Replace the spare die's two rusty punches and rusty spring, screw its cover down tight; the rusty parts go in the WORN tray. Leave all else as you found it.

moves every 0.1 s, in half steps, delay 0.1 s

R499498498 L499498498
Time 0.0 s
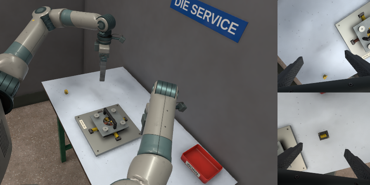C537 R539658373500600500517500401128e516603291 L480652481500600500517500401128e401603508

B500500503
B501501513
B503502526
B504504538
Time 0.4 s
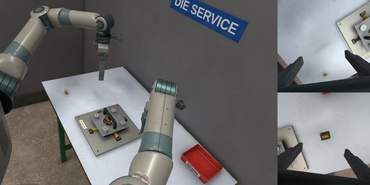C537 R538658376500600500519500402128e517603293 L477652483500600500520500402128e399603508

B505505549
B506506559
B507506567
B508507573
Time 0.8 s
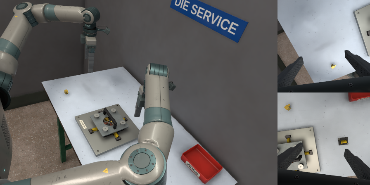C537 R533658402500600500534500406128e524603314 L457652498500600500534500406128e378604511

B508508578
R498498496 B508508580
B508507579
B507507575
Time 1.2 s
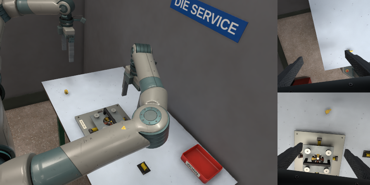C537 R519658438500600499554500416128e530603349 L422653514500600500555500416128e344604509

B507507570
L500496496 B506506563
B506505555
B505504545
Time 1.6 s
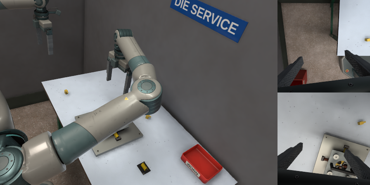C537 R500658465500600499570499429128e528603382 L390652521500600500570500429128e313604500

B504503533
B502502519
hold
hold
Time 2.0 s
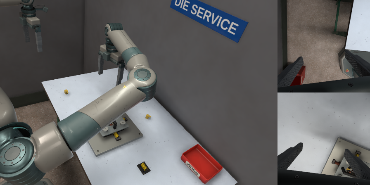C537 R490658476500600499576499435128e524603398 L376652522500600500576500435128e299604493

hold
hold
hold
R505498484500514500500
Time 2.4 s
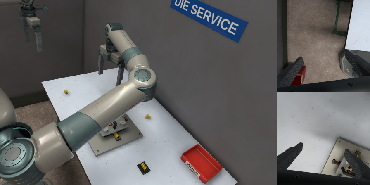C537 R491658475500600500576500435128e524603398 L377652522500600500576500435128e299603493

R513498464500530500500
R526496433502542499500
R535494406502546499460
R542494381501548502460
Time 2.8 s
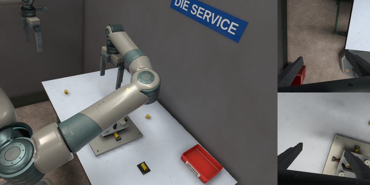C537 R493658470501600500565500424127e527603394 L377652522500600500576500435128e299603493

R548494370501548502460e568490388
R548496367498550501460
R545496373498550501463
R535496394498550501500
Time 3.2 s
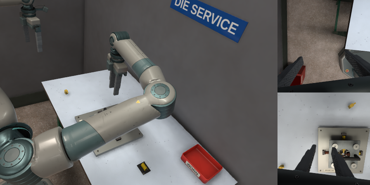C537 R500657450501600501543501410037e538601377 L377652522500600500576500435128e299604493

R527496421498546501500
R515496452498534501500
hold
R503498489
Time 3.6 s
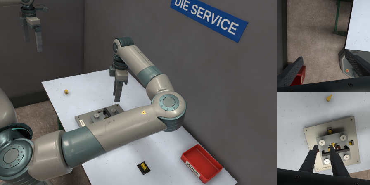C537 R504657438500600500521500402036e543600364 L377652522500600500576500435128e299604493

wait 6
R500498496
hold
hold
R494510505500498500500
R489528513
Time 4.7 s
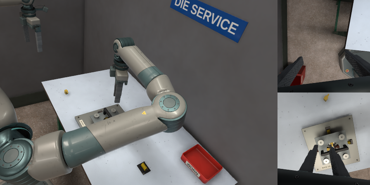C537 R504657437500600500519500402036e544600363 L377652522500600500576500435128e299604493

R488560515500496500500
R492586511
R497600504
R499598498e513550504
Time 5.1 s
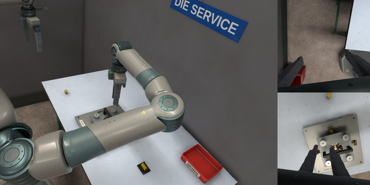C537 R502664440500600499520499402036e544604366 L377652522500600500576500435128e299604493

R500580496
R498560496
R499536498
hold
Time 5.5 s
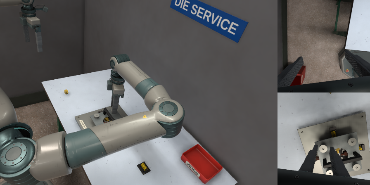C537 R502678440500600500521500402036e546611367 L377652522500600500576500435128e299604493

hold
hold
hold
R501498497502500499479
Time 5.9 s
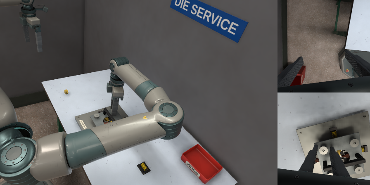C537 R502680440500600500521500402036e546612367 L377652522500600500576500435128e299604493

hold
R500498496500500500500
hold
R500498496500492500500
R500498496500454500490
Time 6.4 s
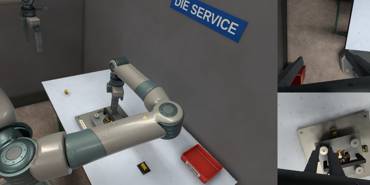C537 R502680440500600500521500402023e546612367 L377652522500600500576500435128e299604493

R500498496500410500500
R500498496500374500500
R500498496500358500500e504522503
R500498496500352500500
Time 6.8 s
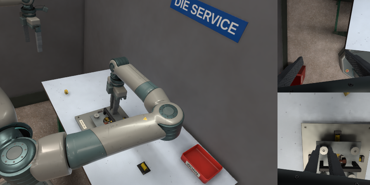C537 R502680440500600500554500416023e546614367 L377652522500600500576500435128e299604493

R500498496500350500500
R500498496500348500500e502518504
R500498496500348500500
R500498496500348500500
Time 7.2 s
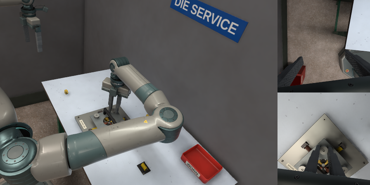C537 R502680440500600500598500480023e547618367 L377652522500600500576500435128e299604493

R500498496500348500500
R500498496500348500500e499516507
R500498496500348500500
R500498496500348500500
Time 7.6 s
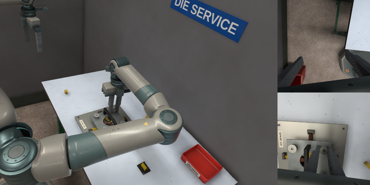C537 R502680440500600500582500558023e547620368 L377652522500600500576500435128e299604493

R500498496500348500500
R500498496500348500500
R500498496500348500500e500514504
R500498496500348500500
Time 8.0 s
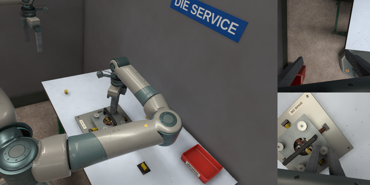C537 R502680440500600500514500599023e547623368 L377652522500600500576500435128e299604493

R500498496500348500500
R500498496500348500500
R500498496500348500500e501514502
R500498496500348500500
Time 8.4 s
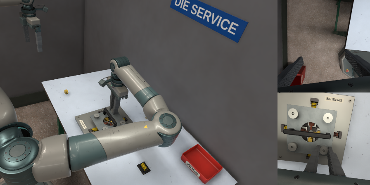C537 R502680440500600500437500578023e547625369 L377652522500600500576500435128e299604493

R500498496500348500500
R500498496500348500500
R500498496500356500500e501514502
R500498496500394500500
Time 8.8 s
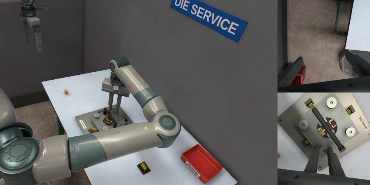C537 R502680440500600500400500507023e547628370 L377652522500600500576500435128e299604493

R500498496500438500500
R500498496500472500500
hold
hold
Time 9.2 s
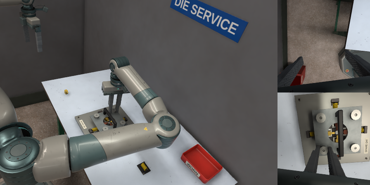C537 R502680440500600500407500462023e547628370 L377652522500600500576500435128e299603493

hold
R500498496500548500510
R500498496500596500500e500474496
R500498496500636500500e500456491
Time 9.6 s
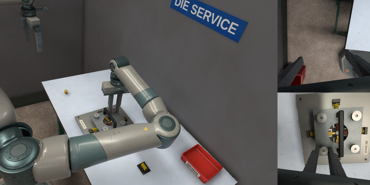C537 R502680440500600500407500464033e547628370 L377652522500600500576500435128e299603493

R501498497500652500500
R501498497500656500500
R501498497502658499500e498478496
R501498497502658499500
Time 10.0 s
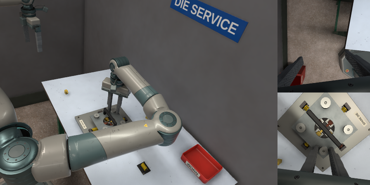C537 R502680440500600499408500538033e547623369 L377652522500600500576500435128e299604493

R499498498500658500500
R499498498500658500500e497480499
R501498497500658500500
R501498497500658500500
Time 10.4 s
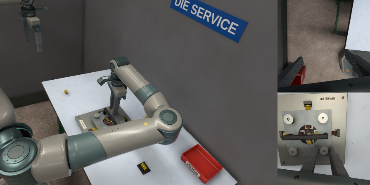C537 R502680440500600500468500595033e547620368 L377652522500600500576500435128e299604493

R501498497500658500500e498480496
R501498497500658500500
R499498498500658500500
R498500496500654500500e496478500
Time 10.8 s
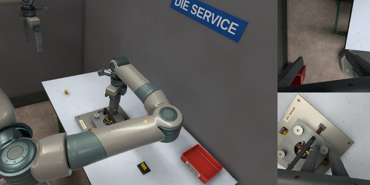C537 R502680440500600500551500586033e546616367 L377652522500600500576500435128e299604493

R499498498500650500500e498490501
R501498497500650500500
R499500498500652500500
R501500497500656500500
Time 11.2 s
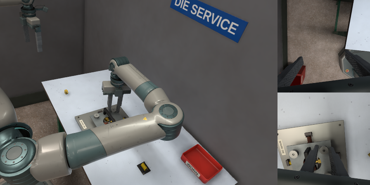C537 R502680440500600500598500521033e546614367 L377652522500600500576500435128e299604493

R501498497500658500500e496480497
R501498497500658500500
R501498497502656499500
R499498498500620500500
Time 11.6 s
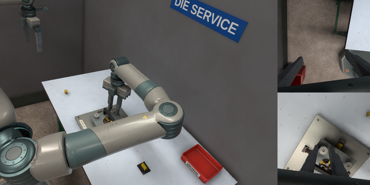C537 R502680440500600500581500441033e546611367 L377652522500600500576500435128e299604493

R498498496500570500482
R499498498500494500500
R501498497500426500500e503510501
R501498497500378500500
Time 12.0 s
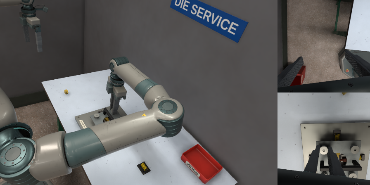C537 R502680440500600500544500410023e545609367 L377652522500600500576500435128e299604493

R501498497500354500500
R501498497500346500500e505524502
R501498497500344500500
R501498497500342500500
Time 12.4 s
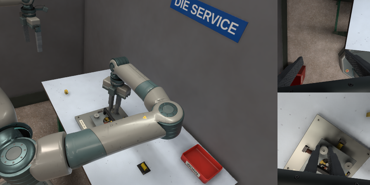C537 R502680440500600500591500460023e546613367 L377652522500600500576500435128e299604493

R501498497500342500500e504522503
R500498496500340500500
R498498496500342500500
R498498496500342500500e501520506
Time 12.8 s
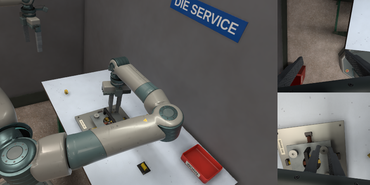C537 R502680440500600500591500542023e546616367 L377652522500600500576500435128e299604493

R498498496500342500500
R498498496500340500500
R498498496500340500500
R498498496498340501500e501520506
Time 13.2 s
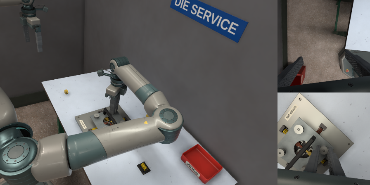C537 R502680440500600500527500596023e547619368 L377652522500600500576500435128e299604493

R498498496500342500500
R500498496500342500500
R500498496500342500500e500516504
R500498496499342498500
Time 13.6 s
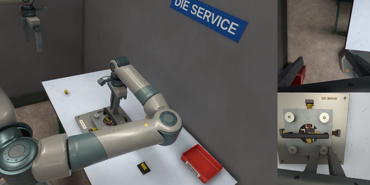C537 R502680440500600500445500584023e547622368 L377652522500600500576500435128e299604493

R500498496499342498500
R500498496499340498500
R500498496499344498500e500516504
R500498496500380500500
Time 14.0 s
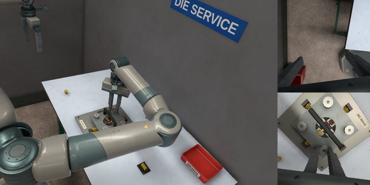C537 R502680440500600500401500514023e547625369 L377652522500600500576500435128e299604493

R500498496500426500500
hold
hold
hold
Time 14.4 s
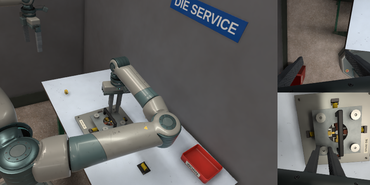C537 R502680440500600500407500462023e547626369 L377652522500600500576500435128e299604493

hold
R500498496499548498510
R500498496499596498500e497488504
R500498496499636498500
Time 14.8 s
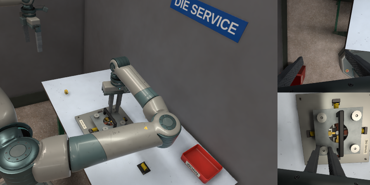C537 R502680440500600500407500464029e547626369 L377652522500600500576500435128e299604493

R500498496500652500500
R501498497500656500500e500482496
R501500497500658500500
R501500497502658499500
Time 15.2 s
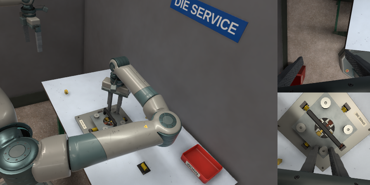C537 R502680440500600499408500538033e547624369 L377652522500600500576500435128e299604493

R499498498502658499500
R501498497500658500500e500482496
R499498498500658500500
R499498498500658500500
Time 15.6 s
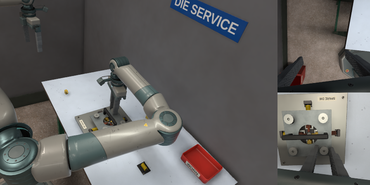C537 R502680440500600500468500595033e547621368 L377652522500600500576500435128e299604493

R499498498500658500500e497480499
R501498497500658500500
R501498497500658500500
R501498497500660500500e498480496
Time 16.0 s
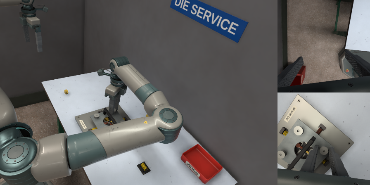C537 R502680440500600500551500586033e547618368 L377652522500600500576500435128e299604493

R501498497500660500500
R499498498500658500500
R498498496500658500500e496478497
R499498498500658500500
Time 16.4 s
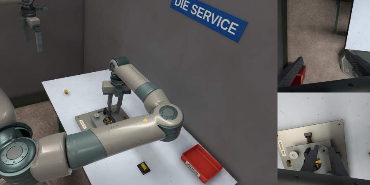C537 R502680440500600500598500518033e546615367 L377652522500600500576500435128e299604493

R501498497500658500500
R501498497500658500500e495474498
R501498497500650500500
R499498498502612499500
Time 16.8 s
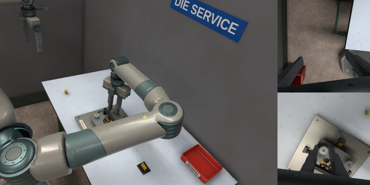C537 R502680440500600500578500437033e546611367 L377652522500600500576500435128e299604493

R501498497502558499482
R501498497501480502500
R500500496501416502500
R500500496500372500500e503520505
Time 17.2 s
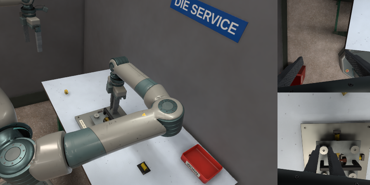C537 R502680440500600500545500411023e545609366 L377652522500600500576500435128e299604493

R501500497500352500500
R501500497500344500490
R501500497500342500500
R501500497500342500500e503524505
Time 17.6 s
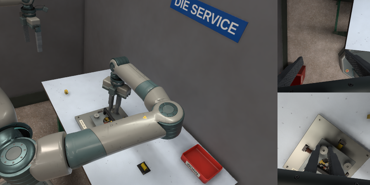C537 R502680440500600500593500463023e546612367 L377652522500600500576500435128e299604493

R501500497500342500500
R500500496500342500500
R500500496500340500500
R498500496500340500500e501520506
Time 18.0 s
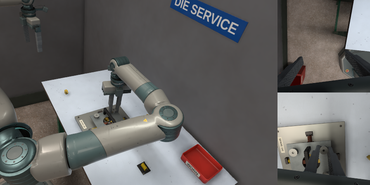C537 R502680440500600500589500546023e546616367 L377652522500600500576500435128e299604493

R498500496500340500500
R498500496500342500500
R498500496500342500500
R498500496500342500500e502518504
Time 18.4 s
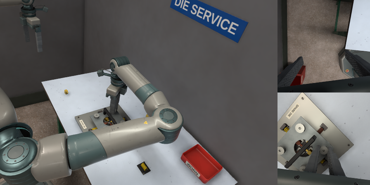C537 R502680440500600500523500597023e547619368 L377652522500600500576500435128e299604493

R500500496500340500500
R500500496500340500500
R500500496500340500500
R500500496500342500500e500518504
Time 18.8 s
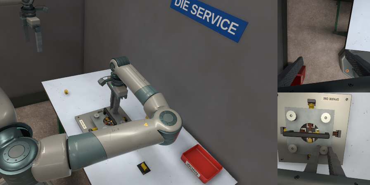C537 R502680440500600500442500581023e547622368 L377652522500600500576500435128e299604493

R500500496500342500500
R500500496500342500500
R500500496500348500500
R500500496500388500500e501512502
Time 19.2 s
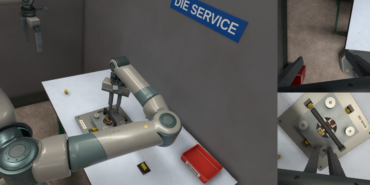C537 R502680440500600500400500509023e547625369 L377652522500600500576500435128e299604493

hold
hold
hold
hold
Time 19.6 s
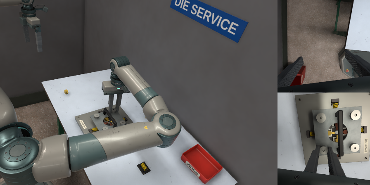C537 R502680440500600500408500462023e547626369 L377652522500600500576500435128e299603493

hold
R500500496500546500510
R500500496499594498500
R500500496499634498500e498486501
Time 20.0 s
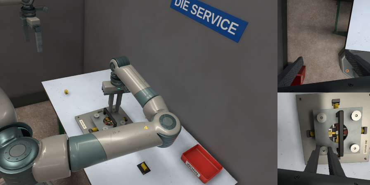C537 R502680440500600500407500464025e547626369 L377652522500600500576500435128e299603493

R501498497500650500500
R501496497502654499500
R501498497502656499500e500482496
R501498497500656500500
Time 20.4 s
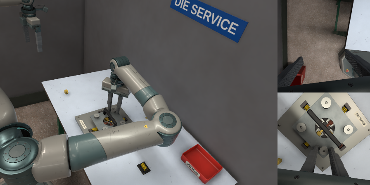C537 R502680440500600500407500537033e547624369 L377652522500600500576500435128e299604493

R499498498500656500500
R499498498500656500500
R498500496500656500500e497480499
R498498496500656500500
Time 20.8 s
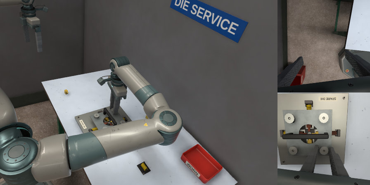C537 R502680440500600500466500594033e547621368 L377652522500600500576500435128e299604493

R501498497500656500500
R501498497500656500500
R501498497500656500500e497482499
R501498497500658500500
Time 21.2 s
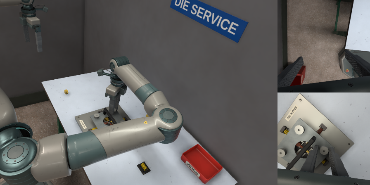C537 R502680440500600500548500588033e547618368 L377652522500600500576500435128e299604493

R501498497500658500500
R499498498500656500500e496476497
R499498498500656500500
R499498498500656500500
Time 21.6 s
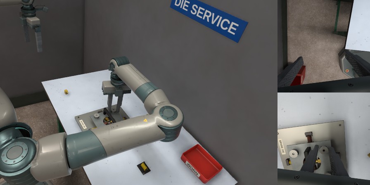C537 R502680440500600500598500522033e546615367 L377652522500600500576500435128e299604493

R501498497500656500500
R501498497500656500500e496478497
R501498497500656500500
R499498498502656499500
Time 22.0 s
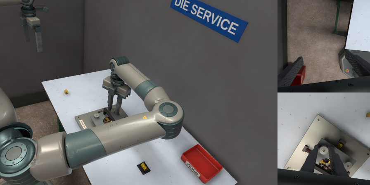C537 R502680440500600500581500442033e546612367 L377652522500600500576500435128e299604493

R499498498500656500500e493474499
R501498497502656499500
R501498497500650500500
R501498497500610500500
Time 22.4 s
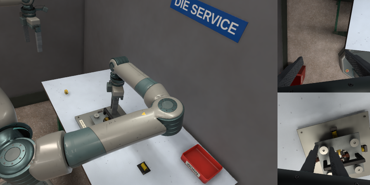C537 R502680440500600500510500401033e545607366 L377652522500600500576500435128e299604493

R500500496501556502482
R501498497501480502500
R501498497502416499500e504514500
R500498496500374500500
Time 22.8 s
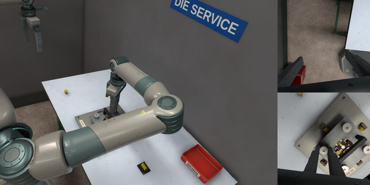C537 R502680440500600500469500405023e544606366 L377652522500600500576500435128e299604493

R500498496500354500500
R500498496500346500500e506526503
R500498496500344500500
R500498496500344500500
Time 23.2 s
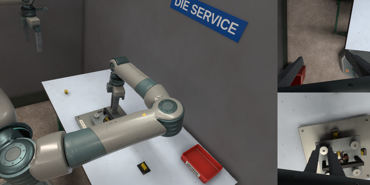C537 R502680440500600500539500408023e545609366 L377652522500600500576500435128e299604493

R500498496500344500500e505524504
R500498496500344500500
R500498496500344500500
R500498496500342500500
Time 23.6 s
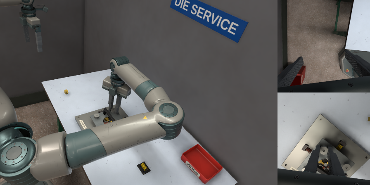C537 R502680440500600500595500468023e546613367 L377652522500600500576500435128e299603493

R500498496500342500500e501522506
R500498496500342500500
R500498496500344500500
R500498496500344500500e501520506
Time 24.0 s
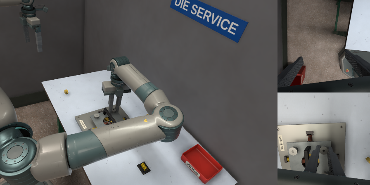C537 R502680440500600500587500550023e546616367 L377652522500600500576500435128e299604493

R500498496500344500500
R500498496500344500500
R500498496500344500500e502518504
R500498496500344500500
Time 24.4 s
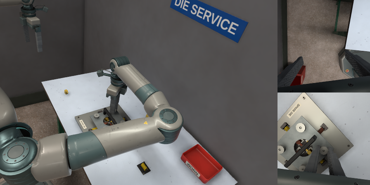C537 R502680440500600500520500598023e547620368 L377652522500600500576500435128e299604493

R500498496500342500500
R500498496500342500500
R500498496500342500500e500516504
R500496496500344500500
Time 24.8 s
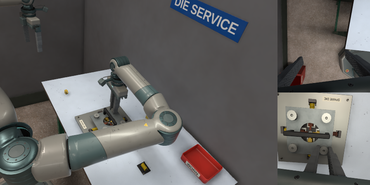C537 R502680440500600500440500580023e547622368 L377652522500600500576500435128e299604493

R500494496500344500500
R500490496500344500500
R500490496500352500500e497510508
R500492496500390500500
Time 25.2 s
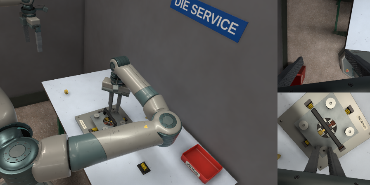C537 R502679440500600500400500508023e547625369 L377652522500600500576500435128e299604493

R500494496500436500500
hold
hold
hold
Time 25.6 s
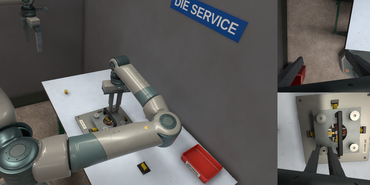C537 R502678440500600500408500462023e547625369 L377652522500600500576500435128e299603493

hold
R500484496500546500500
R499470498500592500500
R494454510500630500500e488456515
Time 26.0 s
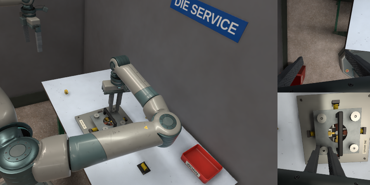C537 R502678440500600500407500464023e547625369 L377652522500600500576500435128e299603493

R486450525500644500500e480452531
R476464549500648500500e468454552
R469488566500650500500e463468564
R469518566500650500500e465484563
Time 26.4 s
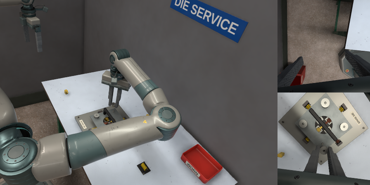C537 R501672443500600500406500535023e545619372 L377652522500600500576500435128e299604493

R476544553500650500500
R485568532502650499500
R493582513502650499500
R497578504502650499500e504530503
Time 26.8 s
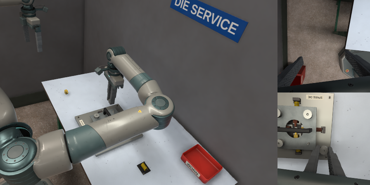C537 R497677453500600499461501592023e541618381 L377652522500600500576500435128e299604493

R499562498502644499500e503522501
R501538497500606500500e501512502
R498518496500562500500e499504503
Re499504503
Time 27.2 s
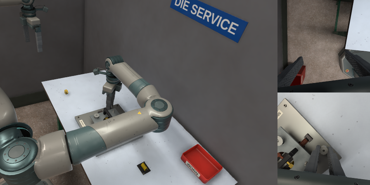C537 R496688454500600500535500594023e541621381 L377652522500600500576500435128e299604493

R499500498
hold
hold
R501498497500500500513
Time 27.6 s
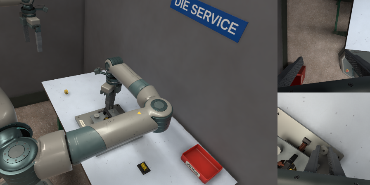C537 R496689454500600500545500589023e541622381 L377652522500600500576500435128e299604493

hold
hold
hold
R501496497500506500500
R501482497500534500500
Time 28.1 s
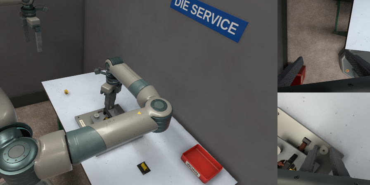C537 R496689454500600499545500589036e541622381 L377652522500600500576500435128e299604493

R499462498500566500500
R499430498502594499500e494452497
R498408496502606499500e490434494
R496404488500612500500e490430489
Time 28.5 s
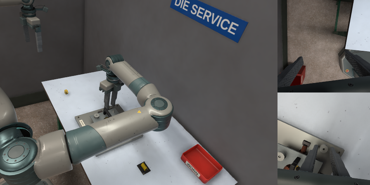C537 R496684454500600500568500574036e541619381 L377652522500600500576500435128e299604493

R491416478500614500500e494436483
R478438448501614502500e501442468
R464458417500614500500
R449478389500612500500
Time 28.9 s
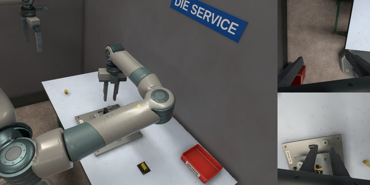C537 R495671451500600500598500522036e539608378 L377652522500600500576500435128e299604493

R445492375498612501500
R448512387499612503500
R459530408499614503500e508478460
R474548441499614503500
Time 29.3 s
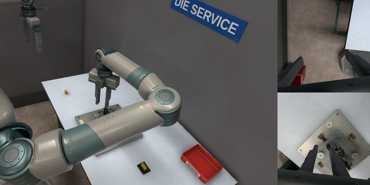C537 R487668434501600501593500462036e542601369 L377652522500600500576500435128e299604493

R486558469498614501500
R494556485498614501500
R496546493500608500500
R500530496500580500500
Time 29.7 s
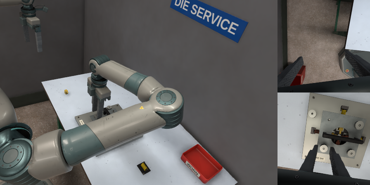C537 R483677427500600500553500415036e542600366 L377652522500600500576500435128e299604493

hold
hold
R501500497501506502500
hold
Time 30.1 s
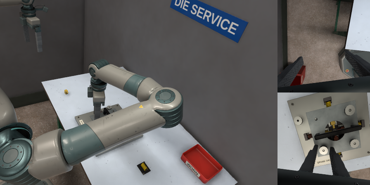C537 R483680427500600500522500402036e542600367 L377652522500600500576500435128e299604493

hold
R499498498500500500479
hold
hold
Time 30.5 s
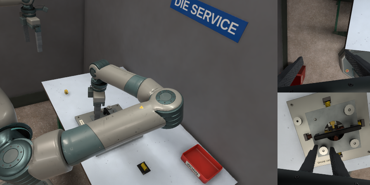C537 R484680427500600500521500402034e542600367 L377652522500600500576500435128e299604493

hold
R500498496500492500500
R500498496500452500500e503506501
R498498496500406500490
R498498496500368500500
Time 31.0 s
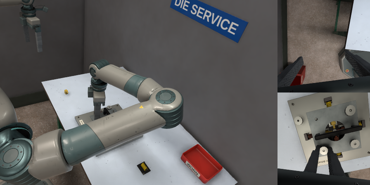C537 R483680427500600500526500403023e542600367 L377652522500600500576500435128e299604493

R498498496500350500500
R500498496500342500500e509532504
R500498496500340500500
R500498496500340500500
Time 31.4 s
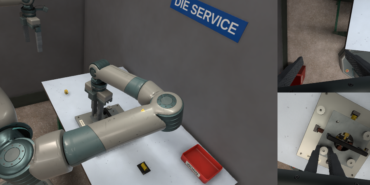C537 R483680427500600500584500446023e543605367 L377652522500600500576500435128e299604493

R500498496500340500500
R500498496500340500500
R500498496500340500500e505532506
R500498496500340500500
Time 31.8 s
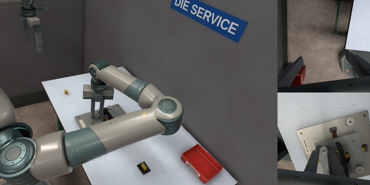C537 R483680427500600500596500529023e545610368 L377652522500600500576500435128e299604493

R500498496500340500500
R500498496500340500500
R500498496500340500500e502528508
R500498496500340500500
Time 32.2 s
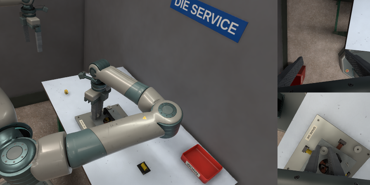C537 R483680427500600500540500591023e545615369 L377652522500600500576500435128e299604493

R500498496500340500500
R500498496500340500500
R500498496500340500500e501526506
R500498496500340500500
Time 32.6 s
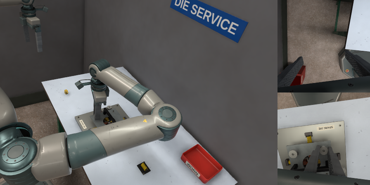C537 R483680427500600500457500590023e546619370 L377652522500600500576500435128e299604493

R500498496500340500500
R500498496500340500500
R500498496500340500500e499526507
R500498496500340500500
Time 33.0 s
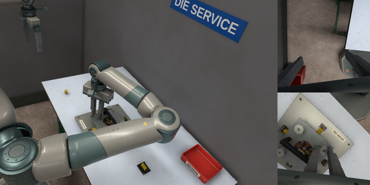C537 R483680427500600500404500527023e546623371 L377652522500600500576500435128e299604493

R500498496500348500500
R500498496500388500500
R500498496500434500500
hold
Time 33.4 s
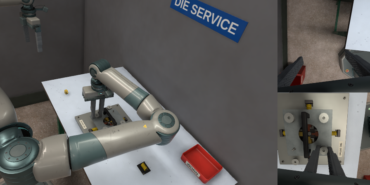C537 R483680427500600500414500449023e546627372 L377652522500600500576500435128e299604493

hold
hold
hold
R500498496500546500510
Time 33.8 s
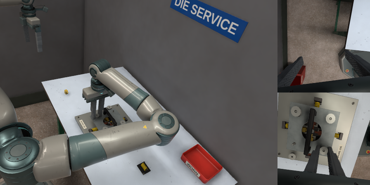C537 R483680427500600500421500439023e546627372 L377652522500600500576500435128e299604493

R500498496500594500500e497480499
R500498496500636500500
R499498498500652500500
R500500500500656500500
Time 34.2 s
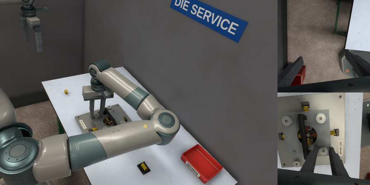C537 R483680427500600500404500472033e546625371 L377652522500600500576500435128e299604493

R500498500500658500500
R501498497500658500500e499472494
R501498497500658500500
R501498497500658500500
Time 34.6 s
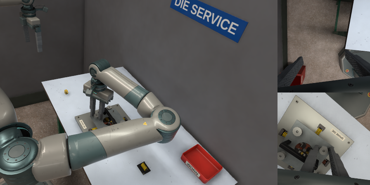C537 R483680427500600499416500553033e546622371 L377652522500600500576500435128e299604493

R501498497500658500500
R501498497500658500500e497472495
R500498496500658500500
R498498496500658500500
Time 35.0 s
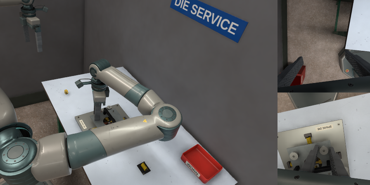C537 R483680427500600500485500599033e546618370 L377652522500600500576500435128e299604493

R498498496500658500500
R499498498500660500500e494470497
R501498497500660500500
R501498497500658500500
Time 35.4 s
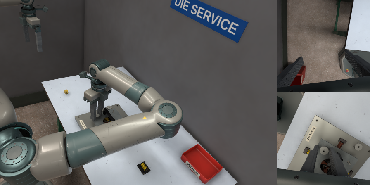C537 R483680427500600500565500576033e545613369 L377652522500600500576500435128e299603493

R501498497500658500500
R501500497500658500500e492468497
R499498498500658500500
R499498498500658500500
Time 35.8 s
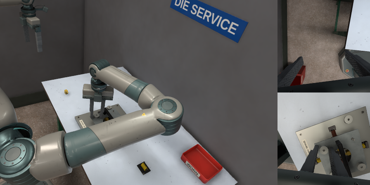C537 R483680427500600500600500501033e544608368 L377652522500600500576500435128e299604493

R499498498500650500500
R501500497500612500500
R501498497500558500482
R501498497500480500500e502502499
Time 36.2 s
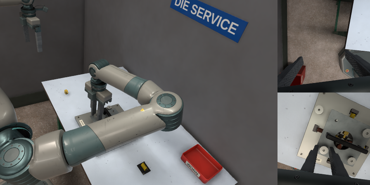C537 R483680427500600500570500429033e543603367 L377652522500600500576500435128e299604493

R501498497501414502500
R501498497500370500500
R501498497500352500500e506532508
R501498497500346500500
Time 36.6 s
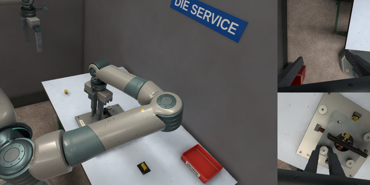C537 R483680427500600500586500449023e544605367 L377652522500600500576500435128e299604493

R499498498500344500500
R499498498500342500500e507532505
R499498498500342500500
R499498498500340500500
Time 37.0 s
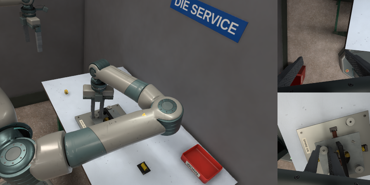C537 R483680427500600500595500530023e545610368 L377652522500600500576500435128e299604493

R498498496500340500500e504530507
R498498496500340500500
R498498496500342500500
R498498496498342501500
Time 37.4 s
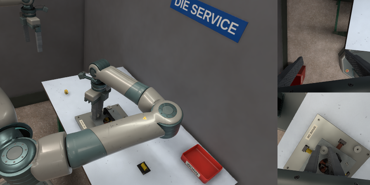C537 R484680427500600500539500592023e545614369 L377652522500600500576500435128e299604493

R498498496498342501500e500526509
R498498496498342501500
R497498495500340500500
R497498495500340500500
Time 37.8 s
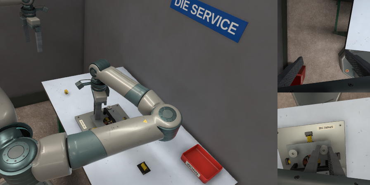C537 R484680427500600500457500590023e546619370 L377652522500600500576500435128e299604493

R497498495500340500500e501526506
R499498494500342500500
R499498494499342498500
R499498494499342498500
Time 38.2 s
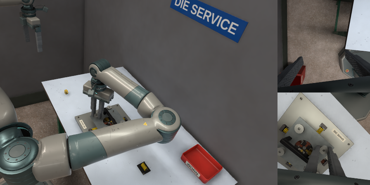C537 R483680427500600500403500526023e546623371 L377652522500600500576500435128e299604493

R499498494499348498500
R499498494499388498500e500512504
hold
hold
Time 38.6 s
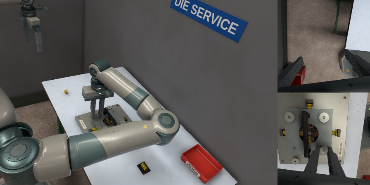C537 R483680427500600500414500449023e546627372 L377652522500600500576500435128e299604493

hold
hold
hold
R502498495500546500510
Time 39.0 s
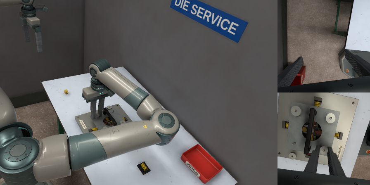C537 R483680427500600500421500439023e546627372 L377652522500600500576500435128e299604493

R502498495500594500500
R500498496500636500500
R501500497500652500500
R499500498500656500500e498472496
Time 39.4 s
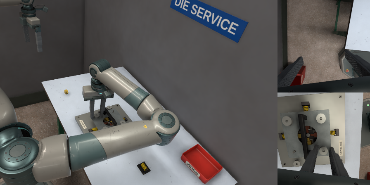C537 R483680427500600500404500472033e546626371 L377652522500600500576500435128e299604493

R499498498500658500500
R499498498500658500500
R501498497500658500500
R501498497500658500500
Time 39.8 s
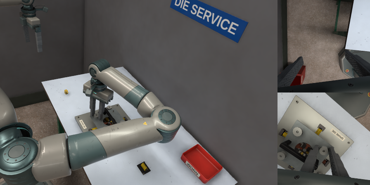C537 R483680427500600500415500553033e546621370 L377652522500600500576500435128e299604493

R501498497500658500500e497470495
R501498497500658500500
R501498497500660500500
R499498498500660500500
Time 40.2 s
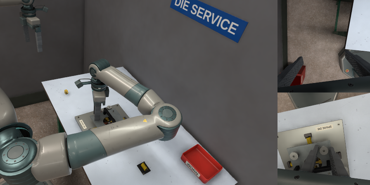C537 R483680427500600500485500599033e546617370 L377652522500600500576500435128e299604493

R499498498500658500500e497472495
R499498498500658500500
R501498497500658500500
R500498496500658500500
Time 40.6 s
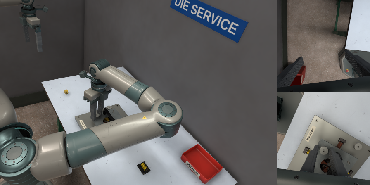C537 R483680427500600500565500576033e545613369 L377652522500600500576500435128e299604493

R501498497500658500500e495468494
R501498497500658500500
R499498498500658500500
R499500498500658500500
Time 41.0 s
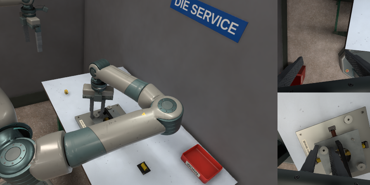C537 R483680427500600500600500501033e544608368 L377652522500600500576500435128e299604493

R499498498500650500500e493468495
R501500497500612500500
R501498497502558499482
R500498496500480500500
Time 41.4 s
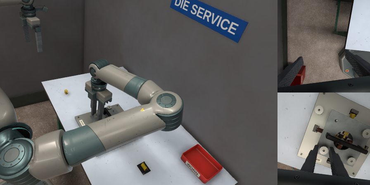C537 R483680427500600500570500429033e543603367 L377652522500600500576500435128e299604493

R501498497500414500500
R500498496500372500500
R500498496500352500500e509532504
R501498497500346500500
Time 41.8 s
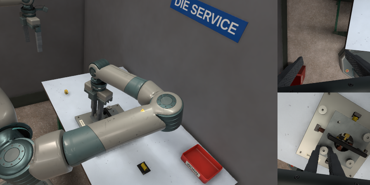C537 R483680427500600500586500449023e543605368 L377652522500600500576500435128e299604493

R500498496500342500490
R498498496500342500500e507532505
R498498496500342500500
R498498496500342500500
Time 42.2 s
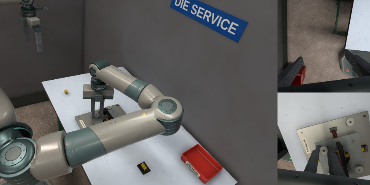C537 R483680427500600500595500530023e545610368 L377652522500600500576500435128e299604493

R498498496500340500500e504530507
R498498496500340500500
R498498496500340500500
R498498496500342500500
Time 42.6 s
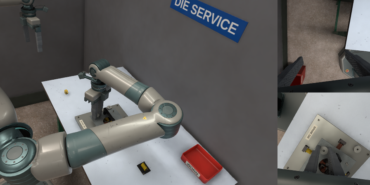C537 R484680427500600500539500592023e545614369 L377652522500600500576500435128e299604493

R498498496500342500500e502530508
R498498496500342500500
R500498496500340500500
R500498496500340500500e499524507
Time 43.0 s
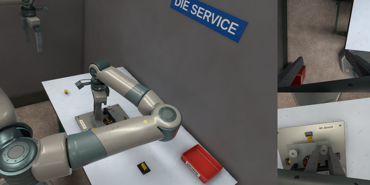C537 R483680427500600500456500590023e546619370 L377652522500600500576500435128e299604493

R500498496500342500500
R500498496500342500500
R500498496499342498500
R500498496499340498500
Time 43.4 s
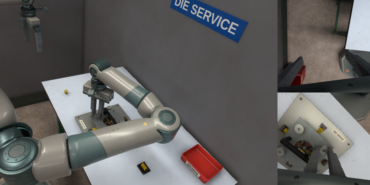C537 R483680427500600500403500526023e546623371 L377652522500600500576500435128e299604493

R500498496500348500500e497522508
R500498496500388500500
hold
hold
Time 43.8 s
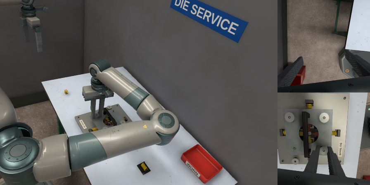C537 R483680427500600500414500448023e546627372 L377652522500600500576500435128e299604493

hold
hold
hold
R500498496500546500510
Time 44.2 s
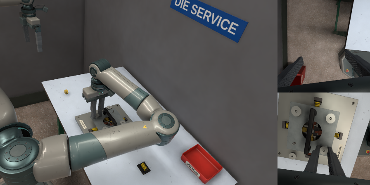C537 R483680427500600500421500439023e546627372 L377652522500600500576500435128e299604493

R500498496500594500500
R500498496500634500500
R501498497500650500500e498474496
R501498497500654500500
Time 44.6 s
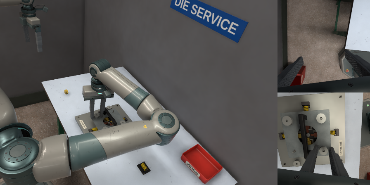C537 R483680427500600500404500471033e546626371 L377652522500600500576500435128e299604493

R501498497500656500500
R499498498500656500500
R499498498500656500500e498474496
R499498498500656500500
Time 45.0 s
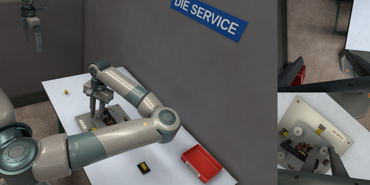C537 R483680427500600500415500552033e546622370 L377652522500600500576500435128e299604493

R501500497500656500500
R501498497500656500500e497472495
R501498497500656500500
R501498497500656500500
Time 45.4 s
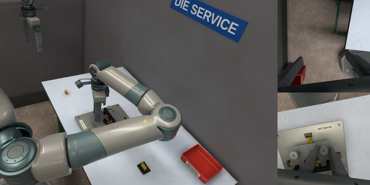C537 R483680427500600500482500598033e546618370 L377652522500600500576500435128e299603493

R499498498500656500500e495470496
R498500496500656500500
R499498498500658500500
R501498497500658500500
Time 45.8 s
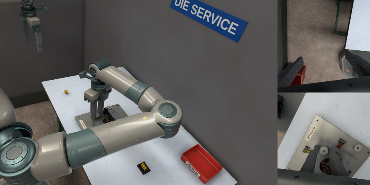C537 R483680427500600500562500579033e545613369 L377652522500600500576500435128e299604493

R501498497500658500500e495468494
R501498497500656500500
R501498497500656500500
R499498498500656500500
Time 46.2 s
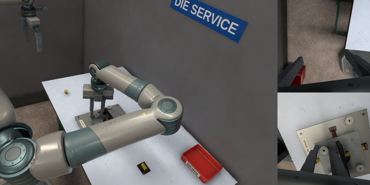C537 R483680427500600500600500505033e544608368 L377652522500600500576500435128e299604493

R499498498501656502500e491466496
R499498498501656502500
R501498497500656500500
R500498496500656500500
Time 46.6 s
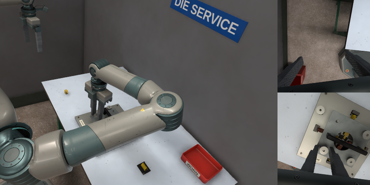C537 R483680427500600500570500429033e543603367 L377652522500600500576500435128e299603493

R501498497500648500500
R501498497500610500500e491474496
R501500497500556500482
R499498498500480500500
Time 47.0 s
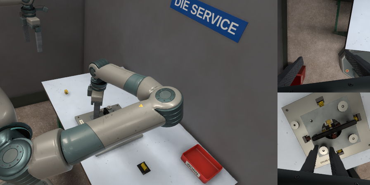C537 R483680427500600500499500400033e541598367 L377652522500600500576500435128e299603493

R500498496500416500500
R500498496500374500500
R500498496500354500500e512534505
R500498496500346500500
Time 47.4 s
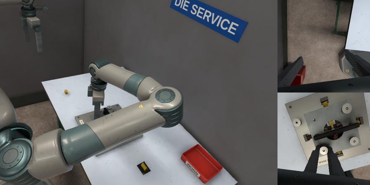C537 R483680427500600500525500403023e542600367 L377652522500600500576500435128e299604493

R500498496500344500500
R500498496500344500500
R500498496500344500500e509534504
R500498496500344500500
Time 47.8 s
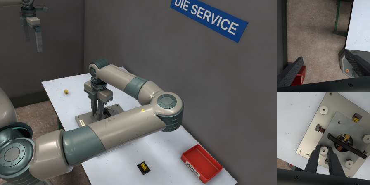C537 R483680427500600500588500453023e544605367 L377652522500600500576500435128e299603493

R500498496500344500500
R500498496500344500500e505532506
R500498496500344500500
R500498496500342500500
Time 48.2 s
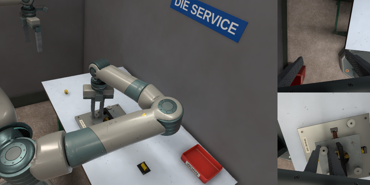C537 R483680427500600500594500535023e545610368 L377652522500600500576500435128e299604493

R500498496500342500500e504530507
R500498496500344500500
R500498496500344500500
R500498496500344500500
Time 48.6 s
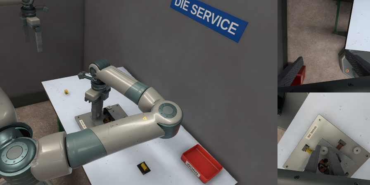C537 R483680427500600500536500593023e545615369 L377652522500600500576500435128e299603493

R500498496500344500500e503528505
R500498496500344500500
R500498496500344500500
R500498496500342500500
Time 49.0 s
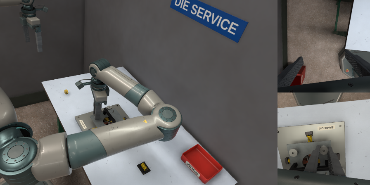C537 R483680427500600500454500589023e546619370 L377652522500600500576500435128e299604493

R500498496500342500500e501526506
R500496496500342500500
R500494496500344500500
R500492496499344498500
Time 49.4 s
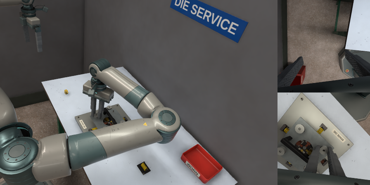C537 R483679427500600500403500524023e546623371 L377652522500600500576500435128e299603493

R500492496499352498500e499518507
R500492496500390500500
R498494496500436500500
hold
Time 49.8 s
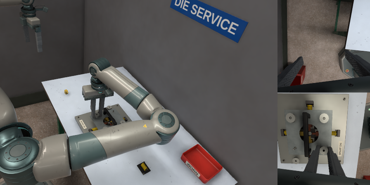C537 R483679427500600500414501449023e546626372 L377652522500600500576500435128e299604493

hold
hold
hold
R501484497500546500500
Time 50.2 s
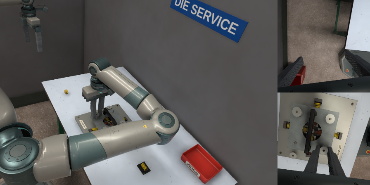C537 R483678427500600500421501439023e546626372 L377652522500600500576500435128e299604493

R499470498500590500500
R490456507500628500500
R478454518500642500500e481438521
R460468536500648500500
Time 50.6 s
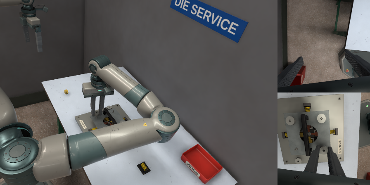C537 R483675427501600500404500470023e545623372 L377652522500600500576500435128e299604493

R449490549500650500500
R448520547502650499500
R456544541502650499500
R472566524503650501500e483510532
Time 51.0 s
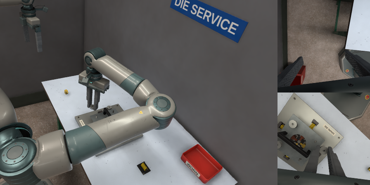C537 R476672434500600499412501548023e540615380 L377652522500600500576500435128e299604493

R485578510503650501500e493518517
R495574503503650501500e499520507
R499562498500644500500e500514504
R499538498500606500500
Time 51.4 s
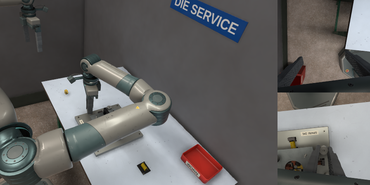C537 R473684437500600500474500597023e539616384 L377652522500600500576500435128e299603493

R501520497500562500500
hold
hold
hold
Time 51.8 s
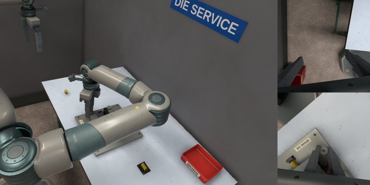C537 R473689438500600500520500598023e539617384 L377652522500600500576500435128e299603493

hold
R501500497500500500513
hold
hold
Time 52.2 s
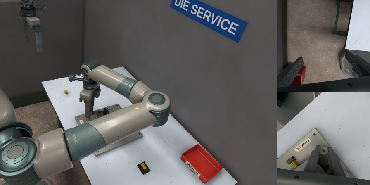C537 R473689437500600500521500598036e539617384 L377652522500600500576500435128e299603493

hold
R499494498500508500500
R499476498500544500500
R499454498500586500500
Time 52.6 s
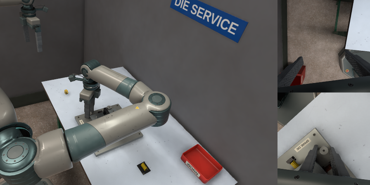C537 R473689437500600499523501597036e539617384 L377652522500600500576500435128e299603493

R500428496500618500500
R506414490500634500500e493424477
R525418469500640500500e506422450
R547434442500642500500e522430417
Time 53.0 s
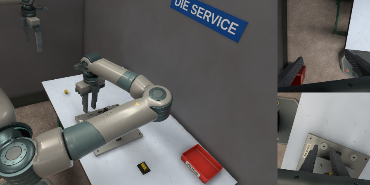C537 R473678437500600500574500567036e538610382 L377652522500600500576500435128e299604493

R572458409500644500500
R593476384500644500500
R602492375500644500500
R598504380500642500500
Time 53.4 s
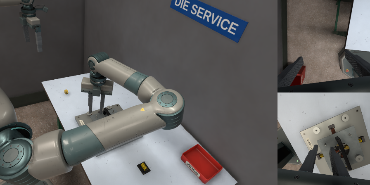C537 R484671423500600500600500495036e543600366 L377652522500600500576500435128e299604493

R575524405498642501500e530502374
R547542435498642501500
R525548465498644501500
R512546485499636498500
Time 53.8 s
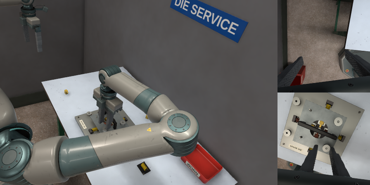C537 R496675409500600500568501427036e548600343 L377652522500600500576500435128e299604493

R503530494500600500500
R501516497500558500500
hold
hold
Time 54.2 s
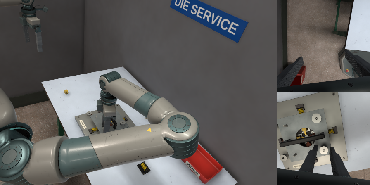C537 R496680408500600500523500403036e549601342 L377652522500600500576500435128e299604493

hold
hold
R501498497500500500479
hold
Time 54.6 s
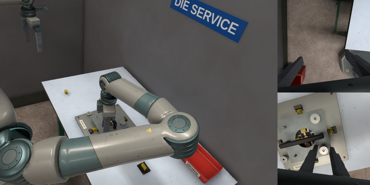C537 R496680408500600500521500402035e549601342 L377652522500600500576500435128e299604493

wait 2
R501498497500492500500
R501498497500454500490e501504502
R501498497500408500500
R501498497500370500500
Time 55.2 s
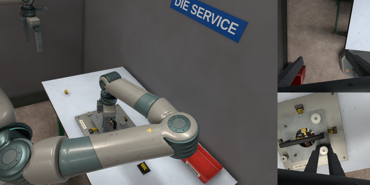C537 R496680408500600500526500403023e549601342 L377652522500600500576500435128e299604493

R501498497500354500500e508524503
R501498497500348500500
R501498497500346500500
R501498497500344500500e507526505
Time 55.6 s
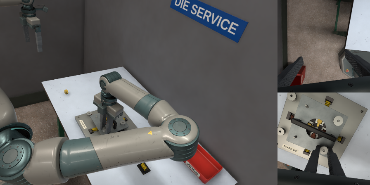C537 R496680408500600500584500445023e550604342 L377652522500600500576500435128e299604493

R501498497500344500500
R501498497500344500500
R499498498500344500500e505524506
R499498498500344500500
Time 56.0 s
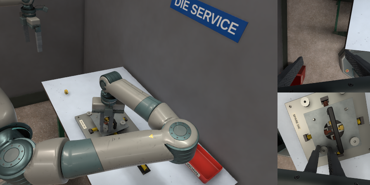C537 R497680408500600500597500526023e551609343 L377652522500600500576500435128e299603493

R498498496500344500500
R498498496500344500500e506524503
R498498496500344500500
R498498496500344500500
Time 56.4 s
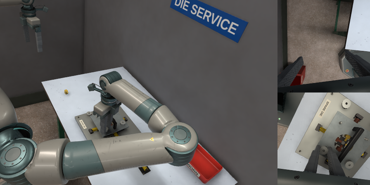C537 R497680408500600500545500589023e552612344 L377652522500600500576500435128e299604493

R498498496500344500500e505524504
R498498496500344500500
R498498496500344500500
R498498496500344500500e505524502
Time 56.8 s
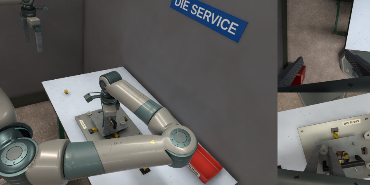C537 R497680408500600500463500593023e552616345 L377652522500600500576500435128e299604493

R500498496500344500500
R500498496500344500500
R500498496500344500500e502520504
R500498496500344500500
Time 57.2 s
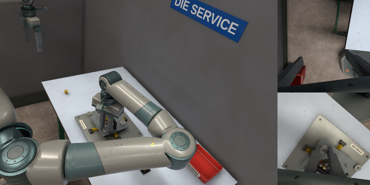C537 R497680408500600500406500535023e553620345 L377652522500600500576500435128e299604493

R500498496500352500500
R500498496500390500500
hold
hold
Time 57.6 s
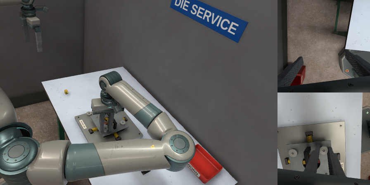C537 R496680408500600500409500458023e553623346 L377652522500600500576500435128e299604493

hold
hold
hold
R500498496500548500510
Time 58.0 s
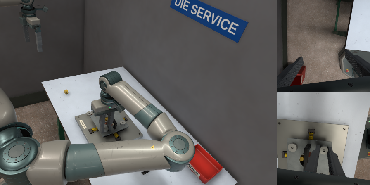C537 R496680408500600500415500448023e553624346 L377652522500600500576500435128e299604493

R500498496500594500500e498482496
R500498496500634500500
R501498497500650500500
R501498497500656500500e496476497
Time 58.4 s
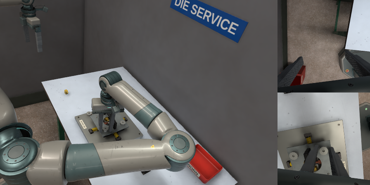C537 R496680408500600500402500482033e553622345 L377652522500600500576500435128e299604493

R501500497500658500500
R499500498500658500500
R499498498500658500500e496474497
R499498498500658500500
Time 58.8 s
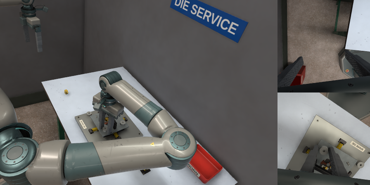C537 R496680408500600500422500562033e553618345 L377652522500600500576500435128e299604493

R499498498500660500500
R501500497500660500500
R501498497500658500500e495476496
R501498497500658500500
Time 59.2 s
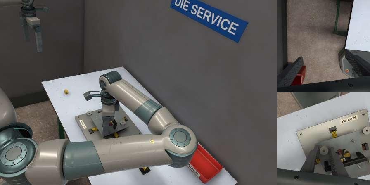C537 R496680408500600499496501600033e552615344 L377652522500600500576500435128e299604493

R499498498500658500500
R499498498500658500500e495474496
R499500498500658500500
R501498497500658500500
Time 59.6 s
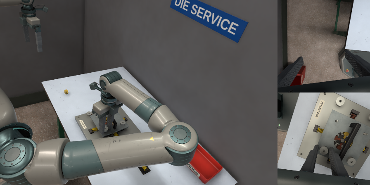C537 R496680408500600500573501569033e551611343 L377652522500600500576500435128e299604493

R500498496500660500500e492474497
R501498497500660500500
R499498498500658500500
R499498498500658500500e494474497
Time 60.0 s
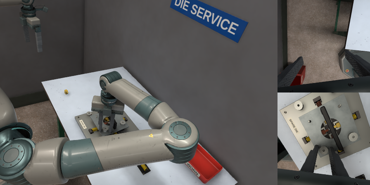C537 R496680408500600500599500490033e550606343 L377652522500600500576500435128e299604493

R501500497500650500500
R501498497500612500500
R501498497500558500482
R499498498500480500500
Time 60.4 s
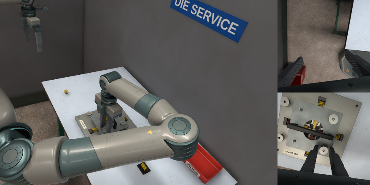C537 R496680408500600500562500422033e549603342 L377652522500600500576500435128e299604493

R501498497500414500500e504514503
R501498497500370500500
R501498497500352500500
R501498497500346500500e508526503
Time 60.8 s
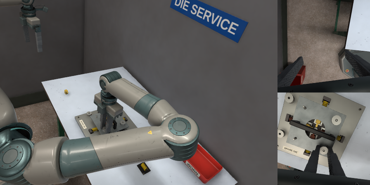C537 R496680408500600500580500440023e550604342 L377652522500600500576500435128e299604493

R501498497500342500500
R501498497500342500500
R499498498500342500500e507526505
R498498496500342500500
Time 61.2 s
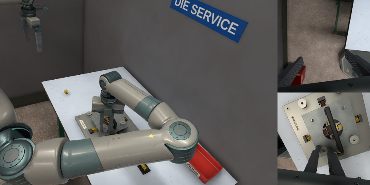C537 R496680408500600500598500520023e551608343 L377652522500600500576500435128e299604493

R498498496500342500500e505520504
R498498496500340500500
R498498496500340500500
R498498496500340500500
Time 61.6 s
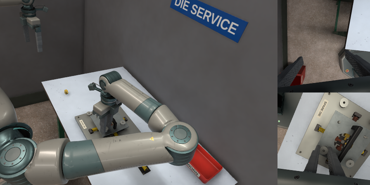C537 R497680408500600500549500587023e551612344 L377652522500600500576500435128e299604493

R498498496498342501500e506524503
R498498496498342501500
R500498496498342501500
R500498496500342500500e501522506
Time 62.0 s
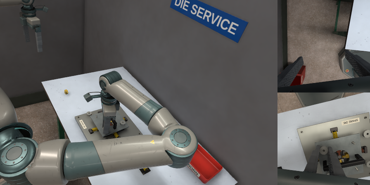C537 R497680408500600500466500594023e552616344 L377652522500600500576500435128e299604493

R500498496500340500500
R500498496500340500500
R500498496500342500500
R500498496500342500500e501520506
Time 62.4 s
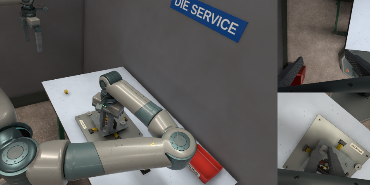C537 R496680408500600500407500536023e553619345 L377652522500600500576500435128e299604493

R500498496500350500500
R500498496499388498500
hold
hold
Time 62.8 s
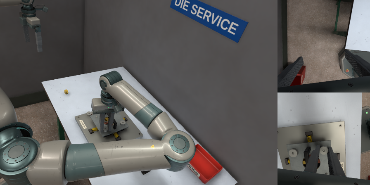C537 R496680408500600500409500458023e553623346 L377652522500600500576500435128e299604493

hold
hold
hold
R500498496500548500510
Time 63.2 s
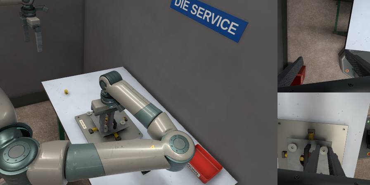C537 R496680408500600500415500448023e553623346 L377652522500600500576500435128e299604493

R500498496500594500500
R500500496500634500500e499480494
R501500497500650500500
R499498498500656500500
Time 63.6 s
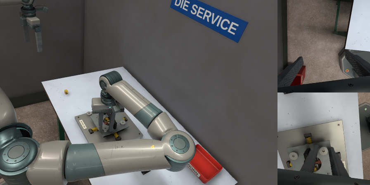C537 R496680408500600500402500482033e553622345 L377652522500600500576500435128e299604493

R499498498500658500500
R499498498500658500500e496476497
R501498497500658500500
R501498497500658500500
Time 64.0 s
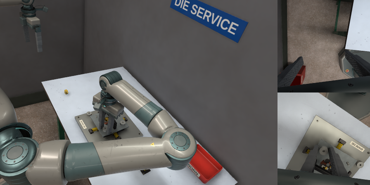C537 R496680408500600500422500562033e553618345 L377652522500600500576500435128e299604493

R501498497500660500500e495476496
R499500498500660500500
R499500498500658500500
R499498498500658500500e495476498
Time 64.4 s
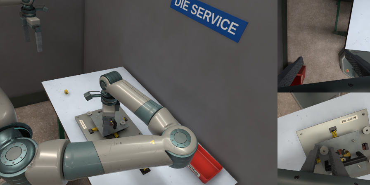C537 R497680408500600500496500600033e552614344 L377652522500600500576500435128e299604493

R501498497500658500500
R501498497500658500500e494472497
R499498498500658500500
R499498498500658500500
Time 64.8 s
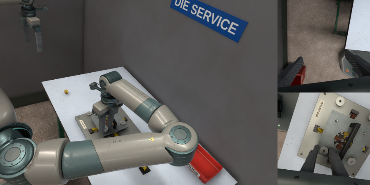C537 R496680408500600500573500569033e551611343 L377652522500600500576500435128e299604493

R499498498500658500500e493474499
R501498497500658500500
R501498497500658500500
R501498497501660502500e491472496
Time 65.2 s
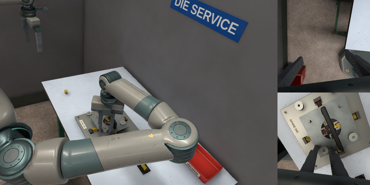C537 R496680408500600500600500490033e550606343 L377652522500600500576500435128e299604493

R501500497501652502500
R501500497500612500500
R499500498500556500482
R499498498500480500500
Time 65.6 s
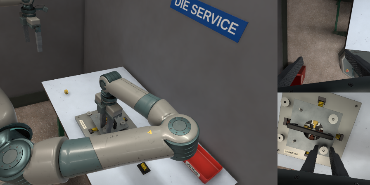C537 R496680408500600500562500422033e549602342 L377652522500600500576500435128e299604493

R499498498500416500500
R501498497500372500500e507520501
R501498497500352500500
R501498497500344500500
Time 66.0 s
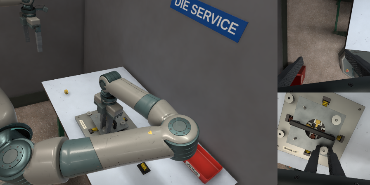C537 R496680408500600500580500440023e550604342 L377652522500600500576500435128e299604493

R501498497500342500490
R501498497500342500500e505526506
R499498498500342500500
R499498498500342500500
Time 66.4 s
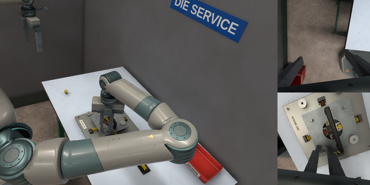C537 R496680408500600500598500520023e551608343 L377652522500600500576500435128e299604493

R498498496500340500500e504524507
R498498496500340500500
R498498496500340500500
R498498496500342500500e504526507
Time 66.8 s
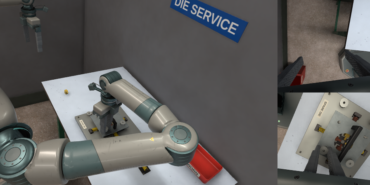C537 R497680408500600500549500587023e551612343 L377652522500600500576500435128e299604493

R498498496500342500500
R498498496500342500500
R498498496500342500500e502524508
R498498496500340500500
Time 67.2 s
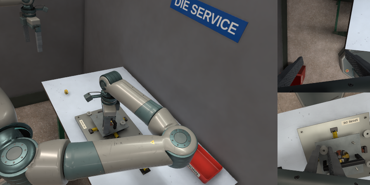C537 R497680408500600500466500594023e552616344 L377652522500600500576500435128e299604493

R500498496499340498500
R500498496499340498500e502520508
R500498496499342498500
R500498496499342498500
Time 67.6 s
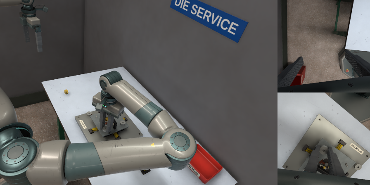C537 R497680408500600500407500536023e553620345 L377652522500600500576500435128e299604493

R500498496500350500500
R500498496500388500500e500514504
hold
hold
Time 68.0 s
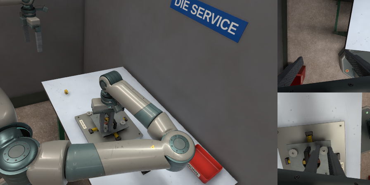C537 R496680408500600500409500458023e553623346 L377652522500600500576500435128e299604493

hold
hold
hold
R500498496500546500510
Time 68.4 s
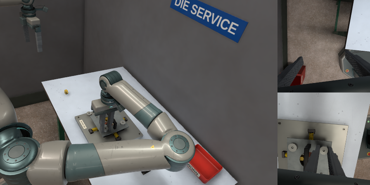C537 R496680408500600500415500448023e553623346 L377652522500600500576500435128e299604493

R500498496500594500500
R500498496500634500500
R501498497500650500500e496476497
R501498497500654500500
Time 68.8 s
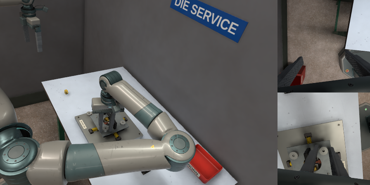C537 R496680408500600500402500482033e553622345 L377652522500600500576500435128e299604493

R501498497500656500500
R499500498500656500500e496476497
R499500498500656500500
R499498498500656500500
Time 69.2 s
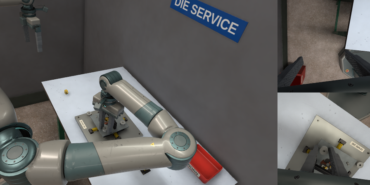C537 R496680408500600500421500561033e553618344 L377652522500600500576500435128e299604493

R499498498500656500500
R501498497500656500500e495474496
R501498497500656500500
R501498497500656500500
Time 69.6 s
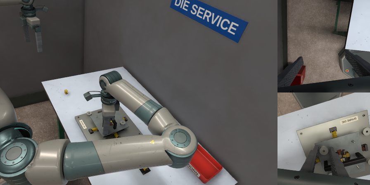C537 R496680408500600500493500600033e552615344 L377652522500600500576500435128e299604493

R498498496500658500500
R499500498500658500500e495476498
R499498498500656500500
R501498497500656500500
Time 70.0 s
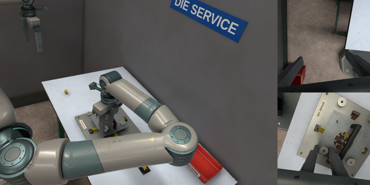C537 R496680408500600500570500571033e551611343 L377652522500600500576500435128e299604493

R501498497500656500500e494474497
R501498497500656500500
R501498497500656500500
R499498498500656500500e494472497
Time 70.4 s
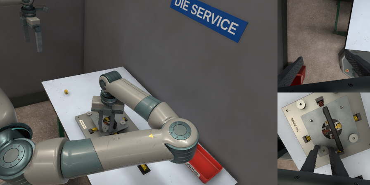C537 R496680408500600500600500495033e550607343 L377652522500600500576500435128e299604493

R499500498500656500500
R499500498500656500500
R499500498500656500500e492472497
R501498497502658499500
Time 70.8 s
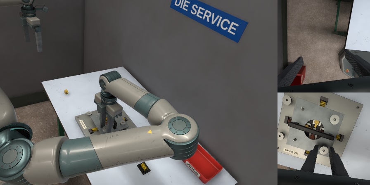C537 R496680408500600500563500422033e549602342 L377652522500600500576500435128e299604493

R501498497502650499500
R501498497500610500500
R499498498501556502482
R499498498501480502500e502502499
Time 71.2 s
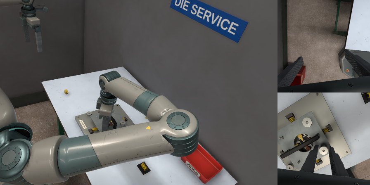C537 R496680408500600500488500401033e548598342 L377652522500600500576500435128e299604493

R500498496500416500500
R500498496500372500500
R500498496500352500500
R500498496500346500500e510530502
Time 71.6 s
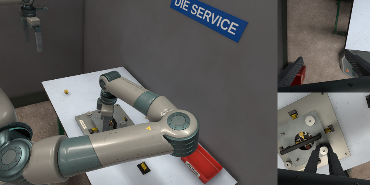C537 R496680408500600500514500401023e548599342 L377652522500600500576500435128e299603493

R501498497500346500500
R501498497500344500500
R501498497500344500500e506526503
R501498497500344500500
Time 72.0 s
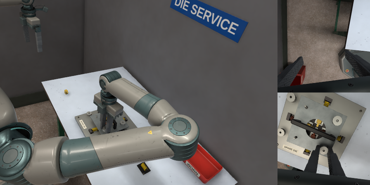C537 R496680408500600500583500444023e550604342 L377652522500600500576500435128e299604493

R500498496500344500500
R500498496500344500500e505526506
R500498496500344500500
R500498496500342500500
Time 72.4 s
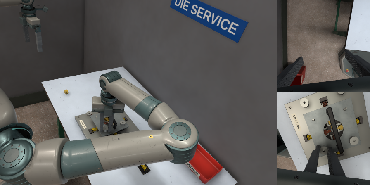C537 R496680408500600500597500524023e551608343 L377652522500600500576500435128e299604493

R498498496500342500500e505526506
R498498496500342500500
R498498496500344500500
R498498496500344500500e505522504
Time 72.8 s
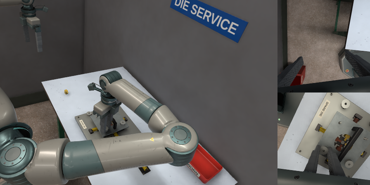C537 R497680408500600500546500589023e552612343 L377652522500600500576500435128e299604493

R500498496500344500500
R500498496500344500500
R500498496500344500500e503524505
R500498496500344500500
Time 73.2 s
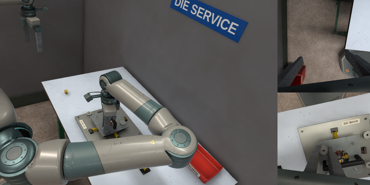C537 R497680408500600500464500593023e552616344 L377652522500600500576500435128e299604493

R500498496499342498500
R500496496499342498500e502518508
R500494496499342498500
R500492496500344500500
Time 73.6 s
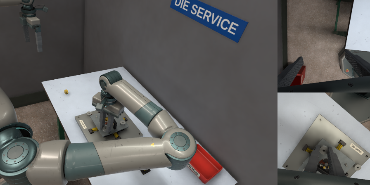C537 R497680408500600500406500535023e553620345 L377652522500600500576500435128e299604493

R500492496500352500500
R500494496500392500500
R498494496500436500500
hold
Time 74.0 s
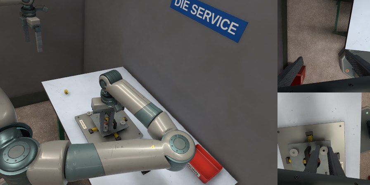C537 R497679408500600501409500458023e553623346 L377652522500600500576500435128e299604493

hold
R501498497
hold
hold
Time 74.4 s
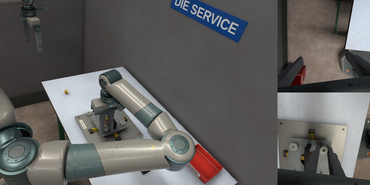C537 R496678408500600500415500447023e553623346 L377652522500600500576500435128e299604493

R501484497500546500500e497480499
R502470495500590500500e496462493
R507456483500628500500e495448478
R512452467500642500500e499452458
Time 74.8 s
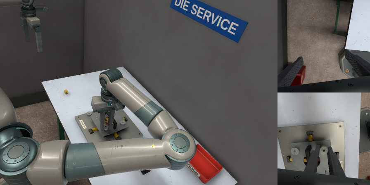C537 R497676408500600500404500472023e553621346 L377652522500600500576500435128e299604493

R523466445500648500500e501464432
R530486431500650500500e504480412
R530518433500650500500e506496411
R525546444500650500500e505512427
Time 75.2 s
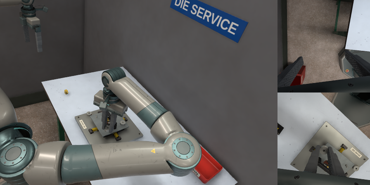C537 R500671400500600500413500549023e553614336 L377652522500600500576500435128e299604493

R516570465500650500500e505524457
R506582481500650500500e506532481
R503576492500650500500e505528493
R500562496500644500500e505524497
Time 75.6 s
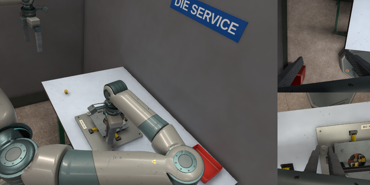C537 R502682395500600500475500597023e553617327 L377652522500600500576500435128e299604493

R498538496500606500500e504512498
R499520498500562500500
hold
hold
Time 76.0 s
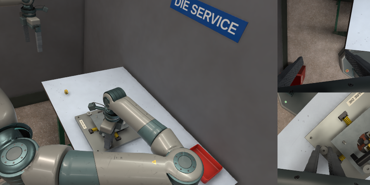C537 R502689394500600499530501595023e554620327 L377652522500600500576500435128e299604493

hold
hold
R499500498500500500513
hold
hold
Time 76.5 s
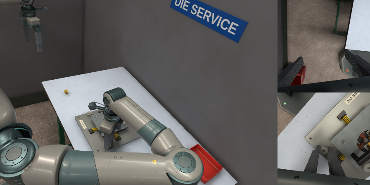C537 R502689395500600499532501595035e554619327 L377652522500600500576500435128e299604493

hold
R501494497502508499500
R501478497502546499500
R501454497500592500500
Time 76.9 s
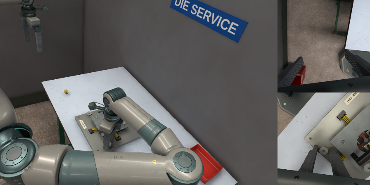C537 R502688395500600500534500594036e554619327 L377652522500600500576500435128e299604493

R499426498500630500500e492448493
R500408500500648500500e487434493
R505406509500654500500e485428497
R510418524500656500500e484436508
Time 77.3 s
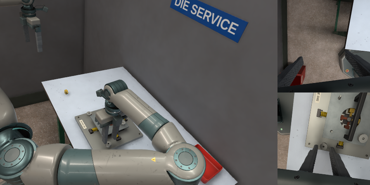C537 R503678395500600500584500554036e553613326 L377652522500600500576500435128e299604493

R524440551500656500500e485446528
R535462576500656500500e487456545
R543480592500656500500e489464557
R547494600500656500500e488470565
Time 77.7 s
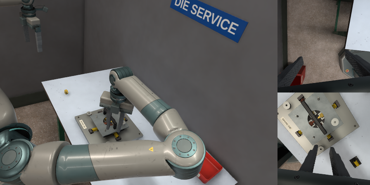C537 R506668403500600500596500472036e550604329 L377652522500600500576500435128e299604493

R547508595502658499500e487478567
R543524588502658499500e489484562
R532544562502656499500e492494549
R518560536502656499500e497504533
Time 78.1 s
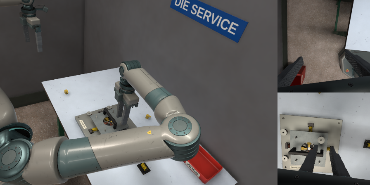C537 R514670418500600499542500409036e548599339 L377652522500600500576500435128e299604493

R509562513502656499500e497502520
R504552503502648499500
R500532500502610499500
R499516498502564499500
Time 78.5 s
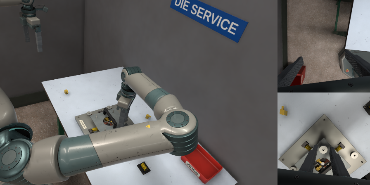C537 R515679421500600500462500407036e548599343 L377652522500600500576500435128e299604493

hold
hold
hold
hold
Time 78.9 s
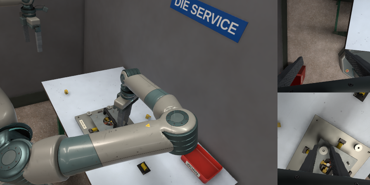C537 R515681421500600500446500416036e548599343 L377652522500600500576500435128e299604493

R501498497500500500479
hold
hold
hold
R498498496500492500500
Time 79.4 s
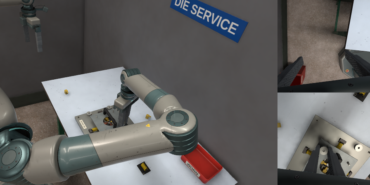C537 R515680421500600500446500416023e548599343 L377652522500600500576500435128e299604493

R498498496500452500500
R498498496500406500490
R498498496500370500500e508524503
R498498496500352500500
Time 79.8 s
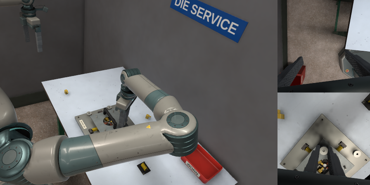C537 R515680421500600500471500404023e548600343 L377652522500600500576500435128e299604493

R498498496500346500500
R498498496500344500500e506524503
R500498496500342500500
R500498496500342500500
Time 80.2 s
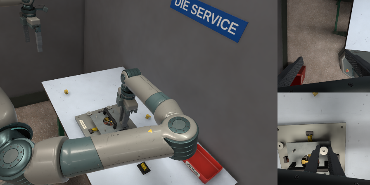C537 R515680421500600500550500413023e550604343 L377652522500600500576500435128e299604493

R500498496500342500500e504520507
R500498496500342500500
R500498496500342500500
R500498496500342500500
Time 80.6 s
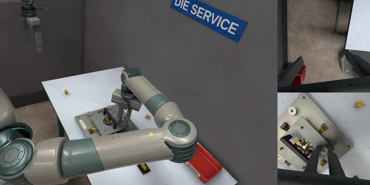C537 R515680421500600500598500480023e550607343 L377652522500600500576500435128e299604493

R500498496500342500500e504522507
R500498496500342500500
R500498496500342500500
R500498496500342500500e505522504
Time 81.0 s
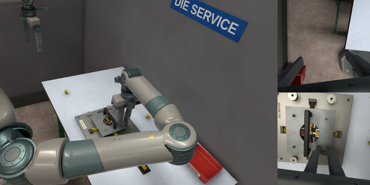C537 R515680421500600500580500560023e551611344 L377652522500600500576500435128e299604493

R500498496500342500500
R500498496500342500500e504516503
R500498496500342500500
R500498496500342500500
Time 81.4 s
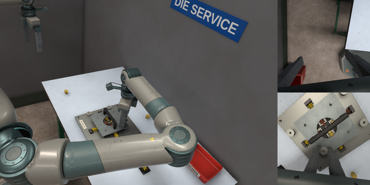C537 R515680421500600500508501600023e552614344 L377652522500600500576500435128e299604493

R500498496500342500500e504520503
R500498496500342500500
R501498497500342500500e502514504
R501498497500342500500
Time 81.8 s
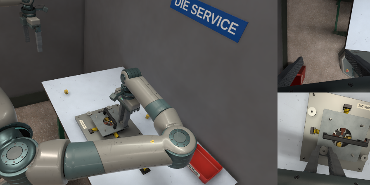C537 R515680421500600500430500572023e552617345 L377652522500600500576500435128e299604493

R501498497500344500500
R501498497500380500500
R501498497500426500500
hold
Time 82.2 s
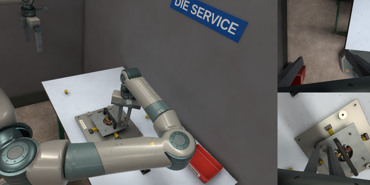C537 R515680421500600500400500503023e553620345 L377652522500600500576500435128e299604493

hold
hold
hold
R501498497500548500510e499488498
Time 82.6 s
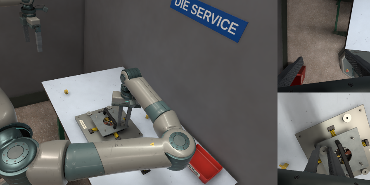C537 R515680421500600500400500494023e553620345 L377652522500600500576500435128e299604493

R501498497500596500500
R501498497500636500500
R498498496500650500500e497482499
R498500496500656500500
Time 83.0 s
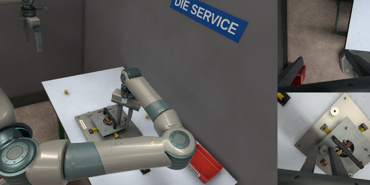C537 R516680421500600500409500541033e553619345 L377652522500600500576500435128e299604493

R498498496500658500500
R499498498502658499500e497484499
R499498498502658499500
R499498498500658500500e497482499
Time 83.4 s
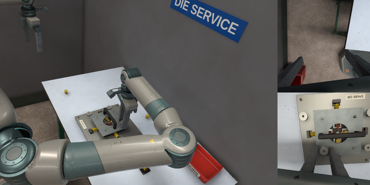C537 R515680421500600500471500596033e552616345 L377652522500600500576500435128e299604493

R501498497500658500500
R501500497500658500500e496480500
R499498498500658500500
R499498498500658500500
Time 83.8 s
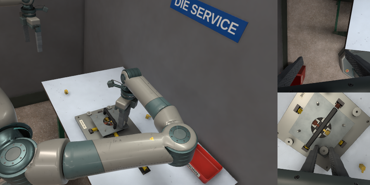C537 R515680421500600500553500585033e552613344 L377652522500600500576500435128e299604493

R499498498500658500500e496478500
R501498497500660500500
R501498497500660500500
R501500497500658500500e495478498
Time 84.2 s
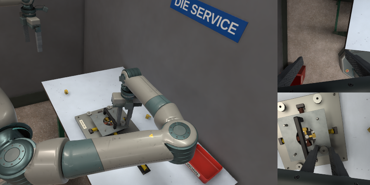C537 R515680421500600500599500515033e551610344 L377652522500600500576500435128e299604493

R499498498500658500500
R499498498500658500500
R499498498500658500500e495476498
R501498497500658500500
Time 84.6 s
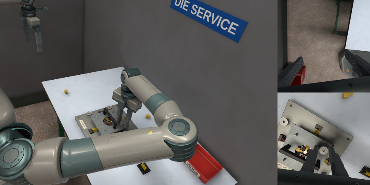C537 R515680421500600500576500435033e550606344 L377652522500600500576500435128e299604493

R501498497500650500500
R499498498502612499500
R499500498502558499482
R499500498500480500500e502502499
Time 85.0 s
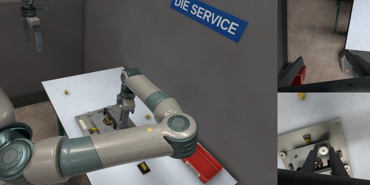C537 R515680421500600500512500401033e549603344 L377652522500600500576500435128e299604493

R501498497500416500500
R501498497500370500500
R501498497500350500500e507522501
R501498497500344500500
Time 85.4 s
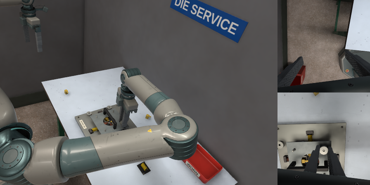C537 R515680421500600500551500414023e549604343 L377652522500600500576500435128e299604493

R501498497500342500500
R501498497500342500500e505520504
R501498497500342500500
R501498497500342500500
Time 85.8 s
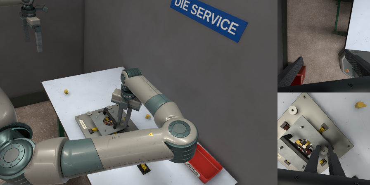C537 R515680421500600500598500482023e550608344 L377652522500600500576500435128e299604493

R501498497500342500500
R499498498500342500500e505522504
R499498498500342500500
R498498496500342500500
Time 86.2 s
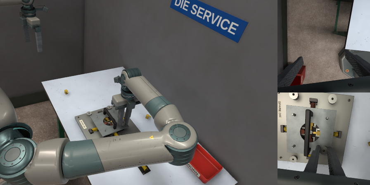C537 R515680421500600500579500562023e551611344 L377652522500600500576500435128e299604493

R498498496500342500500e503518505
R498498496500340500500
R498498496500340500500
R498498496500340500500e503518505
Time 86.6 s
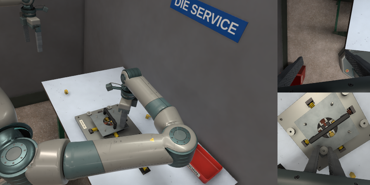C537 R516680421500600500505500600023e552614344 L377652522500600500576500435128e299604493

R498498496500342500500
R500498496500342500500
R500498496500342500500e501516506
R500498496500342500500
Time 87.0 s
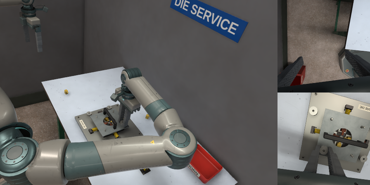C537 R515680421500600500428500569023e552617345 L377652522500600500576500435128e299604493

R500498496499348498500
R500498496499388498500
hold
R500498496500472500500
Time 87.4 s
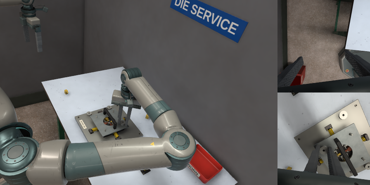C537 R515680421500600500400500502023e553620345 L377652522500600500576500435128e299604493

hold
hold
hold
hold
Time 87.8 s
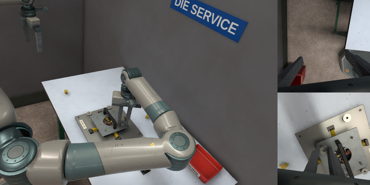C537 R515680421500600500400500494023e553621345 L377652522500600500576500435128e299604493

R500498496500548500510e498490501
R500498496500596500500
R500498496500636500500
R499500498500652500500e496482502
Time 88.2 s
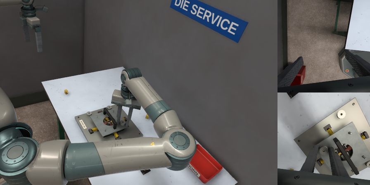C537 R515680421500600500402500522033e553620345 L377652522500600500576500435128e299604493

R499500498500656500500
R499500498500658500500
R501498497500658500500e496478500
R501498497500658500500
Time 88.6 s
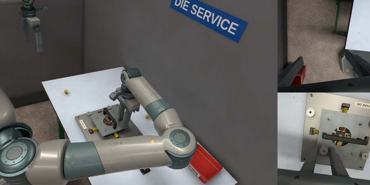C537 R515680421500600500451500587033e552617345 L377652522500600500576500435128e299604493

R501498497500658500500
R499498498500658500500e496478500
R499498498500660500500
R499498498500660500500
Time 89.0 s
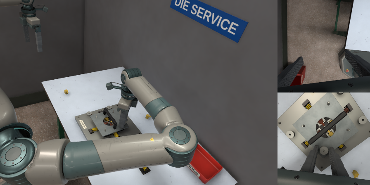C537 R515680421500600500534500594033e552614344 L377652522500600500576500435128e299604493

R501498497500660500500
R501498497500658500500e496480500
R501498497500658500500
R499498498500658500500
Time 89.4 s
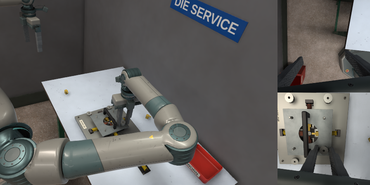C537 R515680421500600500593500536033e551611344 L377652522500600500576500435128e299604493

R498500496500658500500e494478501
R499498498500658500500
R501498497500658500500
R501498497501658502500e493476499
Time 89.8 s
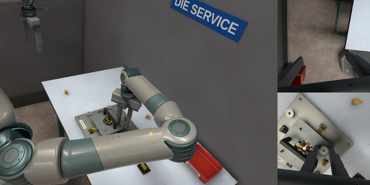C537 R515680421500600500588500453033e550607344 L377652522500600500576500435128e299604493

R501498497501658502500
R499498498500652500500
R499498498500612500500
R499500498500558500482
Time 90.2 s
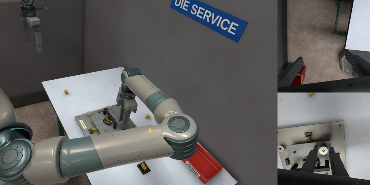C537 R515680421500600500524500403033e549603343 L377652522500600500576500435128e299604493

R501498497502480499500e500502500
R501498497502414499500
R501498497500370500500
R501498497500350500500e506522503
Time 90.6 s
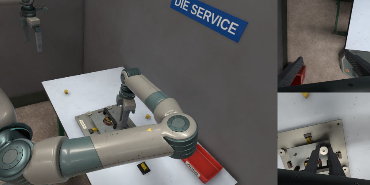C537 R515680421500600500533500406024e549603343 L377652522500600500576500435128e299604493

R501498497500344500500
R501498497500344500500
R500498496500342500500e506524503
R500498496500342500500
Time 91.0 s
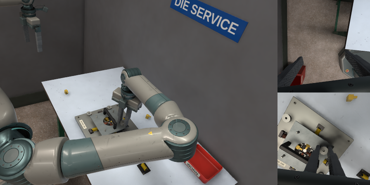C537 R515680421500600500592500461023e550607344 L377652522500600500576500435128e299604493

R500498496500342500500
R500498496500342500490e505522504
R500498496500342500500
R500498496500342500500e503518505
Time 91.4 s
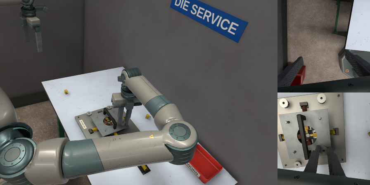C537 R515680421500600500590500544023e551611344 L377652522500600500576500435128e299604493

R500498496500340500500
R500498496500340500500
R500498496500340500500e503520505
R500498496500342500500
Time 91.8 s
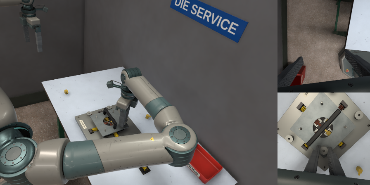C537 R515680421500600500526500597023e552614344 L377652522500600500576500435128e299604493

R500498496500342500500e502514504
R500498496500342500500
R500498496500342500500
R500498496500342500500e501516506
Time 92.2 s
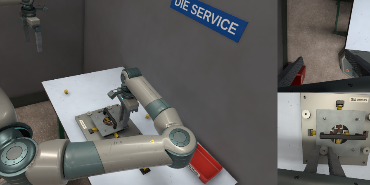C537 R515680421500600500444500583023e552616345 L377652522500600500576500435128e299604493

R500498496500342500500
R500498496500348500500
R500498496500388500500
R500498496500434500500
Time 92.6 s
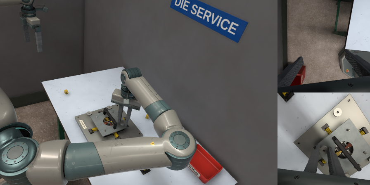C537 R515680421500600500401500514023e553619345 L377652522500600500576500435128e299604493

hold
hold
hold
hold
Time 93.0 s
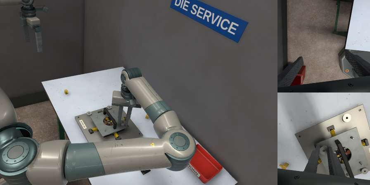C537 R515680421500600500400500494023e553620345 L377652522500600500576500435128e299604493

R500498496500548500510e498490501
R500498496500596500500
R501498497500634500500
R499500498500650500500e496482502
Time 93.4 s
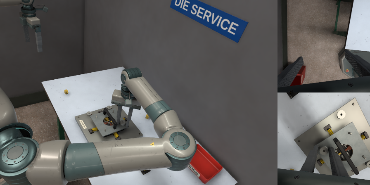C537 R516680421500600500402500522033e553619345 L377652522500600500576500435128e299604493

R499500498500654500500
R499498498500656500500
R499498498500656500500e496480502
R499498498500656500500
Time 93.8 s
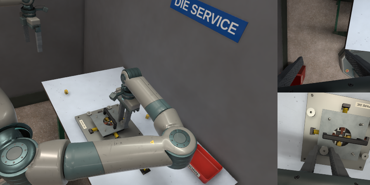C537 R515680421500600500450500587033e552617344 L377652522500600500576500435128e299604493

R499498498500656500500
R501498497500656500500e496480500
R501500497500656500500
R501498497500656500500
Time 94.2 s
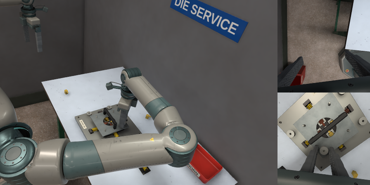C537 R515680421500600500532500595033e552614344 L377652522500600500576500435128e299603493

R499498498500656500500e496480500
R499498498500656500500
R499498498500656500500
R501498497500656500500e494476501
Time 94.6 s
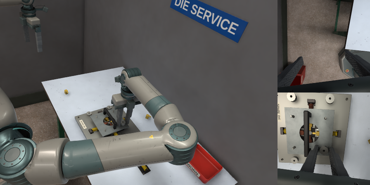C537 R515680421500600500592500539033e551611344 L377652522500600500576500435128e299604493

R501498497500656500500
R501498497500658500500
R499498498500658500500e495476498
R499498498500656500500
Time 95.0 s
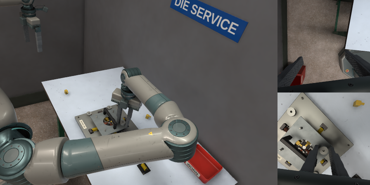C537 R515680421500600500590500457033e550607344 L377652522500600500576500435128e299604493

R499498498500656500500
R501500497500656500500e495478498
R501500497502656499500
R501498497502656499500
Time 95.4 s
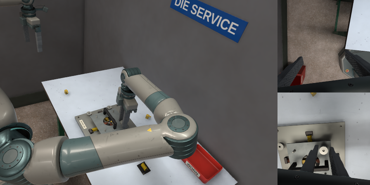C537 R515680421500600500528500404033e549604344 L377652522500600500576500435128e299604493

R498498496502656499500e491474500
R499498498501648502500
R499498498501610502500
R501498497500556500482
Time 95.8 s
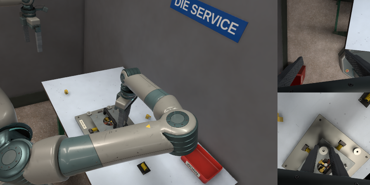C537 R515680421500600500448500414033e548600344 L377652522500600500576500435128e299604493

R501498497500480500500
R501498497500416500500e504512503
R500498496500374500500
R498498496500354500500
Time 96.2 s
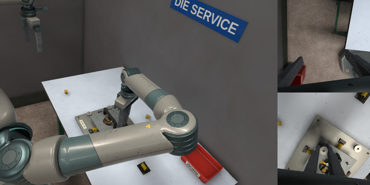C537 R515680421500600500456500410023e548599343 L377652522500600500576500435128e299604493

R498498496500346500500e508526503
R498498496500344500500
R498498496500342500500
R500498496500342500500e506524503
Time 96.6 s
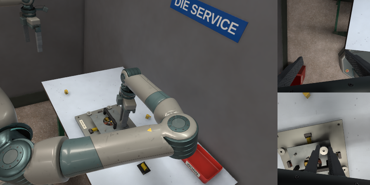C537 R515680421500600500536500407023e549603343 L377652522500600500576500435128e299604493

R500498496500344500500
R500498496500344500500
R500498496500344500500e505524506
R500498496500342500500
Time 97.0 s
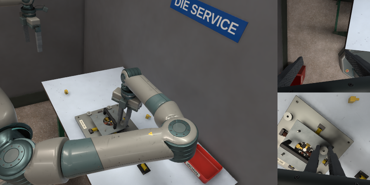C537 R515680421500600500594500465023e550607343 L377652522500600500576500435128e299604493

R500498496500342500500e505520504
R500498496500344500500
R500498496500344500500
R500498496500344500500e503518505
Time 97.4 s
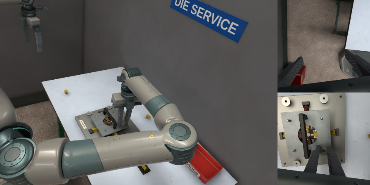C537 R515680421500600500588500548023e551610344 L377652522500600500576500435128e299604493

R500498496500342500500
R500498496500342500500
R500498496500342500500e503518505
R500498496500344500500
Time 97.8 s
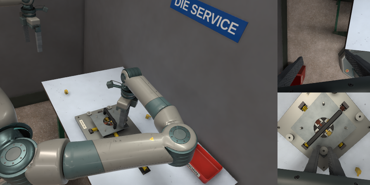C537 R515680421500600500522500597023e552613344 L377652522500600500576500435128e299604493

R500498496500344500500
R500496496500344500500e503518505
R501494497500344500500
R501492497500344500500
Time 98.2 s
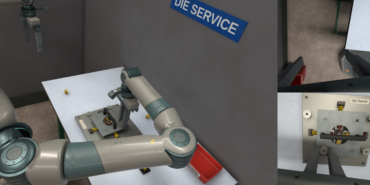C537 R515679421500600500442500581023e552616345 L377652522500600500576500435128e299604493

R501492497500346500500e502514504
R501494497500380500500
R499494498500426500500
hold
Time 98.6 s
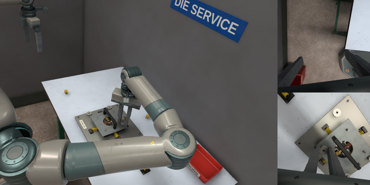C537 R515679421500600500402500519023e553618345 L377652522500600500576500435128e299604493

hold
hold
hold
R501486497500524500500
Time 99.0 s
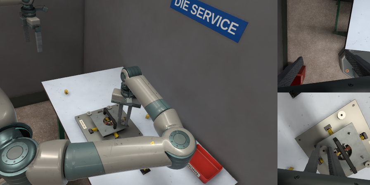C537 R515678421500600500401500510023e552619345 L377652522500600500576500435128e299604493

R501474497500546500500
R510458502500564500500
R522452509502570499500
R549464520502574499500e496476500
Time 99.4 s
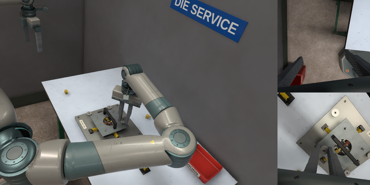C537 R516674421500600499405500533023e552617345 L377652522500600500576500435128e299604493

R569486530500574500500e498490501
R572516530500576500500e500504504
R558542524500574500500e503518505
R536570513501574497500e505530504
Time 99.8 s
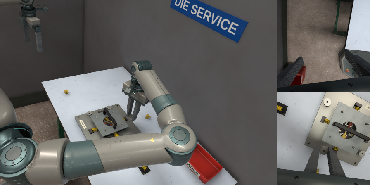C537 R526673426499600499426500567023e552614345 L377652522500600500576500435128e299604493

R518584504501574497500e505534502
R506580499502574499500
R501562497502570499500
R499538498502552499500
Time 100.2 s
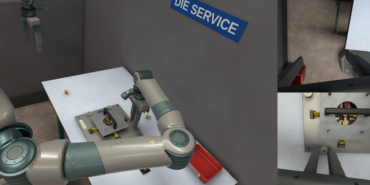C537 R529685427500600500459500591023e553619346 L377652522500600500576500435128e299604493

R499518498500530500500
hold
hold
hold
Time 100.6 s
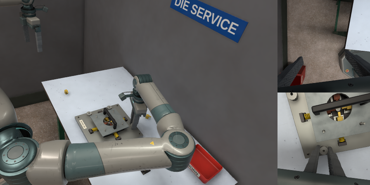C537 R529689427500600500475500597023e553621345 L377652522500600500576500435128e299604493

hold
R499500498500500500513
hold
hold
R501498497
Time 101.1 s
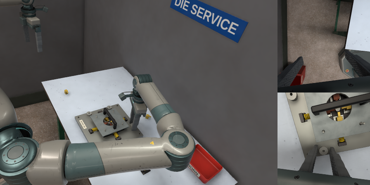C537 R529689427500600499476501597036e553621346 L377652522500600500576500435128e299604493

R501488497
R501468497
R499444498502506499500
R496420497502516499500
R479412495500538500497e491450505
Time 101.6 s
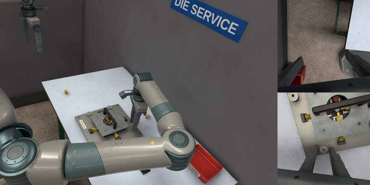C537 R529685427500600500476500597036e553620345 L377652522500600500576500435128e299604493

R451414492500570500500e488444511
R418426489500594500500e481428519
R386442484500608500500e475424526
R372458483500612500500e474426532
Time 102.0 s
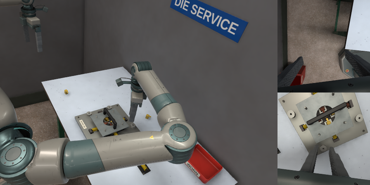C537 R523672426500600500506500600033e551611346 L377652522500600500576500435128e299604493

R375478481499616503500e474438536
R397502483499610503500
R433530487499592503500
R462548492499566503500
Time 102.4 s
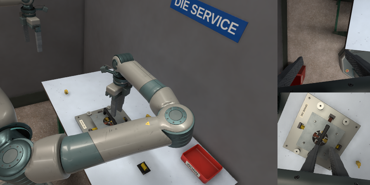C537 R504667425501600500562500579033e547600351 L377652522500600500576500435128e299603493

R486552494499540503500
R494542497
R498526496
R499512498502502499467
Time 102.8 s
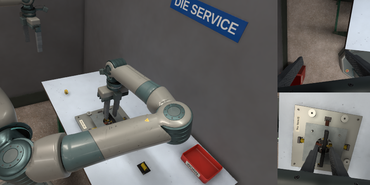C537 R499675424500600499582501557033e547602354 L377652522500600500576500435128e299603493

hold
hold
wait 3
R501488497
R501474497
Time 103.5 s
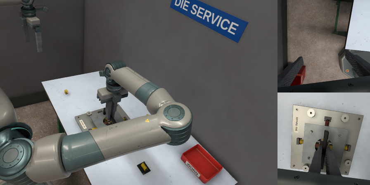C537 R499676424500600500583500557011e547603354 L377652522500600500576500435128e299603493

R499458498
R504448498
R521446498e494476485
R548452498e501486472
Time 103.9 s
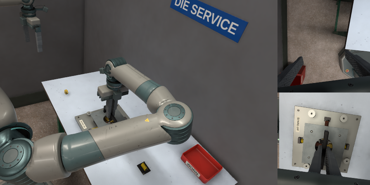C537 R499672424500600500582500557011e547600353 L377652522500600500576500435128e299603493

R591468498e511504456
R627488498e517520446
R656504496500500500500
R669512496
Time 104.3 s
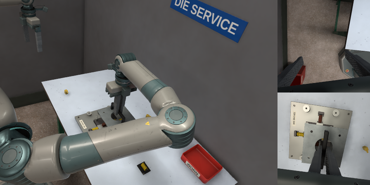C537 R510666424500600500582500557011e548600347 L377652522500600500576500435128e299603493

R673516496
R673518496
R675520495e510530481
R672522497
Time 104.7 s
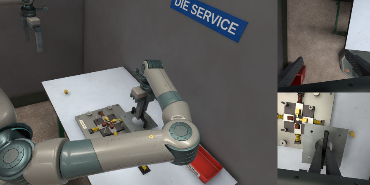C537 R537669424499600500582501557011e551606340 L377652522500600500576500435128e299604493

R651530496
R624542497
R580562497
R544576498
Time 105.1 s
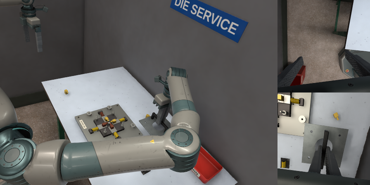C537 R561673423499600500582501557011e552611339 L377652522500600500576500435128e299604493

R517574498e506532508
R505558497
R499536498
R499516498
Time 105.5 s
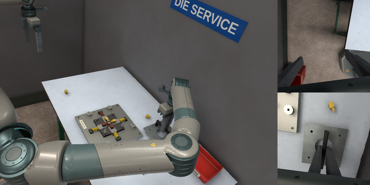C537 R567685423500600500582500557011e553616339 L377652522500600500576500435128e299604493

hold
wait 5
R497496499
hold
hold
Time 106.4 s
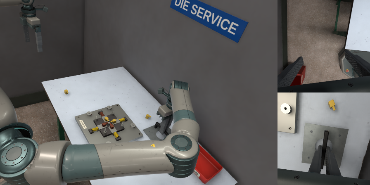C537 R567687423500600500582500557011e553617339 L377652522500600500576500435128e299604493

R499498498500500500523
R499498498
hold
hold
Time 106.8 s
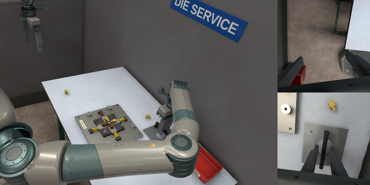C537 R567687423500600500582500557034e553617339 L377652522500600500576500435128e299604493

R499488498
R499470498
R495450498500490500500
R483436498500472500500
R454438494500450500491
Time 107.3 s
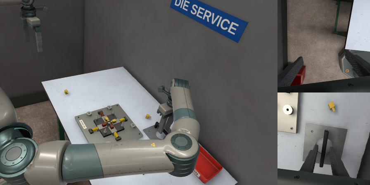C537 R567684423500600500582500557034e553616339 L377652522500600500576500435128e299604493

R413448493500432500500e495472494
R376464490500422500500
R350474489500418500500
R337482490500416500500
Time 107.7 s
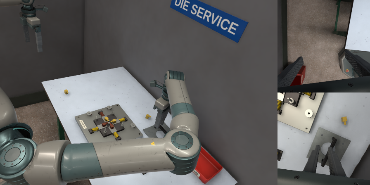C537 R556675423500600500560500580025e552612338 L377652522500600500576500435128e299604493

R332486488499416503500
R329488487499416503500e492484533
R329490487499416503500e489478544
R327490488499416503500
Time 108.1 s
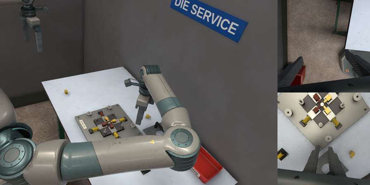C537 R531673422501600500519500598025e551610339 L377652522500600500576500435128e299604493

R329492487499416503500
R346502489499416503500
R376518490499416503500
R413540493499428503500
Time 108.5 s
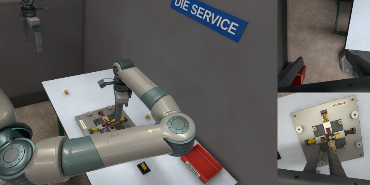C537 R505672421501600500474500597025e549606349 L377652522500600500576500435128e299604493

R452562493501450502500e501536533
R478568496501472502500
R491560496
R496542497
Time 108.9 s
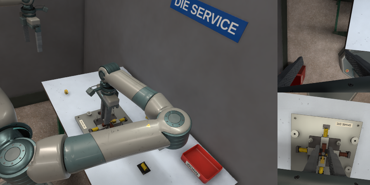C537 R494680420501600500445501583025e549610356 L377652522500600500576500435128e299604493

R498524496
R499510498500500500475
hold
hold
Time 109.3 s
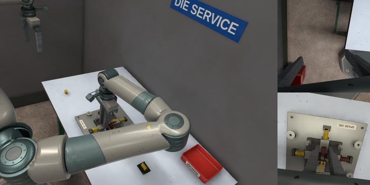C537 R493685420500600500443500582017e549613356 L377652522500600500576500435128e299604493

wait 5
R501500497
hold
hold
R501490497
R501474497
R502446499
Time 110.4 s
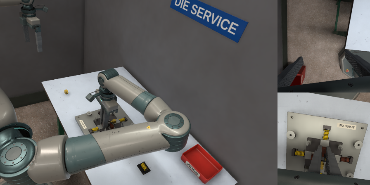C537 R494685420500600499443501582013e549613357 L377652522500600500576500435128e299604493

R504422498500502500500
R511416494500512500500
R526424489500524500500e497458468
R564446480500538500500e507476440
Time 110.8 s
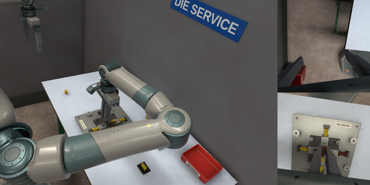C537 R494674420500600500446500584013e548608355 L377652522500600500576500435128e299604493

R603468469500544500500e516494413
R635488462500550500500
R654500454500550500500
R662506452500550500500
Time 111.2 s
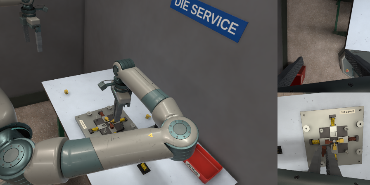C537 R510669416500600500467500594013e550606343 L377652522500600500576500435128e299604493

R666508450499550498500e512532401
R667510452501550497500e507528413
R667510452501552497500e504524424
R668510451501552497500e502524434
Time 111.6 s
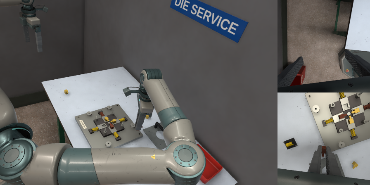C537 R535670408499600500494500600013e552611327 L377652522500600500576500435128e299604493

R668510451499552498500e501522450
R668510451499550498500e500518466
R668510454499550498500e501514479
R668510454498550496500
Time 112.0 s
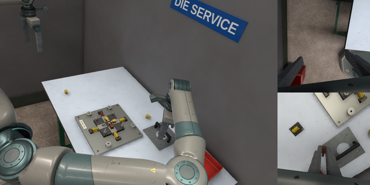C537 R561672401498600500521500598013e552615317 L377652522500600500576500435128e299604493

R668510454500552496500
R663512454500552496500
R653516457500552496500
R623522464499550498500e504508529
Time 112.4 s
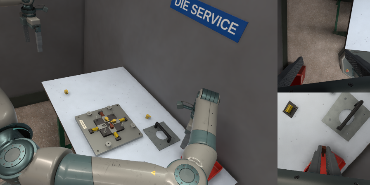C537 R587674393499600500548501588013e552617316 L377652522500600500576500435128e299604493

R586526476498548496500e502504526 L499498498
R549522486498534496500
R522512495500520496500
hold
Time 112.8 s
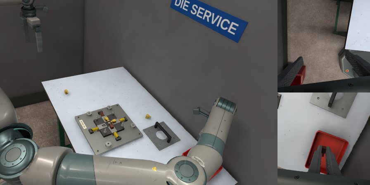C537 R601678389499600499567501574013e553618319 L377652522500600500576500435128e299604493

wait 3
R499498498
hold
R497496499
hold
hold
R492508502
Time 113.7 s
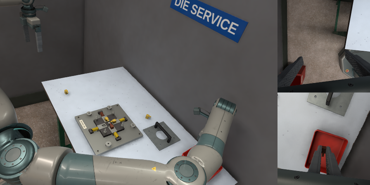C537 R602678389500600500569500573013e553618319 L377652522500600500576500435128e299604493

R488520504
R488540504
R494552501
R497552499501500502500
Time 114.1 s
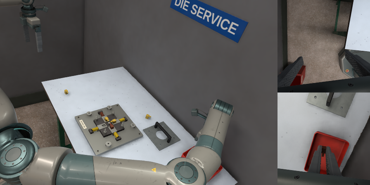C537 R600682390500600500568500573013e553620319 L377652522500600500576500435128e299604493

R497544499
R497528499
hold
hold
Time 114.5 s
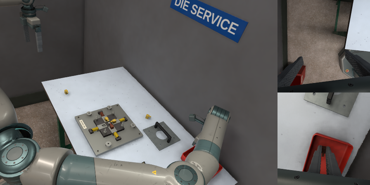C537 R600689390499600500568500573013e554623319 L377652522500600500576500435128e299604493

R499500498
hold
hold
R499498498500500500512
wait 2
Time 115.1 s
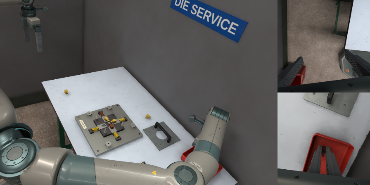C537 R600689390500600500568500573024e554623318 L377652522500600500576500435128e299604493

hold
R499486498
R499466498
R496444500
R488428504
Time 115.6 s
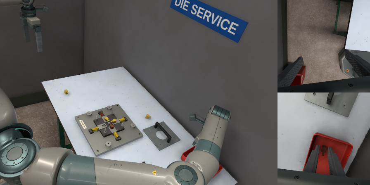C537 R600687390499600500568500573025e554623318 L377652522500600500576500435128e299604493

R464430517500502500509e497470506
R428444535e496472505
R391464554e497474513
R363482566e498480519
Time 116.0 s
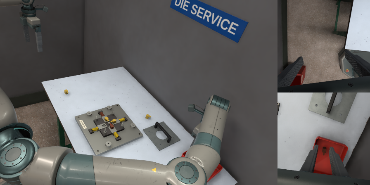C537 R594677393500600500569500572034e553619319 L377652522500600500576500435128e299603493

R347492574
R340496578
R336498580500502500500
R336500580e498482566
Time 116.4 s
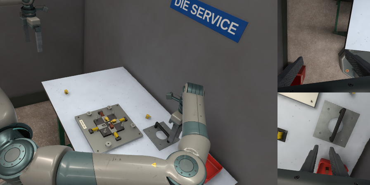C537 R571676405500600500569500572034e553616322 L377652522500600500576500435128e299604493

R336500580e496482576
R338500579e493478587
R337500577e489478596
R337500577500502504500e484478605
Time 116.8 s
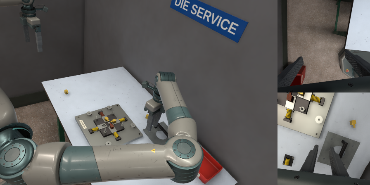C537 R546676419501600500570500572034e553613332 L377652522500600500576500435128e299603493

R338498579e478478615
R338498579501502502500e471478623
R338498579e463478629
R337500577e455478631
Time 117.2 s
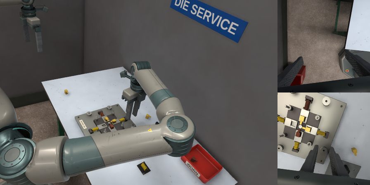C537 R521676432501600499571500571034e550609349 L377652522500600500576500435128e299603493

R337500577501502502500e445476634
R337500577
R340498578
R340498578
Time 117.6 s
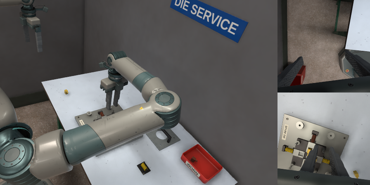C537 R496676445501600499571500570034e542605370 L377652522500600500576500435128e299604493

R340498578e409488633
R339498576e400488628
R339498576501502502500e391488624
R340498578e382494620
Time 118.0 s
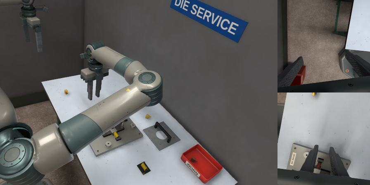C537 R471676458500600499571500570034e529602392 L377652522500600500576500435128e299604493

R340500578e374500614
R340502578e368504606
R353510569
R378524556503502501500
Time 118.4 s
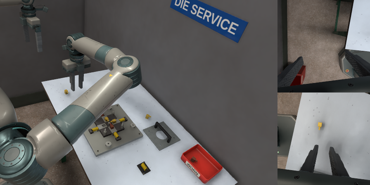C537 R447676471500600499572501570034e510601410 L377652522500600500576500435128e299603493

R415538540
R453550522
R480546508
R494532501
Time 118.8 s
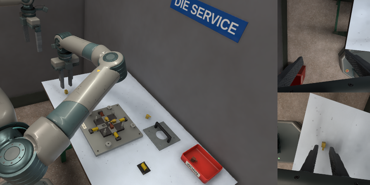C537 R433682478500600499572501569034e496605421 L377652522500600500576500435128e299603493

hold
hold
hold
hold
hold
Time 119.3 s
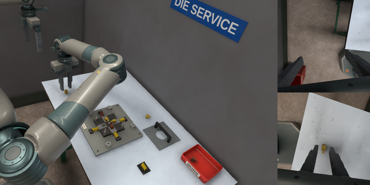C537 R433685478500600500572500569034e496607422 L377652522500600500576500435128e299603493

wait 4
R503508496
R502518495
R500528496e498516505
R501530497e497516506
R499522498
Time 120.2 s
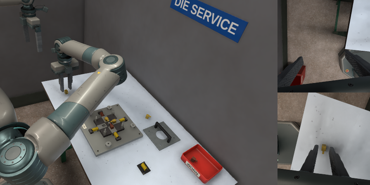C537 R433687478500600500572500569034e497609422 L377652522500600500576500435128e299603493

hold
hold
R501500497
R501500497500500500466
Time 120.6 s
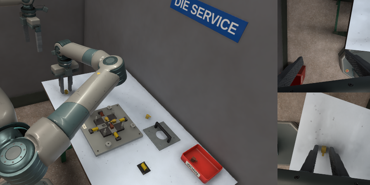C537 R433690478500600500572500569034e496610422 L377652522500600500576500435128e299603493

hold
hold
hold
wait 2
R500482496500494500500
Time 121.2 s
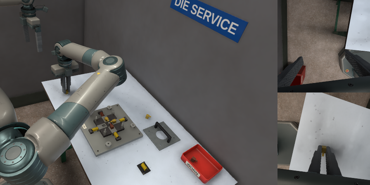C537 R433691478500600500572500569013e496610422 L377652522500600500576500435128e299603493

R507468492500486500500
R526450473500470500500
R551444451500454500500
R580446425500442500500e588476439
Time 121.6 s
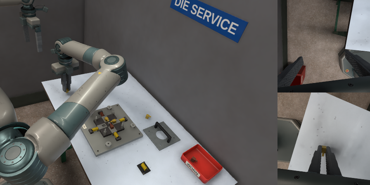C537 R435686476500600500566500575013e498608421 L377652522500600500576500435128e299603493

R602454405500436500500e609480419
R615462391500434500500e618486405
R619466387500434500500e619494396
R621468386500434500500e616502389
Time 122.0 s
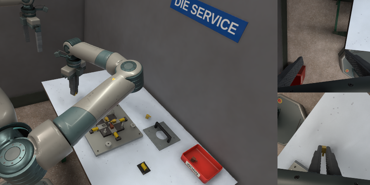C537 R450679462500600501537500593013e513604409 L377652522500600500576500435128e299603493

R623468385497432499500e611504380
R622468383497432499500e605506372
R624468382497432499500
R624468382499434498500
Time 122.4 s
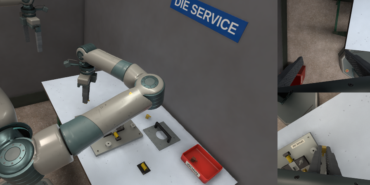C537 R469674444500600500501500600013e531604390 L377652522500600500576500435128e299603493

R620470384499434498500
R611480393499434498500
R596496408497436499500
R568524436497444499500e540540416
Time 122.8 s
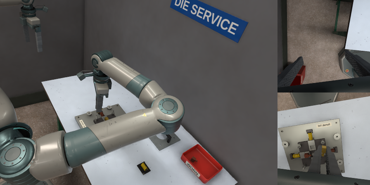C537 R487670427500600501466499594013e544607367 L377652522500600500576500435128e299603493

R541550461497454499500e525542453
R519562481499470498500
R508562489
R502544495
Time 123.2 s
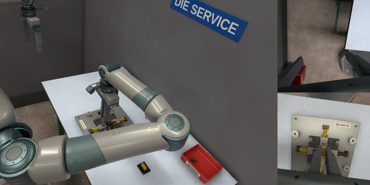C537 R494677420500600500444500583013e549614357 L377652522500600500576500435128e299604493

hold
hold
hold
hold
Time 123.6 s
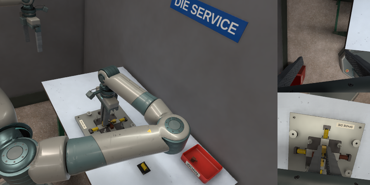C537 R494682420500600500443500582013e550617357 L377652522500600500576500435128e299604493

R502502499
R502506499
R502508499
R501510497
R499510498
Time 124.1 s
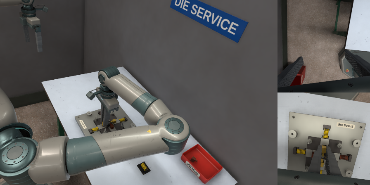C537 R494683420500600500443500582013e550618357 L377652522500600500576500435128e299604493

R498510496
R499510498
R501510497
hold
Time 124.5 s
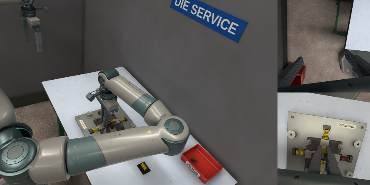C537 R494685420500600500443500582013e550619357 L377652522500600500576500435128e299604493

hold
hold
hold
R499498498500500500512
hold
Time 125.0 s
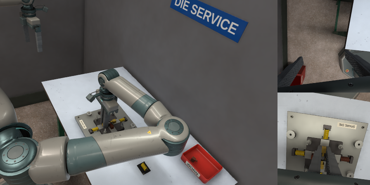C537 R494685420500600500443500582013e550619357 L377652522500600500576500435128e299604493

hold
hold
R501490497
R501472497
R501454497501506502500
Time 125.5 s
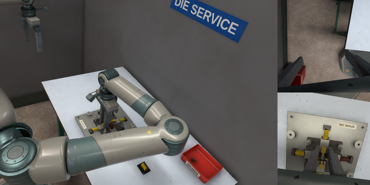C537 R494685420500600500443501582025e550619357 L377652522500600500576500435128e299604493

R501438497501516502500
R504436495500544500500
R511440494500580500500e492452488
R520454494500612500500e495454478
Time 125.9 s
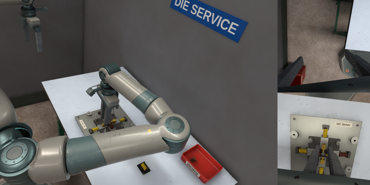C537 R494677420500600500450500587025e550615356 L377652522500600500576500435128e299604493

R532468492500630500500e500462466
R539486489500636500500e503474462
R542502490500638500500e504484464
R538516491500636500500e505494470
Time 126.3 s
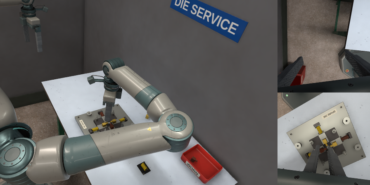C537 R498671420500600500511500599025e549608352 L377652522500600500576500435128e299604493

R528530492500632500500e503500480
R518544495500608500500e505510488
R509558495500568500500
R503560496500534500500
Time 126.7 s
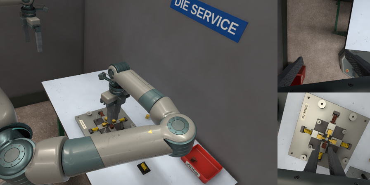C537 R503675419500600500573500568025e550608348 L377652522500600500576500435128e299604493

R501554497
R499538498
R499522498
R500510496500500500475
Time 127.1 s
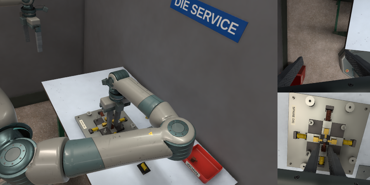C537 R503684419500600500583500557025e551612348 L377652522500600500576500435128e299604493

hold
hold
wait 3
R501488497
R501472497
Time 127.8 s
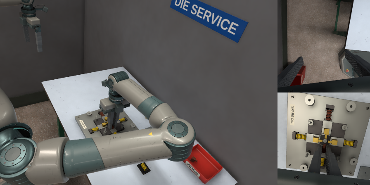C537 R503685418500600500583500556013e551613348 L377652522500600500576500435128e299604493

R499444498
R501422497502502499500
R511416494502512499500e491452482
R529422487500524500500
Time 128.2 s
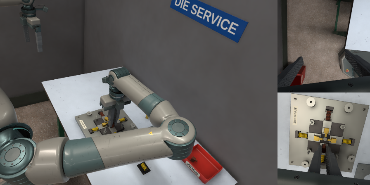C537 R503679418500600500583500556013e550609347 L377652522500600500576500435128e299604493

R567446472500534500500
R602470458500540500500
R634490446500546500500
R654500441500548500500e514532392
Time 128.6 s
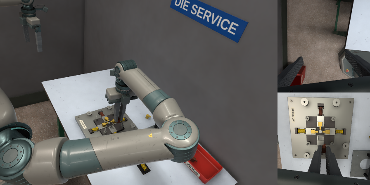C537 R511669415500600500590500543013e550605339 L377652522500600500576500435128e299604493

R661506437500548500500e508530397
R665508435499548498500
R665510435499548498500
R665510435499546498500
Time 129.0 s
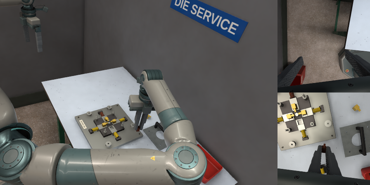C537 R536670406499600500598501519013e552610322 L377652522500600500576500435128e299604493

R665510435499546498500e498526440
R665510435499546498500e498518456
R665510435500548496500e498514465
R665508435500548496500e500510482
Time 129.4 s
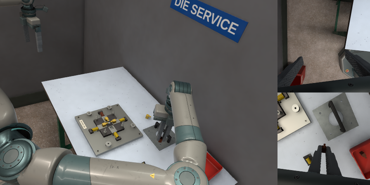C537 R561671396498600500600502493013e551615312 L377652522500600500576500435128e299604493

R665510435500548496500
R666510437499548498500
R662512439499548498500
R652514442498548496500
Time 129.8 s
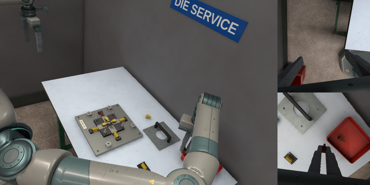C537 R587673386499600501595501468013e551617309 L377652522500600500576500435128e299604493

R622522453498548496500
R588526466500544496500e506506529
R551522481500532496500
hold
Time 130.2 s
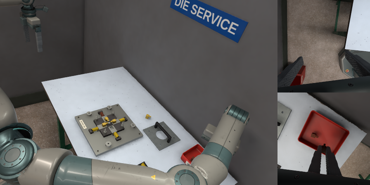C537 R607676377499600500583501445013e552618313 L377652522500600500576500435128e299604493

R506502499499508498500
hold
R498498501
hold
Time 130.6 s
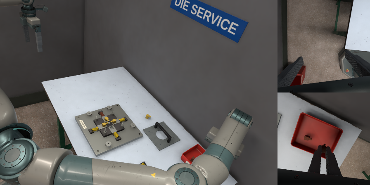C537 R610678376500600500578500438013e552618314 L377652522500600500576500435128e299604493

R499500498
R500512500
R500526504
R500542504
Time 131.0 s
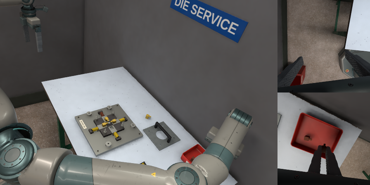C537 R611678376500600500578500438013e552618314 L377652522500600500576500435128e299604493

R499550503
R500548500
R499542498502500499500
R497526499
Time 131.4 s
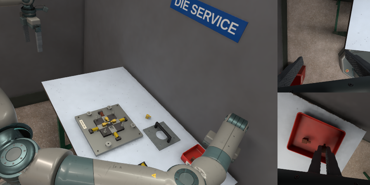C537 R611686377500600499578500438013e553622315 L377652522500600500576500435128e299604493

hold
hold
hold
hold
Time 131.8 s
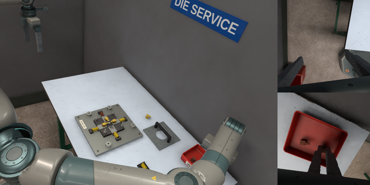C537 R611689377500600500578500438013e553623314 L377652522500600500576500435128e299604493

hold
hold
R498498501
hold
hold
R498498501500500500512
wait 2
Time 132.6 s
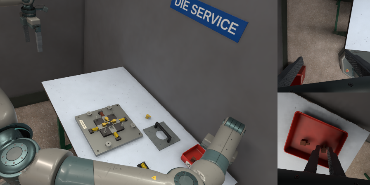C537 R611689377500600500578500438025e553623314 L377652522500600500576500435128e299604493

R499498498
R499488498
R499470498
R495450503500506500500
R486438512500520500500e497470513
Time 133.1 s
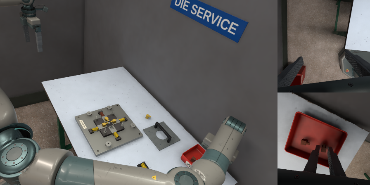C537 R611687377500600500578500438025e553623314 L377652522500600500576500435128e299604493

R467442533500532500509
R441458564500544500500
R417474592500548500500
R400488612500552500500e502484553
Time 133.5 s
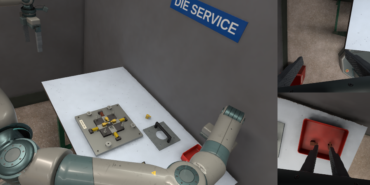C537 R605679384500600500567500425034e553619316 L377652522500600500576500435128e299604493

R392496621500552500500e502482564
R389500625500554500500e500482574
R387502626501554502500e498484584
R385502627501554502500e496486592
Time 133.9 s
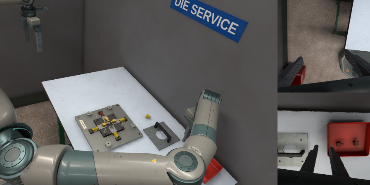C537 R589679403501600500543499410034e553616324 L377652522500600500576500435128e299603493

R385504627501554502500e492486598
R385504627501552502500e488486603
R385502627501552502500e483484610
R387502626503552501500
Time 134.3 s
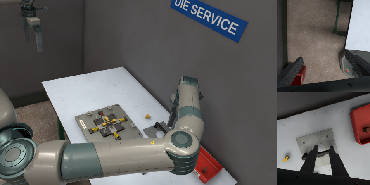C537 R572679423500600499515499401034e552613338 L377652522500600500576500435128e299604493

R390504622502554499500
R392510619502554499500
R409520599501554502500
R434530572501554502500e476506575
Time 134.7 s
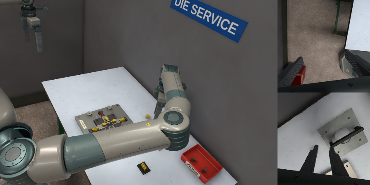C537 R555680443501600500487500401034e549611356 L377652522500600500576500435128e299604493

R461532543501544502500
R481520519502528499500
hold
R497502499
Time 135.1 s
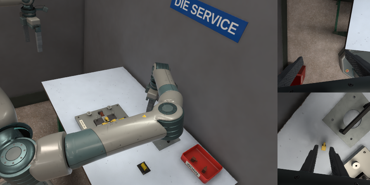C537 R549685451500600499465499406034e546612366 L377652522500600500576500435128e299604493

hold
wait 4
R503498496
hold
hold
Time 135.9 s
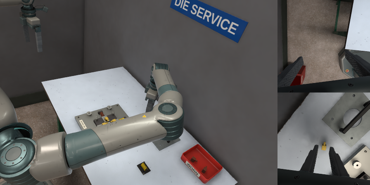C537 R549685451500600500464500407034e546612366 L377652522500600500576500435128e299604493

hold
hold
R498508496
R498520496500498500500
R498530496
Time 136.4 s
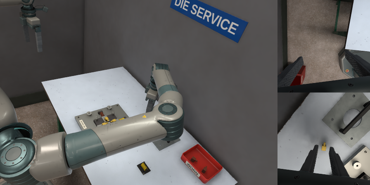C537 R549686451501600500464500407034e546612365 L377652522500600500576500435128e299604493

R501532497
hold
R501512497
hold
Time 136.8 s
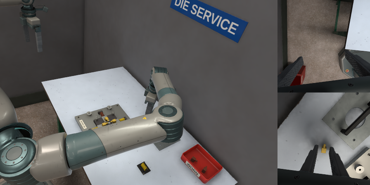C537 R549690451500600500465500406034e547615366 L377652522500600500576500435128e299604493

hold
R499498498501500502466
hold
hold
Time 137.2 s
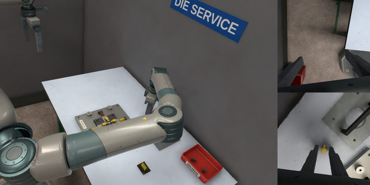C537 R549691451500600500465500406016e547615366 L377652522500600500576500435128e299604493

hold
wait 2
R500484496
R497466495500494500500
R484448486500456500500
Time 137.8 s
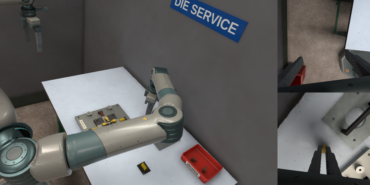C537 R549690451500600500465500406013e547615366 L377652522500600500576500435128e299604493

R467438474500414500500e501472479
R440440454500380500500e507474465
R418446437500364500500e510478454
R402454424500358500500e512484449
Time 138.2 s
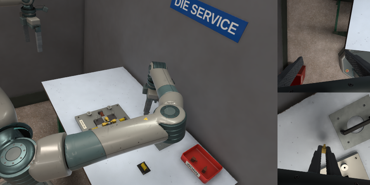C537 R543681447500600500508500400013e547611362 L377652522500600500576500435128e299604493

R395462419500356500500e512488449
R393464418498356501500e510490454
R390464417498356501500e508492462
R390466417498356501500e506494468
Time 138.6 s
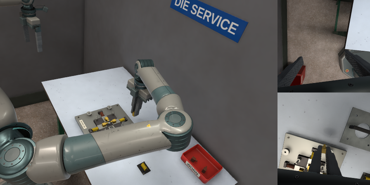C537 R527675435501600501576500435013e549608353 L377652522500600500576500435128e299604493

R392470416498356501500e503496476
R399480422498356501500e504502482
R411496431498360501500e504512491
R436522450498380501500
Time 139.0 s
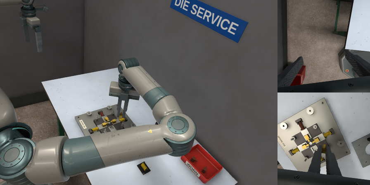C537 R510671423501600501600499507013e550607348 L377652522500600500576500435128e299604493

R461548468498406501500
R483562484498440501500
R494562492
R497544495
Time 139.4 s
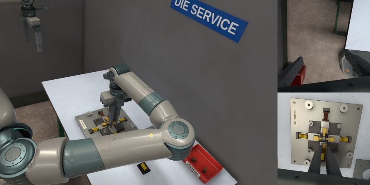C537 R504678419500600500584500554013e551612348 L377652522500600500576500435128e299604493

hold
hold
hold
hold
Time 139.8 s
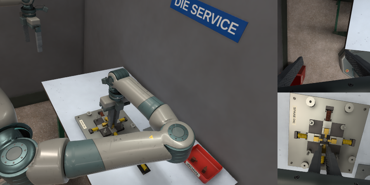C537 R503682418500600500583500556013e551616348 L377652522500600500576500435128e299604493

R501502497
R501504497
R501508497
R499508498
R499508498
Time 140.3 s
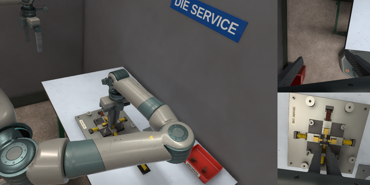C537 R503683418500600500583500556013e552616348 L377652522500600500576500435128e299604493

R499508498
R501510497
R501512497
hold
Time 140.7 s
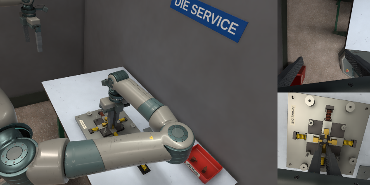C537 R503685419500600500583500556013e552617349 L377652522500600500576500435128e299604493

hold
hold
hold
R499498498500500500512
hold
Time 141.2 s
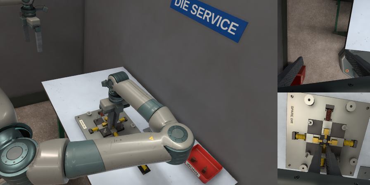C537 R503685419500600500583500556013e552618349 L377652522500600500576500435128e299604493

hold
hold
R501488497
R501470497
R499448498
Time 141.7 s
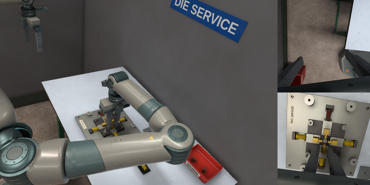C537 R503685419500600500583500556025e552618349 L377652522500600500576500435128e299604493

R496430502e492458502
R483428520500500500497
R464438548
R443460577
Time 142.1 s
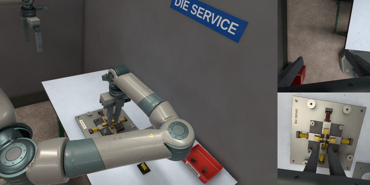C537 R503676419500600500583500556022e551612349 L377652522500600500576500435128e299604493

R428484600
R427510598e456492620
R441532578
R463554546
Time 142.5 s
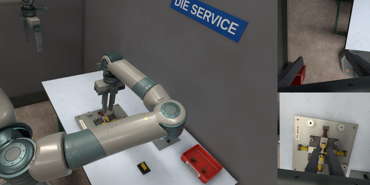C537 R494672433500600499583500556022e545608366 L377652522500600500576500435128e299603493

R481574521
R495576507
R498568501
R500544500
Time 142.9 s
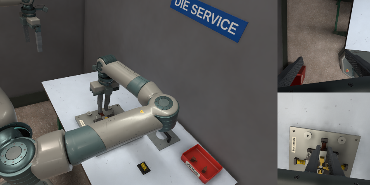C537 R489682439500600499583500556022e543613374 L377652522500600500576500435128e299603493

R498524496
hold
hold
R501500497
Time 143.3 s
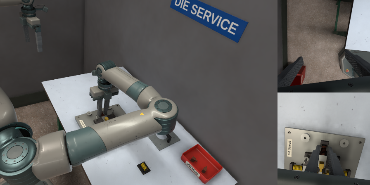C537 R489688440500600500583500556022e543616375 L377652522500600500576500435128e299603493

R501500497500498500478
hold
hold
hold
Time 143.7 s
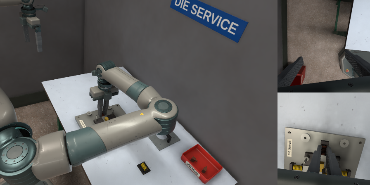C537 R489688440500600500582500557015e543616375 L377652522500600500576500435128e299603493

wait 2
R501488497
R501474497
R499446498
R501424497
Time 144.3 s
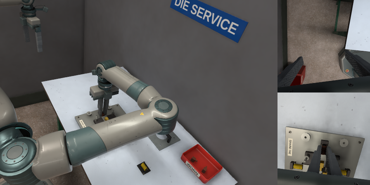C537 R489686439500600500582500557015e543616374 L377652522500600500576500435128e299603493

R504414495e494450488
R516418492e498454479
R548436480e513470455
R584458466e527490430
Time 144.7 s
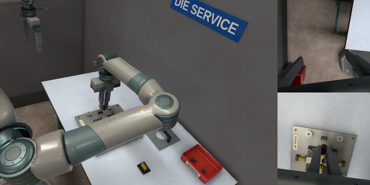C537 R490674439500600500582500557015e543609373 L377652522500600500576500435128e299604493

R617480453
R641494441
R650502438
R656506435
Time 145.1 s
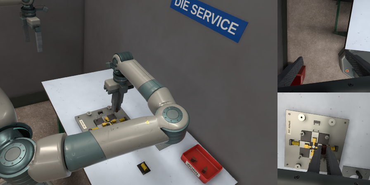C537 R508670432500600500582500557015e547609360 L377652522500600500576500435128e299603493

R656508435e527528391
R657508435e521524397
R657508435e516524404
R657506435e511522416
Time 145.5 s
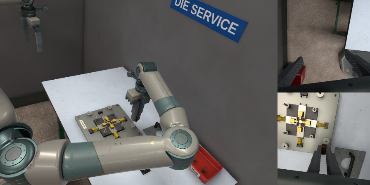C537 R532671422499600500582501557015e552614342 L377652522500600500576500435128e299604493

R657508435e507520427
R657508435
R658508436
R657508437
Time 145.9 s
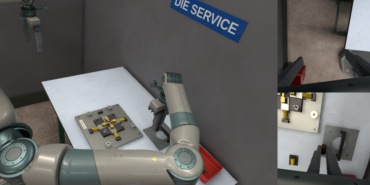C537 R557673412499600500582501557015e553617329 L377652522500600500576500435128e299604493

R657508437
R656508435e500510478
R656506435e501506493
R657508437e500502509
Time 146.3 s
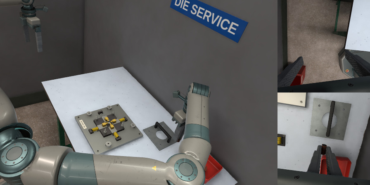C537 R581674402499600500582501557015e554620323 L377652522500600500576500435128e299604493

R653508439e500502522
R643514442
R614518455
R580524468
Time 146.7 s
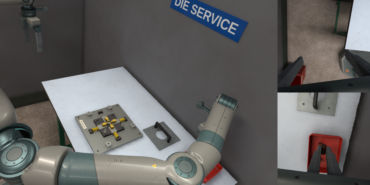C537 R605676392499600500582501557015e554620324 L377652522500600500576500435128e299604493

R545520483
R520512492
hold
hold
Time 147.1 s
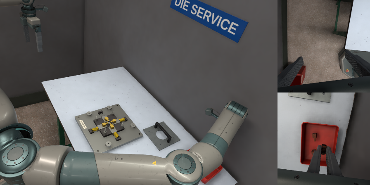C537 R613679389500600500582500557015e554622327 L377652522500600500576500435128e299604493

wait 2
R498498501
R496498502
hold
R496498502
hold
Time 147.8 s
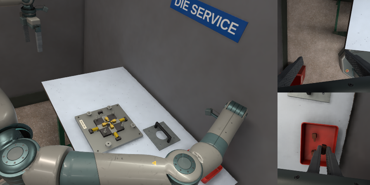C537 R612680389500600500582500557015e554622328 L377652522500600500576500435128e299604493

hold
hold
R497512495
R496526493
R496542493
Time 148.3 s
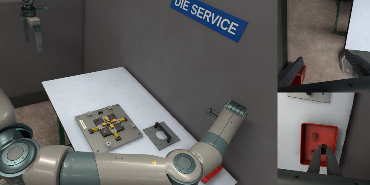C537 R612680389500600500582500557015e554622328 L377652522500600500576500435128e299604493

R497550495
R499548498
R499542498
R497526499
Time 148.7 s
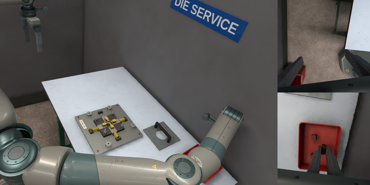C537 R612687388500600500582500557015e554626326 L377652522500600500576500435128e299604493

hold
hold
hold
hold
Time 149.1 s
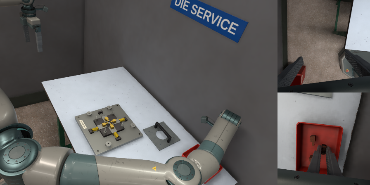C537 R612691389500600500582500557015e554627326 L377652522500600500576500435128e299604493

R499500498500500500510
hold
hold
hold
R499486498
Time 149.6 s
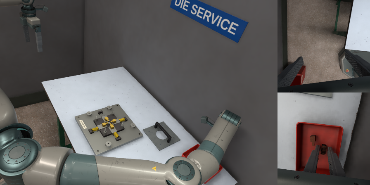C537 R612691388500600500582500557025e554628326 L377652522500600500576500435128e299604493

R497466499
R495446498e498476505
R485434497e497466499
R460438492500500500505
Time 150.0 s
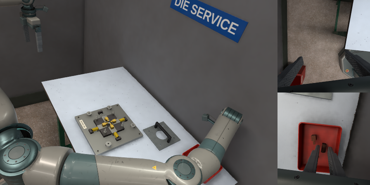C537 R612686389500600500582500557025e554626326 L377652522500600500576500435128e299604493

R422454480
R384472472
R356490464
R338500460
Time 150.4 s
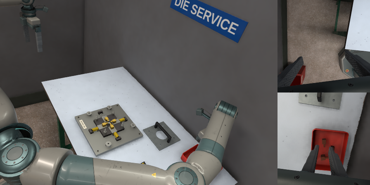C537 R600679386501600500582500557030e553623318 L377652522500600500576500435128e299604493

R330506459
R326508459e481508415
R326510459
R328512458
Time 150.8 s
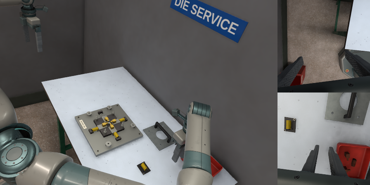C537 R574680381502600500582499557030e550625301 L377652522500600500576500435128e299604493

R333514460
R356520464
R390528474
R428530483
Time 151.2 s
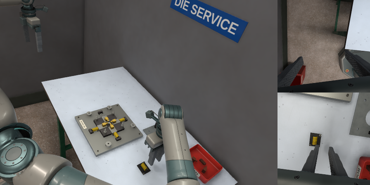C537 R550683375502600500582499557030e547626292 L377652522500600500576500435128e299603493

R461522491
hold
hold
hold
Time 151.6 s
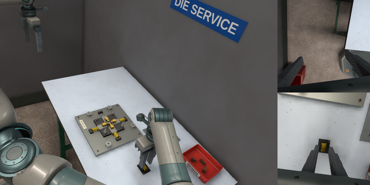C537 R543686374500600500582500557030e547627290 L377652522500600500576500435128e299603493

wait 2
R499508498
R501518497
R501526497
R501528497
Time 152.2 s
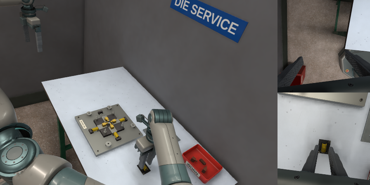C537 R543688374500600500582500557030e547628290 L377652522500600500576500435128e299603493

R499520498
hold
hold
hold
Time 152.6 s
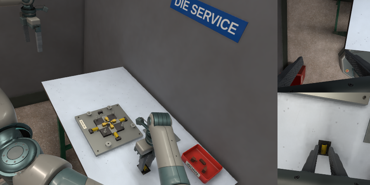C537 R543691374500600500582500557030e547629289 L377652522500600500576500435128e299603493

R499500498502500499470
hold
hold
hold
hold
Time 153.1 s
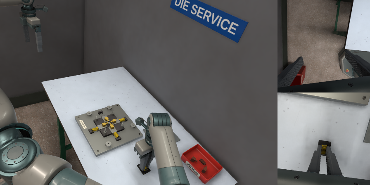C537 R543691374500600500582500557015e547629289 L377652522500600500576500435128e299603493

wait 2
R500480500
R498462501
R490440512
R475432526e511470539
R449438558e521462572
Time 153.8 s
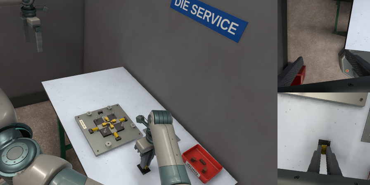C537 R543687374500600501582499557015e547628290 L377652522500600500576500435128e299603493

R421450588e527452610
R400462612
R387470626
R384474632
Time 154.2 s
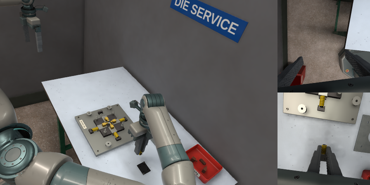C537 R533678386501600500582499557015e551621304 L377652522500600500576500435128e299603493

R382476633e503452681
R382476633
R382476633
R382476633
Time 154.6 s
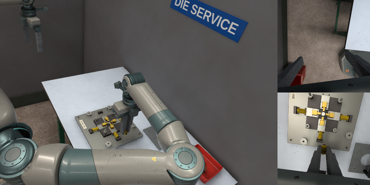C537 R516674407501600500582500557015e553614332 L377652522500600500576500435128e299603493

R384478632501502502500e453462675
R389484625
R399498610
R427522581503500501500
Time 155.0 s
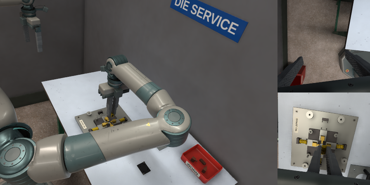C537 R498671429500600499582500557015e547608360 L377652522500600500576500435128e299604493

R456548550
R480564522
R492568506
R497548499
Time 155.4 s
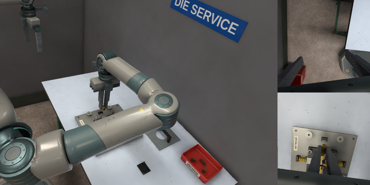C537 R489677440500600500583500556015e542610374 L377652522500600500576500435128e299603493

R499528498
hold
hold
hold
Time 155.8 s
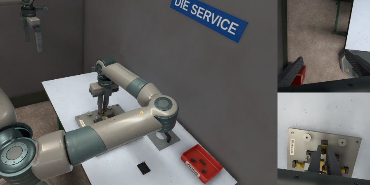C537 R488683440500600500582500557015e543613375 L377652522500600500576500435128e299604493

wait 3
R502498495
hold
hold
R501498497
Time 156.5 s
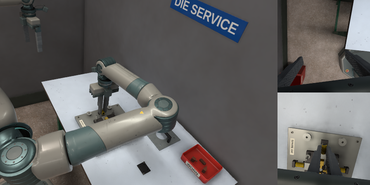C537 R489683440500600500582500557015e543614374 L377652522500600500576500435128e299604493

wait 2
R501502497
R501504497
R501506497
R501506497
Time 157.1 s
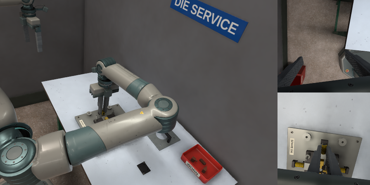C537 R489684440500600500582500557015e543614374 L377652522500600500576500435128e299604493

R500504496
R502504495
R502504495
R503506496
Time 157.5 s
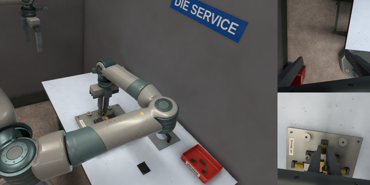C537 R489685440500600500582500557015e543614374 L377652522500600500576500435128e299604493

R501504497
hold
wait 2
R499504498
R499508498
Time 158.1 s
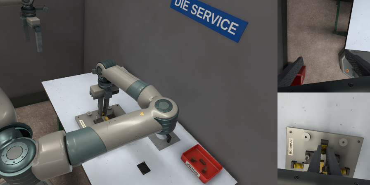C537 R489685439500600500582500557015e543615374 L377652522500600500576500435128e299604493

R499510498
R499510498
R499508498
Re500496500
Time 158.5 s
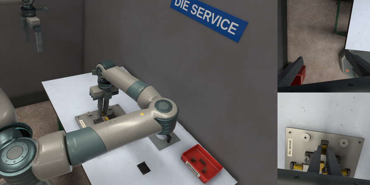C537 R489687440500600500582500557015e543616374 L377652522500600500576500435128e299604493

hold
hold
hold
hold
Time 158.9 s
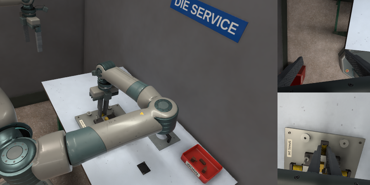C537 R489688440500600500582500557015e543615374 L377652522500600500576500435128e299603493

R501498497500500500510
hold
hold
hold
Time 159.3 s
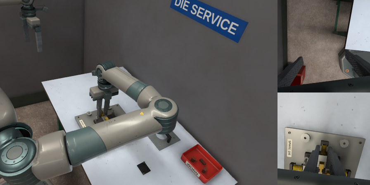C537 R489688440500600500582500557025e543615374 L377652522500600500576500435128e299603493

R501488497
R501468497
R501442497
R501420497
R519418493500500500511
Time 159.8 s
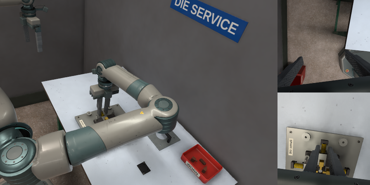C537 R489684440500600500582500557025e543613374 L377652522500600500576500435128e299603493

R550430488
R589454481
R626478473
R653494469e538522408
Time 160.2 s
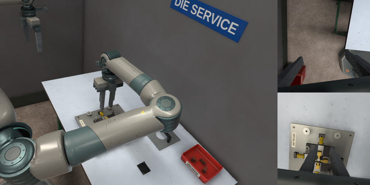C537 R495673438500600500582500557036e544608369 L377652522500600500576500435128e299603493

R666504464e536526405
R670508464e530524410
R671508461e525524417
R672510463e520524429
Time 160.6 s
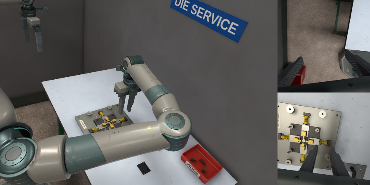C537 R519673433499600500582501557036e550612354 L377652522500600500576500435128e299604493

R672510463e515522438
R670512464
R668514463
R644520469
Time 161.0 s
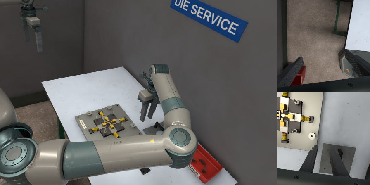C537 R546674428499600500582501557036e552616343 L377652522500600500576500435128e299604493

R609528475
R569528485
R534520492
hold
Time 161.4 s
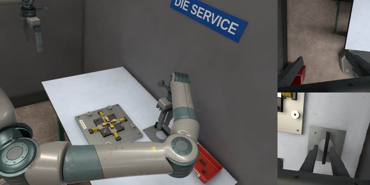C537 R565678423499600500582501557036e553619339 L377652522500600500576500435128e299604493

R504502498
hold
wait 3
R497498499
hold
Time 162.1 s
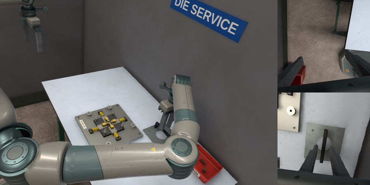C537 R567680423500600500583500557036e553620339 L377652522500600500576500435128e299604493

hold
hold
R497514499
R497532499
R497544499
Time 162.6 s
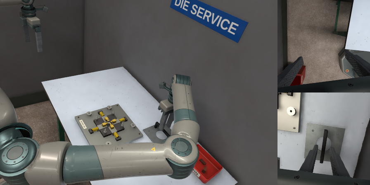C537 R567680423500600500582500557036e553620339 L377652522500600500576500435128e299604493

R499546498e502516504
R499532498
hold
hold
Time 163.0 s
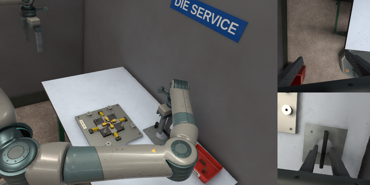C537 R567687423500600500583500556036e554623339 L377652522500600500576500435128e299604493

hold
hold
R501498497500500500464
hold
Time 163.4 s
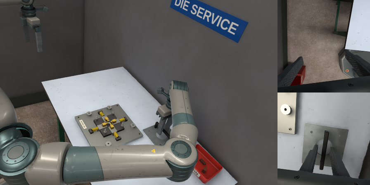C537 R566688423500600500582500557036e554623339 L377652522500600500576500435128e299604493

hold
R499498498
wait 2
R499480498
R499460498
R496434500
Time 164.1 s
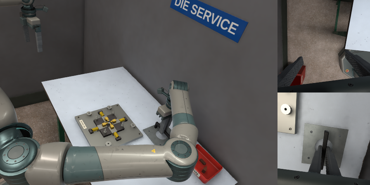C537 R567687423500600500583500556011e554623339 L377652522500600500576500435128e299604493

R484418499
R450418499
R409430498
R368448498e494466501
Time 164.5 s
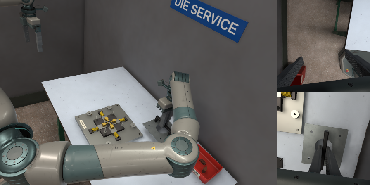C537 R563675423500600500583500556011e553619339 L377652522500600500576500435128e299604493

R343462498
R327470497
R323476497
R320476496e487470545
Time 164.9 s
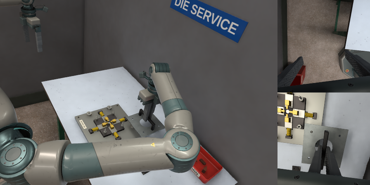C537 R539669424501600500583499556011e552614340 L377652522500600500576500435128e299604493

R320478496e484466556
R329484496e481468564
R343494498e478470567
R381512496
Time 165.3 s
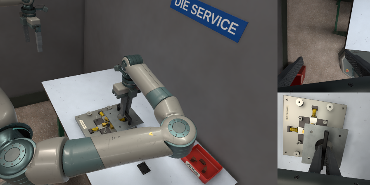C537 R512667424501600500583499556011e550608347 L377652522500600500576500435128e299604493

R422526497
R460524496
hold
hold
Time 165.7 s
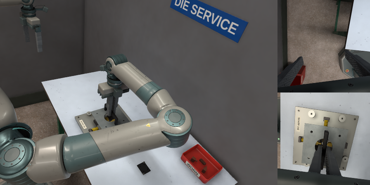C537 R500670424500600500582500557011e548607355 L377652522500600500576500435128e299604493

hold
R499498498
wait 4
R501498497
hold
hold
R501500497
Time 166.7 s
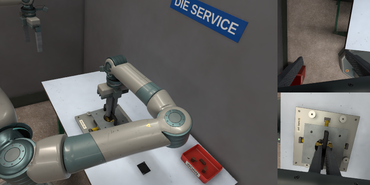C537 R499671424500600500582500557011e548607355 L377652522500600500576500435128e299604493

R501504497
R501512497
R501518497
R500526496
R500528496
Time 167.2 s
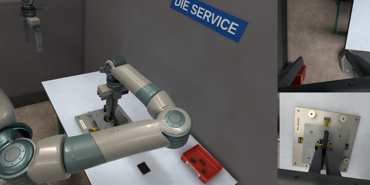C537 R499672424500600500583500557011e548608355 L377652522500600500576500435128e299604493

R500522496
hold
hold
hold
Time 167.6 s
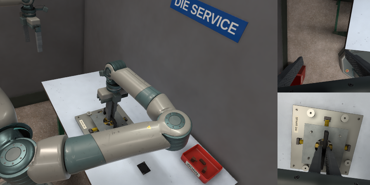C537 R499676424500600500583500556011e549611355 L377652522500600500576500435128e299604493

hold
R499500498500500500523
hold
hold
hold
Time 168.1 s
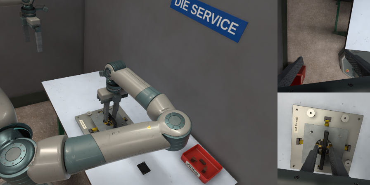C537 R499677424500600500583500557034e549611355 L377652522500600500576500435128e299604493

R501488497500488500500
R501468497500464500500
R501450502500444500500
R498440510500430500500e492478511
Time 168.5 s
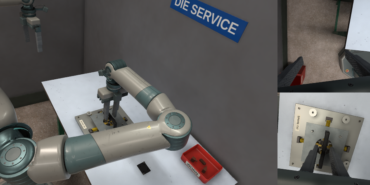C537 R499674424500600500577500564034e549611355 L377652522500600500576500435128e299604493

R496450536500424500500
R490472573500422500500
R486500608500420500500
R484526634500420500500
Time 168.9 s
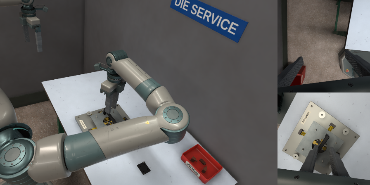C537 R499667431500600500545500589034e547608360 L377652522500600500576500435128e299604493

R484544630503420501500
R486558604503422501500e467546589
R491566565503422501500e480548557
R495568534502422499500e491544531
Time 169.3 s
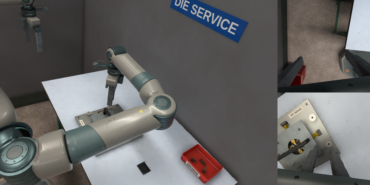C537 R497674451499600499503501600034e542614377 L377652522500600500576500435128e299604493

R497556513504434498500e500542513
R499536503e501528506
R502516499502478499500
R501504497
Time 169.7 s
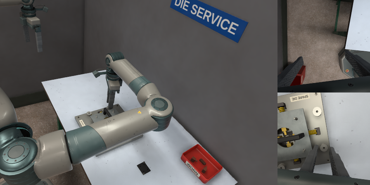C537 R496683453500600500471500596034e541620381 L377652522500600500576500435128e299604493

hold
hold
hold
R501510497
R499520498
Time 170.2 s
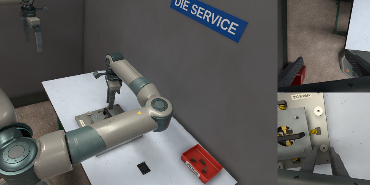C537 R496683454500600500469500595034e541620381 L377652522500600500576500435128e299604493

R499530498
R499532498
R499524498
hold
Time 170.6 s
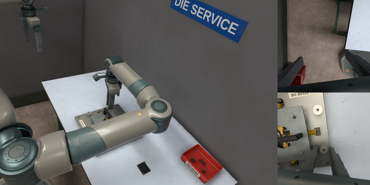C537 R496688454500600500469500595034e541623381 L377652522500600500576500435128e299604493

hold
R501500497
R501498497500500500481
hold
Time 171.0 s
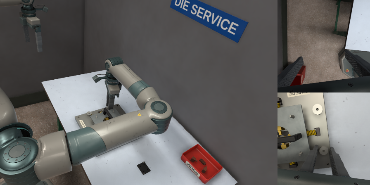C537 R496689454500600500469500595032e541624381 L377652522500600500576500435128e299604493

R501498497
hold
hold
R501498497501500502490
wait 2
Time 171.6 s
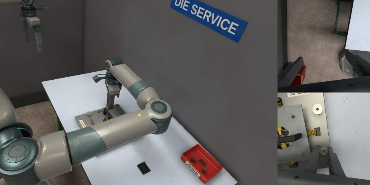C537 R496689454500600500469500595023e541624381 L377652522500600500576500435128e299604493

hold
R499480498500466500500
R499460498502432499500
R499432498502404499500e495470503
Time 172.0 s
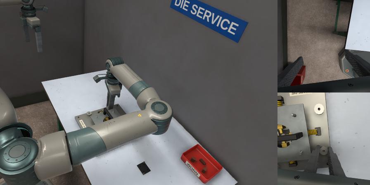C537 R496688454499600500462500592023e541624381 L377652522500600500576500435128e299604493

R503414492500392500500e495458498
R511412474500390500500
R521426453500388500500
R530454433500388500500
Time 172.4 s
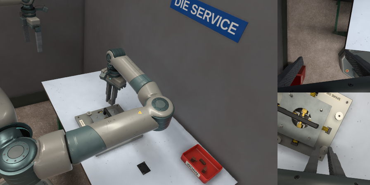C537 R497676452500600500418500557023e541619380 L377652522500600500576500435128e299604493

R535482424500386500500
R529510438500386500500e528526450
R519528459498392501500e519530468
R510526479498422501500
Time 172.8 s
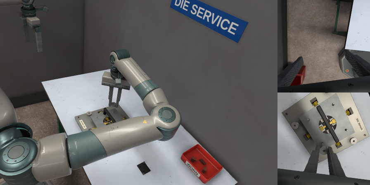C537 R502673442500600500400500499023e545620371 L377652522500600500576500435128e299604493

R502516490499454498500
R502506495
hold
hold
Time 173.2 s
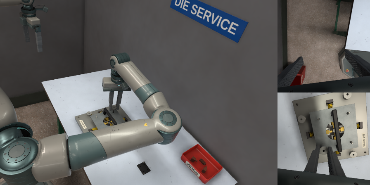C537 R502676440500600500404500473023e547622369 L377652522500600500576500435128e299604493

hold
R499502498501500502500
R499504498
R499510498
R501514497
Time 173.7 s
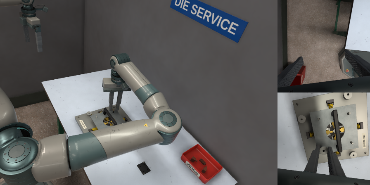C537 R502676440500600500404500472023e547623369 L377652522500600500576500435128e299604493

R501518497
R500518496500508500500e500502500
R500514496500546500500e498476496
R501506497500592500500e497464495
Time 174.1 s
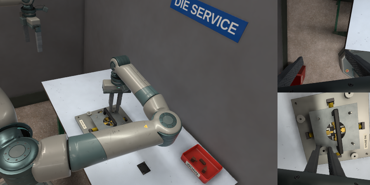C537 R502679440500600500404500473023e547624369 L377652522500600500576500435128e299604493

R501500497500630500500
R501500497500648500500
R501500497500654500500e497482499
R501500497500656500500
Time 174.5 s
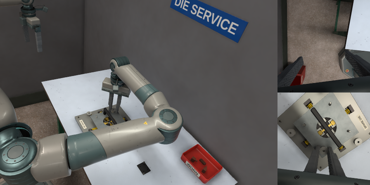C537 R502680440500600500404500529023e547619368 L377652522500600500576500435128e299604493

R501500497500656500500e496478500
R501500497500656500500
R501500497500654500500
R501500497500650500500
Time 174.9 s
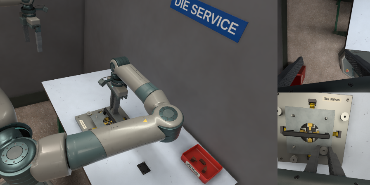C537 R502680440500600500458500591023e546616367 L377652522500600500576500435128e299604493

R501500497500648500500
R501500497500650500500
R501500497500654500500
R501500497500656500500
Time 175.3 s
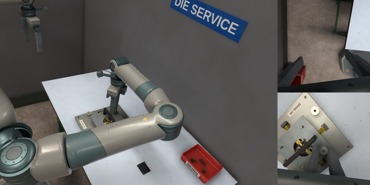C537 R502680440500600500537500593023e546614367 L377652522500600500576500435128e299604493

R501500497500656500500e495480503
R501500497500656500500
R501500497500656500500
R501500497500658500500e492474502
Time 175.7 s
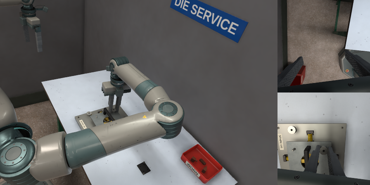C537 R502680440500600500594500534023e546611367 L377652522500600500576500435128e299603493

R501500497500658500500
R501500497500658500500
R501500497500656500500e493474499
R501500497500656500500
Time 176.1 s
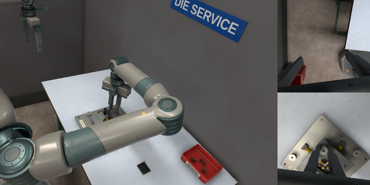C537 R502680440500600500588500452023e545607367 L377652522500600500576500435128e299604493

R501500497500656500500
R501500497500658500500e489470501
R501500497500656500500
R501500497500628500500
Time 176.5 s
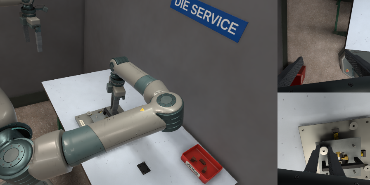C537 R502680440500600500522500403023e543603366 L377652522500600500576500435128e299603493

R501500497500582500500
hold
hold
hold
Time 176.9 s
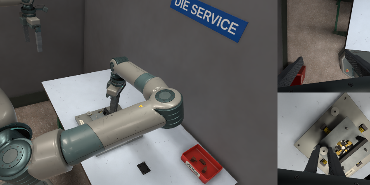C537 R502680440500600500468500405023e542599366 L377652522500600500576500435128e299604493

hold
R501500497500492500510
R501500497500452500500
R501498497500406500500e506520503
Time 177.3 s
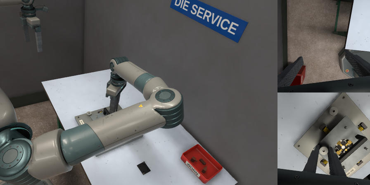C537 R502680440500600499467499406033e542599366 L377652522500600500576500435128e299604493

R499498498500370500500
R499498498500352500500e508526503
R499500498500346500500
R501498497500342500500
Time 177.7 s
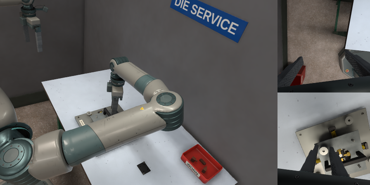C537 R502680440500600499523499403033e543603366 L377652522500600500576500435128e299604493

R501498497500342500500e508528503
R501498497500342500500
R501498497500342500500
R501498497500342500500e506528503
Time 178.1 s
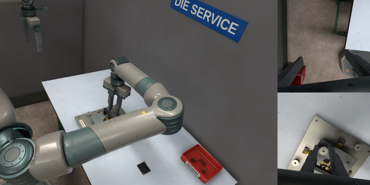C537 R502680440500600500589500454033e544607367 L377652522500600500576500435128e299604493

R501498497500342500500
R499498498500342500500
R499498498500340500500e505524504
R499500498500340500500
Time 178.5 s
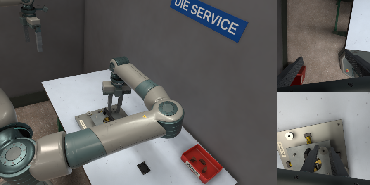C537 R503680440500600500593500536033e546611367 L377652522500600500576500435128e299604493

R501498497500342500500
R501498497500342500500e504522503
R501498497500342500500
R501498497500342500500
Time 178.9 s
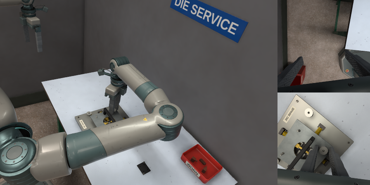C537 R502680440500600500533500594033e546615367 L377652522500600500576500435128e299603493

R498498496500342500500e502518504
R498500496501342502500
R499498498501342502500
R501498497500350500500e502520504
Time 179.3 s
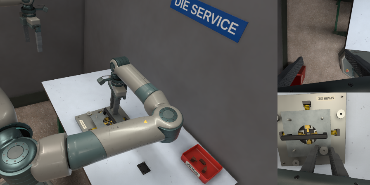C537 R502680440500600500451500587033e547618368 L377652522500600500576500435128e299604493

R501500497502388499500
R501500497502442499482
R501498497500518500500
R501498497500582500500e498490501
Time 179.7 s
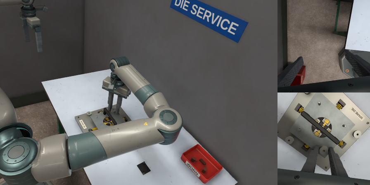C537 R502680440500600500408500538024e547621368 L377652522500600500576500435128e299604493

R501498497500626500500
R501498497500646500500
R501498497500654500500e497480499
R501498497500656500500
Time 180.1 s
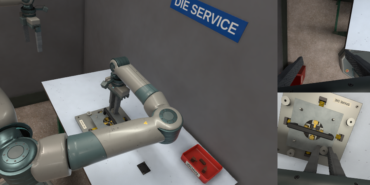C537 R502680440500600500439500579023e547619368 L377652522500600500576500435128e299604493

R501498497500656500500
R501498497500654500500e496478500
R501498497500654500500
R501498497500656500500
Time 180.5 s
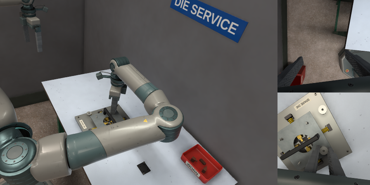C537 R502680440500600500519500598023e546616367 L377652522500600500576500435128e299603493

R501498497500656500500e494476501
R501498497500656500500
R501498497500656500500
R501498497500656500500e494474501
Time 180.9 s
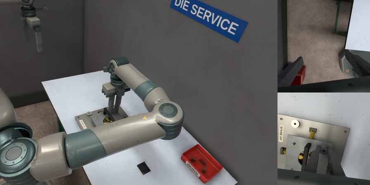C537 R502680440500600500585500552023e546612367 L377652522500600500576500435128e299604493

R501498497500656500500
R501498497500656500500
R501498497500654500500e492474502
R501498497500654500500
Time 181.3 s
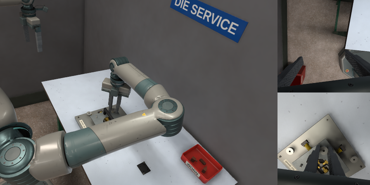C537 R502680440500600500596500471023e545608367 L377652522500600500576500435128e299603493

R501498497500656500500
R501498497500656500500e489470501
R501498497500656500500
R501498497500658500500
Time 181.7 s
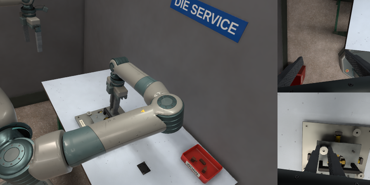C537 R502680440500600500542500409023e544604366 L377652522500600500576500435128e299603493

R501498497500652500500e488468502
R501498497500614500500
hold
R501498497500528500500
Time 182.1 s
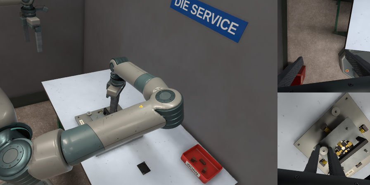C537 R502680440500600500464500407023e542599366 L377652522500600500576500435128e299603493

hold
hold
hold
R501498497500452500510
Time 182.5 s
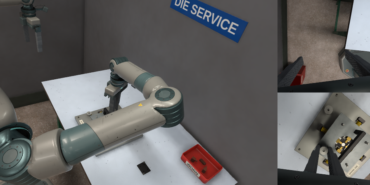C537 R502680440500600500453500412023e542598366 L377652522500600500576500435128e299603493

R501498497500404500500
R501498497500366500500e509530504
R501500497500350500500
R501498497500344500500
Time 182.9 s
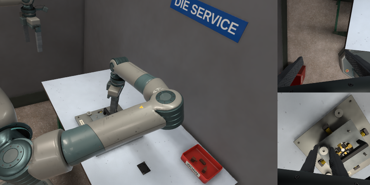C537 R502680440500600500489500401033e543601366 L377652522500600500576500435128e299603493

R499498498500342500500e507530505
R501498497500342500500
R501498497500342500500
R501500497500342500500e505528506
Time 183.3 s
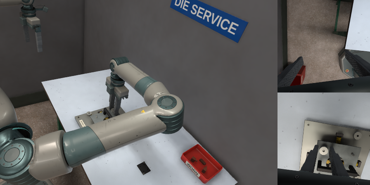C537 R502680440500600500567500426033e544605366 L377652522500600500576500435128e299604493

R501500497500342500500
R499498498500342500500
R499498498502342499500e505526504
R499498498502342499500
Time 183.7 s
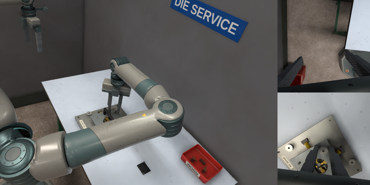C537 R503680440500600500600500502033e545610367 L377652522500600500576500435128e299604493

R500500496502342499500
R500500496500342500500e502524508
R501500497500342500500
R501498497500340500500
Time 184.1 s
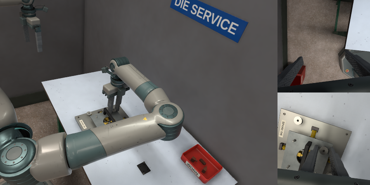C537 R502680440500600500564500577033e546614367 L377652522500600500576500435128e299604493

R499498498500340500500e504520503
R499498498502340499500
R499498498502342499500
R499500498500342500500e501520506
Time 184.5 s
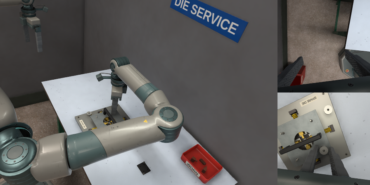C537 R502680440500600500483500599033e547617367 L377652522500600500576500435128e299604493

R501498497500350500500
R501498497500390500500
R501498497500444500482
R501498497500520500500
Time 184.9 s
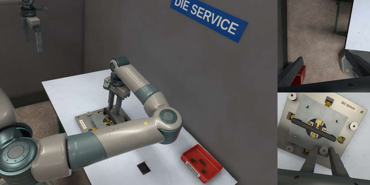C537 R502680440500600500418500557033e547620368 L377652522500600500576500435128e299604493

R501500497500582500500e499490498
R501500497500626500500
R501500497500646500500
R501500497500652500500e497480499
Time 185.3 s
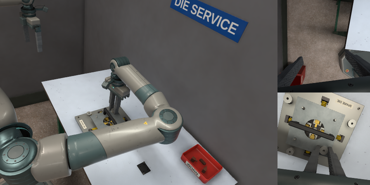C537 R502680440500600500435500576024e547619368 L377652522500600500576500435128e299604493

R501500497500654500500
R501500497500654500500
R501500497500656500500e496478500
R501500497500656500500
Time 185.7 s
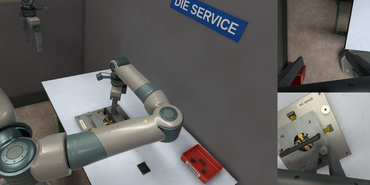C537 R502680440500600500511500599024e547616367 L377652522500600500576500435128e299603493

R501500497500656500500
R501500497500656500500
R501500497500656500500e491474505
R501500497500656500500
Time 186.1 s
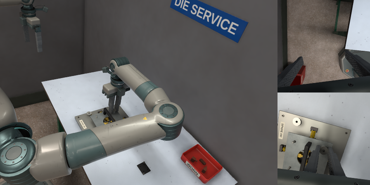C537 R502680440500600500582500558023e546613367 L377652522500600500576500435128e299603493

R501500497500656500500
R501500497500656500500
R501500497500654500500e491476505
R501500497500654500500
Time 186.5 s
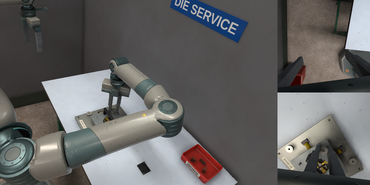C537 R502680440500600500597500478023e545609366 L377652522500600500576500435128e299603493

R501500497500654500500
R501498497500656500500e490472503
R501498497500658500500
R501500497500662500500e488466502
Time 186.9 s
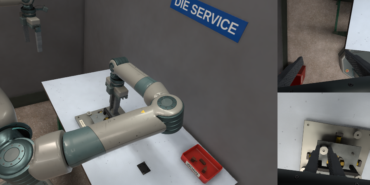C537 R502680440500600500549500413023e544605366 L377652522500600500576500435128e299603493

R501500497500662500500
R501500497500652500500
R501498497500610500500
hold
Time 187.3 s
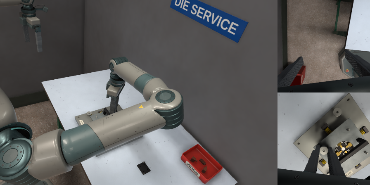C537 R502680440500600500466500406023e542600366 L377652522500600500576500435128e299604493

hold
hold
hold
hold
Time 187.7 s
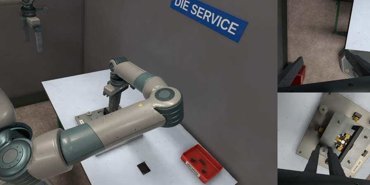C537 R502680440500600500442500419023e542598366 L377652522500600500576500435128e299603493

R501498497500454500510e502508504
R501498497500406500500
R501500497500368500500
R501500497500352500500e509530504
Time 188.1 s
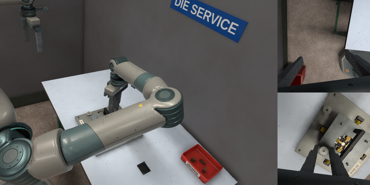C537 R502680440500600500457500410033e542599366 L377652522500600500576500435128e299603493

R501500497498346501500
R501498497498344501500
R501498497500344500500e507530505
R501498497500344500500
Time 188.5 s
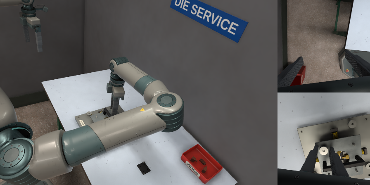C537 R502680440500600500536499407033e544604366 L377652522500600500576500435128e299603493

R501498497500344500500
R499498498500344500500e506528503
R499500498500344500500
R499500498500344500500e505522502
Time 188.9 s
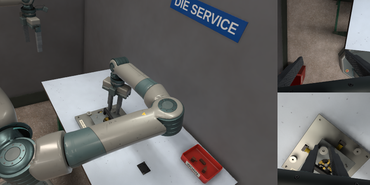C537 R502680440500600500594500465033e545609367 L377652522500600500576500435128e299603493

R500500496500344500500
R501498497500344500500
R501498497500344500500
R499498498500344500500e503522505
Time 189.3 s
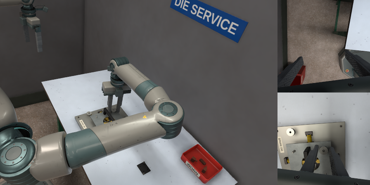C537 R502680440500600500588500547033e546612367 L377652522500600500576500435128e299603493

R501498497500344500500
R499498498500344500500
R499500498500342500500e504522503
R499498498502342499500
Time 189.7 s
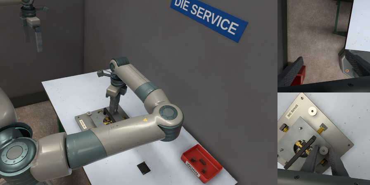C537 R502680440500600500524500597033e546616367 L377652522500600500576500435128e299603493

R501500497500342500500
R501498497500344500500e502520504
R501498497500344500500
R499500498501344502500
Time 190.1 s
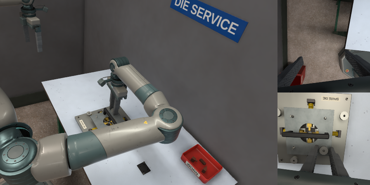C537 R502680440500600500442500582033e547619368 L377652522500600500576500435128e299604493

R499500498501344502500e503518501
R500498496500352500500
R501498497500392500500
R500498496500444500482
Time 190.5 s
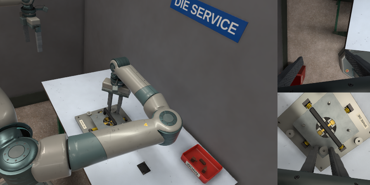C537 R502681440500600500401500512033e547622368 L377652522500600500576500435128e299603493

R499500498500520500500e499486498
R501498497500584500500
R501498497500628500500e496470497
R501498497500646500500
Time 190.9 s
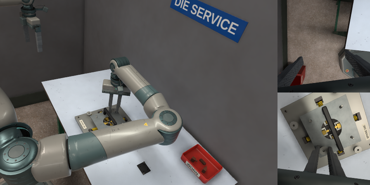C537 R502680440500600500400500503023e547621368 L377652522500600500576500435128e299604493

R501498497500654500500
R501498497500656500490e498480496
R501498497500656500500
R501498497500656500500
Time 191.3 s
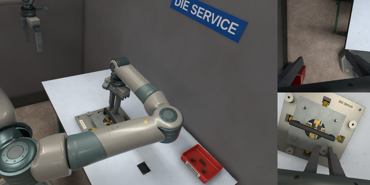C537 R502681440499600500433500574023e547617367 L377652522500600500576500435128e299603493

R501498497500656500500e496478500
R501498497500658500500
R501498497500658500500
R501498497500658500500e494476501
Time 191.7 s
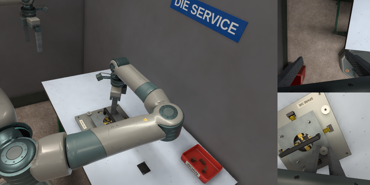C537 R502681440500600500511500599023e546614367 L377652522500600500576500435128e299603493

R501498497500656500500
R501498497500656500500
R501498497500656500500e492474502
R501498497500658500500
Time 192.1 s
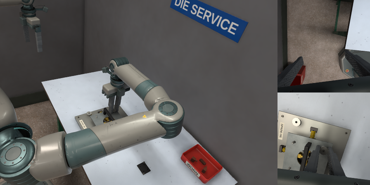C537 R502681440500600501582500557023e545610366 L377652522500600500576500435128e299604493

R501498497500658500500e490470503
R501498497500658500500
R501498497500656500500e490470503
R501498497500656500500
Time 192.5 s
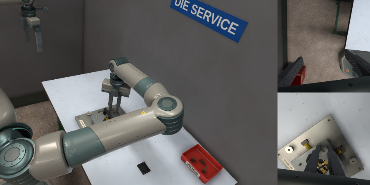C537 R502681440501600500597499476023e544606366 L377652522500600500576500435128e299604493

R501498497500656500500
R501498497500658500500e489470501
R501498497500660500500
R501498497500662500500e483458502
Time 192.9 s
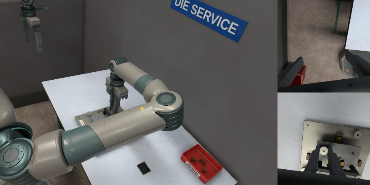C537 R502681440500600500548499412024e543602366 L377652522500600500576500435128e299603493

R498498496500658500490e480452501
R501498497500622500500
R501498497500574500500
R501498497500536500500
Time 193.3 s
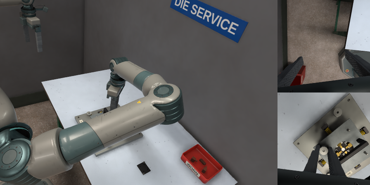C537 R502681440500600499469499405025e540595366 L377652522500600500576500435128e299604493

hold
hold
hold
hold
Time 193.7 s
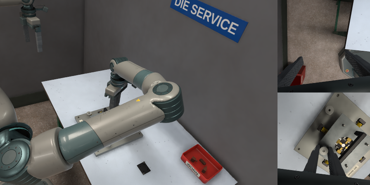C537 R502681440500600499456499410025e540594366 L377652522500600500576500435128e299603493

hold
R501498497500502500511
hold
hold
hold
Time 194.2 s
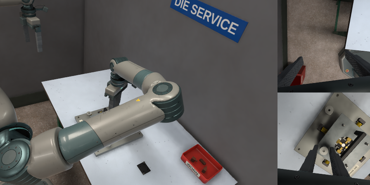C537 R502681440500600499455499411036e540594366 L377652522500600500576500435128e299604493

R499492498502484499500
R499474498501440502500e503502496
R499454494501398502500e504502491
R502440486500368500500e509502482
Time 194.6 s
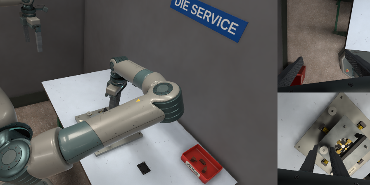C537 R502679440500600499469499405036e540594366 L377652522500600500576500435128e299604493

R502438465500354500500e515506468
R502450429500350500500e526514442
R500466396500348500500e536522416
R504480372500348500500e540530398
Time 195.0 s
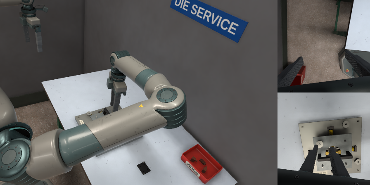C537 R502670434500600500544500410036e542594361 L377652522500600500576500435128e299604493

R504490360500348500500e541538387
R504498354500348500500e536544382
R502504355499348498500e532548382
R501514362497348499500e526552390
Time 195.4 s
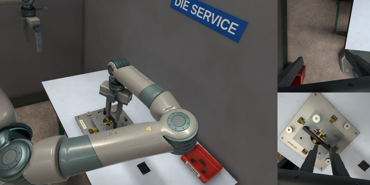C537 R503669413500600501596500472036e548599344 L377652522500600500576500435128e299604493

R502528382497348499500e521556406
R500550417497350499500e519562436
R499564451498350501500e515564468
R500570478498348501500e512562494
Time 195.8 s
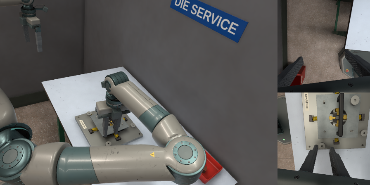C537 R503673396501600501586499551036e551607327 L377652522500600500576500435128e299603493

R500562491498364501500
R500540496500406500500
hold
hold
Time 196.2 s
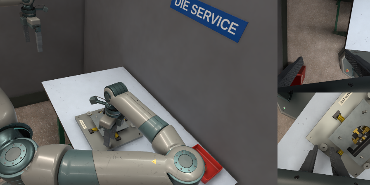C537 R503683394500600500536500593036e553616326 L377652522500600500576500435128e299603493

R499500498
hold
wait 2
R499510498
R499522498
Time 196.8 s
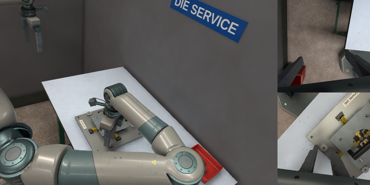C537 R502683394500600500532500595036e553617326 L377652522500600500576500435128e299603493

R499532498
R499532498
R499524498
hold
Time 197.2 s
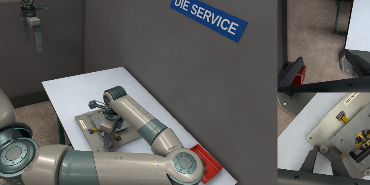C537 R502687395500600500532500595036e554619327 L377652522500600500576500435128e299603493

hold
hold
hold
R501498497500500500480
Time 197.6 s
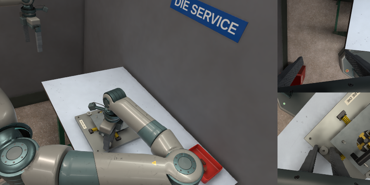C537 R502689395500600500532500595036e554620327 L377652522500600500576500435128e299603493

hold
hold
hold
hold
R499500498500500500490
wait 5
R497500499
hold
hold
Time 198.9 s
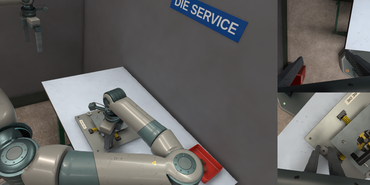C537 R502689395500600500532500595023e554620327 L377652522500600500576500435128e299603493

hold
R499482498500456500500
R499464498500412500500e498486501
R501444497500376500500e496476500
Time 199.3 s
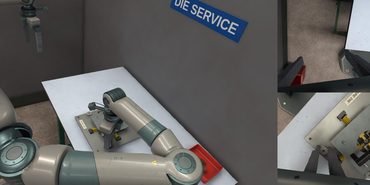C537 R502689395500600500528500596023e554620327 L377652522500600500576500435128e299603493

R500430500500362500500
R497426506502358499500
R491428518502356499500
R483442533500354500500e497486551
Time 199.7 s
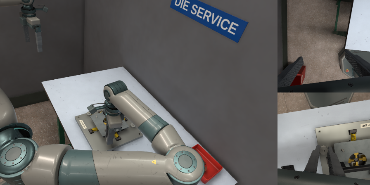C537 R502679395500600500460500592023e553617327 L377652522500600500576500435128e299604493

R477458548500354500500e496492570
R472480559500354500500e494502584
R472498559500356500500e494514584
R477518548500356500500e499532568
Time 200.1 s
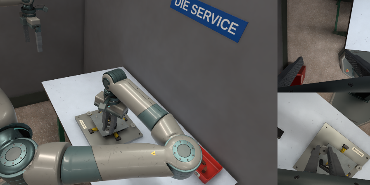C537 R499672402500600500407500537023e553615336 L377652522500600500576500435128e299603493

R484530531500362500500e501538546
R491526514501398502500e503536523
R497516504
hold
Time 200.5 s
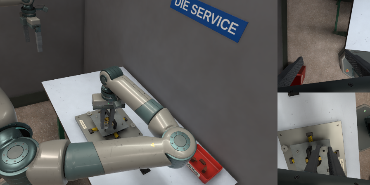C537 R496675408500600499406500465023e553619346 L377652522500600500576500435128e299603493

R501502497502492499500
hold
hold
R499502498500500500500
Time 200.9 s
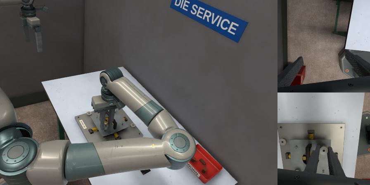C537 R496676408500600500411500455023e553621346 L377652522500600500576500435128e299603493

R499504498
R499510498
R499514498
R499518498
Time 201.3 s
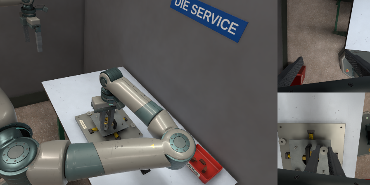C537 R496677408500600500411500455023e553621346 L377652522500600500576500435128e299603493

R501518497500508500500
R501514497500546500500
R501508497500592500500
R499502498500630500500e498482496
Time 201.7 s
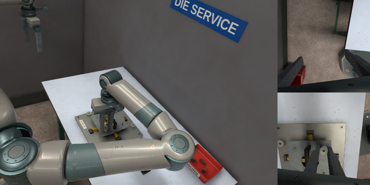C537 R496680408500600500408500460023e553623346 L377652522500600500576500435128e299603493

R499500498500648500500
R499500498500654500500
R499500498500656500500
R499500498500656500500e496478497
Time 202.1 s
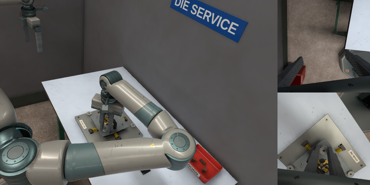C537 R496680408500600500405500532023e553620345 L377652522500600500576500435128e299604493

R499500498500656500500
R499500498500656500500
R499500498500658500500e497476495
R499500498500658500500
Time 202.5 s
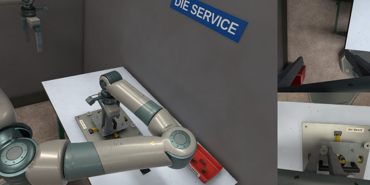C537 R496680408500600500461500592023e552617344 L377652522500600500576500435128e299604493

R499500498500658500500
R499500498500656500500
R499500498500656500500e495476498
R499500498500656500500
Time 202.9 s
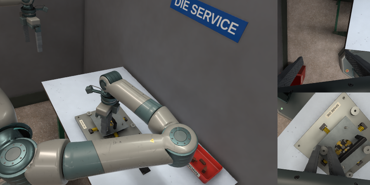C537 R496680408500600500543500590023e552613344 L377652522500600500576500435128e299603493

R499500498500656500500
R499500498500658500500e492474502
R499500498500658500500
R499500498500658500500
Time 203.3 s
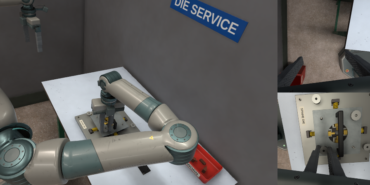C537 R496680408500600500596500528023e551609343 L377652522500600500576500435128e299604493

R499500498500656500500e493474499
R499500498500656500500
R499500498500656500500
R499500498501658502500e492474497
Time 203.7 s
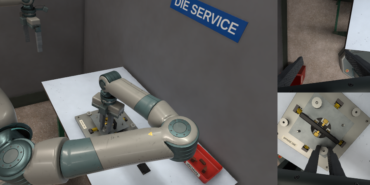C537 R496680408500600500584500446023e550605343 L377652522500600500576500435128e299604493

R499500498501658502500
R499500498500654500500
R499500498500618500500
R499500498500572500500
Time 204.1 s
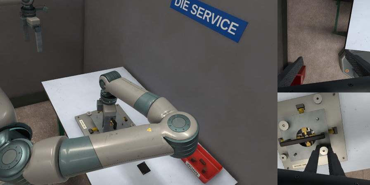C537 R496680408500600500515500401023e548600342 L377652522500600500576500435128e299603493

hold
hold
hold
hold
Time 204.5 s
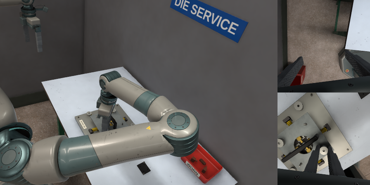C537 R496680408500600499484499401023e548599342 L377652522500600500576500435128e299603493

R499500498500454500510e503506501
R499500498500406500500
R499500498500366500500
R501500497500350500500e510528502
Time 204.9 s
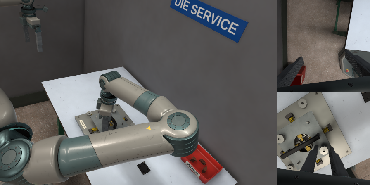C537 R496680408500600499502499400033e548600343 L377652522500600500576500435128e299604493

R501500497500344500500
R501498497500342500500
R501498497500342500500e508528503
R501498497500342500500
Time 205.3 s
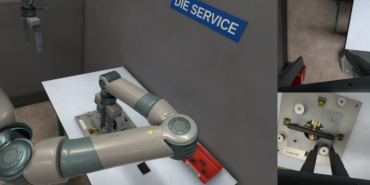C537 R496680408500600500575500434033e550604343 L377652522500600500576500435128e299604493

R501500497500342500500
R499500498500342500500e508526503
R499500498500342500500
R499498498500342500500
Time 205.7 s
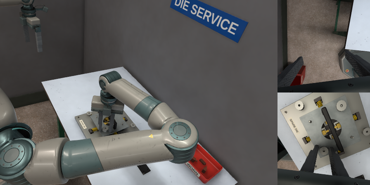C537 R496680408500600500599500513033e551609343 L377652522500600500576500435128e299604493

R499498498500340500500e506524503
R501498497500340500500
R501498497500342500500
R501500497500342500500e505524504
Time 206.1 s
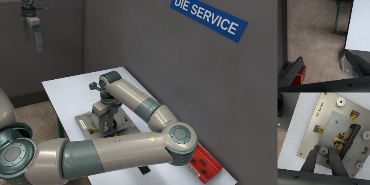C537 R496680408500600500555500584033e552612344 L377652522500600500576500435128e299603493

R501500497500342500500
R499500498500342500500
R499498498500342500500e505524504
R499498498500342500500
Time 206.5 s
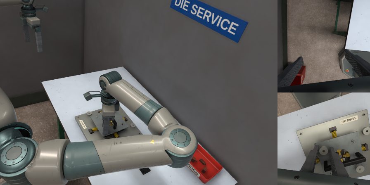C537 R496680408500600500473500596033e552616345 L377652522500600500576500435128e299603493

R501498497501342502500
R501498497501350502500e502524504
R501500497500388500500
R499498498502442499482
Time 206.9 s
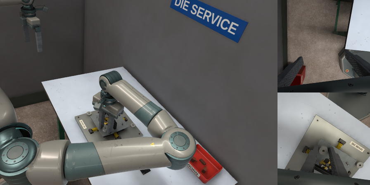C537 R496680408500600500410500543033e553620345 L377652522500600500576500435128e299604493

R499500498502518499500
R499498498500584500500e500486496
R499498498500628500500
R499498498500646500500
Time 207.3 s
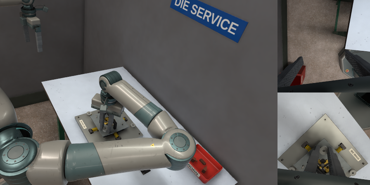C537 R496680408500600500406500534023e553620345 L377652522500600500576500435128e299604493

R499498498500652500500
R499498498500654500500e497476495
R499498498500654500500
R499498498500656500500
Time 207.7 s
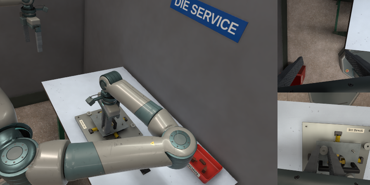C537 R496680408500600500459500591023e552617345 L377652522500600500576500435128e299604493

R499498498500656500500
R499498498500656500500e495474498
R499498498500656500500
R499498498500654500500
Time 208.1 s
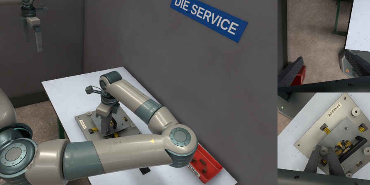C537 R496680408500600500541500591023e552613344 L377652522500600500576500435128e299604493

R499498498500654500500
R499498498500656500500e493474499
R499498498500656500500
R499498498500656500500
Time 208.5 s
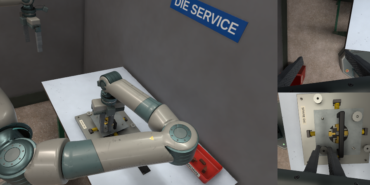C537 R496680408500600500595500531023e551610343 L377652522500600500576500435128e299603493

R499498498500656500500e491472500
R499498498500656500500
R499498498500656500500
R499498498500658500500e491472500
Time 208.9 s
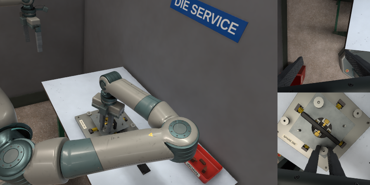C537 R496680408500600500586500449023e550605342 L377652522500600500576500435128e299604493

R499498498500660500500
R499498498500660500500
R499498498500650500500e489472501
R499498498500610500500
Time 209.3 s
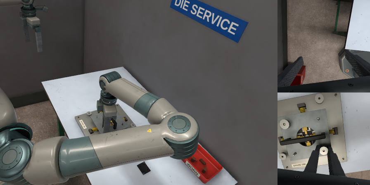C537 R496680408500600500518500402023e549601342 L377652522500600500576500435128e299604493

hold
hold
hold
hold
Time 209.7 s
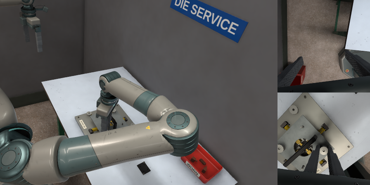C537 R496680408500600500471500404023e548598342 L377652522500600500576500435128e299604493

hold
R499498498500454500510
R499498498500406500500
R499500498500366500500e509526504
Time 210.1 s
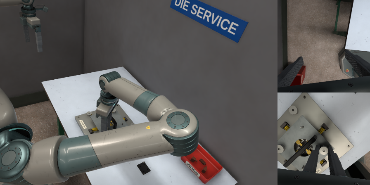C537 R496680408500600500474500403033e548598342 L377652522500600500576500435128e299604493

R501500497500350500500
R501500497500344500500
R501500497500342500500
R501500497500342500500e507526505
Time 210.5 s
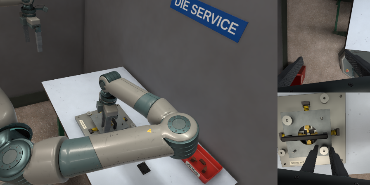C537 R496680408500600500547500412033e549603342 L377652522500600500576500435128e299604493

R501498497500342500500
R499498498500342500500
R499498498500342500500
R501500497500342500500e505526506
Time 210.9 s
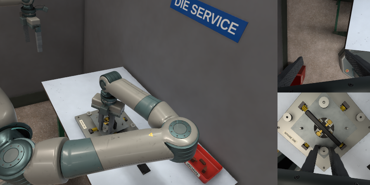C537 R496680408500600500598500478033e550607343 L377652522500600500576500435128e299603493

R501500497500342500500
R501500497502342499500
R499498498502342499500e505524504
R499498498502340499500
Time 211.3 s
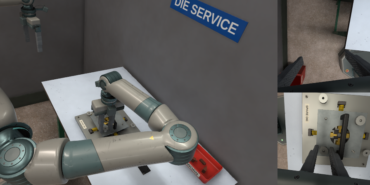C537 R496680408500600500581500559033e551611344 L377652522500600500576500435128e299603493

R499498498500340500500
R499500498500342500500e504526507
R501500497500342500500
R501500497500342500500e504518503
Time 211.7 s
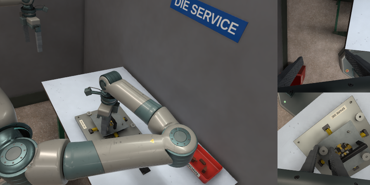C537 R496680408500600500508500600033e552615344 L377652522500600500576500435128e299603493

R501498497502342499500
R501498497502342499500
R499498498500350500500
R499498498500388500500
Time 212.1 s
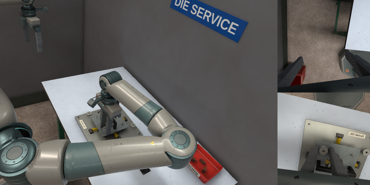C537 R496680408500600500430500571033e552618345 L377652522500600500576500435128e299604493

R499500498500442500482
R501500497500518500500
R501500497500584500500e498484496
R499500498500628500500
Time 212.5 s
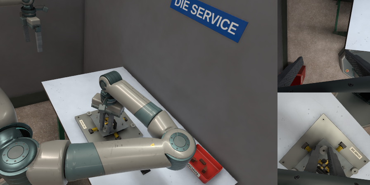C537 R497680408500600500407500536023e553620345 L377652522500600500576500435128e299604493

R499500498500646500500
R499500498500652500500
R499500498500654500500e496478497
R499500498500656500500
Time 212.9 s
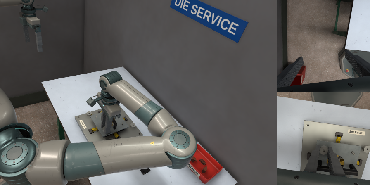C537 R497680408500600500453500588023e552617345 L377652522500600500576500435128e299604493

R499500498500656500500
R499500498500656500500e495476498
R497500499502656499500
R497500499500656500500
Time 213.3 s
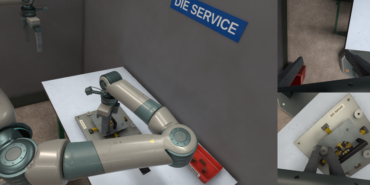C537 R497680408500600500534500594023e552614344 L377652522500600500576500435128e299604493

R497500499500654500500e495476498
R497500499500654500500
R497500499500654500500
R499500498500656500500
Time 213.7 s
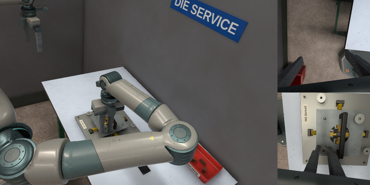C537 R497680408500600500593500537023e551610343 L377652522500600500576500435128e299604493

R499500498500656500500e493474499
R499500498500656500500
R500500500500656500500
R500500500500656500500e491472500
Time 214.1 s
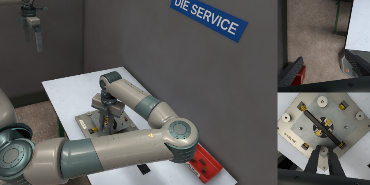C537 R496680408500600500590500456023e550606343 L377652522500600500576500435128e299603493

R500500500500658500500
R500500500500660500500
R499500498500660500500
R499500498500650500500e489470501
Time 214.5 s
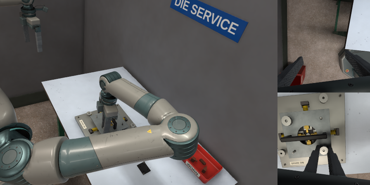C537 R496680408500600500526500403023e549602342 L377652522500600500576500435128e299604493

R499500498500610500500
R499500498500564500500
hold
hold
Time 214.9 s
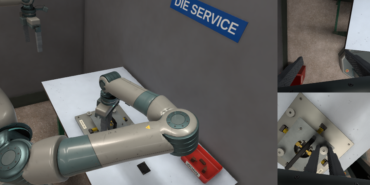C537 R496680408500600500461500408023e548598342 L377652522500600500576500435128e299603493

hold
hold
R499500498500454500510
R499500498500406500500
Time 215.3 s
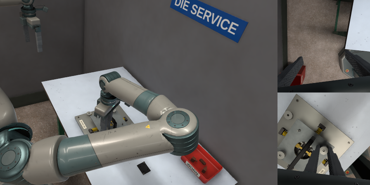C537 R496680408500600500457500410023e547597342 L377652522500600500576500435128e299603493

R501500497500366500500
R501498497500350500500e509528504
R501498497500346500500
R501498497500346500500
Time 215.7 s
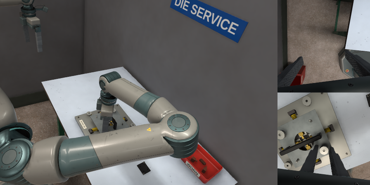C537 R496681408500600500514500401033e549601342 L377652522500600500576500435128e299604493

R501498497500344500500
R501500497500344500500e505526506
R501500497500344500500
R499500498500344500500
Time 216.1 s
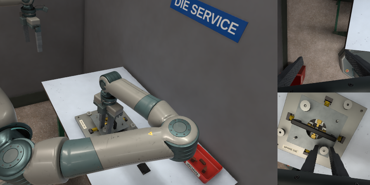C537 R496680408500600500583500444033e550606343 L377652522500600500576500435128e299603493

R501498497502344499500
R499498498502344499500e504524507
R501500497500344500500
R499500498500344500500
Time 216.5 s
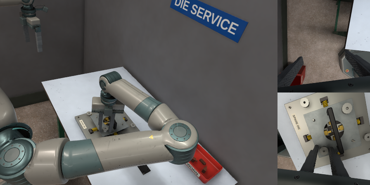C537 R496680408500600500597500525033e551610343 L377652522500600500576500435128e299604493

R499500498500344500500e505522504
R501498497500344500500
R501498497500344500500
R501498497500342500500
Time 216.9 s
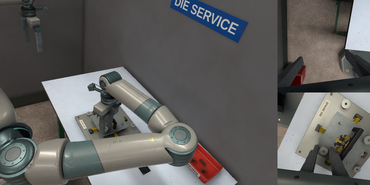C537 R496681408500600500546500589033e552613344 L377652522500600500576500435128e299604493

R501500497502342499500e504522503
R499500498502344499500
R499498498502344499500
R499498498500344500500
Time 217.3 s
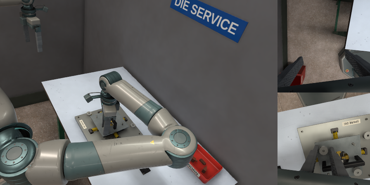C537 R496680408500600500464500593033e552617345 L377652522500600500576500435128e299604493

R499498498500344500500e503524505
R501500497500344500500
R501500497500344500500
R501500497500352500500e501522506
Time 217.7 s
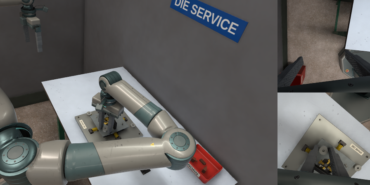C537 R496680408500600500406500535033e553620345 L377652522500600500576500435128e299604493

R501498497500390500500
R499498498500444500482
R499498498500520500500
R499500498500584500500
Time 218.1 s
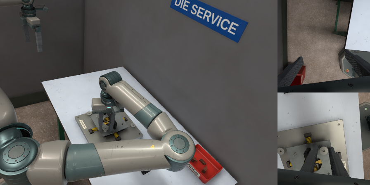C537 R496680408500600500404500471024e553623346 L377652522500600500576500435128e299604493

R499500498500628500500e497482499
R499500498500646500500
R499500498500654500500
R499500498500656500500e496476497
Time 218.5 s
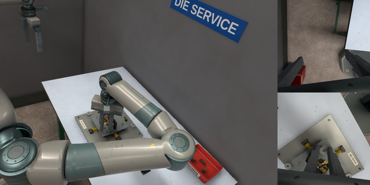C537 R496680408500600500403500523024e553621346 L377652522500600500576500435128e299604493

R499500498500656500500
R499500498500656500500
R499500498500656500500
R499500498500656500500e497476495
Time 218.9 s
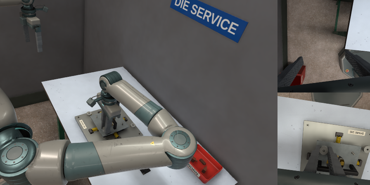C537 R497680408500600500453500588024e552617345 L377652522500600500576500435128e299604493

R499500498502658499500
R499500498502658499500
R499500498502658499490
R499500498500656500500e495476498
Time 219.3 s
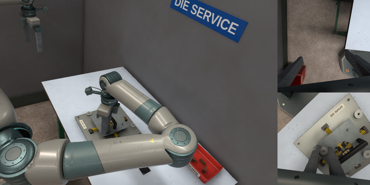C537 R496681408500600500535500594023e552614344 L377652522500600500576500435128e299603493

R499500498500656500500
R499500498500656500500
R499500498500658500500
R499500498500658500500e493474499
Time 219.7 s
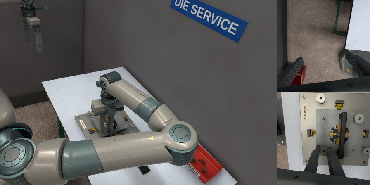C537 R496681408500600500593500536023e551610343 L377652522500600500576500435128e299603493

R499500498500656500500
R499500498500656500500
R499500498500656500500e491472500
R499500498500658500500
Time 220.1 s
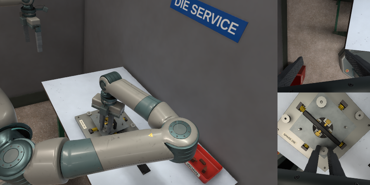C537 R496681408500600500589500454023e550606343 L377652522500600500576500435128e299604493

R499500498500658500500
R499500498500660500500
R499500498500658500500e491472500
R500498500500624500490
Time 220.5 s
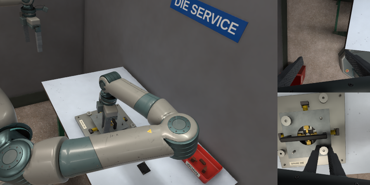C537 R496681408500600500526500403025e549602343 L377652522500600500576500435128e299604493

R499498498500576500500
R499498498
hold
hold
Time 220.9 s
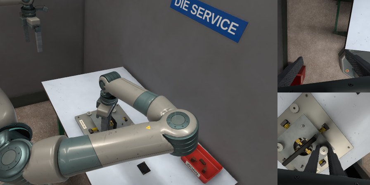C537 R496681408500600500474500403023e548599343 L377652522500600500576500435128e299603493

hold
R501498497500504500490
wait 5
R503496496
hold
hold
R503496496500528500500
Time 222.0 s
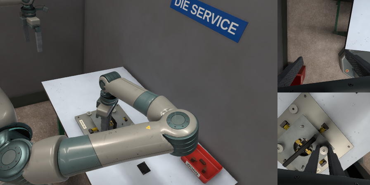C537 R496681408500600500473500404023e548599342 L377652522500600500576500435128e299604493

R503496496500548500500
R503496496500550500500
hold
hold
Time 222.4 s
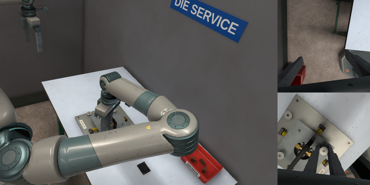C537 R497681408500600500455500410025e548598342 L377652522500600500576500435128e299603493

hold
hold
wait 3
R499496498
hold
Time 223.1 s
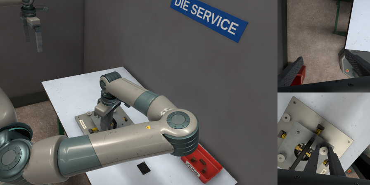C537 R497681408500600500452499412025e548598342 L377652522500600500576500435128e299604493

hold
R497496499500460500510
R497496499500416500508
R498496496500378500500e506520503
R500500496500370500500
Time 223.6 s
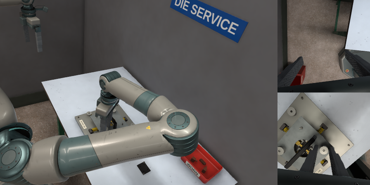C537 R496680408500600500475500403033e548599342 L377652522500600500576500435128e299603493

R501500497500400500500
R501498497500446500483
R501498497500502500500
R499498498500544500500
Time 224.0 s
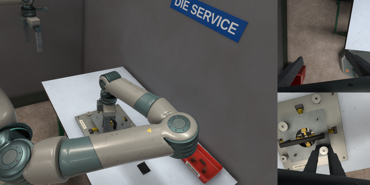C537 R496680408500600499524499403025e549602343 L377652522500600500576500435128e299604493

R499498498500570500500
R499498498500578500500e496484500
R501498497500560500500
R501498497502536499500
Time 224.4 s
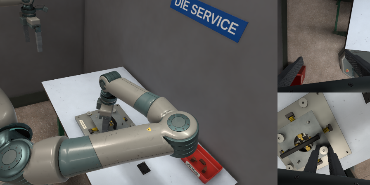C537 R496680408500600499491499400024e548600343 L377652522500600500576500435128e299604493

hold
R499498498500504500490
hold
hold
hold
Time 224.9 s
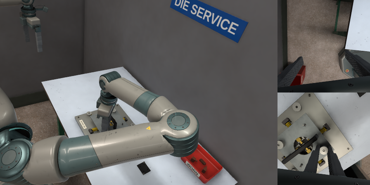C537 R496680408500600500481500402023e548599342 L377652522500600500576500435128e299604493

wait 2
R499498498500526500500
R499498498500546500500
R501498497500548500500
R501498497
hold
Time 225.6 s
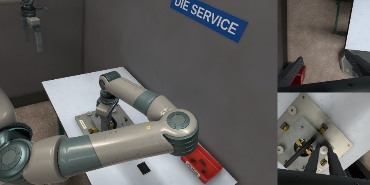C537 R496680408500600500466500406024e548599342 L377652522500600500576500435128e299604493

hold
hold
hold
hold
hold
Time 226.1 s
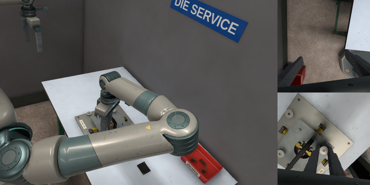C537 R496680408500600500460500408024e548598342 L377652522500600500576500435128e299603493

R501500497
hold
hold
R501500497500502500512
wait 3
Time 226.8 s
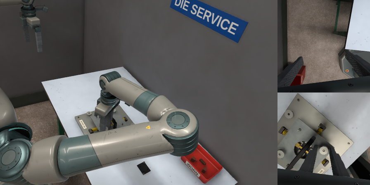C537 R496680408500600500459500409036e548598342 L377652522500600500576500435128e299604493

R501488497500476500500
R501470497500432500500e501496493
R494454505500388500500e499494503
R482448518502362499500e494494523
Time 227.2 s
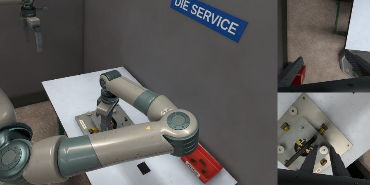C537 R497678408500600499477499403036e548598342 L377652522500600500576500435128e299604493

R468454534500350500500e491498552
R454468551500346500500e488504576
R446482562500346500500e483512594
R440492567500346500500e480522605
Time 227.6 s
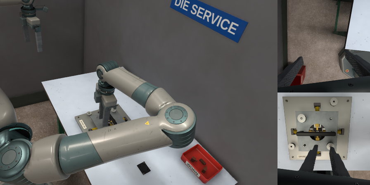C537 R492672414500600500553500416036e547598348 L377652522500600500576500435128e299603493

R439498570500346500500e479524603
R439500570500346500500e474528603
R439504570500344500500e470532603
R439510570501344502500e468540600
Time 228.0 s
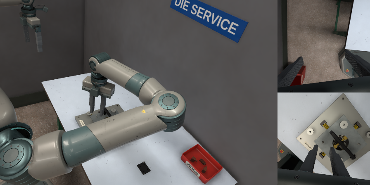C537 R483671425500600499599499483036e543600364 L377652522500600500576500435128e299603493

R444520562501344502500e471548592
R454536551501346502500e477558577
R468550534503346501500e484566560
R482558518503346501500e495572539
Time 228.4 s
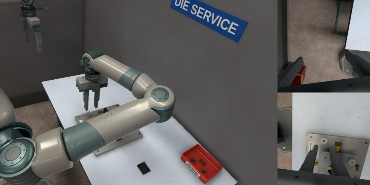C537 R474675435500600499578501562036e539607379 L377652522500600500576500435128e299603493

R492552506502370499500
R498534501502414499500
hold
hold
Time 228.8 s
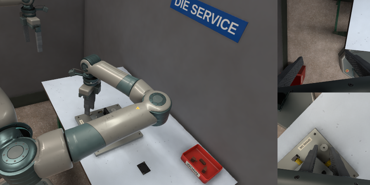C537 R473683437500600500525500597036e539616384 L377652522500600500576500435128e299603493

hold
hold
hold
R499510498
R498522496
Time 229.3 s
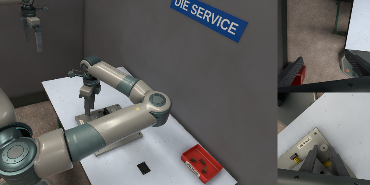C537 R473683437500600500521500598036e539617384 L377652522500600500576500435128e299603493

R498530496
R499532498
R501524497
hold
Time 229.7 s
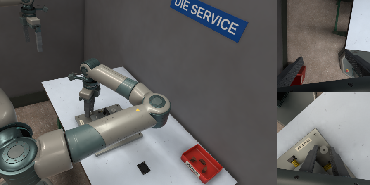C537 R473688437500600500521500598036e539620384 L377652522500600500576500435128e299603493

hold
hold
R499498498500500500479
hold
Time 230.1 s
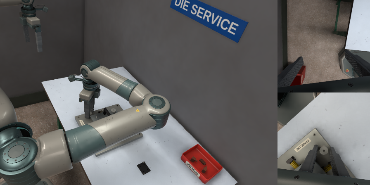C537 R473689437500600500521500598035e539621384 L377652522500600500576500435128e299603493

hold
hold
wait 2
R501482497500456500500
R501462497500412500500
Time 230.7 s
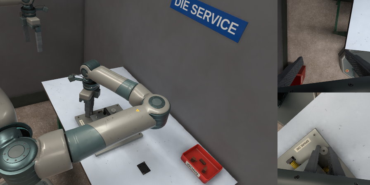C537 R473689437500600500521500598023e539621384 L377652522500600500576500435128e299603493

R501442497500376500500
R500430496500364500500e500476496
R504424491500358500500
R513424486500356500500
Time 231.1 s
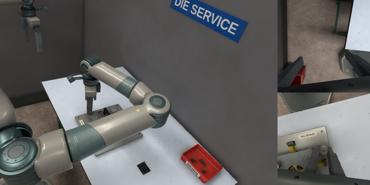C537 R473682437500600500468500595023e539619384 L377652522500600500576500435128e299603493

R528438472500356500500
R542458458500356500500
R550482449500354500500e533528447
R552500448498354501500e533540447
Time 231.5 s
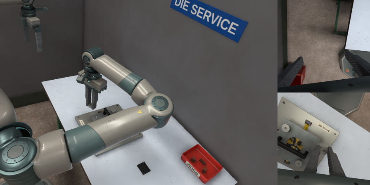C537 R476672434500600500411500545023e541618381 L377652522500600500576500435128e299603493

R540520459499354498500e528548458
R526532473499362498500e518554477
R512528485500398500500e507542492
R505518493
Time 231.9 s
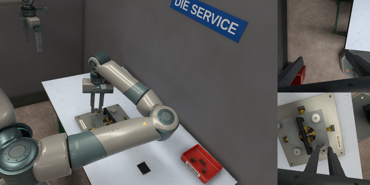C537 R483673428500600500405500469023e545624373 L377652522500600500576500435128e299604493

R503506496500476500500
hold
hold
hold
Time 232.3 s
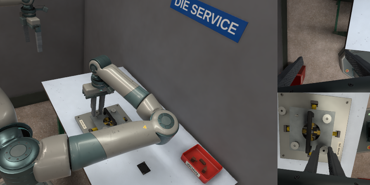C537 R483676427500600500416500446023e546627373 L377652522500600500576500435128e299604493

R499502498
R499506498
R499510498
R499514498
R499516498
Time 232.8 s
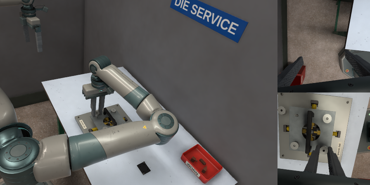C537 R483677427500600500416500446023e546628373 L377652522500600500576500435128e299604493

R499518498500506500500e503502496
R499514498500546500500e503450485
R501508497500592500500e500426482
R501500497500630500500e500428482
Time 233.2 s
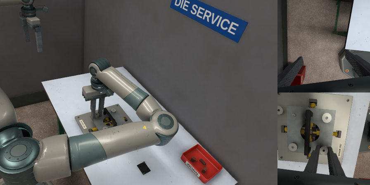C537 R483680427500600500413500451023e546628372 L377652522500600500576500435128e299604493

R501500497500648500500
R500500496500654500500e499464489
R500500496500656500500
R498500496500656500500
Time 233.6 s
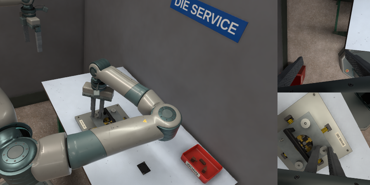C537 R483680427500600500402500521023e546618370 L377652522500600500576500435128e299603493

R498500496500656500500
R498500496500654500500
R498500496500650500500
R499500498500648500500
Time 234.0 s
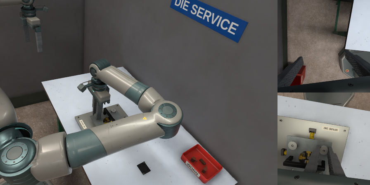C537 R483680427500600500451500587023e545614369 L377652522500600500576500435128e299604493

R499500498500650500500
R499500498500652500500
R499500498500656500500
R499500498500656500500e493472499
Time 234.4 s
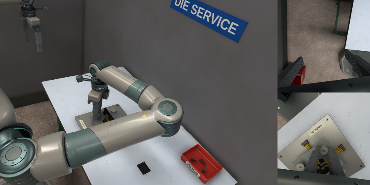C537 R483680427500600500529500596023e545611368 L377652522500600500576500435128e299604493

R499500498500656500500
R499500498500656500500
R499500498500656500500e490468498
R499500498500658500500
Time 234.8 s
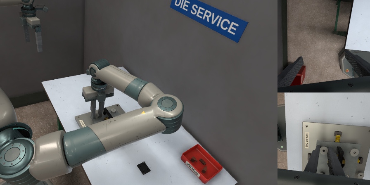C537 R483680427500600500591500542023e544606368 L377652522500600500576500435128e299603493

R499500498500658500500
R499500498500658500500e488466499
R499500498500656500500
R499500498500656500500
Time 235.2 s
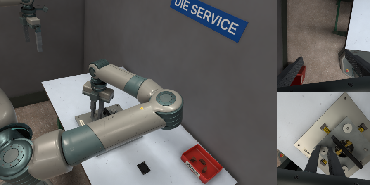C537 R483680427500600500591500459023e542601367 L377652522500600500576500435128e299604493

R499500498500658500500e486462498
R499500498500660500500
R501500497500628500500
R501500497500580500500
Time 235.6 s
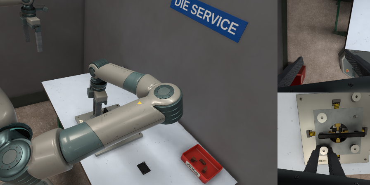C537 R483680427500600500529500404023e540595367 L377652522500600500576500435128e299604493

R501498497500538500500
hold
hold
hold
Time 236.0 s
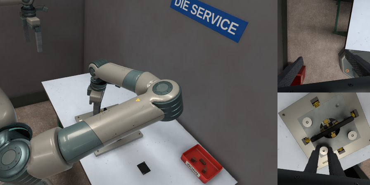C537 R483680427500600500495500400023e539592366 L377652522500600500576500435128e299604493

R501498497500452500510
R501500497500404500500e511524503
R501500497500364500500
R499500498500350500500
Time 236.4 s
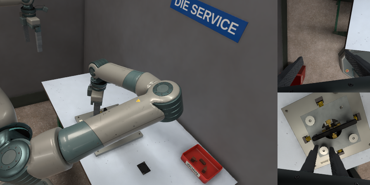C537 R483680427500600500513500401033e540594367 L377652522500600500576500435128e299603493

R499498498500344500500e513538504
R499498498500342500500
R501498497500342500500
R501498497500342500500e510536506
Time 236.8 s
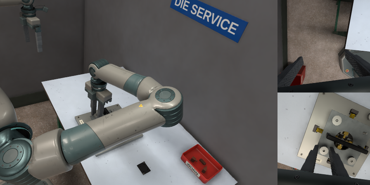C537 R483680427500600500582500442033e542599367 L377652522500600500576500435128e299604493

R501498497500342500500
R501498497500342500500
R499500498500342500500e508534507
R499500498500342500500
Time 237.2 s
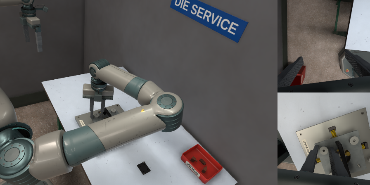C537 R483680427500600500597500524033e544605368 L377652522500600500576500435128e299603493

R499500498500342500500
R501498497500342500500e505532506
R501498497500342500500
R501498497500342500500
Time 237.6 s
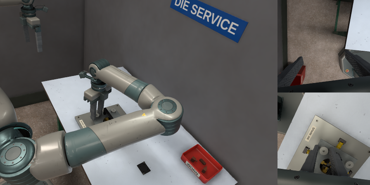C537 R483680427500600500546500589033e545610369 L377652522500600500576500435128e299603493

R501498497502342499500e505530504
R501498497502342499500
R501500497500342500500
R498500496500340500500e505528504
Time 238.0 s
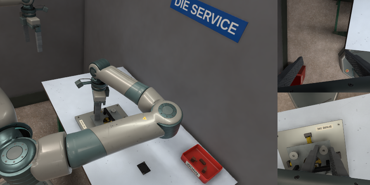C537 R483680427500600500463500593033e545615369 L377652522500600500576500435128e299604493

R499500498500340500500
R499498498500348500500
R501498497500390500500
R501498497500444500482
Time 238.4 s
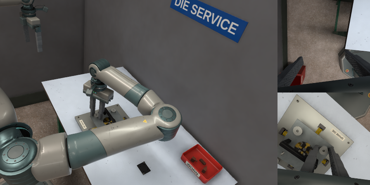C537 R483680427500600500406500533033e546619370 L377652522500600500576500435128e299603493

R501498497500520500500
R499498498500582500500e502484495
R499498498500626500500
R499498498500646500500
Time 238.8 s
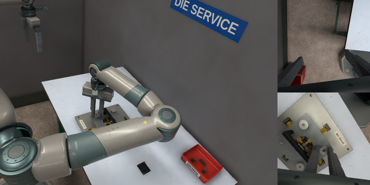C537 R483680427500600500403500524023e546620370 L377652522500600500576500435128e299603493

R499498498500652500500e497472495
R499498498500654500500
R499498498500656500500
R501498497500656500500
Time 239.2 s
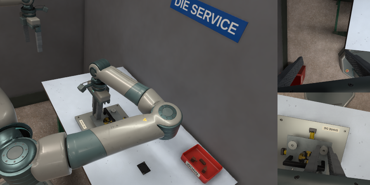C537 R483680427500600500450500586023e545616369 L377652522500600500576500435128e299604493

R501498497500656500500e494470497
R501498497500656500500
R499498498500656500500
R499498498500656500500e494468497
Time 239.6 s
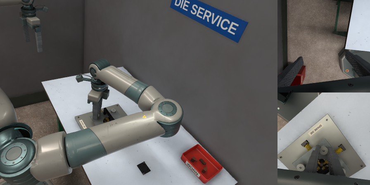C537 R483680427500600500531500595023e545611368 L377652522500600500576500435128e299604493

R499498498500654500500
R499498498500654500500
R499498498500656500500e491464496
R499498498500658500500
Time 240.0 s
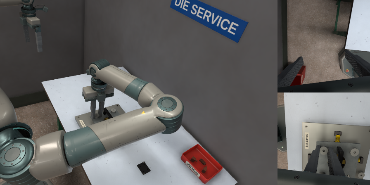C537 R483680427500600500591500541023e544606368 L377652522500600500576500435128e299603493

R499498498500660500500
R499498498500662500500
R499498498500664500500e487466500
R499498498500664500500
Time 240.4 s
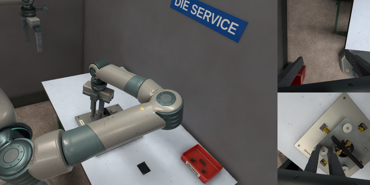C537 R483680427500600500590500457023e542601367 L377652522500600500576500435128e299604493

R499498498500664500500e484458499
R499498498500664500500
R499498498500644500500
R499498498500600500500
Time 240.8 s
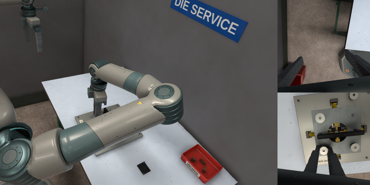C537 R483680427500600500524500403023e540595367 L377652522500600500576500435128e299603493

hold
hold
hold
hold
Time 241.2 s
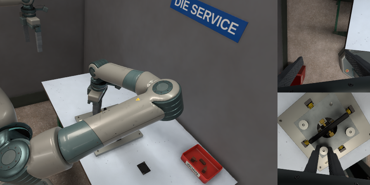C537 R483680427500600500481500402023e539592366 L377652522500600500576500435128e299603493

hold
R499498498500452500510e504510503
R499498498500404500500
R501498497500364500500
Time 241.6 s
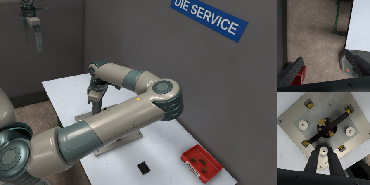C537 R483680427500600500484500401033e539592366 L377652522500600500576500435128e299603493

R502500495500350500500e515540503
R501500497500344500500
R501500497500342500500
R499498498500342500500
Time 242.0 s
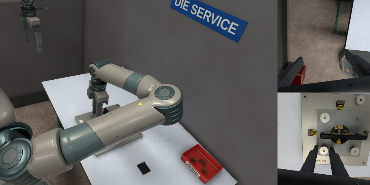C537 R483680427500600500556500417033e541597367 L377652522500600500576500435128e299603493

R501498497500342500500e508536507
R501498497500342500500
R501500497500342500500
R501500497500342500500e506534508
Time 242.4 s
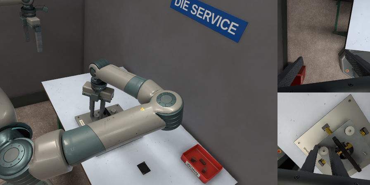C537 R483680427500600500599500489033e543603367 L377652522500600500576500435128e299603493

R501500497500342500500
R501498497502342499500
R499498498502342499500e505530506
R500498496502342499500
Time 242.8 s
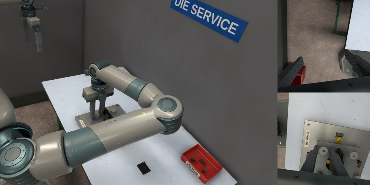C537 R483680427500600500574500567033e544608368 L377652522500600500576500435128e299603493

R499498498500342500500
R501500497500342500500
R499500498500342500500e504530507
R501500497500342500500
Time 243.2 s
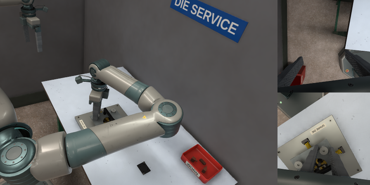C537 R483680427500600500498500600033e545613369 L377652522500600500576500435128e299603493

R501498497500340500500
R501498497500340500500e505528504
R499498498500348500500
R499498498502390499500
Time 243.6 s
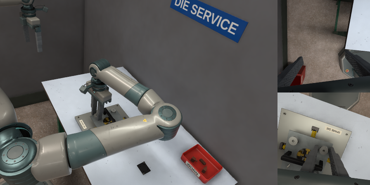C537 R483680427500600499423500563033e546618370 L377652522500600500576500435128e299604493

R499500498500444500482
R501500497500520500500
R501498497500582500500e500486496
R499498498500626500500
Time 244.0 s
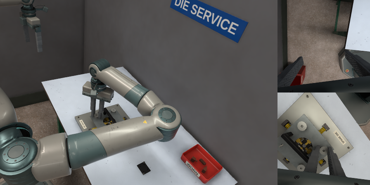C537 R483680427500600500403500526023e546620370 L377652522500600500576500435128e299603493

R499498498500646500500
R499498498502652499500e499472494
R499498498502654499490
R499498498502656499500
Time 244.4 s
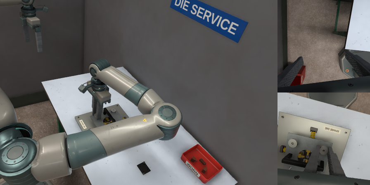C537 R483680427500600500444500583023e546616370 L377652522500600500576500435128e299604493

R499498498502656499500e498470492
R499498498500656500500
R499498498500656500500
R499498498500656500500e492468497
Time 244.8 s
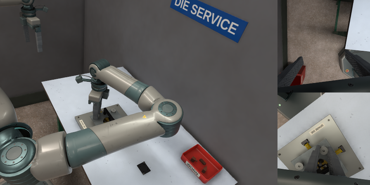C537 R483680427500600500524500597023e545612369 L377652522500600500576500435128e299604493

R499498498500654500500
R499498498500654500500
R499498498500654500500
R499498498500656500500e488466499
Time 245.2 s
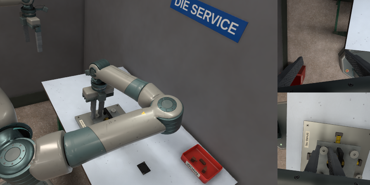C537 R483680427500600500588500547023e544607368 L377652522500600500576500435128e299604493

R499498498500658500500
R499498498500662500500
R499498498500662500500
R499498498500664500500e486460498
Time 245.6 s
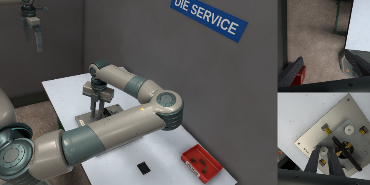C537 R483680427500600500594500465023e543602367 L377652522500600500576500435128e299604493

R499498498500664500500
R499498498500664500500
R499498498500664500500e482460500
R499498498500644500500
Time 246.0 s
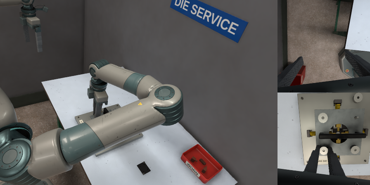C537 R483680427500600500532500405023e541596366 L377652522500600500576500435128e299603493

R499498498500600500500
hold
hold
hold
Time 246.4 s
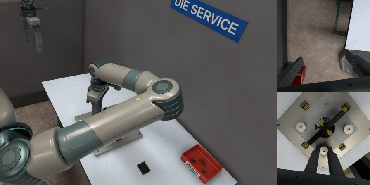C537 R483680427500600500470500405023e539591366 L377652522500600500576500435128e299603493

hold
hold
R499498498500452500510
R499498498500406500500e509524504
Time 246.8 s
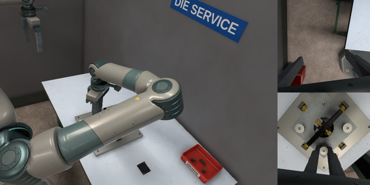C537 R483680427500600500467500406023e539591366 L377652522500600500576500435128e299603493

R501500497500366500500
R501500497500352500500
R503500496500346500500
R501498497500344500500e513538504
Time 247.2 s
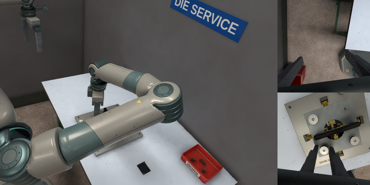C537 R483680427500600500524500403033e540595367 L377652522500600500576500435128e299603493

R501498497500344500500
R500498496500344500500
R501498497500344500500e508534507
R501500497500344500500
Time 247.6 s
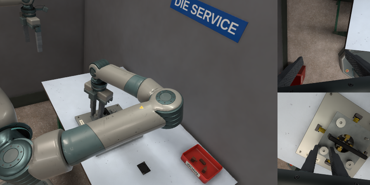C537 R483680427500600500588500453033e543601367 L377652522500600500576500435128e299604493

R499500498502344499500
R499500498502344499500
R499498498502344499500e507530505
R501498497500344500500
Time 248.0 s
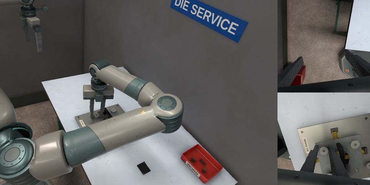C537 R483680427500600500594500535033e544607368 L377652522500600500576500435128e299604493

R501498497500344500500
R501500497500344500500
R501500497502342499500e502528508
R501500497502342499500
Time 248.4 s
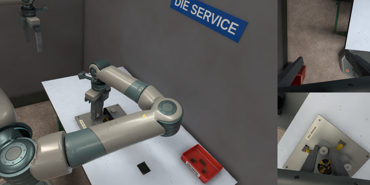C537 R483680427499600500536500593033e545612368 L377652522500600500576500435128e299603493

R501498497502344499500
R500498496500344500500
R499498498500344500500e502528508
R499498498500344500500
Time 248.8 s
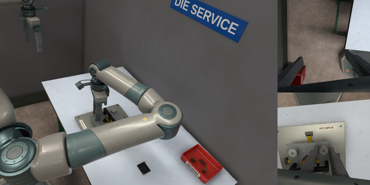C537 R483680427500600500454500589033e546616369 L377652522500600500576500435128e299603493

R499498498500344500500
R501498497500344500500e501524506
R501500497500344500500
R501500497500352500500
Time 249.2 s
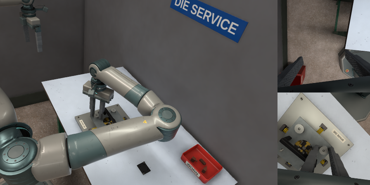C537 R483680427500600499403500525033e546620370 L377652522500600500576500435128e299603493

R501500497500390500500
R499500498500444500482
R499498498500520500500
R498498496500584500500e502484495
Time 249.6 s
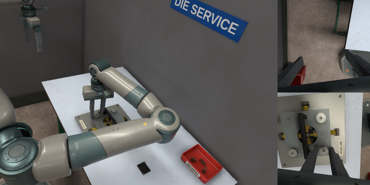C537 R483680427500600499408500461025e546623371 L377652522500600500576500435128e299604493

R501498497500626500500
R500498496500646500500
R500498496502654499500
R500498496502656499500e500472491
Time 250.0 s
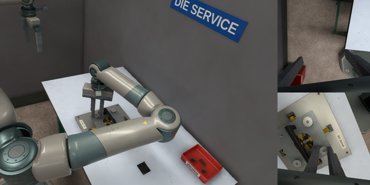C537 R483680427500600499401500513023e546621370 L377652522500600500576500435128e299603493

R498498496500656500500
R499498498500656500500
R499498498500658500500
R499498498500658500500e495468496
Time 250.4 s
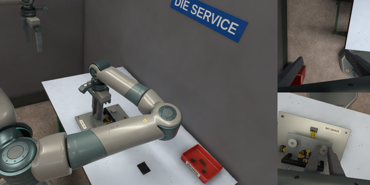C537 R483680427500600500443500582023e546617369 L377652522500600500576500435128e299604493

R499498498500658500500
R499498498500656500500
R499498498500656500500
R499498498500656500500e494470497
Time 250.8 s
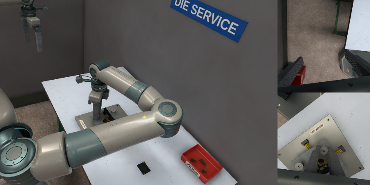C537 R483680427500600500525500597023e545612369 L377652522500600500576500435128e299604493

R499498498500658500500
R499498498500658500500
R499498498500658500500e492468497
R499498498500656500500
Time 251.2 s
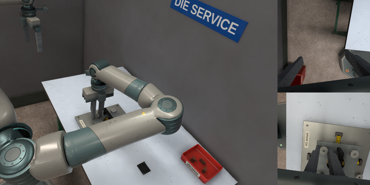C537 R483680427500600500589500546023e544607368 L377652522500600500576500435128e299604493

R499498498500656500500
R499498498500656500500e490466498
R499498498500656500500
R499498498500658500500
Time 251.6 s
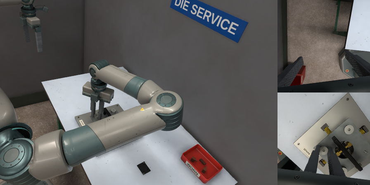C537 R483681427500600500593500464023e543602367 L377652522500600500576500435128e299603493

R499498498500658500500e486462498
R499498498500662500500
R499498498500660500500
R501498497500622500500
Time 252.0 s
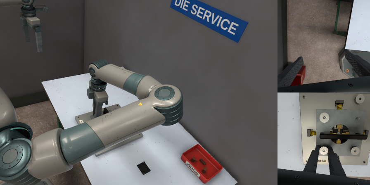C537 R483681427500600500536500407026e541596367 L377652522500600500576500435128e299603493

R501498497500574500500
R501498497
hold
hold
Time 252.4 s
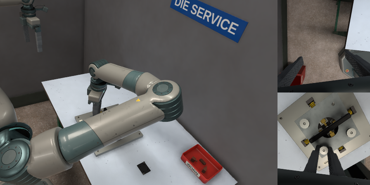C537 R483681427500600499485499401024e539593367 L377652522500600500576500435128e299603493

hold
R501498497500504500512
hold
hold
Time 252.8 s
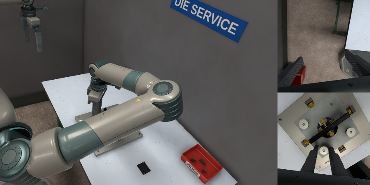C537 R483681427500600499483499401036e539593367 L377652522500600500576500435128e299603493

hold
R501496497502496499500
R501482497502466499500
R501464497500428500500e503498492
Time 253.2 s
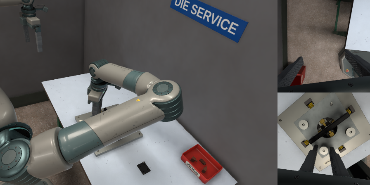C537 R483680427500600500484500401036e539593367 L377652522500600500576500435128e299603493

R505446497500396500500e503500489
R512434498500380500500
R542440499500376500500e526530468
R576454499500376500500
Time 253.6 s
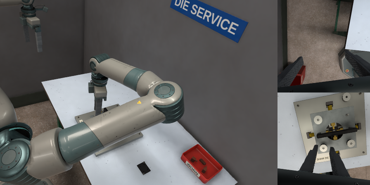C537 R484672427500600500536500407036e540593365 L377652522500600500576500435128e299604493

R609472498500380500500
R630486498500384500500
R639494498500386500500
R640500497499388498500
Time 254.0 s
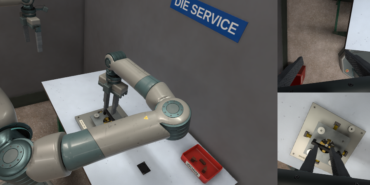C537 R501668427500600500585501447036e546600356 L377652522500600500576500435128e299603493

R639504498499386498500e524546451
R629516497501382497500e520546460
R609530498501376497500e517546471
R573552498501374497500e514552484
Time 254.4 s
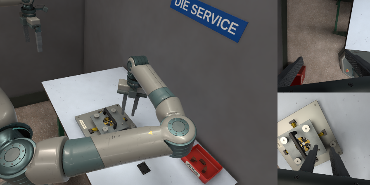C537 R522669427499600500600501506036e550609348 L377652522500600500576500435128e299604493

R542568499501372497500e512550492
R517572498501372497500
R505562497502382499500
R501540497502418499500
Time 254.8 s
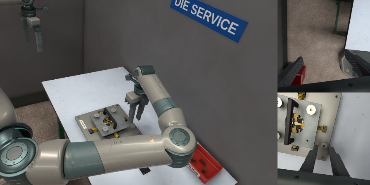C537 R529679427500600500573500568036e552616345 L377652522500600500576500435128e299604493

R499520498500454500500
R499506498500482500500
hold
hold
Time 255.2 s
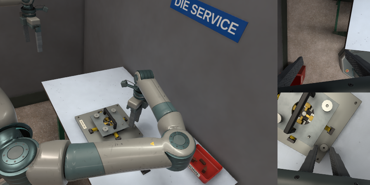C537 R529683427500600500551500586036e553620345 L377652522500600500576500435128e299604493

hold
R499510498
R499522498
R499532498
R501532497
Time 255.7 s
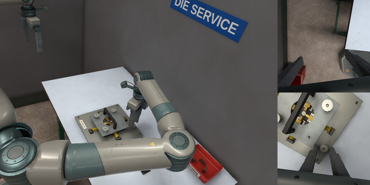C537 R529685427500600500551500586036e553621345 L377652522500600500576500435128e299604493

R501524497
hold
R499504498
hold
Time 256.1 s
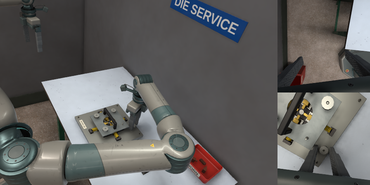C537 R529689427500600500551500586036e553623345 L377652522500600500576500435128e299604493

R499500498500500500480
hold
hold
hold
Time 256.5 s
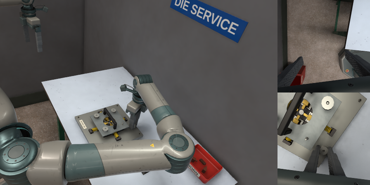C537 R529689427500600500551500586023e553624345 L377652522500600500576500435128e299604493

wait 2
R501482497500458500490
R501464497500414500500e498484501
R499442498502378499500
R496428497502366499500
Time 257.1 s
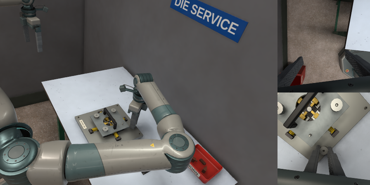C537 R529686427500600500528500596023e553623345 L377652522500600500576500435128e299604493

R491422496500362500500
R484424490500360500500e495474507
R467438483500358500500e496478505
R450456474500358500500
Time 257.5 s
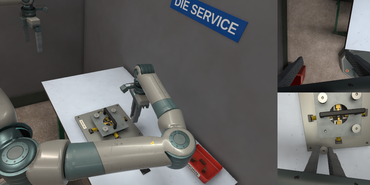C537 R528675427500600500456500590023e553619346 L377652522500600500576500435128e299604493

R437480469500358500500
R437500469500358500500
R451520476498358501500e505528504
R468532483498366501500e505532504
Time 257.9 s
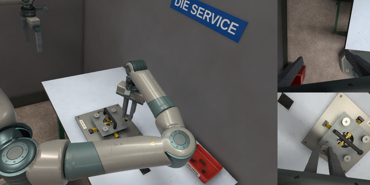C537 R518671423501600500406500533023e552618346 L377652522500600500576500435128e299604493

R484528490498402501500e504524503
hold
R496506497501476502500
hold
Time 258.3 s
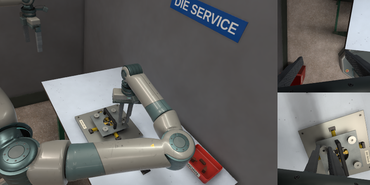C537 R515676421500600500401500483023e553622346 L377652522500600500576500435128e299603493

hold
R501498497500500500500
R501500497
R501502497
R499506498
R499510498
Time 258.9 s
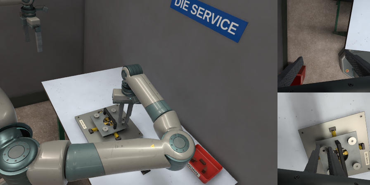C537 R515676421500600500402500481023e553622346 L377652522500600500576500435128e299604493

R499514498
R501518497
R501520497500508500500e501502497
R501514497500546500500e497474495
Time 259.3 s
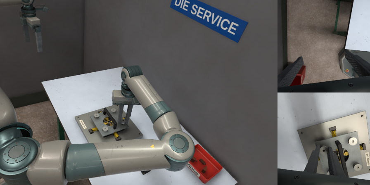C537 R515678421500600500402500481023e553624346 L377652522500600500576500435128e299604493

R501506497502592499500e495466496
R501500497502630499500
R501500497500648500500
R501500497500654500500e497482499
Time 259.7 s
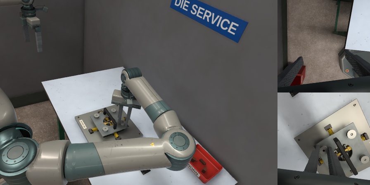C537 R515680421500600500402500518023e553620345 L377652522500600500576500435128e299604493

R501500497500656500500
R499500498500656500500
R499500498500656500500e496482502
R499500498500656500500
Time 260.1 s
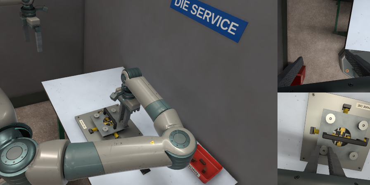C537 R515680421500600500448500585023e552617345 L377652522500600500576500435128e299604493

R499500498500656500500
R499500498500654500500
R499500498500650500500
R499500498500648500500
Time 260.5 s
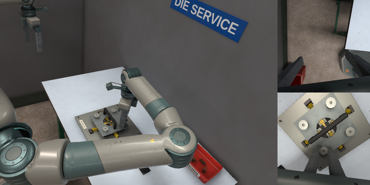C537 R515680421500600500529500596023e552615344 L377652522500600500576500435128e299603493

R499500498500650500500
R499500498500654500500
R499500498501656502500e496482500
R499500498501656502500
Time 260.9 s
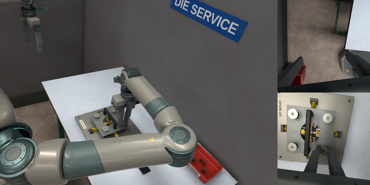C537 R515680421500600500589499545023e552613344 L377652522500600500576500435128e299603493

R499500498501656502500
R499500498501656502500e496482500
R499500498501658502500
R499500498501658502500
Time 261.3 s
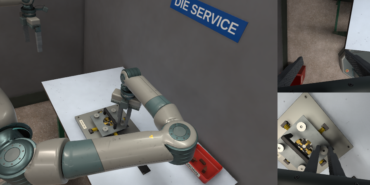C537 R515680421500600500593500463023e551610344 L377652522500600500576500435128e299604493

R499500498501658502500e495478498
R501500497501656502500
R501500497501656502500
R501500497500656500500e495478498
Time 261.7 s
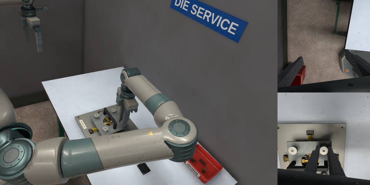C537 R515680421500600500534500406023e550607344 L377652522500600500576500435128e299603493

R501500497500628500500
R501500497500582500500
hold
hold
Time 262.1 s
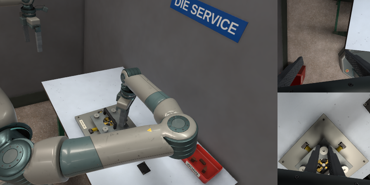C537 R515680421500600499463500407023e549604344 L377652522500600500576500435128e299603493

hold
hold
R501500497502492499510
R501500497502454499500
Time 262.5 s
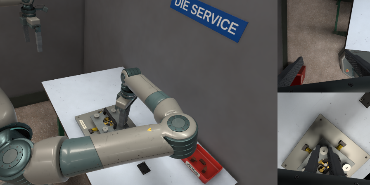C537 R515680421500600500458500409023e549603344 L377652522500600500576500435128e299603493

R499500498500408500500
R499498498500370500500e505520504
R499498498500350500500
R501498497500344500500
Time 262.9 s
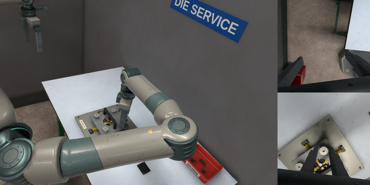C537 R515680421500600500494500400033e550605344 L377652522500600500576500435128e299604493

R499498498500342500500e506524503
R501498497500342500500
R501498497500342500500e505520502
R501498497500342500500
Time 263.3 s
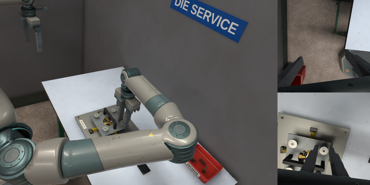C537 R515680421500600500571500429033e551609344 L377652522500600500576500435128e299604493

R499498498500342500500e503516505
R499500498500342500500
R499498498500342500500
R499500498500342500500e505522504
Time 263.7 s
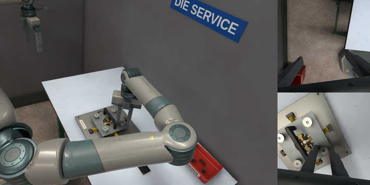C537 R515680421500600500600500507033e551612344 L377652522500600500576500435128e299604493

R501498497500342500500
R501498497500342500500
R501498497500340500500e503520505
R501500497500340500500
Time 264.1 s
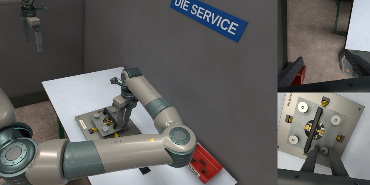C537 R515680421500600500560500580033e552615345 L377652522500600500576500435128e299603493

R499498498502342499500e502514504
R499500498500342500500
R498498496500342500500
R500498496500342500500e502518504
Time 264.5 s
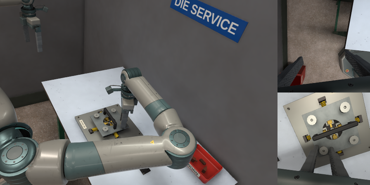C537 R515680421500600500479500598033e552618345 L377652522500600500576500435128e299603493

R501498497501350502500
R501498497501388502500
R501498497500442500482
R499500498500518500500e500496500
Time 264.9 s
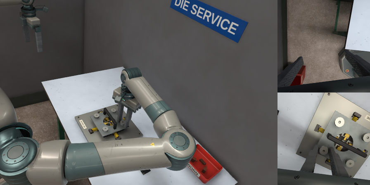C537 R515680421500600500415500553033e553621345 L377652522500600500576500435128e299604493

R501500497500584500500
R499500498500626500500
R501500497500646500500e497484499
R501500497500652500500
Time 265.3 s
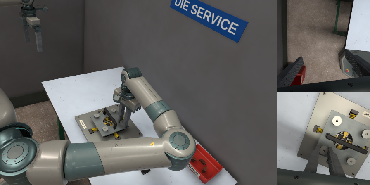C537 R515680421500600500431500572023e553620345 L377652522500600500576500435128e299604493

R501500497500654500500
R501500497500656500500e497484499
R501500497500656500500
R501500497500656500500e496478500
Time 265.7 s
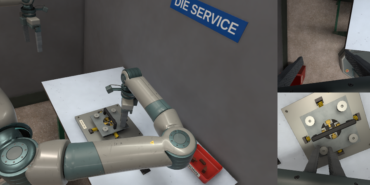C537 R515680421500600500506500600023e552617345 L377652522500600500576500435128e299604493

R501500497500656500500
R501500497500656500500
R501500497500656500500e496484502
R501500497500654500500
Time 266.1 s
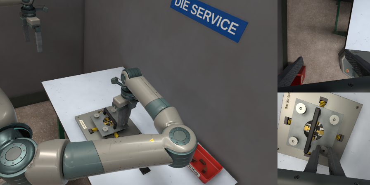C537 R515680421500600500579500562023e552614344 L377652522500600500576500435128e299604493

R501500497500654500500e495478503
R501500497500656500500
R501500497500656500500
R501500497500656500500e495480503
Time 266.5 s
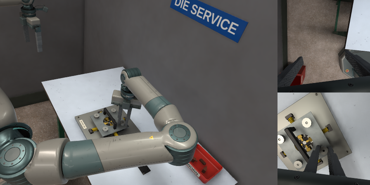C537 R515680421500600500599500483023e551611344 L377652522500600500576500435128e299603493

R501500497500656500500
R499500498500656500500e494476501
R499500498500656500500
R499500498501656502500
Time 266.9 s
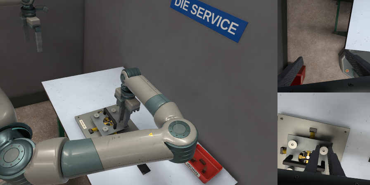C537 R515680421500600500553500415023e550608344 L377652522500600500576500435128e299604493

R499500498501654502500e494478501
R499500498501650502500
R499500498500612500500
R499500498500568500500
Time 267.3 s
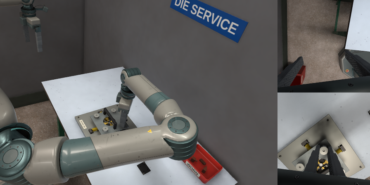C537 R515680421500600500473500404023e549604344 L377652522500600500576500435128e299603493

hold
hold
hold
hold
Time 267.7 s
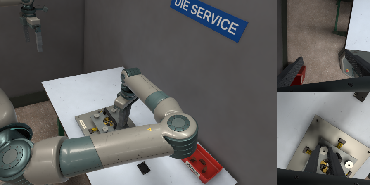C537 R515680421500600500446500416023e549603344 L377652522500600500576500435128e299603493

R499500498500452500510
R499500498500406500500e504514500
R501500497500366500500
R501498497500350500500
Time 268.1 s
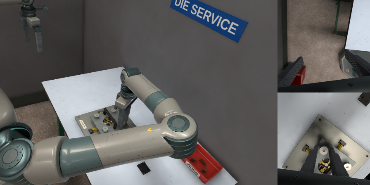C537 R515680421500600500462500407033e549604344 L377652522500600500576500435128e299604493

R501498497500344500500e507524501
R500498496500342500500
R499498498500342500500
R499498498500342500500e507524501
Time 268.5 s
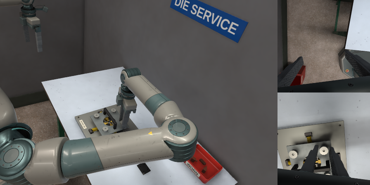C537 R515680421500600500542500409033e550607344 L377652522500600500576500435128e299604493

R501500497500342500500
R501498497500342500500e504518503
R501500497500342500500
R499498498500342500500
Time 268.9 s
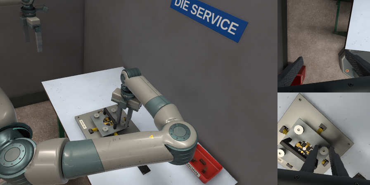C537 R515680421500600500596500472033e551611344 L377652522500600500576500435128e299604493

R499498498500342500500e503518505
R499498498500340500500
R501498497500340500500
R501500497500340500500e503518505
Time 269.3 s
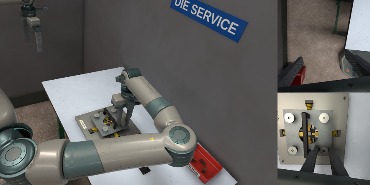C537 R515680421500600500584500554033e552614344 L377652522500600500576500435128e299604493

R501500497500342500500
R501500497500342500500
R499498498502342499500e502516504
R499500498500342500500
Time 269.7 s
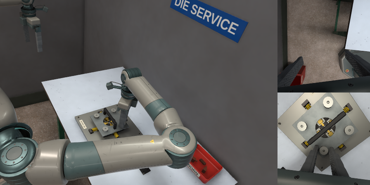C537 R515680421500600499514501599033e552617345 L377652522500600500576500435128e299604493

R499498498500342500500
R501498497500350500500
R501498497501390502500e501510502
R501498497500442500482
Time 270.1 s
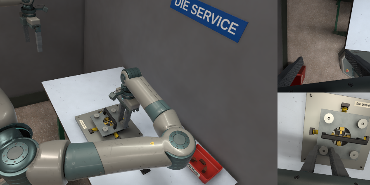C537 R515680421500600499435501576033e553620346 L377652522500600500576500435128e299604493

R501498497500518500500
R499500498500582500500
R498500496500626500500
R498500496500646500500e497484499
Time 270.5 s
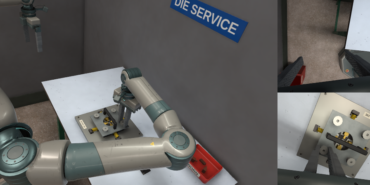C537 R515680421500600500428500569023e553620345 L377652522500600500576500435128e299604493

R498500496500652500500
R499500498500656500490
R499500498500656500500
R499500498500656500500e497482499
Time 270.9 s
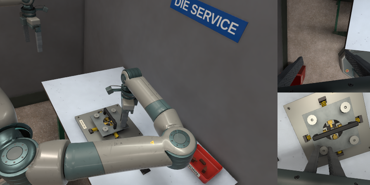C537 R515680421500600500499500600023e552617345 L377652522500600500576500435128e299604493

R499500498500656500500
R499500498500656500500
R499500498500656500500e496478500
R499500498500654500500
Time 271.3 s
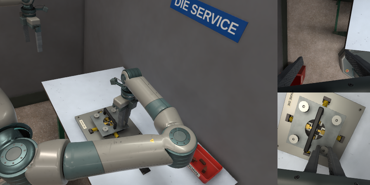C537 R515680421500600500574500567023e552615344 L377652522500600500576500435128e299604493

R499500498500654500500
R499500498500654500500
R499500498500656500500e496478500
R499500498500656500500
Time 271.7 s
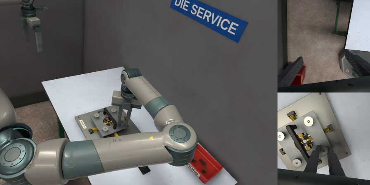C537 R515680421500600500599500490023e551612344 L377652522500600500576500435128e299604493

R499500498500656500500
R501500497500656500500
R501500497500656500500e495482503
R501500497500656500500
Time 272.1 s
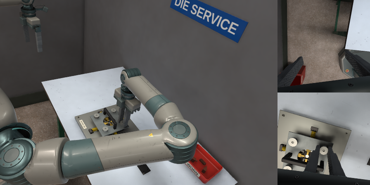C537 R515680421500600500559500419023e551608344 L377652522500600500576500435128e299604493

R501500497500656500500e492474502
R501500497500656500500
R501500497500650500500
R501500497500614500500
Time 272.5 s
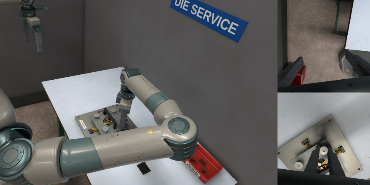C537 R515680421500600500479500402023e550605344 L377652522500600500576500435128e299604493

hold
hold
hold
hold
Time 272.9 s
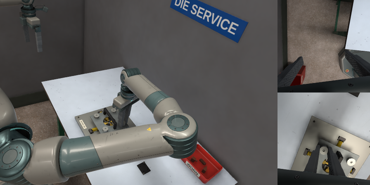C537 R515680421500600500435500424023e549603344 L377652522500600500576500435128e299604493

hold
R501498497500454500510e501502502
R501498497500406500500
R501498497500368500500
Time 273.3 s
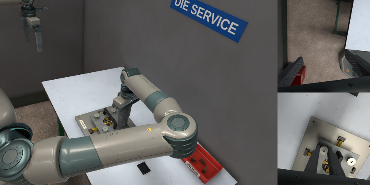C537 R515680421500600500438500422025e549603344 L377652522500600500576500435128e299604493

R499500498500352500500
R499500498500346500500e506524503
R499500498500344500500
R499498498500344500500
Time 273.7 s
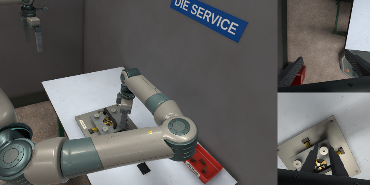C537 R515680421500600500507500400033e550606344 L377652522500600500576500435128e299604493

R501498497500344500500e505522502
R501498497500344500500
R501498497500344500500
R499498498500344500500e505520504
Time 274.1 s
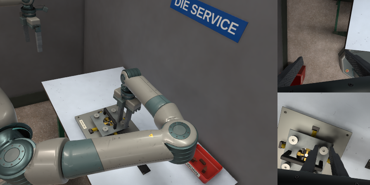C537 R515680421500600500579500439033e551610344 L377652522500600500576500435128e299604493

R498500496500344500500
R499500498500344500500
R501500497500344500500e503518505
R501498497500344500500
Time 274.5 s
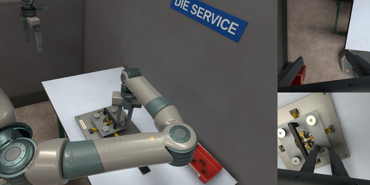C537 R515680421500600500598500519033e552613344 L377652522500600500576500435128e299603493

R501498497500344500500
R499498498500344500500e503518505
R499500498502342499500
R501498497502342499500
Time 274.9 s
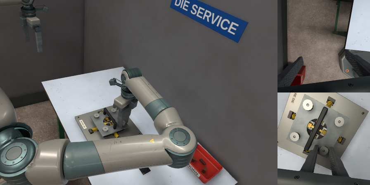C537 R515680421499600500551501586033e552616345 L377652522500600500576500435128e299603493

R501500497502344499500e502518504
R501500497500344500500
R499498498500344500500
R499498498500344500500e501514506
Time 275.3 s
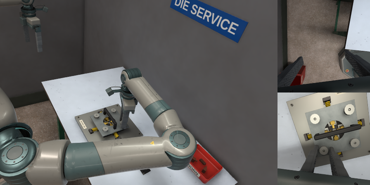C537 R515680421500600500470500595033e553619345 L377652522500600500576500435128e299604493

R499498498500344500500
R501498497500344500500
R501500497500350500500e502516504
R501500497500390500500
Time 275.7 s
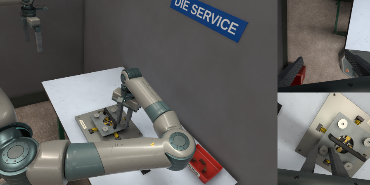C537 R515680421500600500409500541033e553621346 L377652522500600500576500435128e299603493

R499500498500444500482
R499498498500520500500
R499498498500584500500
R501498497500628500500e500488496
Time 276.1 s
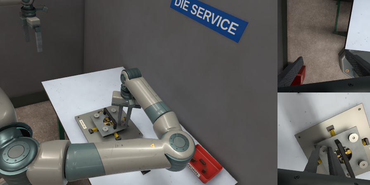C537 R515680421500600499400500500023e553622346 L377652522500600500576500435128e299603493

R501498497500648500500
R501498497500654500500
R501498497502656499500e498484496
R501498497500656500500
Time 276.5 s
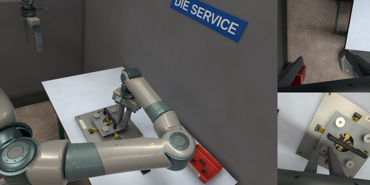C537 R515681421500600499425500566023e553621345 L377652522500600500576500435128e299603493

R499498498500656500500e498480496
R499498498500656500500
R499498498500656500500
R501498497500658500500e496480500
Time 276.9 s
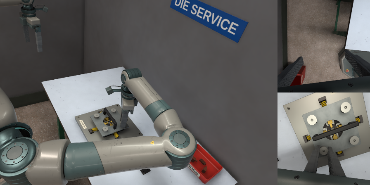C537 R515681421500600500499500600023e552618345 L377652522500600500576500435128e299603493

R501498497500658500500
R501498497500658500500
R501498497500656500500e495480503
R501498497500656500500
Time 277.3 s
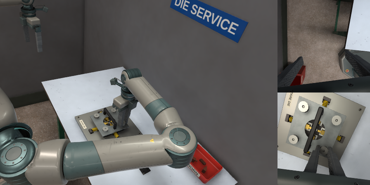C537 R515681421500600500575500567023e552615344 L377652522500600500576500435128e299604493

R501498497500656500500
R501498497500658500500e495480503
R499498498500658500500
R499498498500658500500
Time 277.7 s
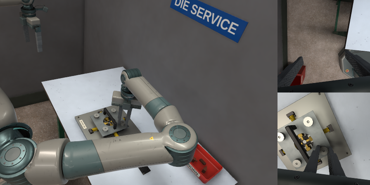C537 R515681421500600500599500488023e551612344 L377652522500600500576500435128e299604493

R499498498500656500500e495478503
R501498497500656500500
R501498497500656500500
R501498497500658500500e494476501
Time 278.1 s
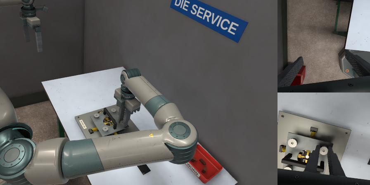C537 R515681421500600500558500418023e551609344 L377652522500600500576500435128e299603493

R501498497500660500500
R501498497500658500500
R499498498500624500500
hold
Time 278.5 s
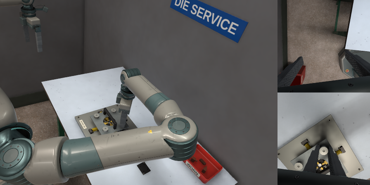C537 R516681421500600500478500403025e550605344 L377652522500600500576500435128e299603493

hold
hold
hold
hold
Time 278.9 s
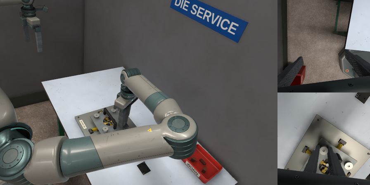C537 R515681421500600499449500414024e549604344 L377652522500600500576500435128e299603493

R501498497501504502512
hold
hold
R501498497500504500500
hold
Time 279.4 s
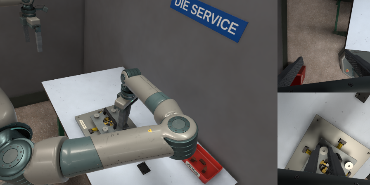C537 R515681421500600500448500414024e550604344 L377652522500600500576500435128e299603493

hold
R499498498
R499482498e496486500
R498462496502496499540
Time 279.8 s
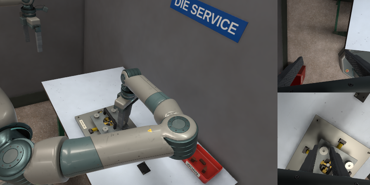C537 R515681421500600500447500415036e550604344 L377652522500600500576500435128e299603493

R501436479502474499540
R495412451498446501540
R491382408496422502540
R485366370495408503527
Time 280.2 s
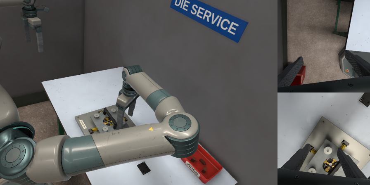C537 R518676423502600502455503411101e549601342 L377653523499600499576500435128e298604493

R499386368496404502500
R506400373496404502500e495496390
R507416391496404502500e494500406
R502432409496404500500e496504428
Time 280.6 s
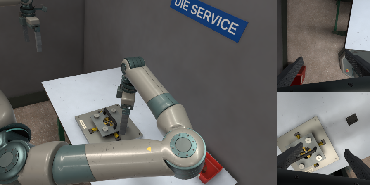C537 R515656402501600502503502400128e548598324 L377652521500600500576500435128e299604493

R499456437497426499500e497506459
R500476464497454499500
hold
R500496496
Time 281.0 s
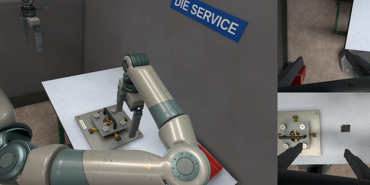C537 R515648391500600501544501410128e547599314 L377652522500600500576500435128e299604493

hold
hold
hold
hold
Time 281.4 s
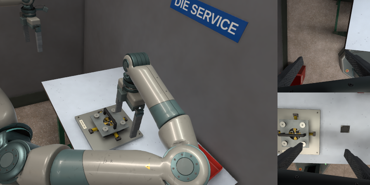C537 R516647391500600500547500412128e547599315 L377652522500600500576500435128e299604493

hold
hold
hold
hold
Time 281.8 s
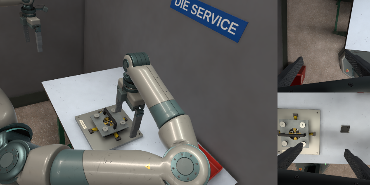C537 R516647391500600500547500412128e547599315 L377652522500600500576500435128e299604493

hold
hold
hold
hold
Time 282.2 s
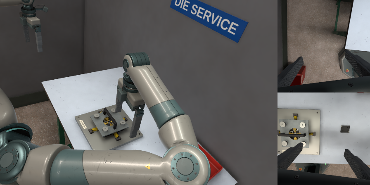C537 R516647391500600500547500412128e547599315 L377652522500600500576500435128e299604493

done
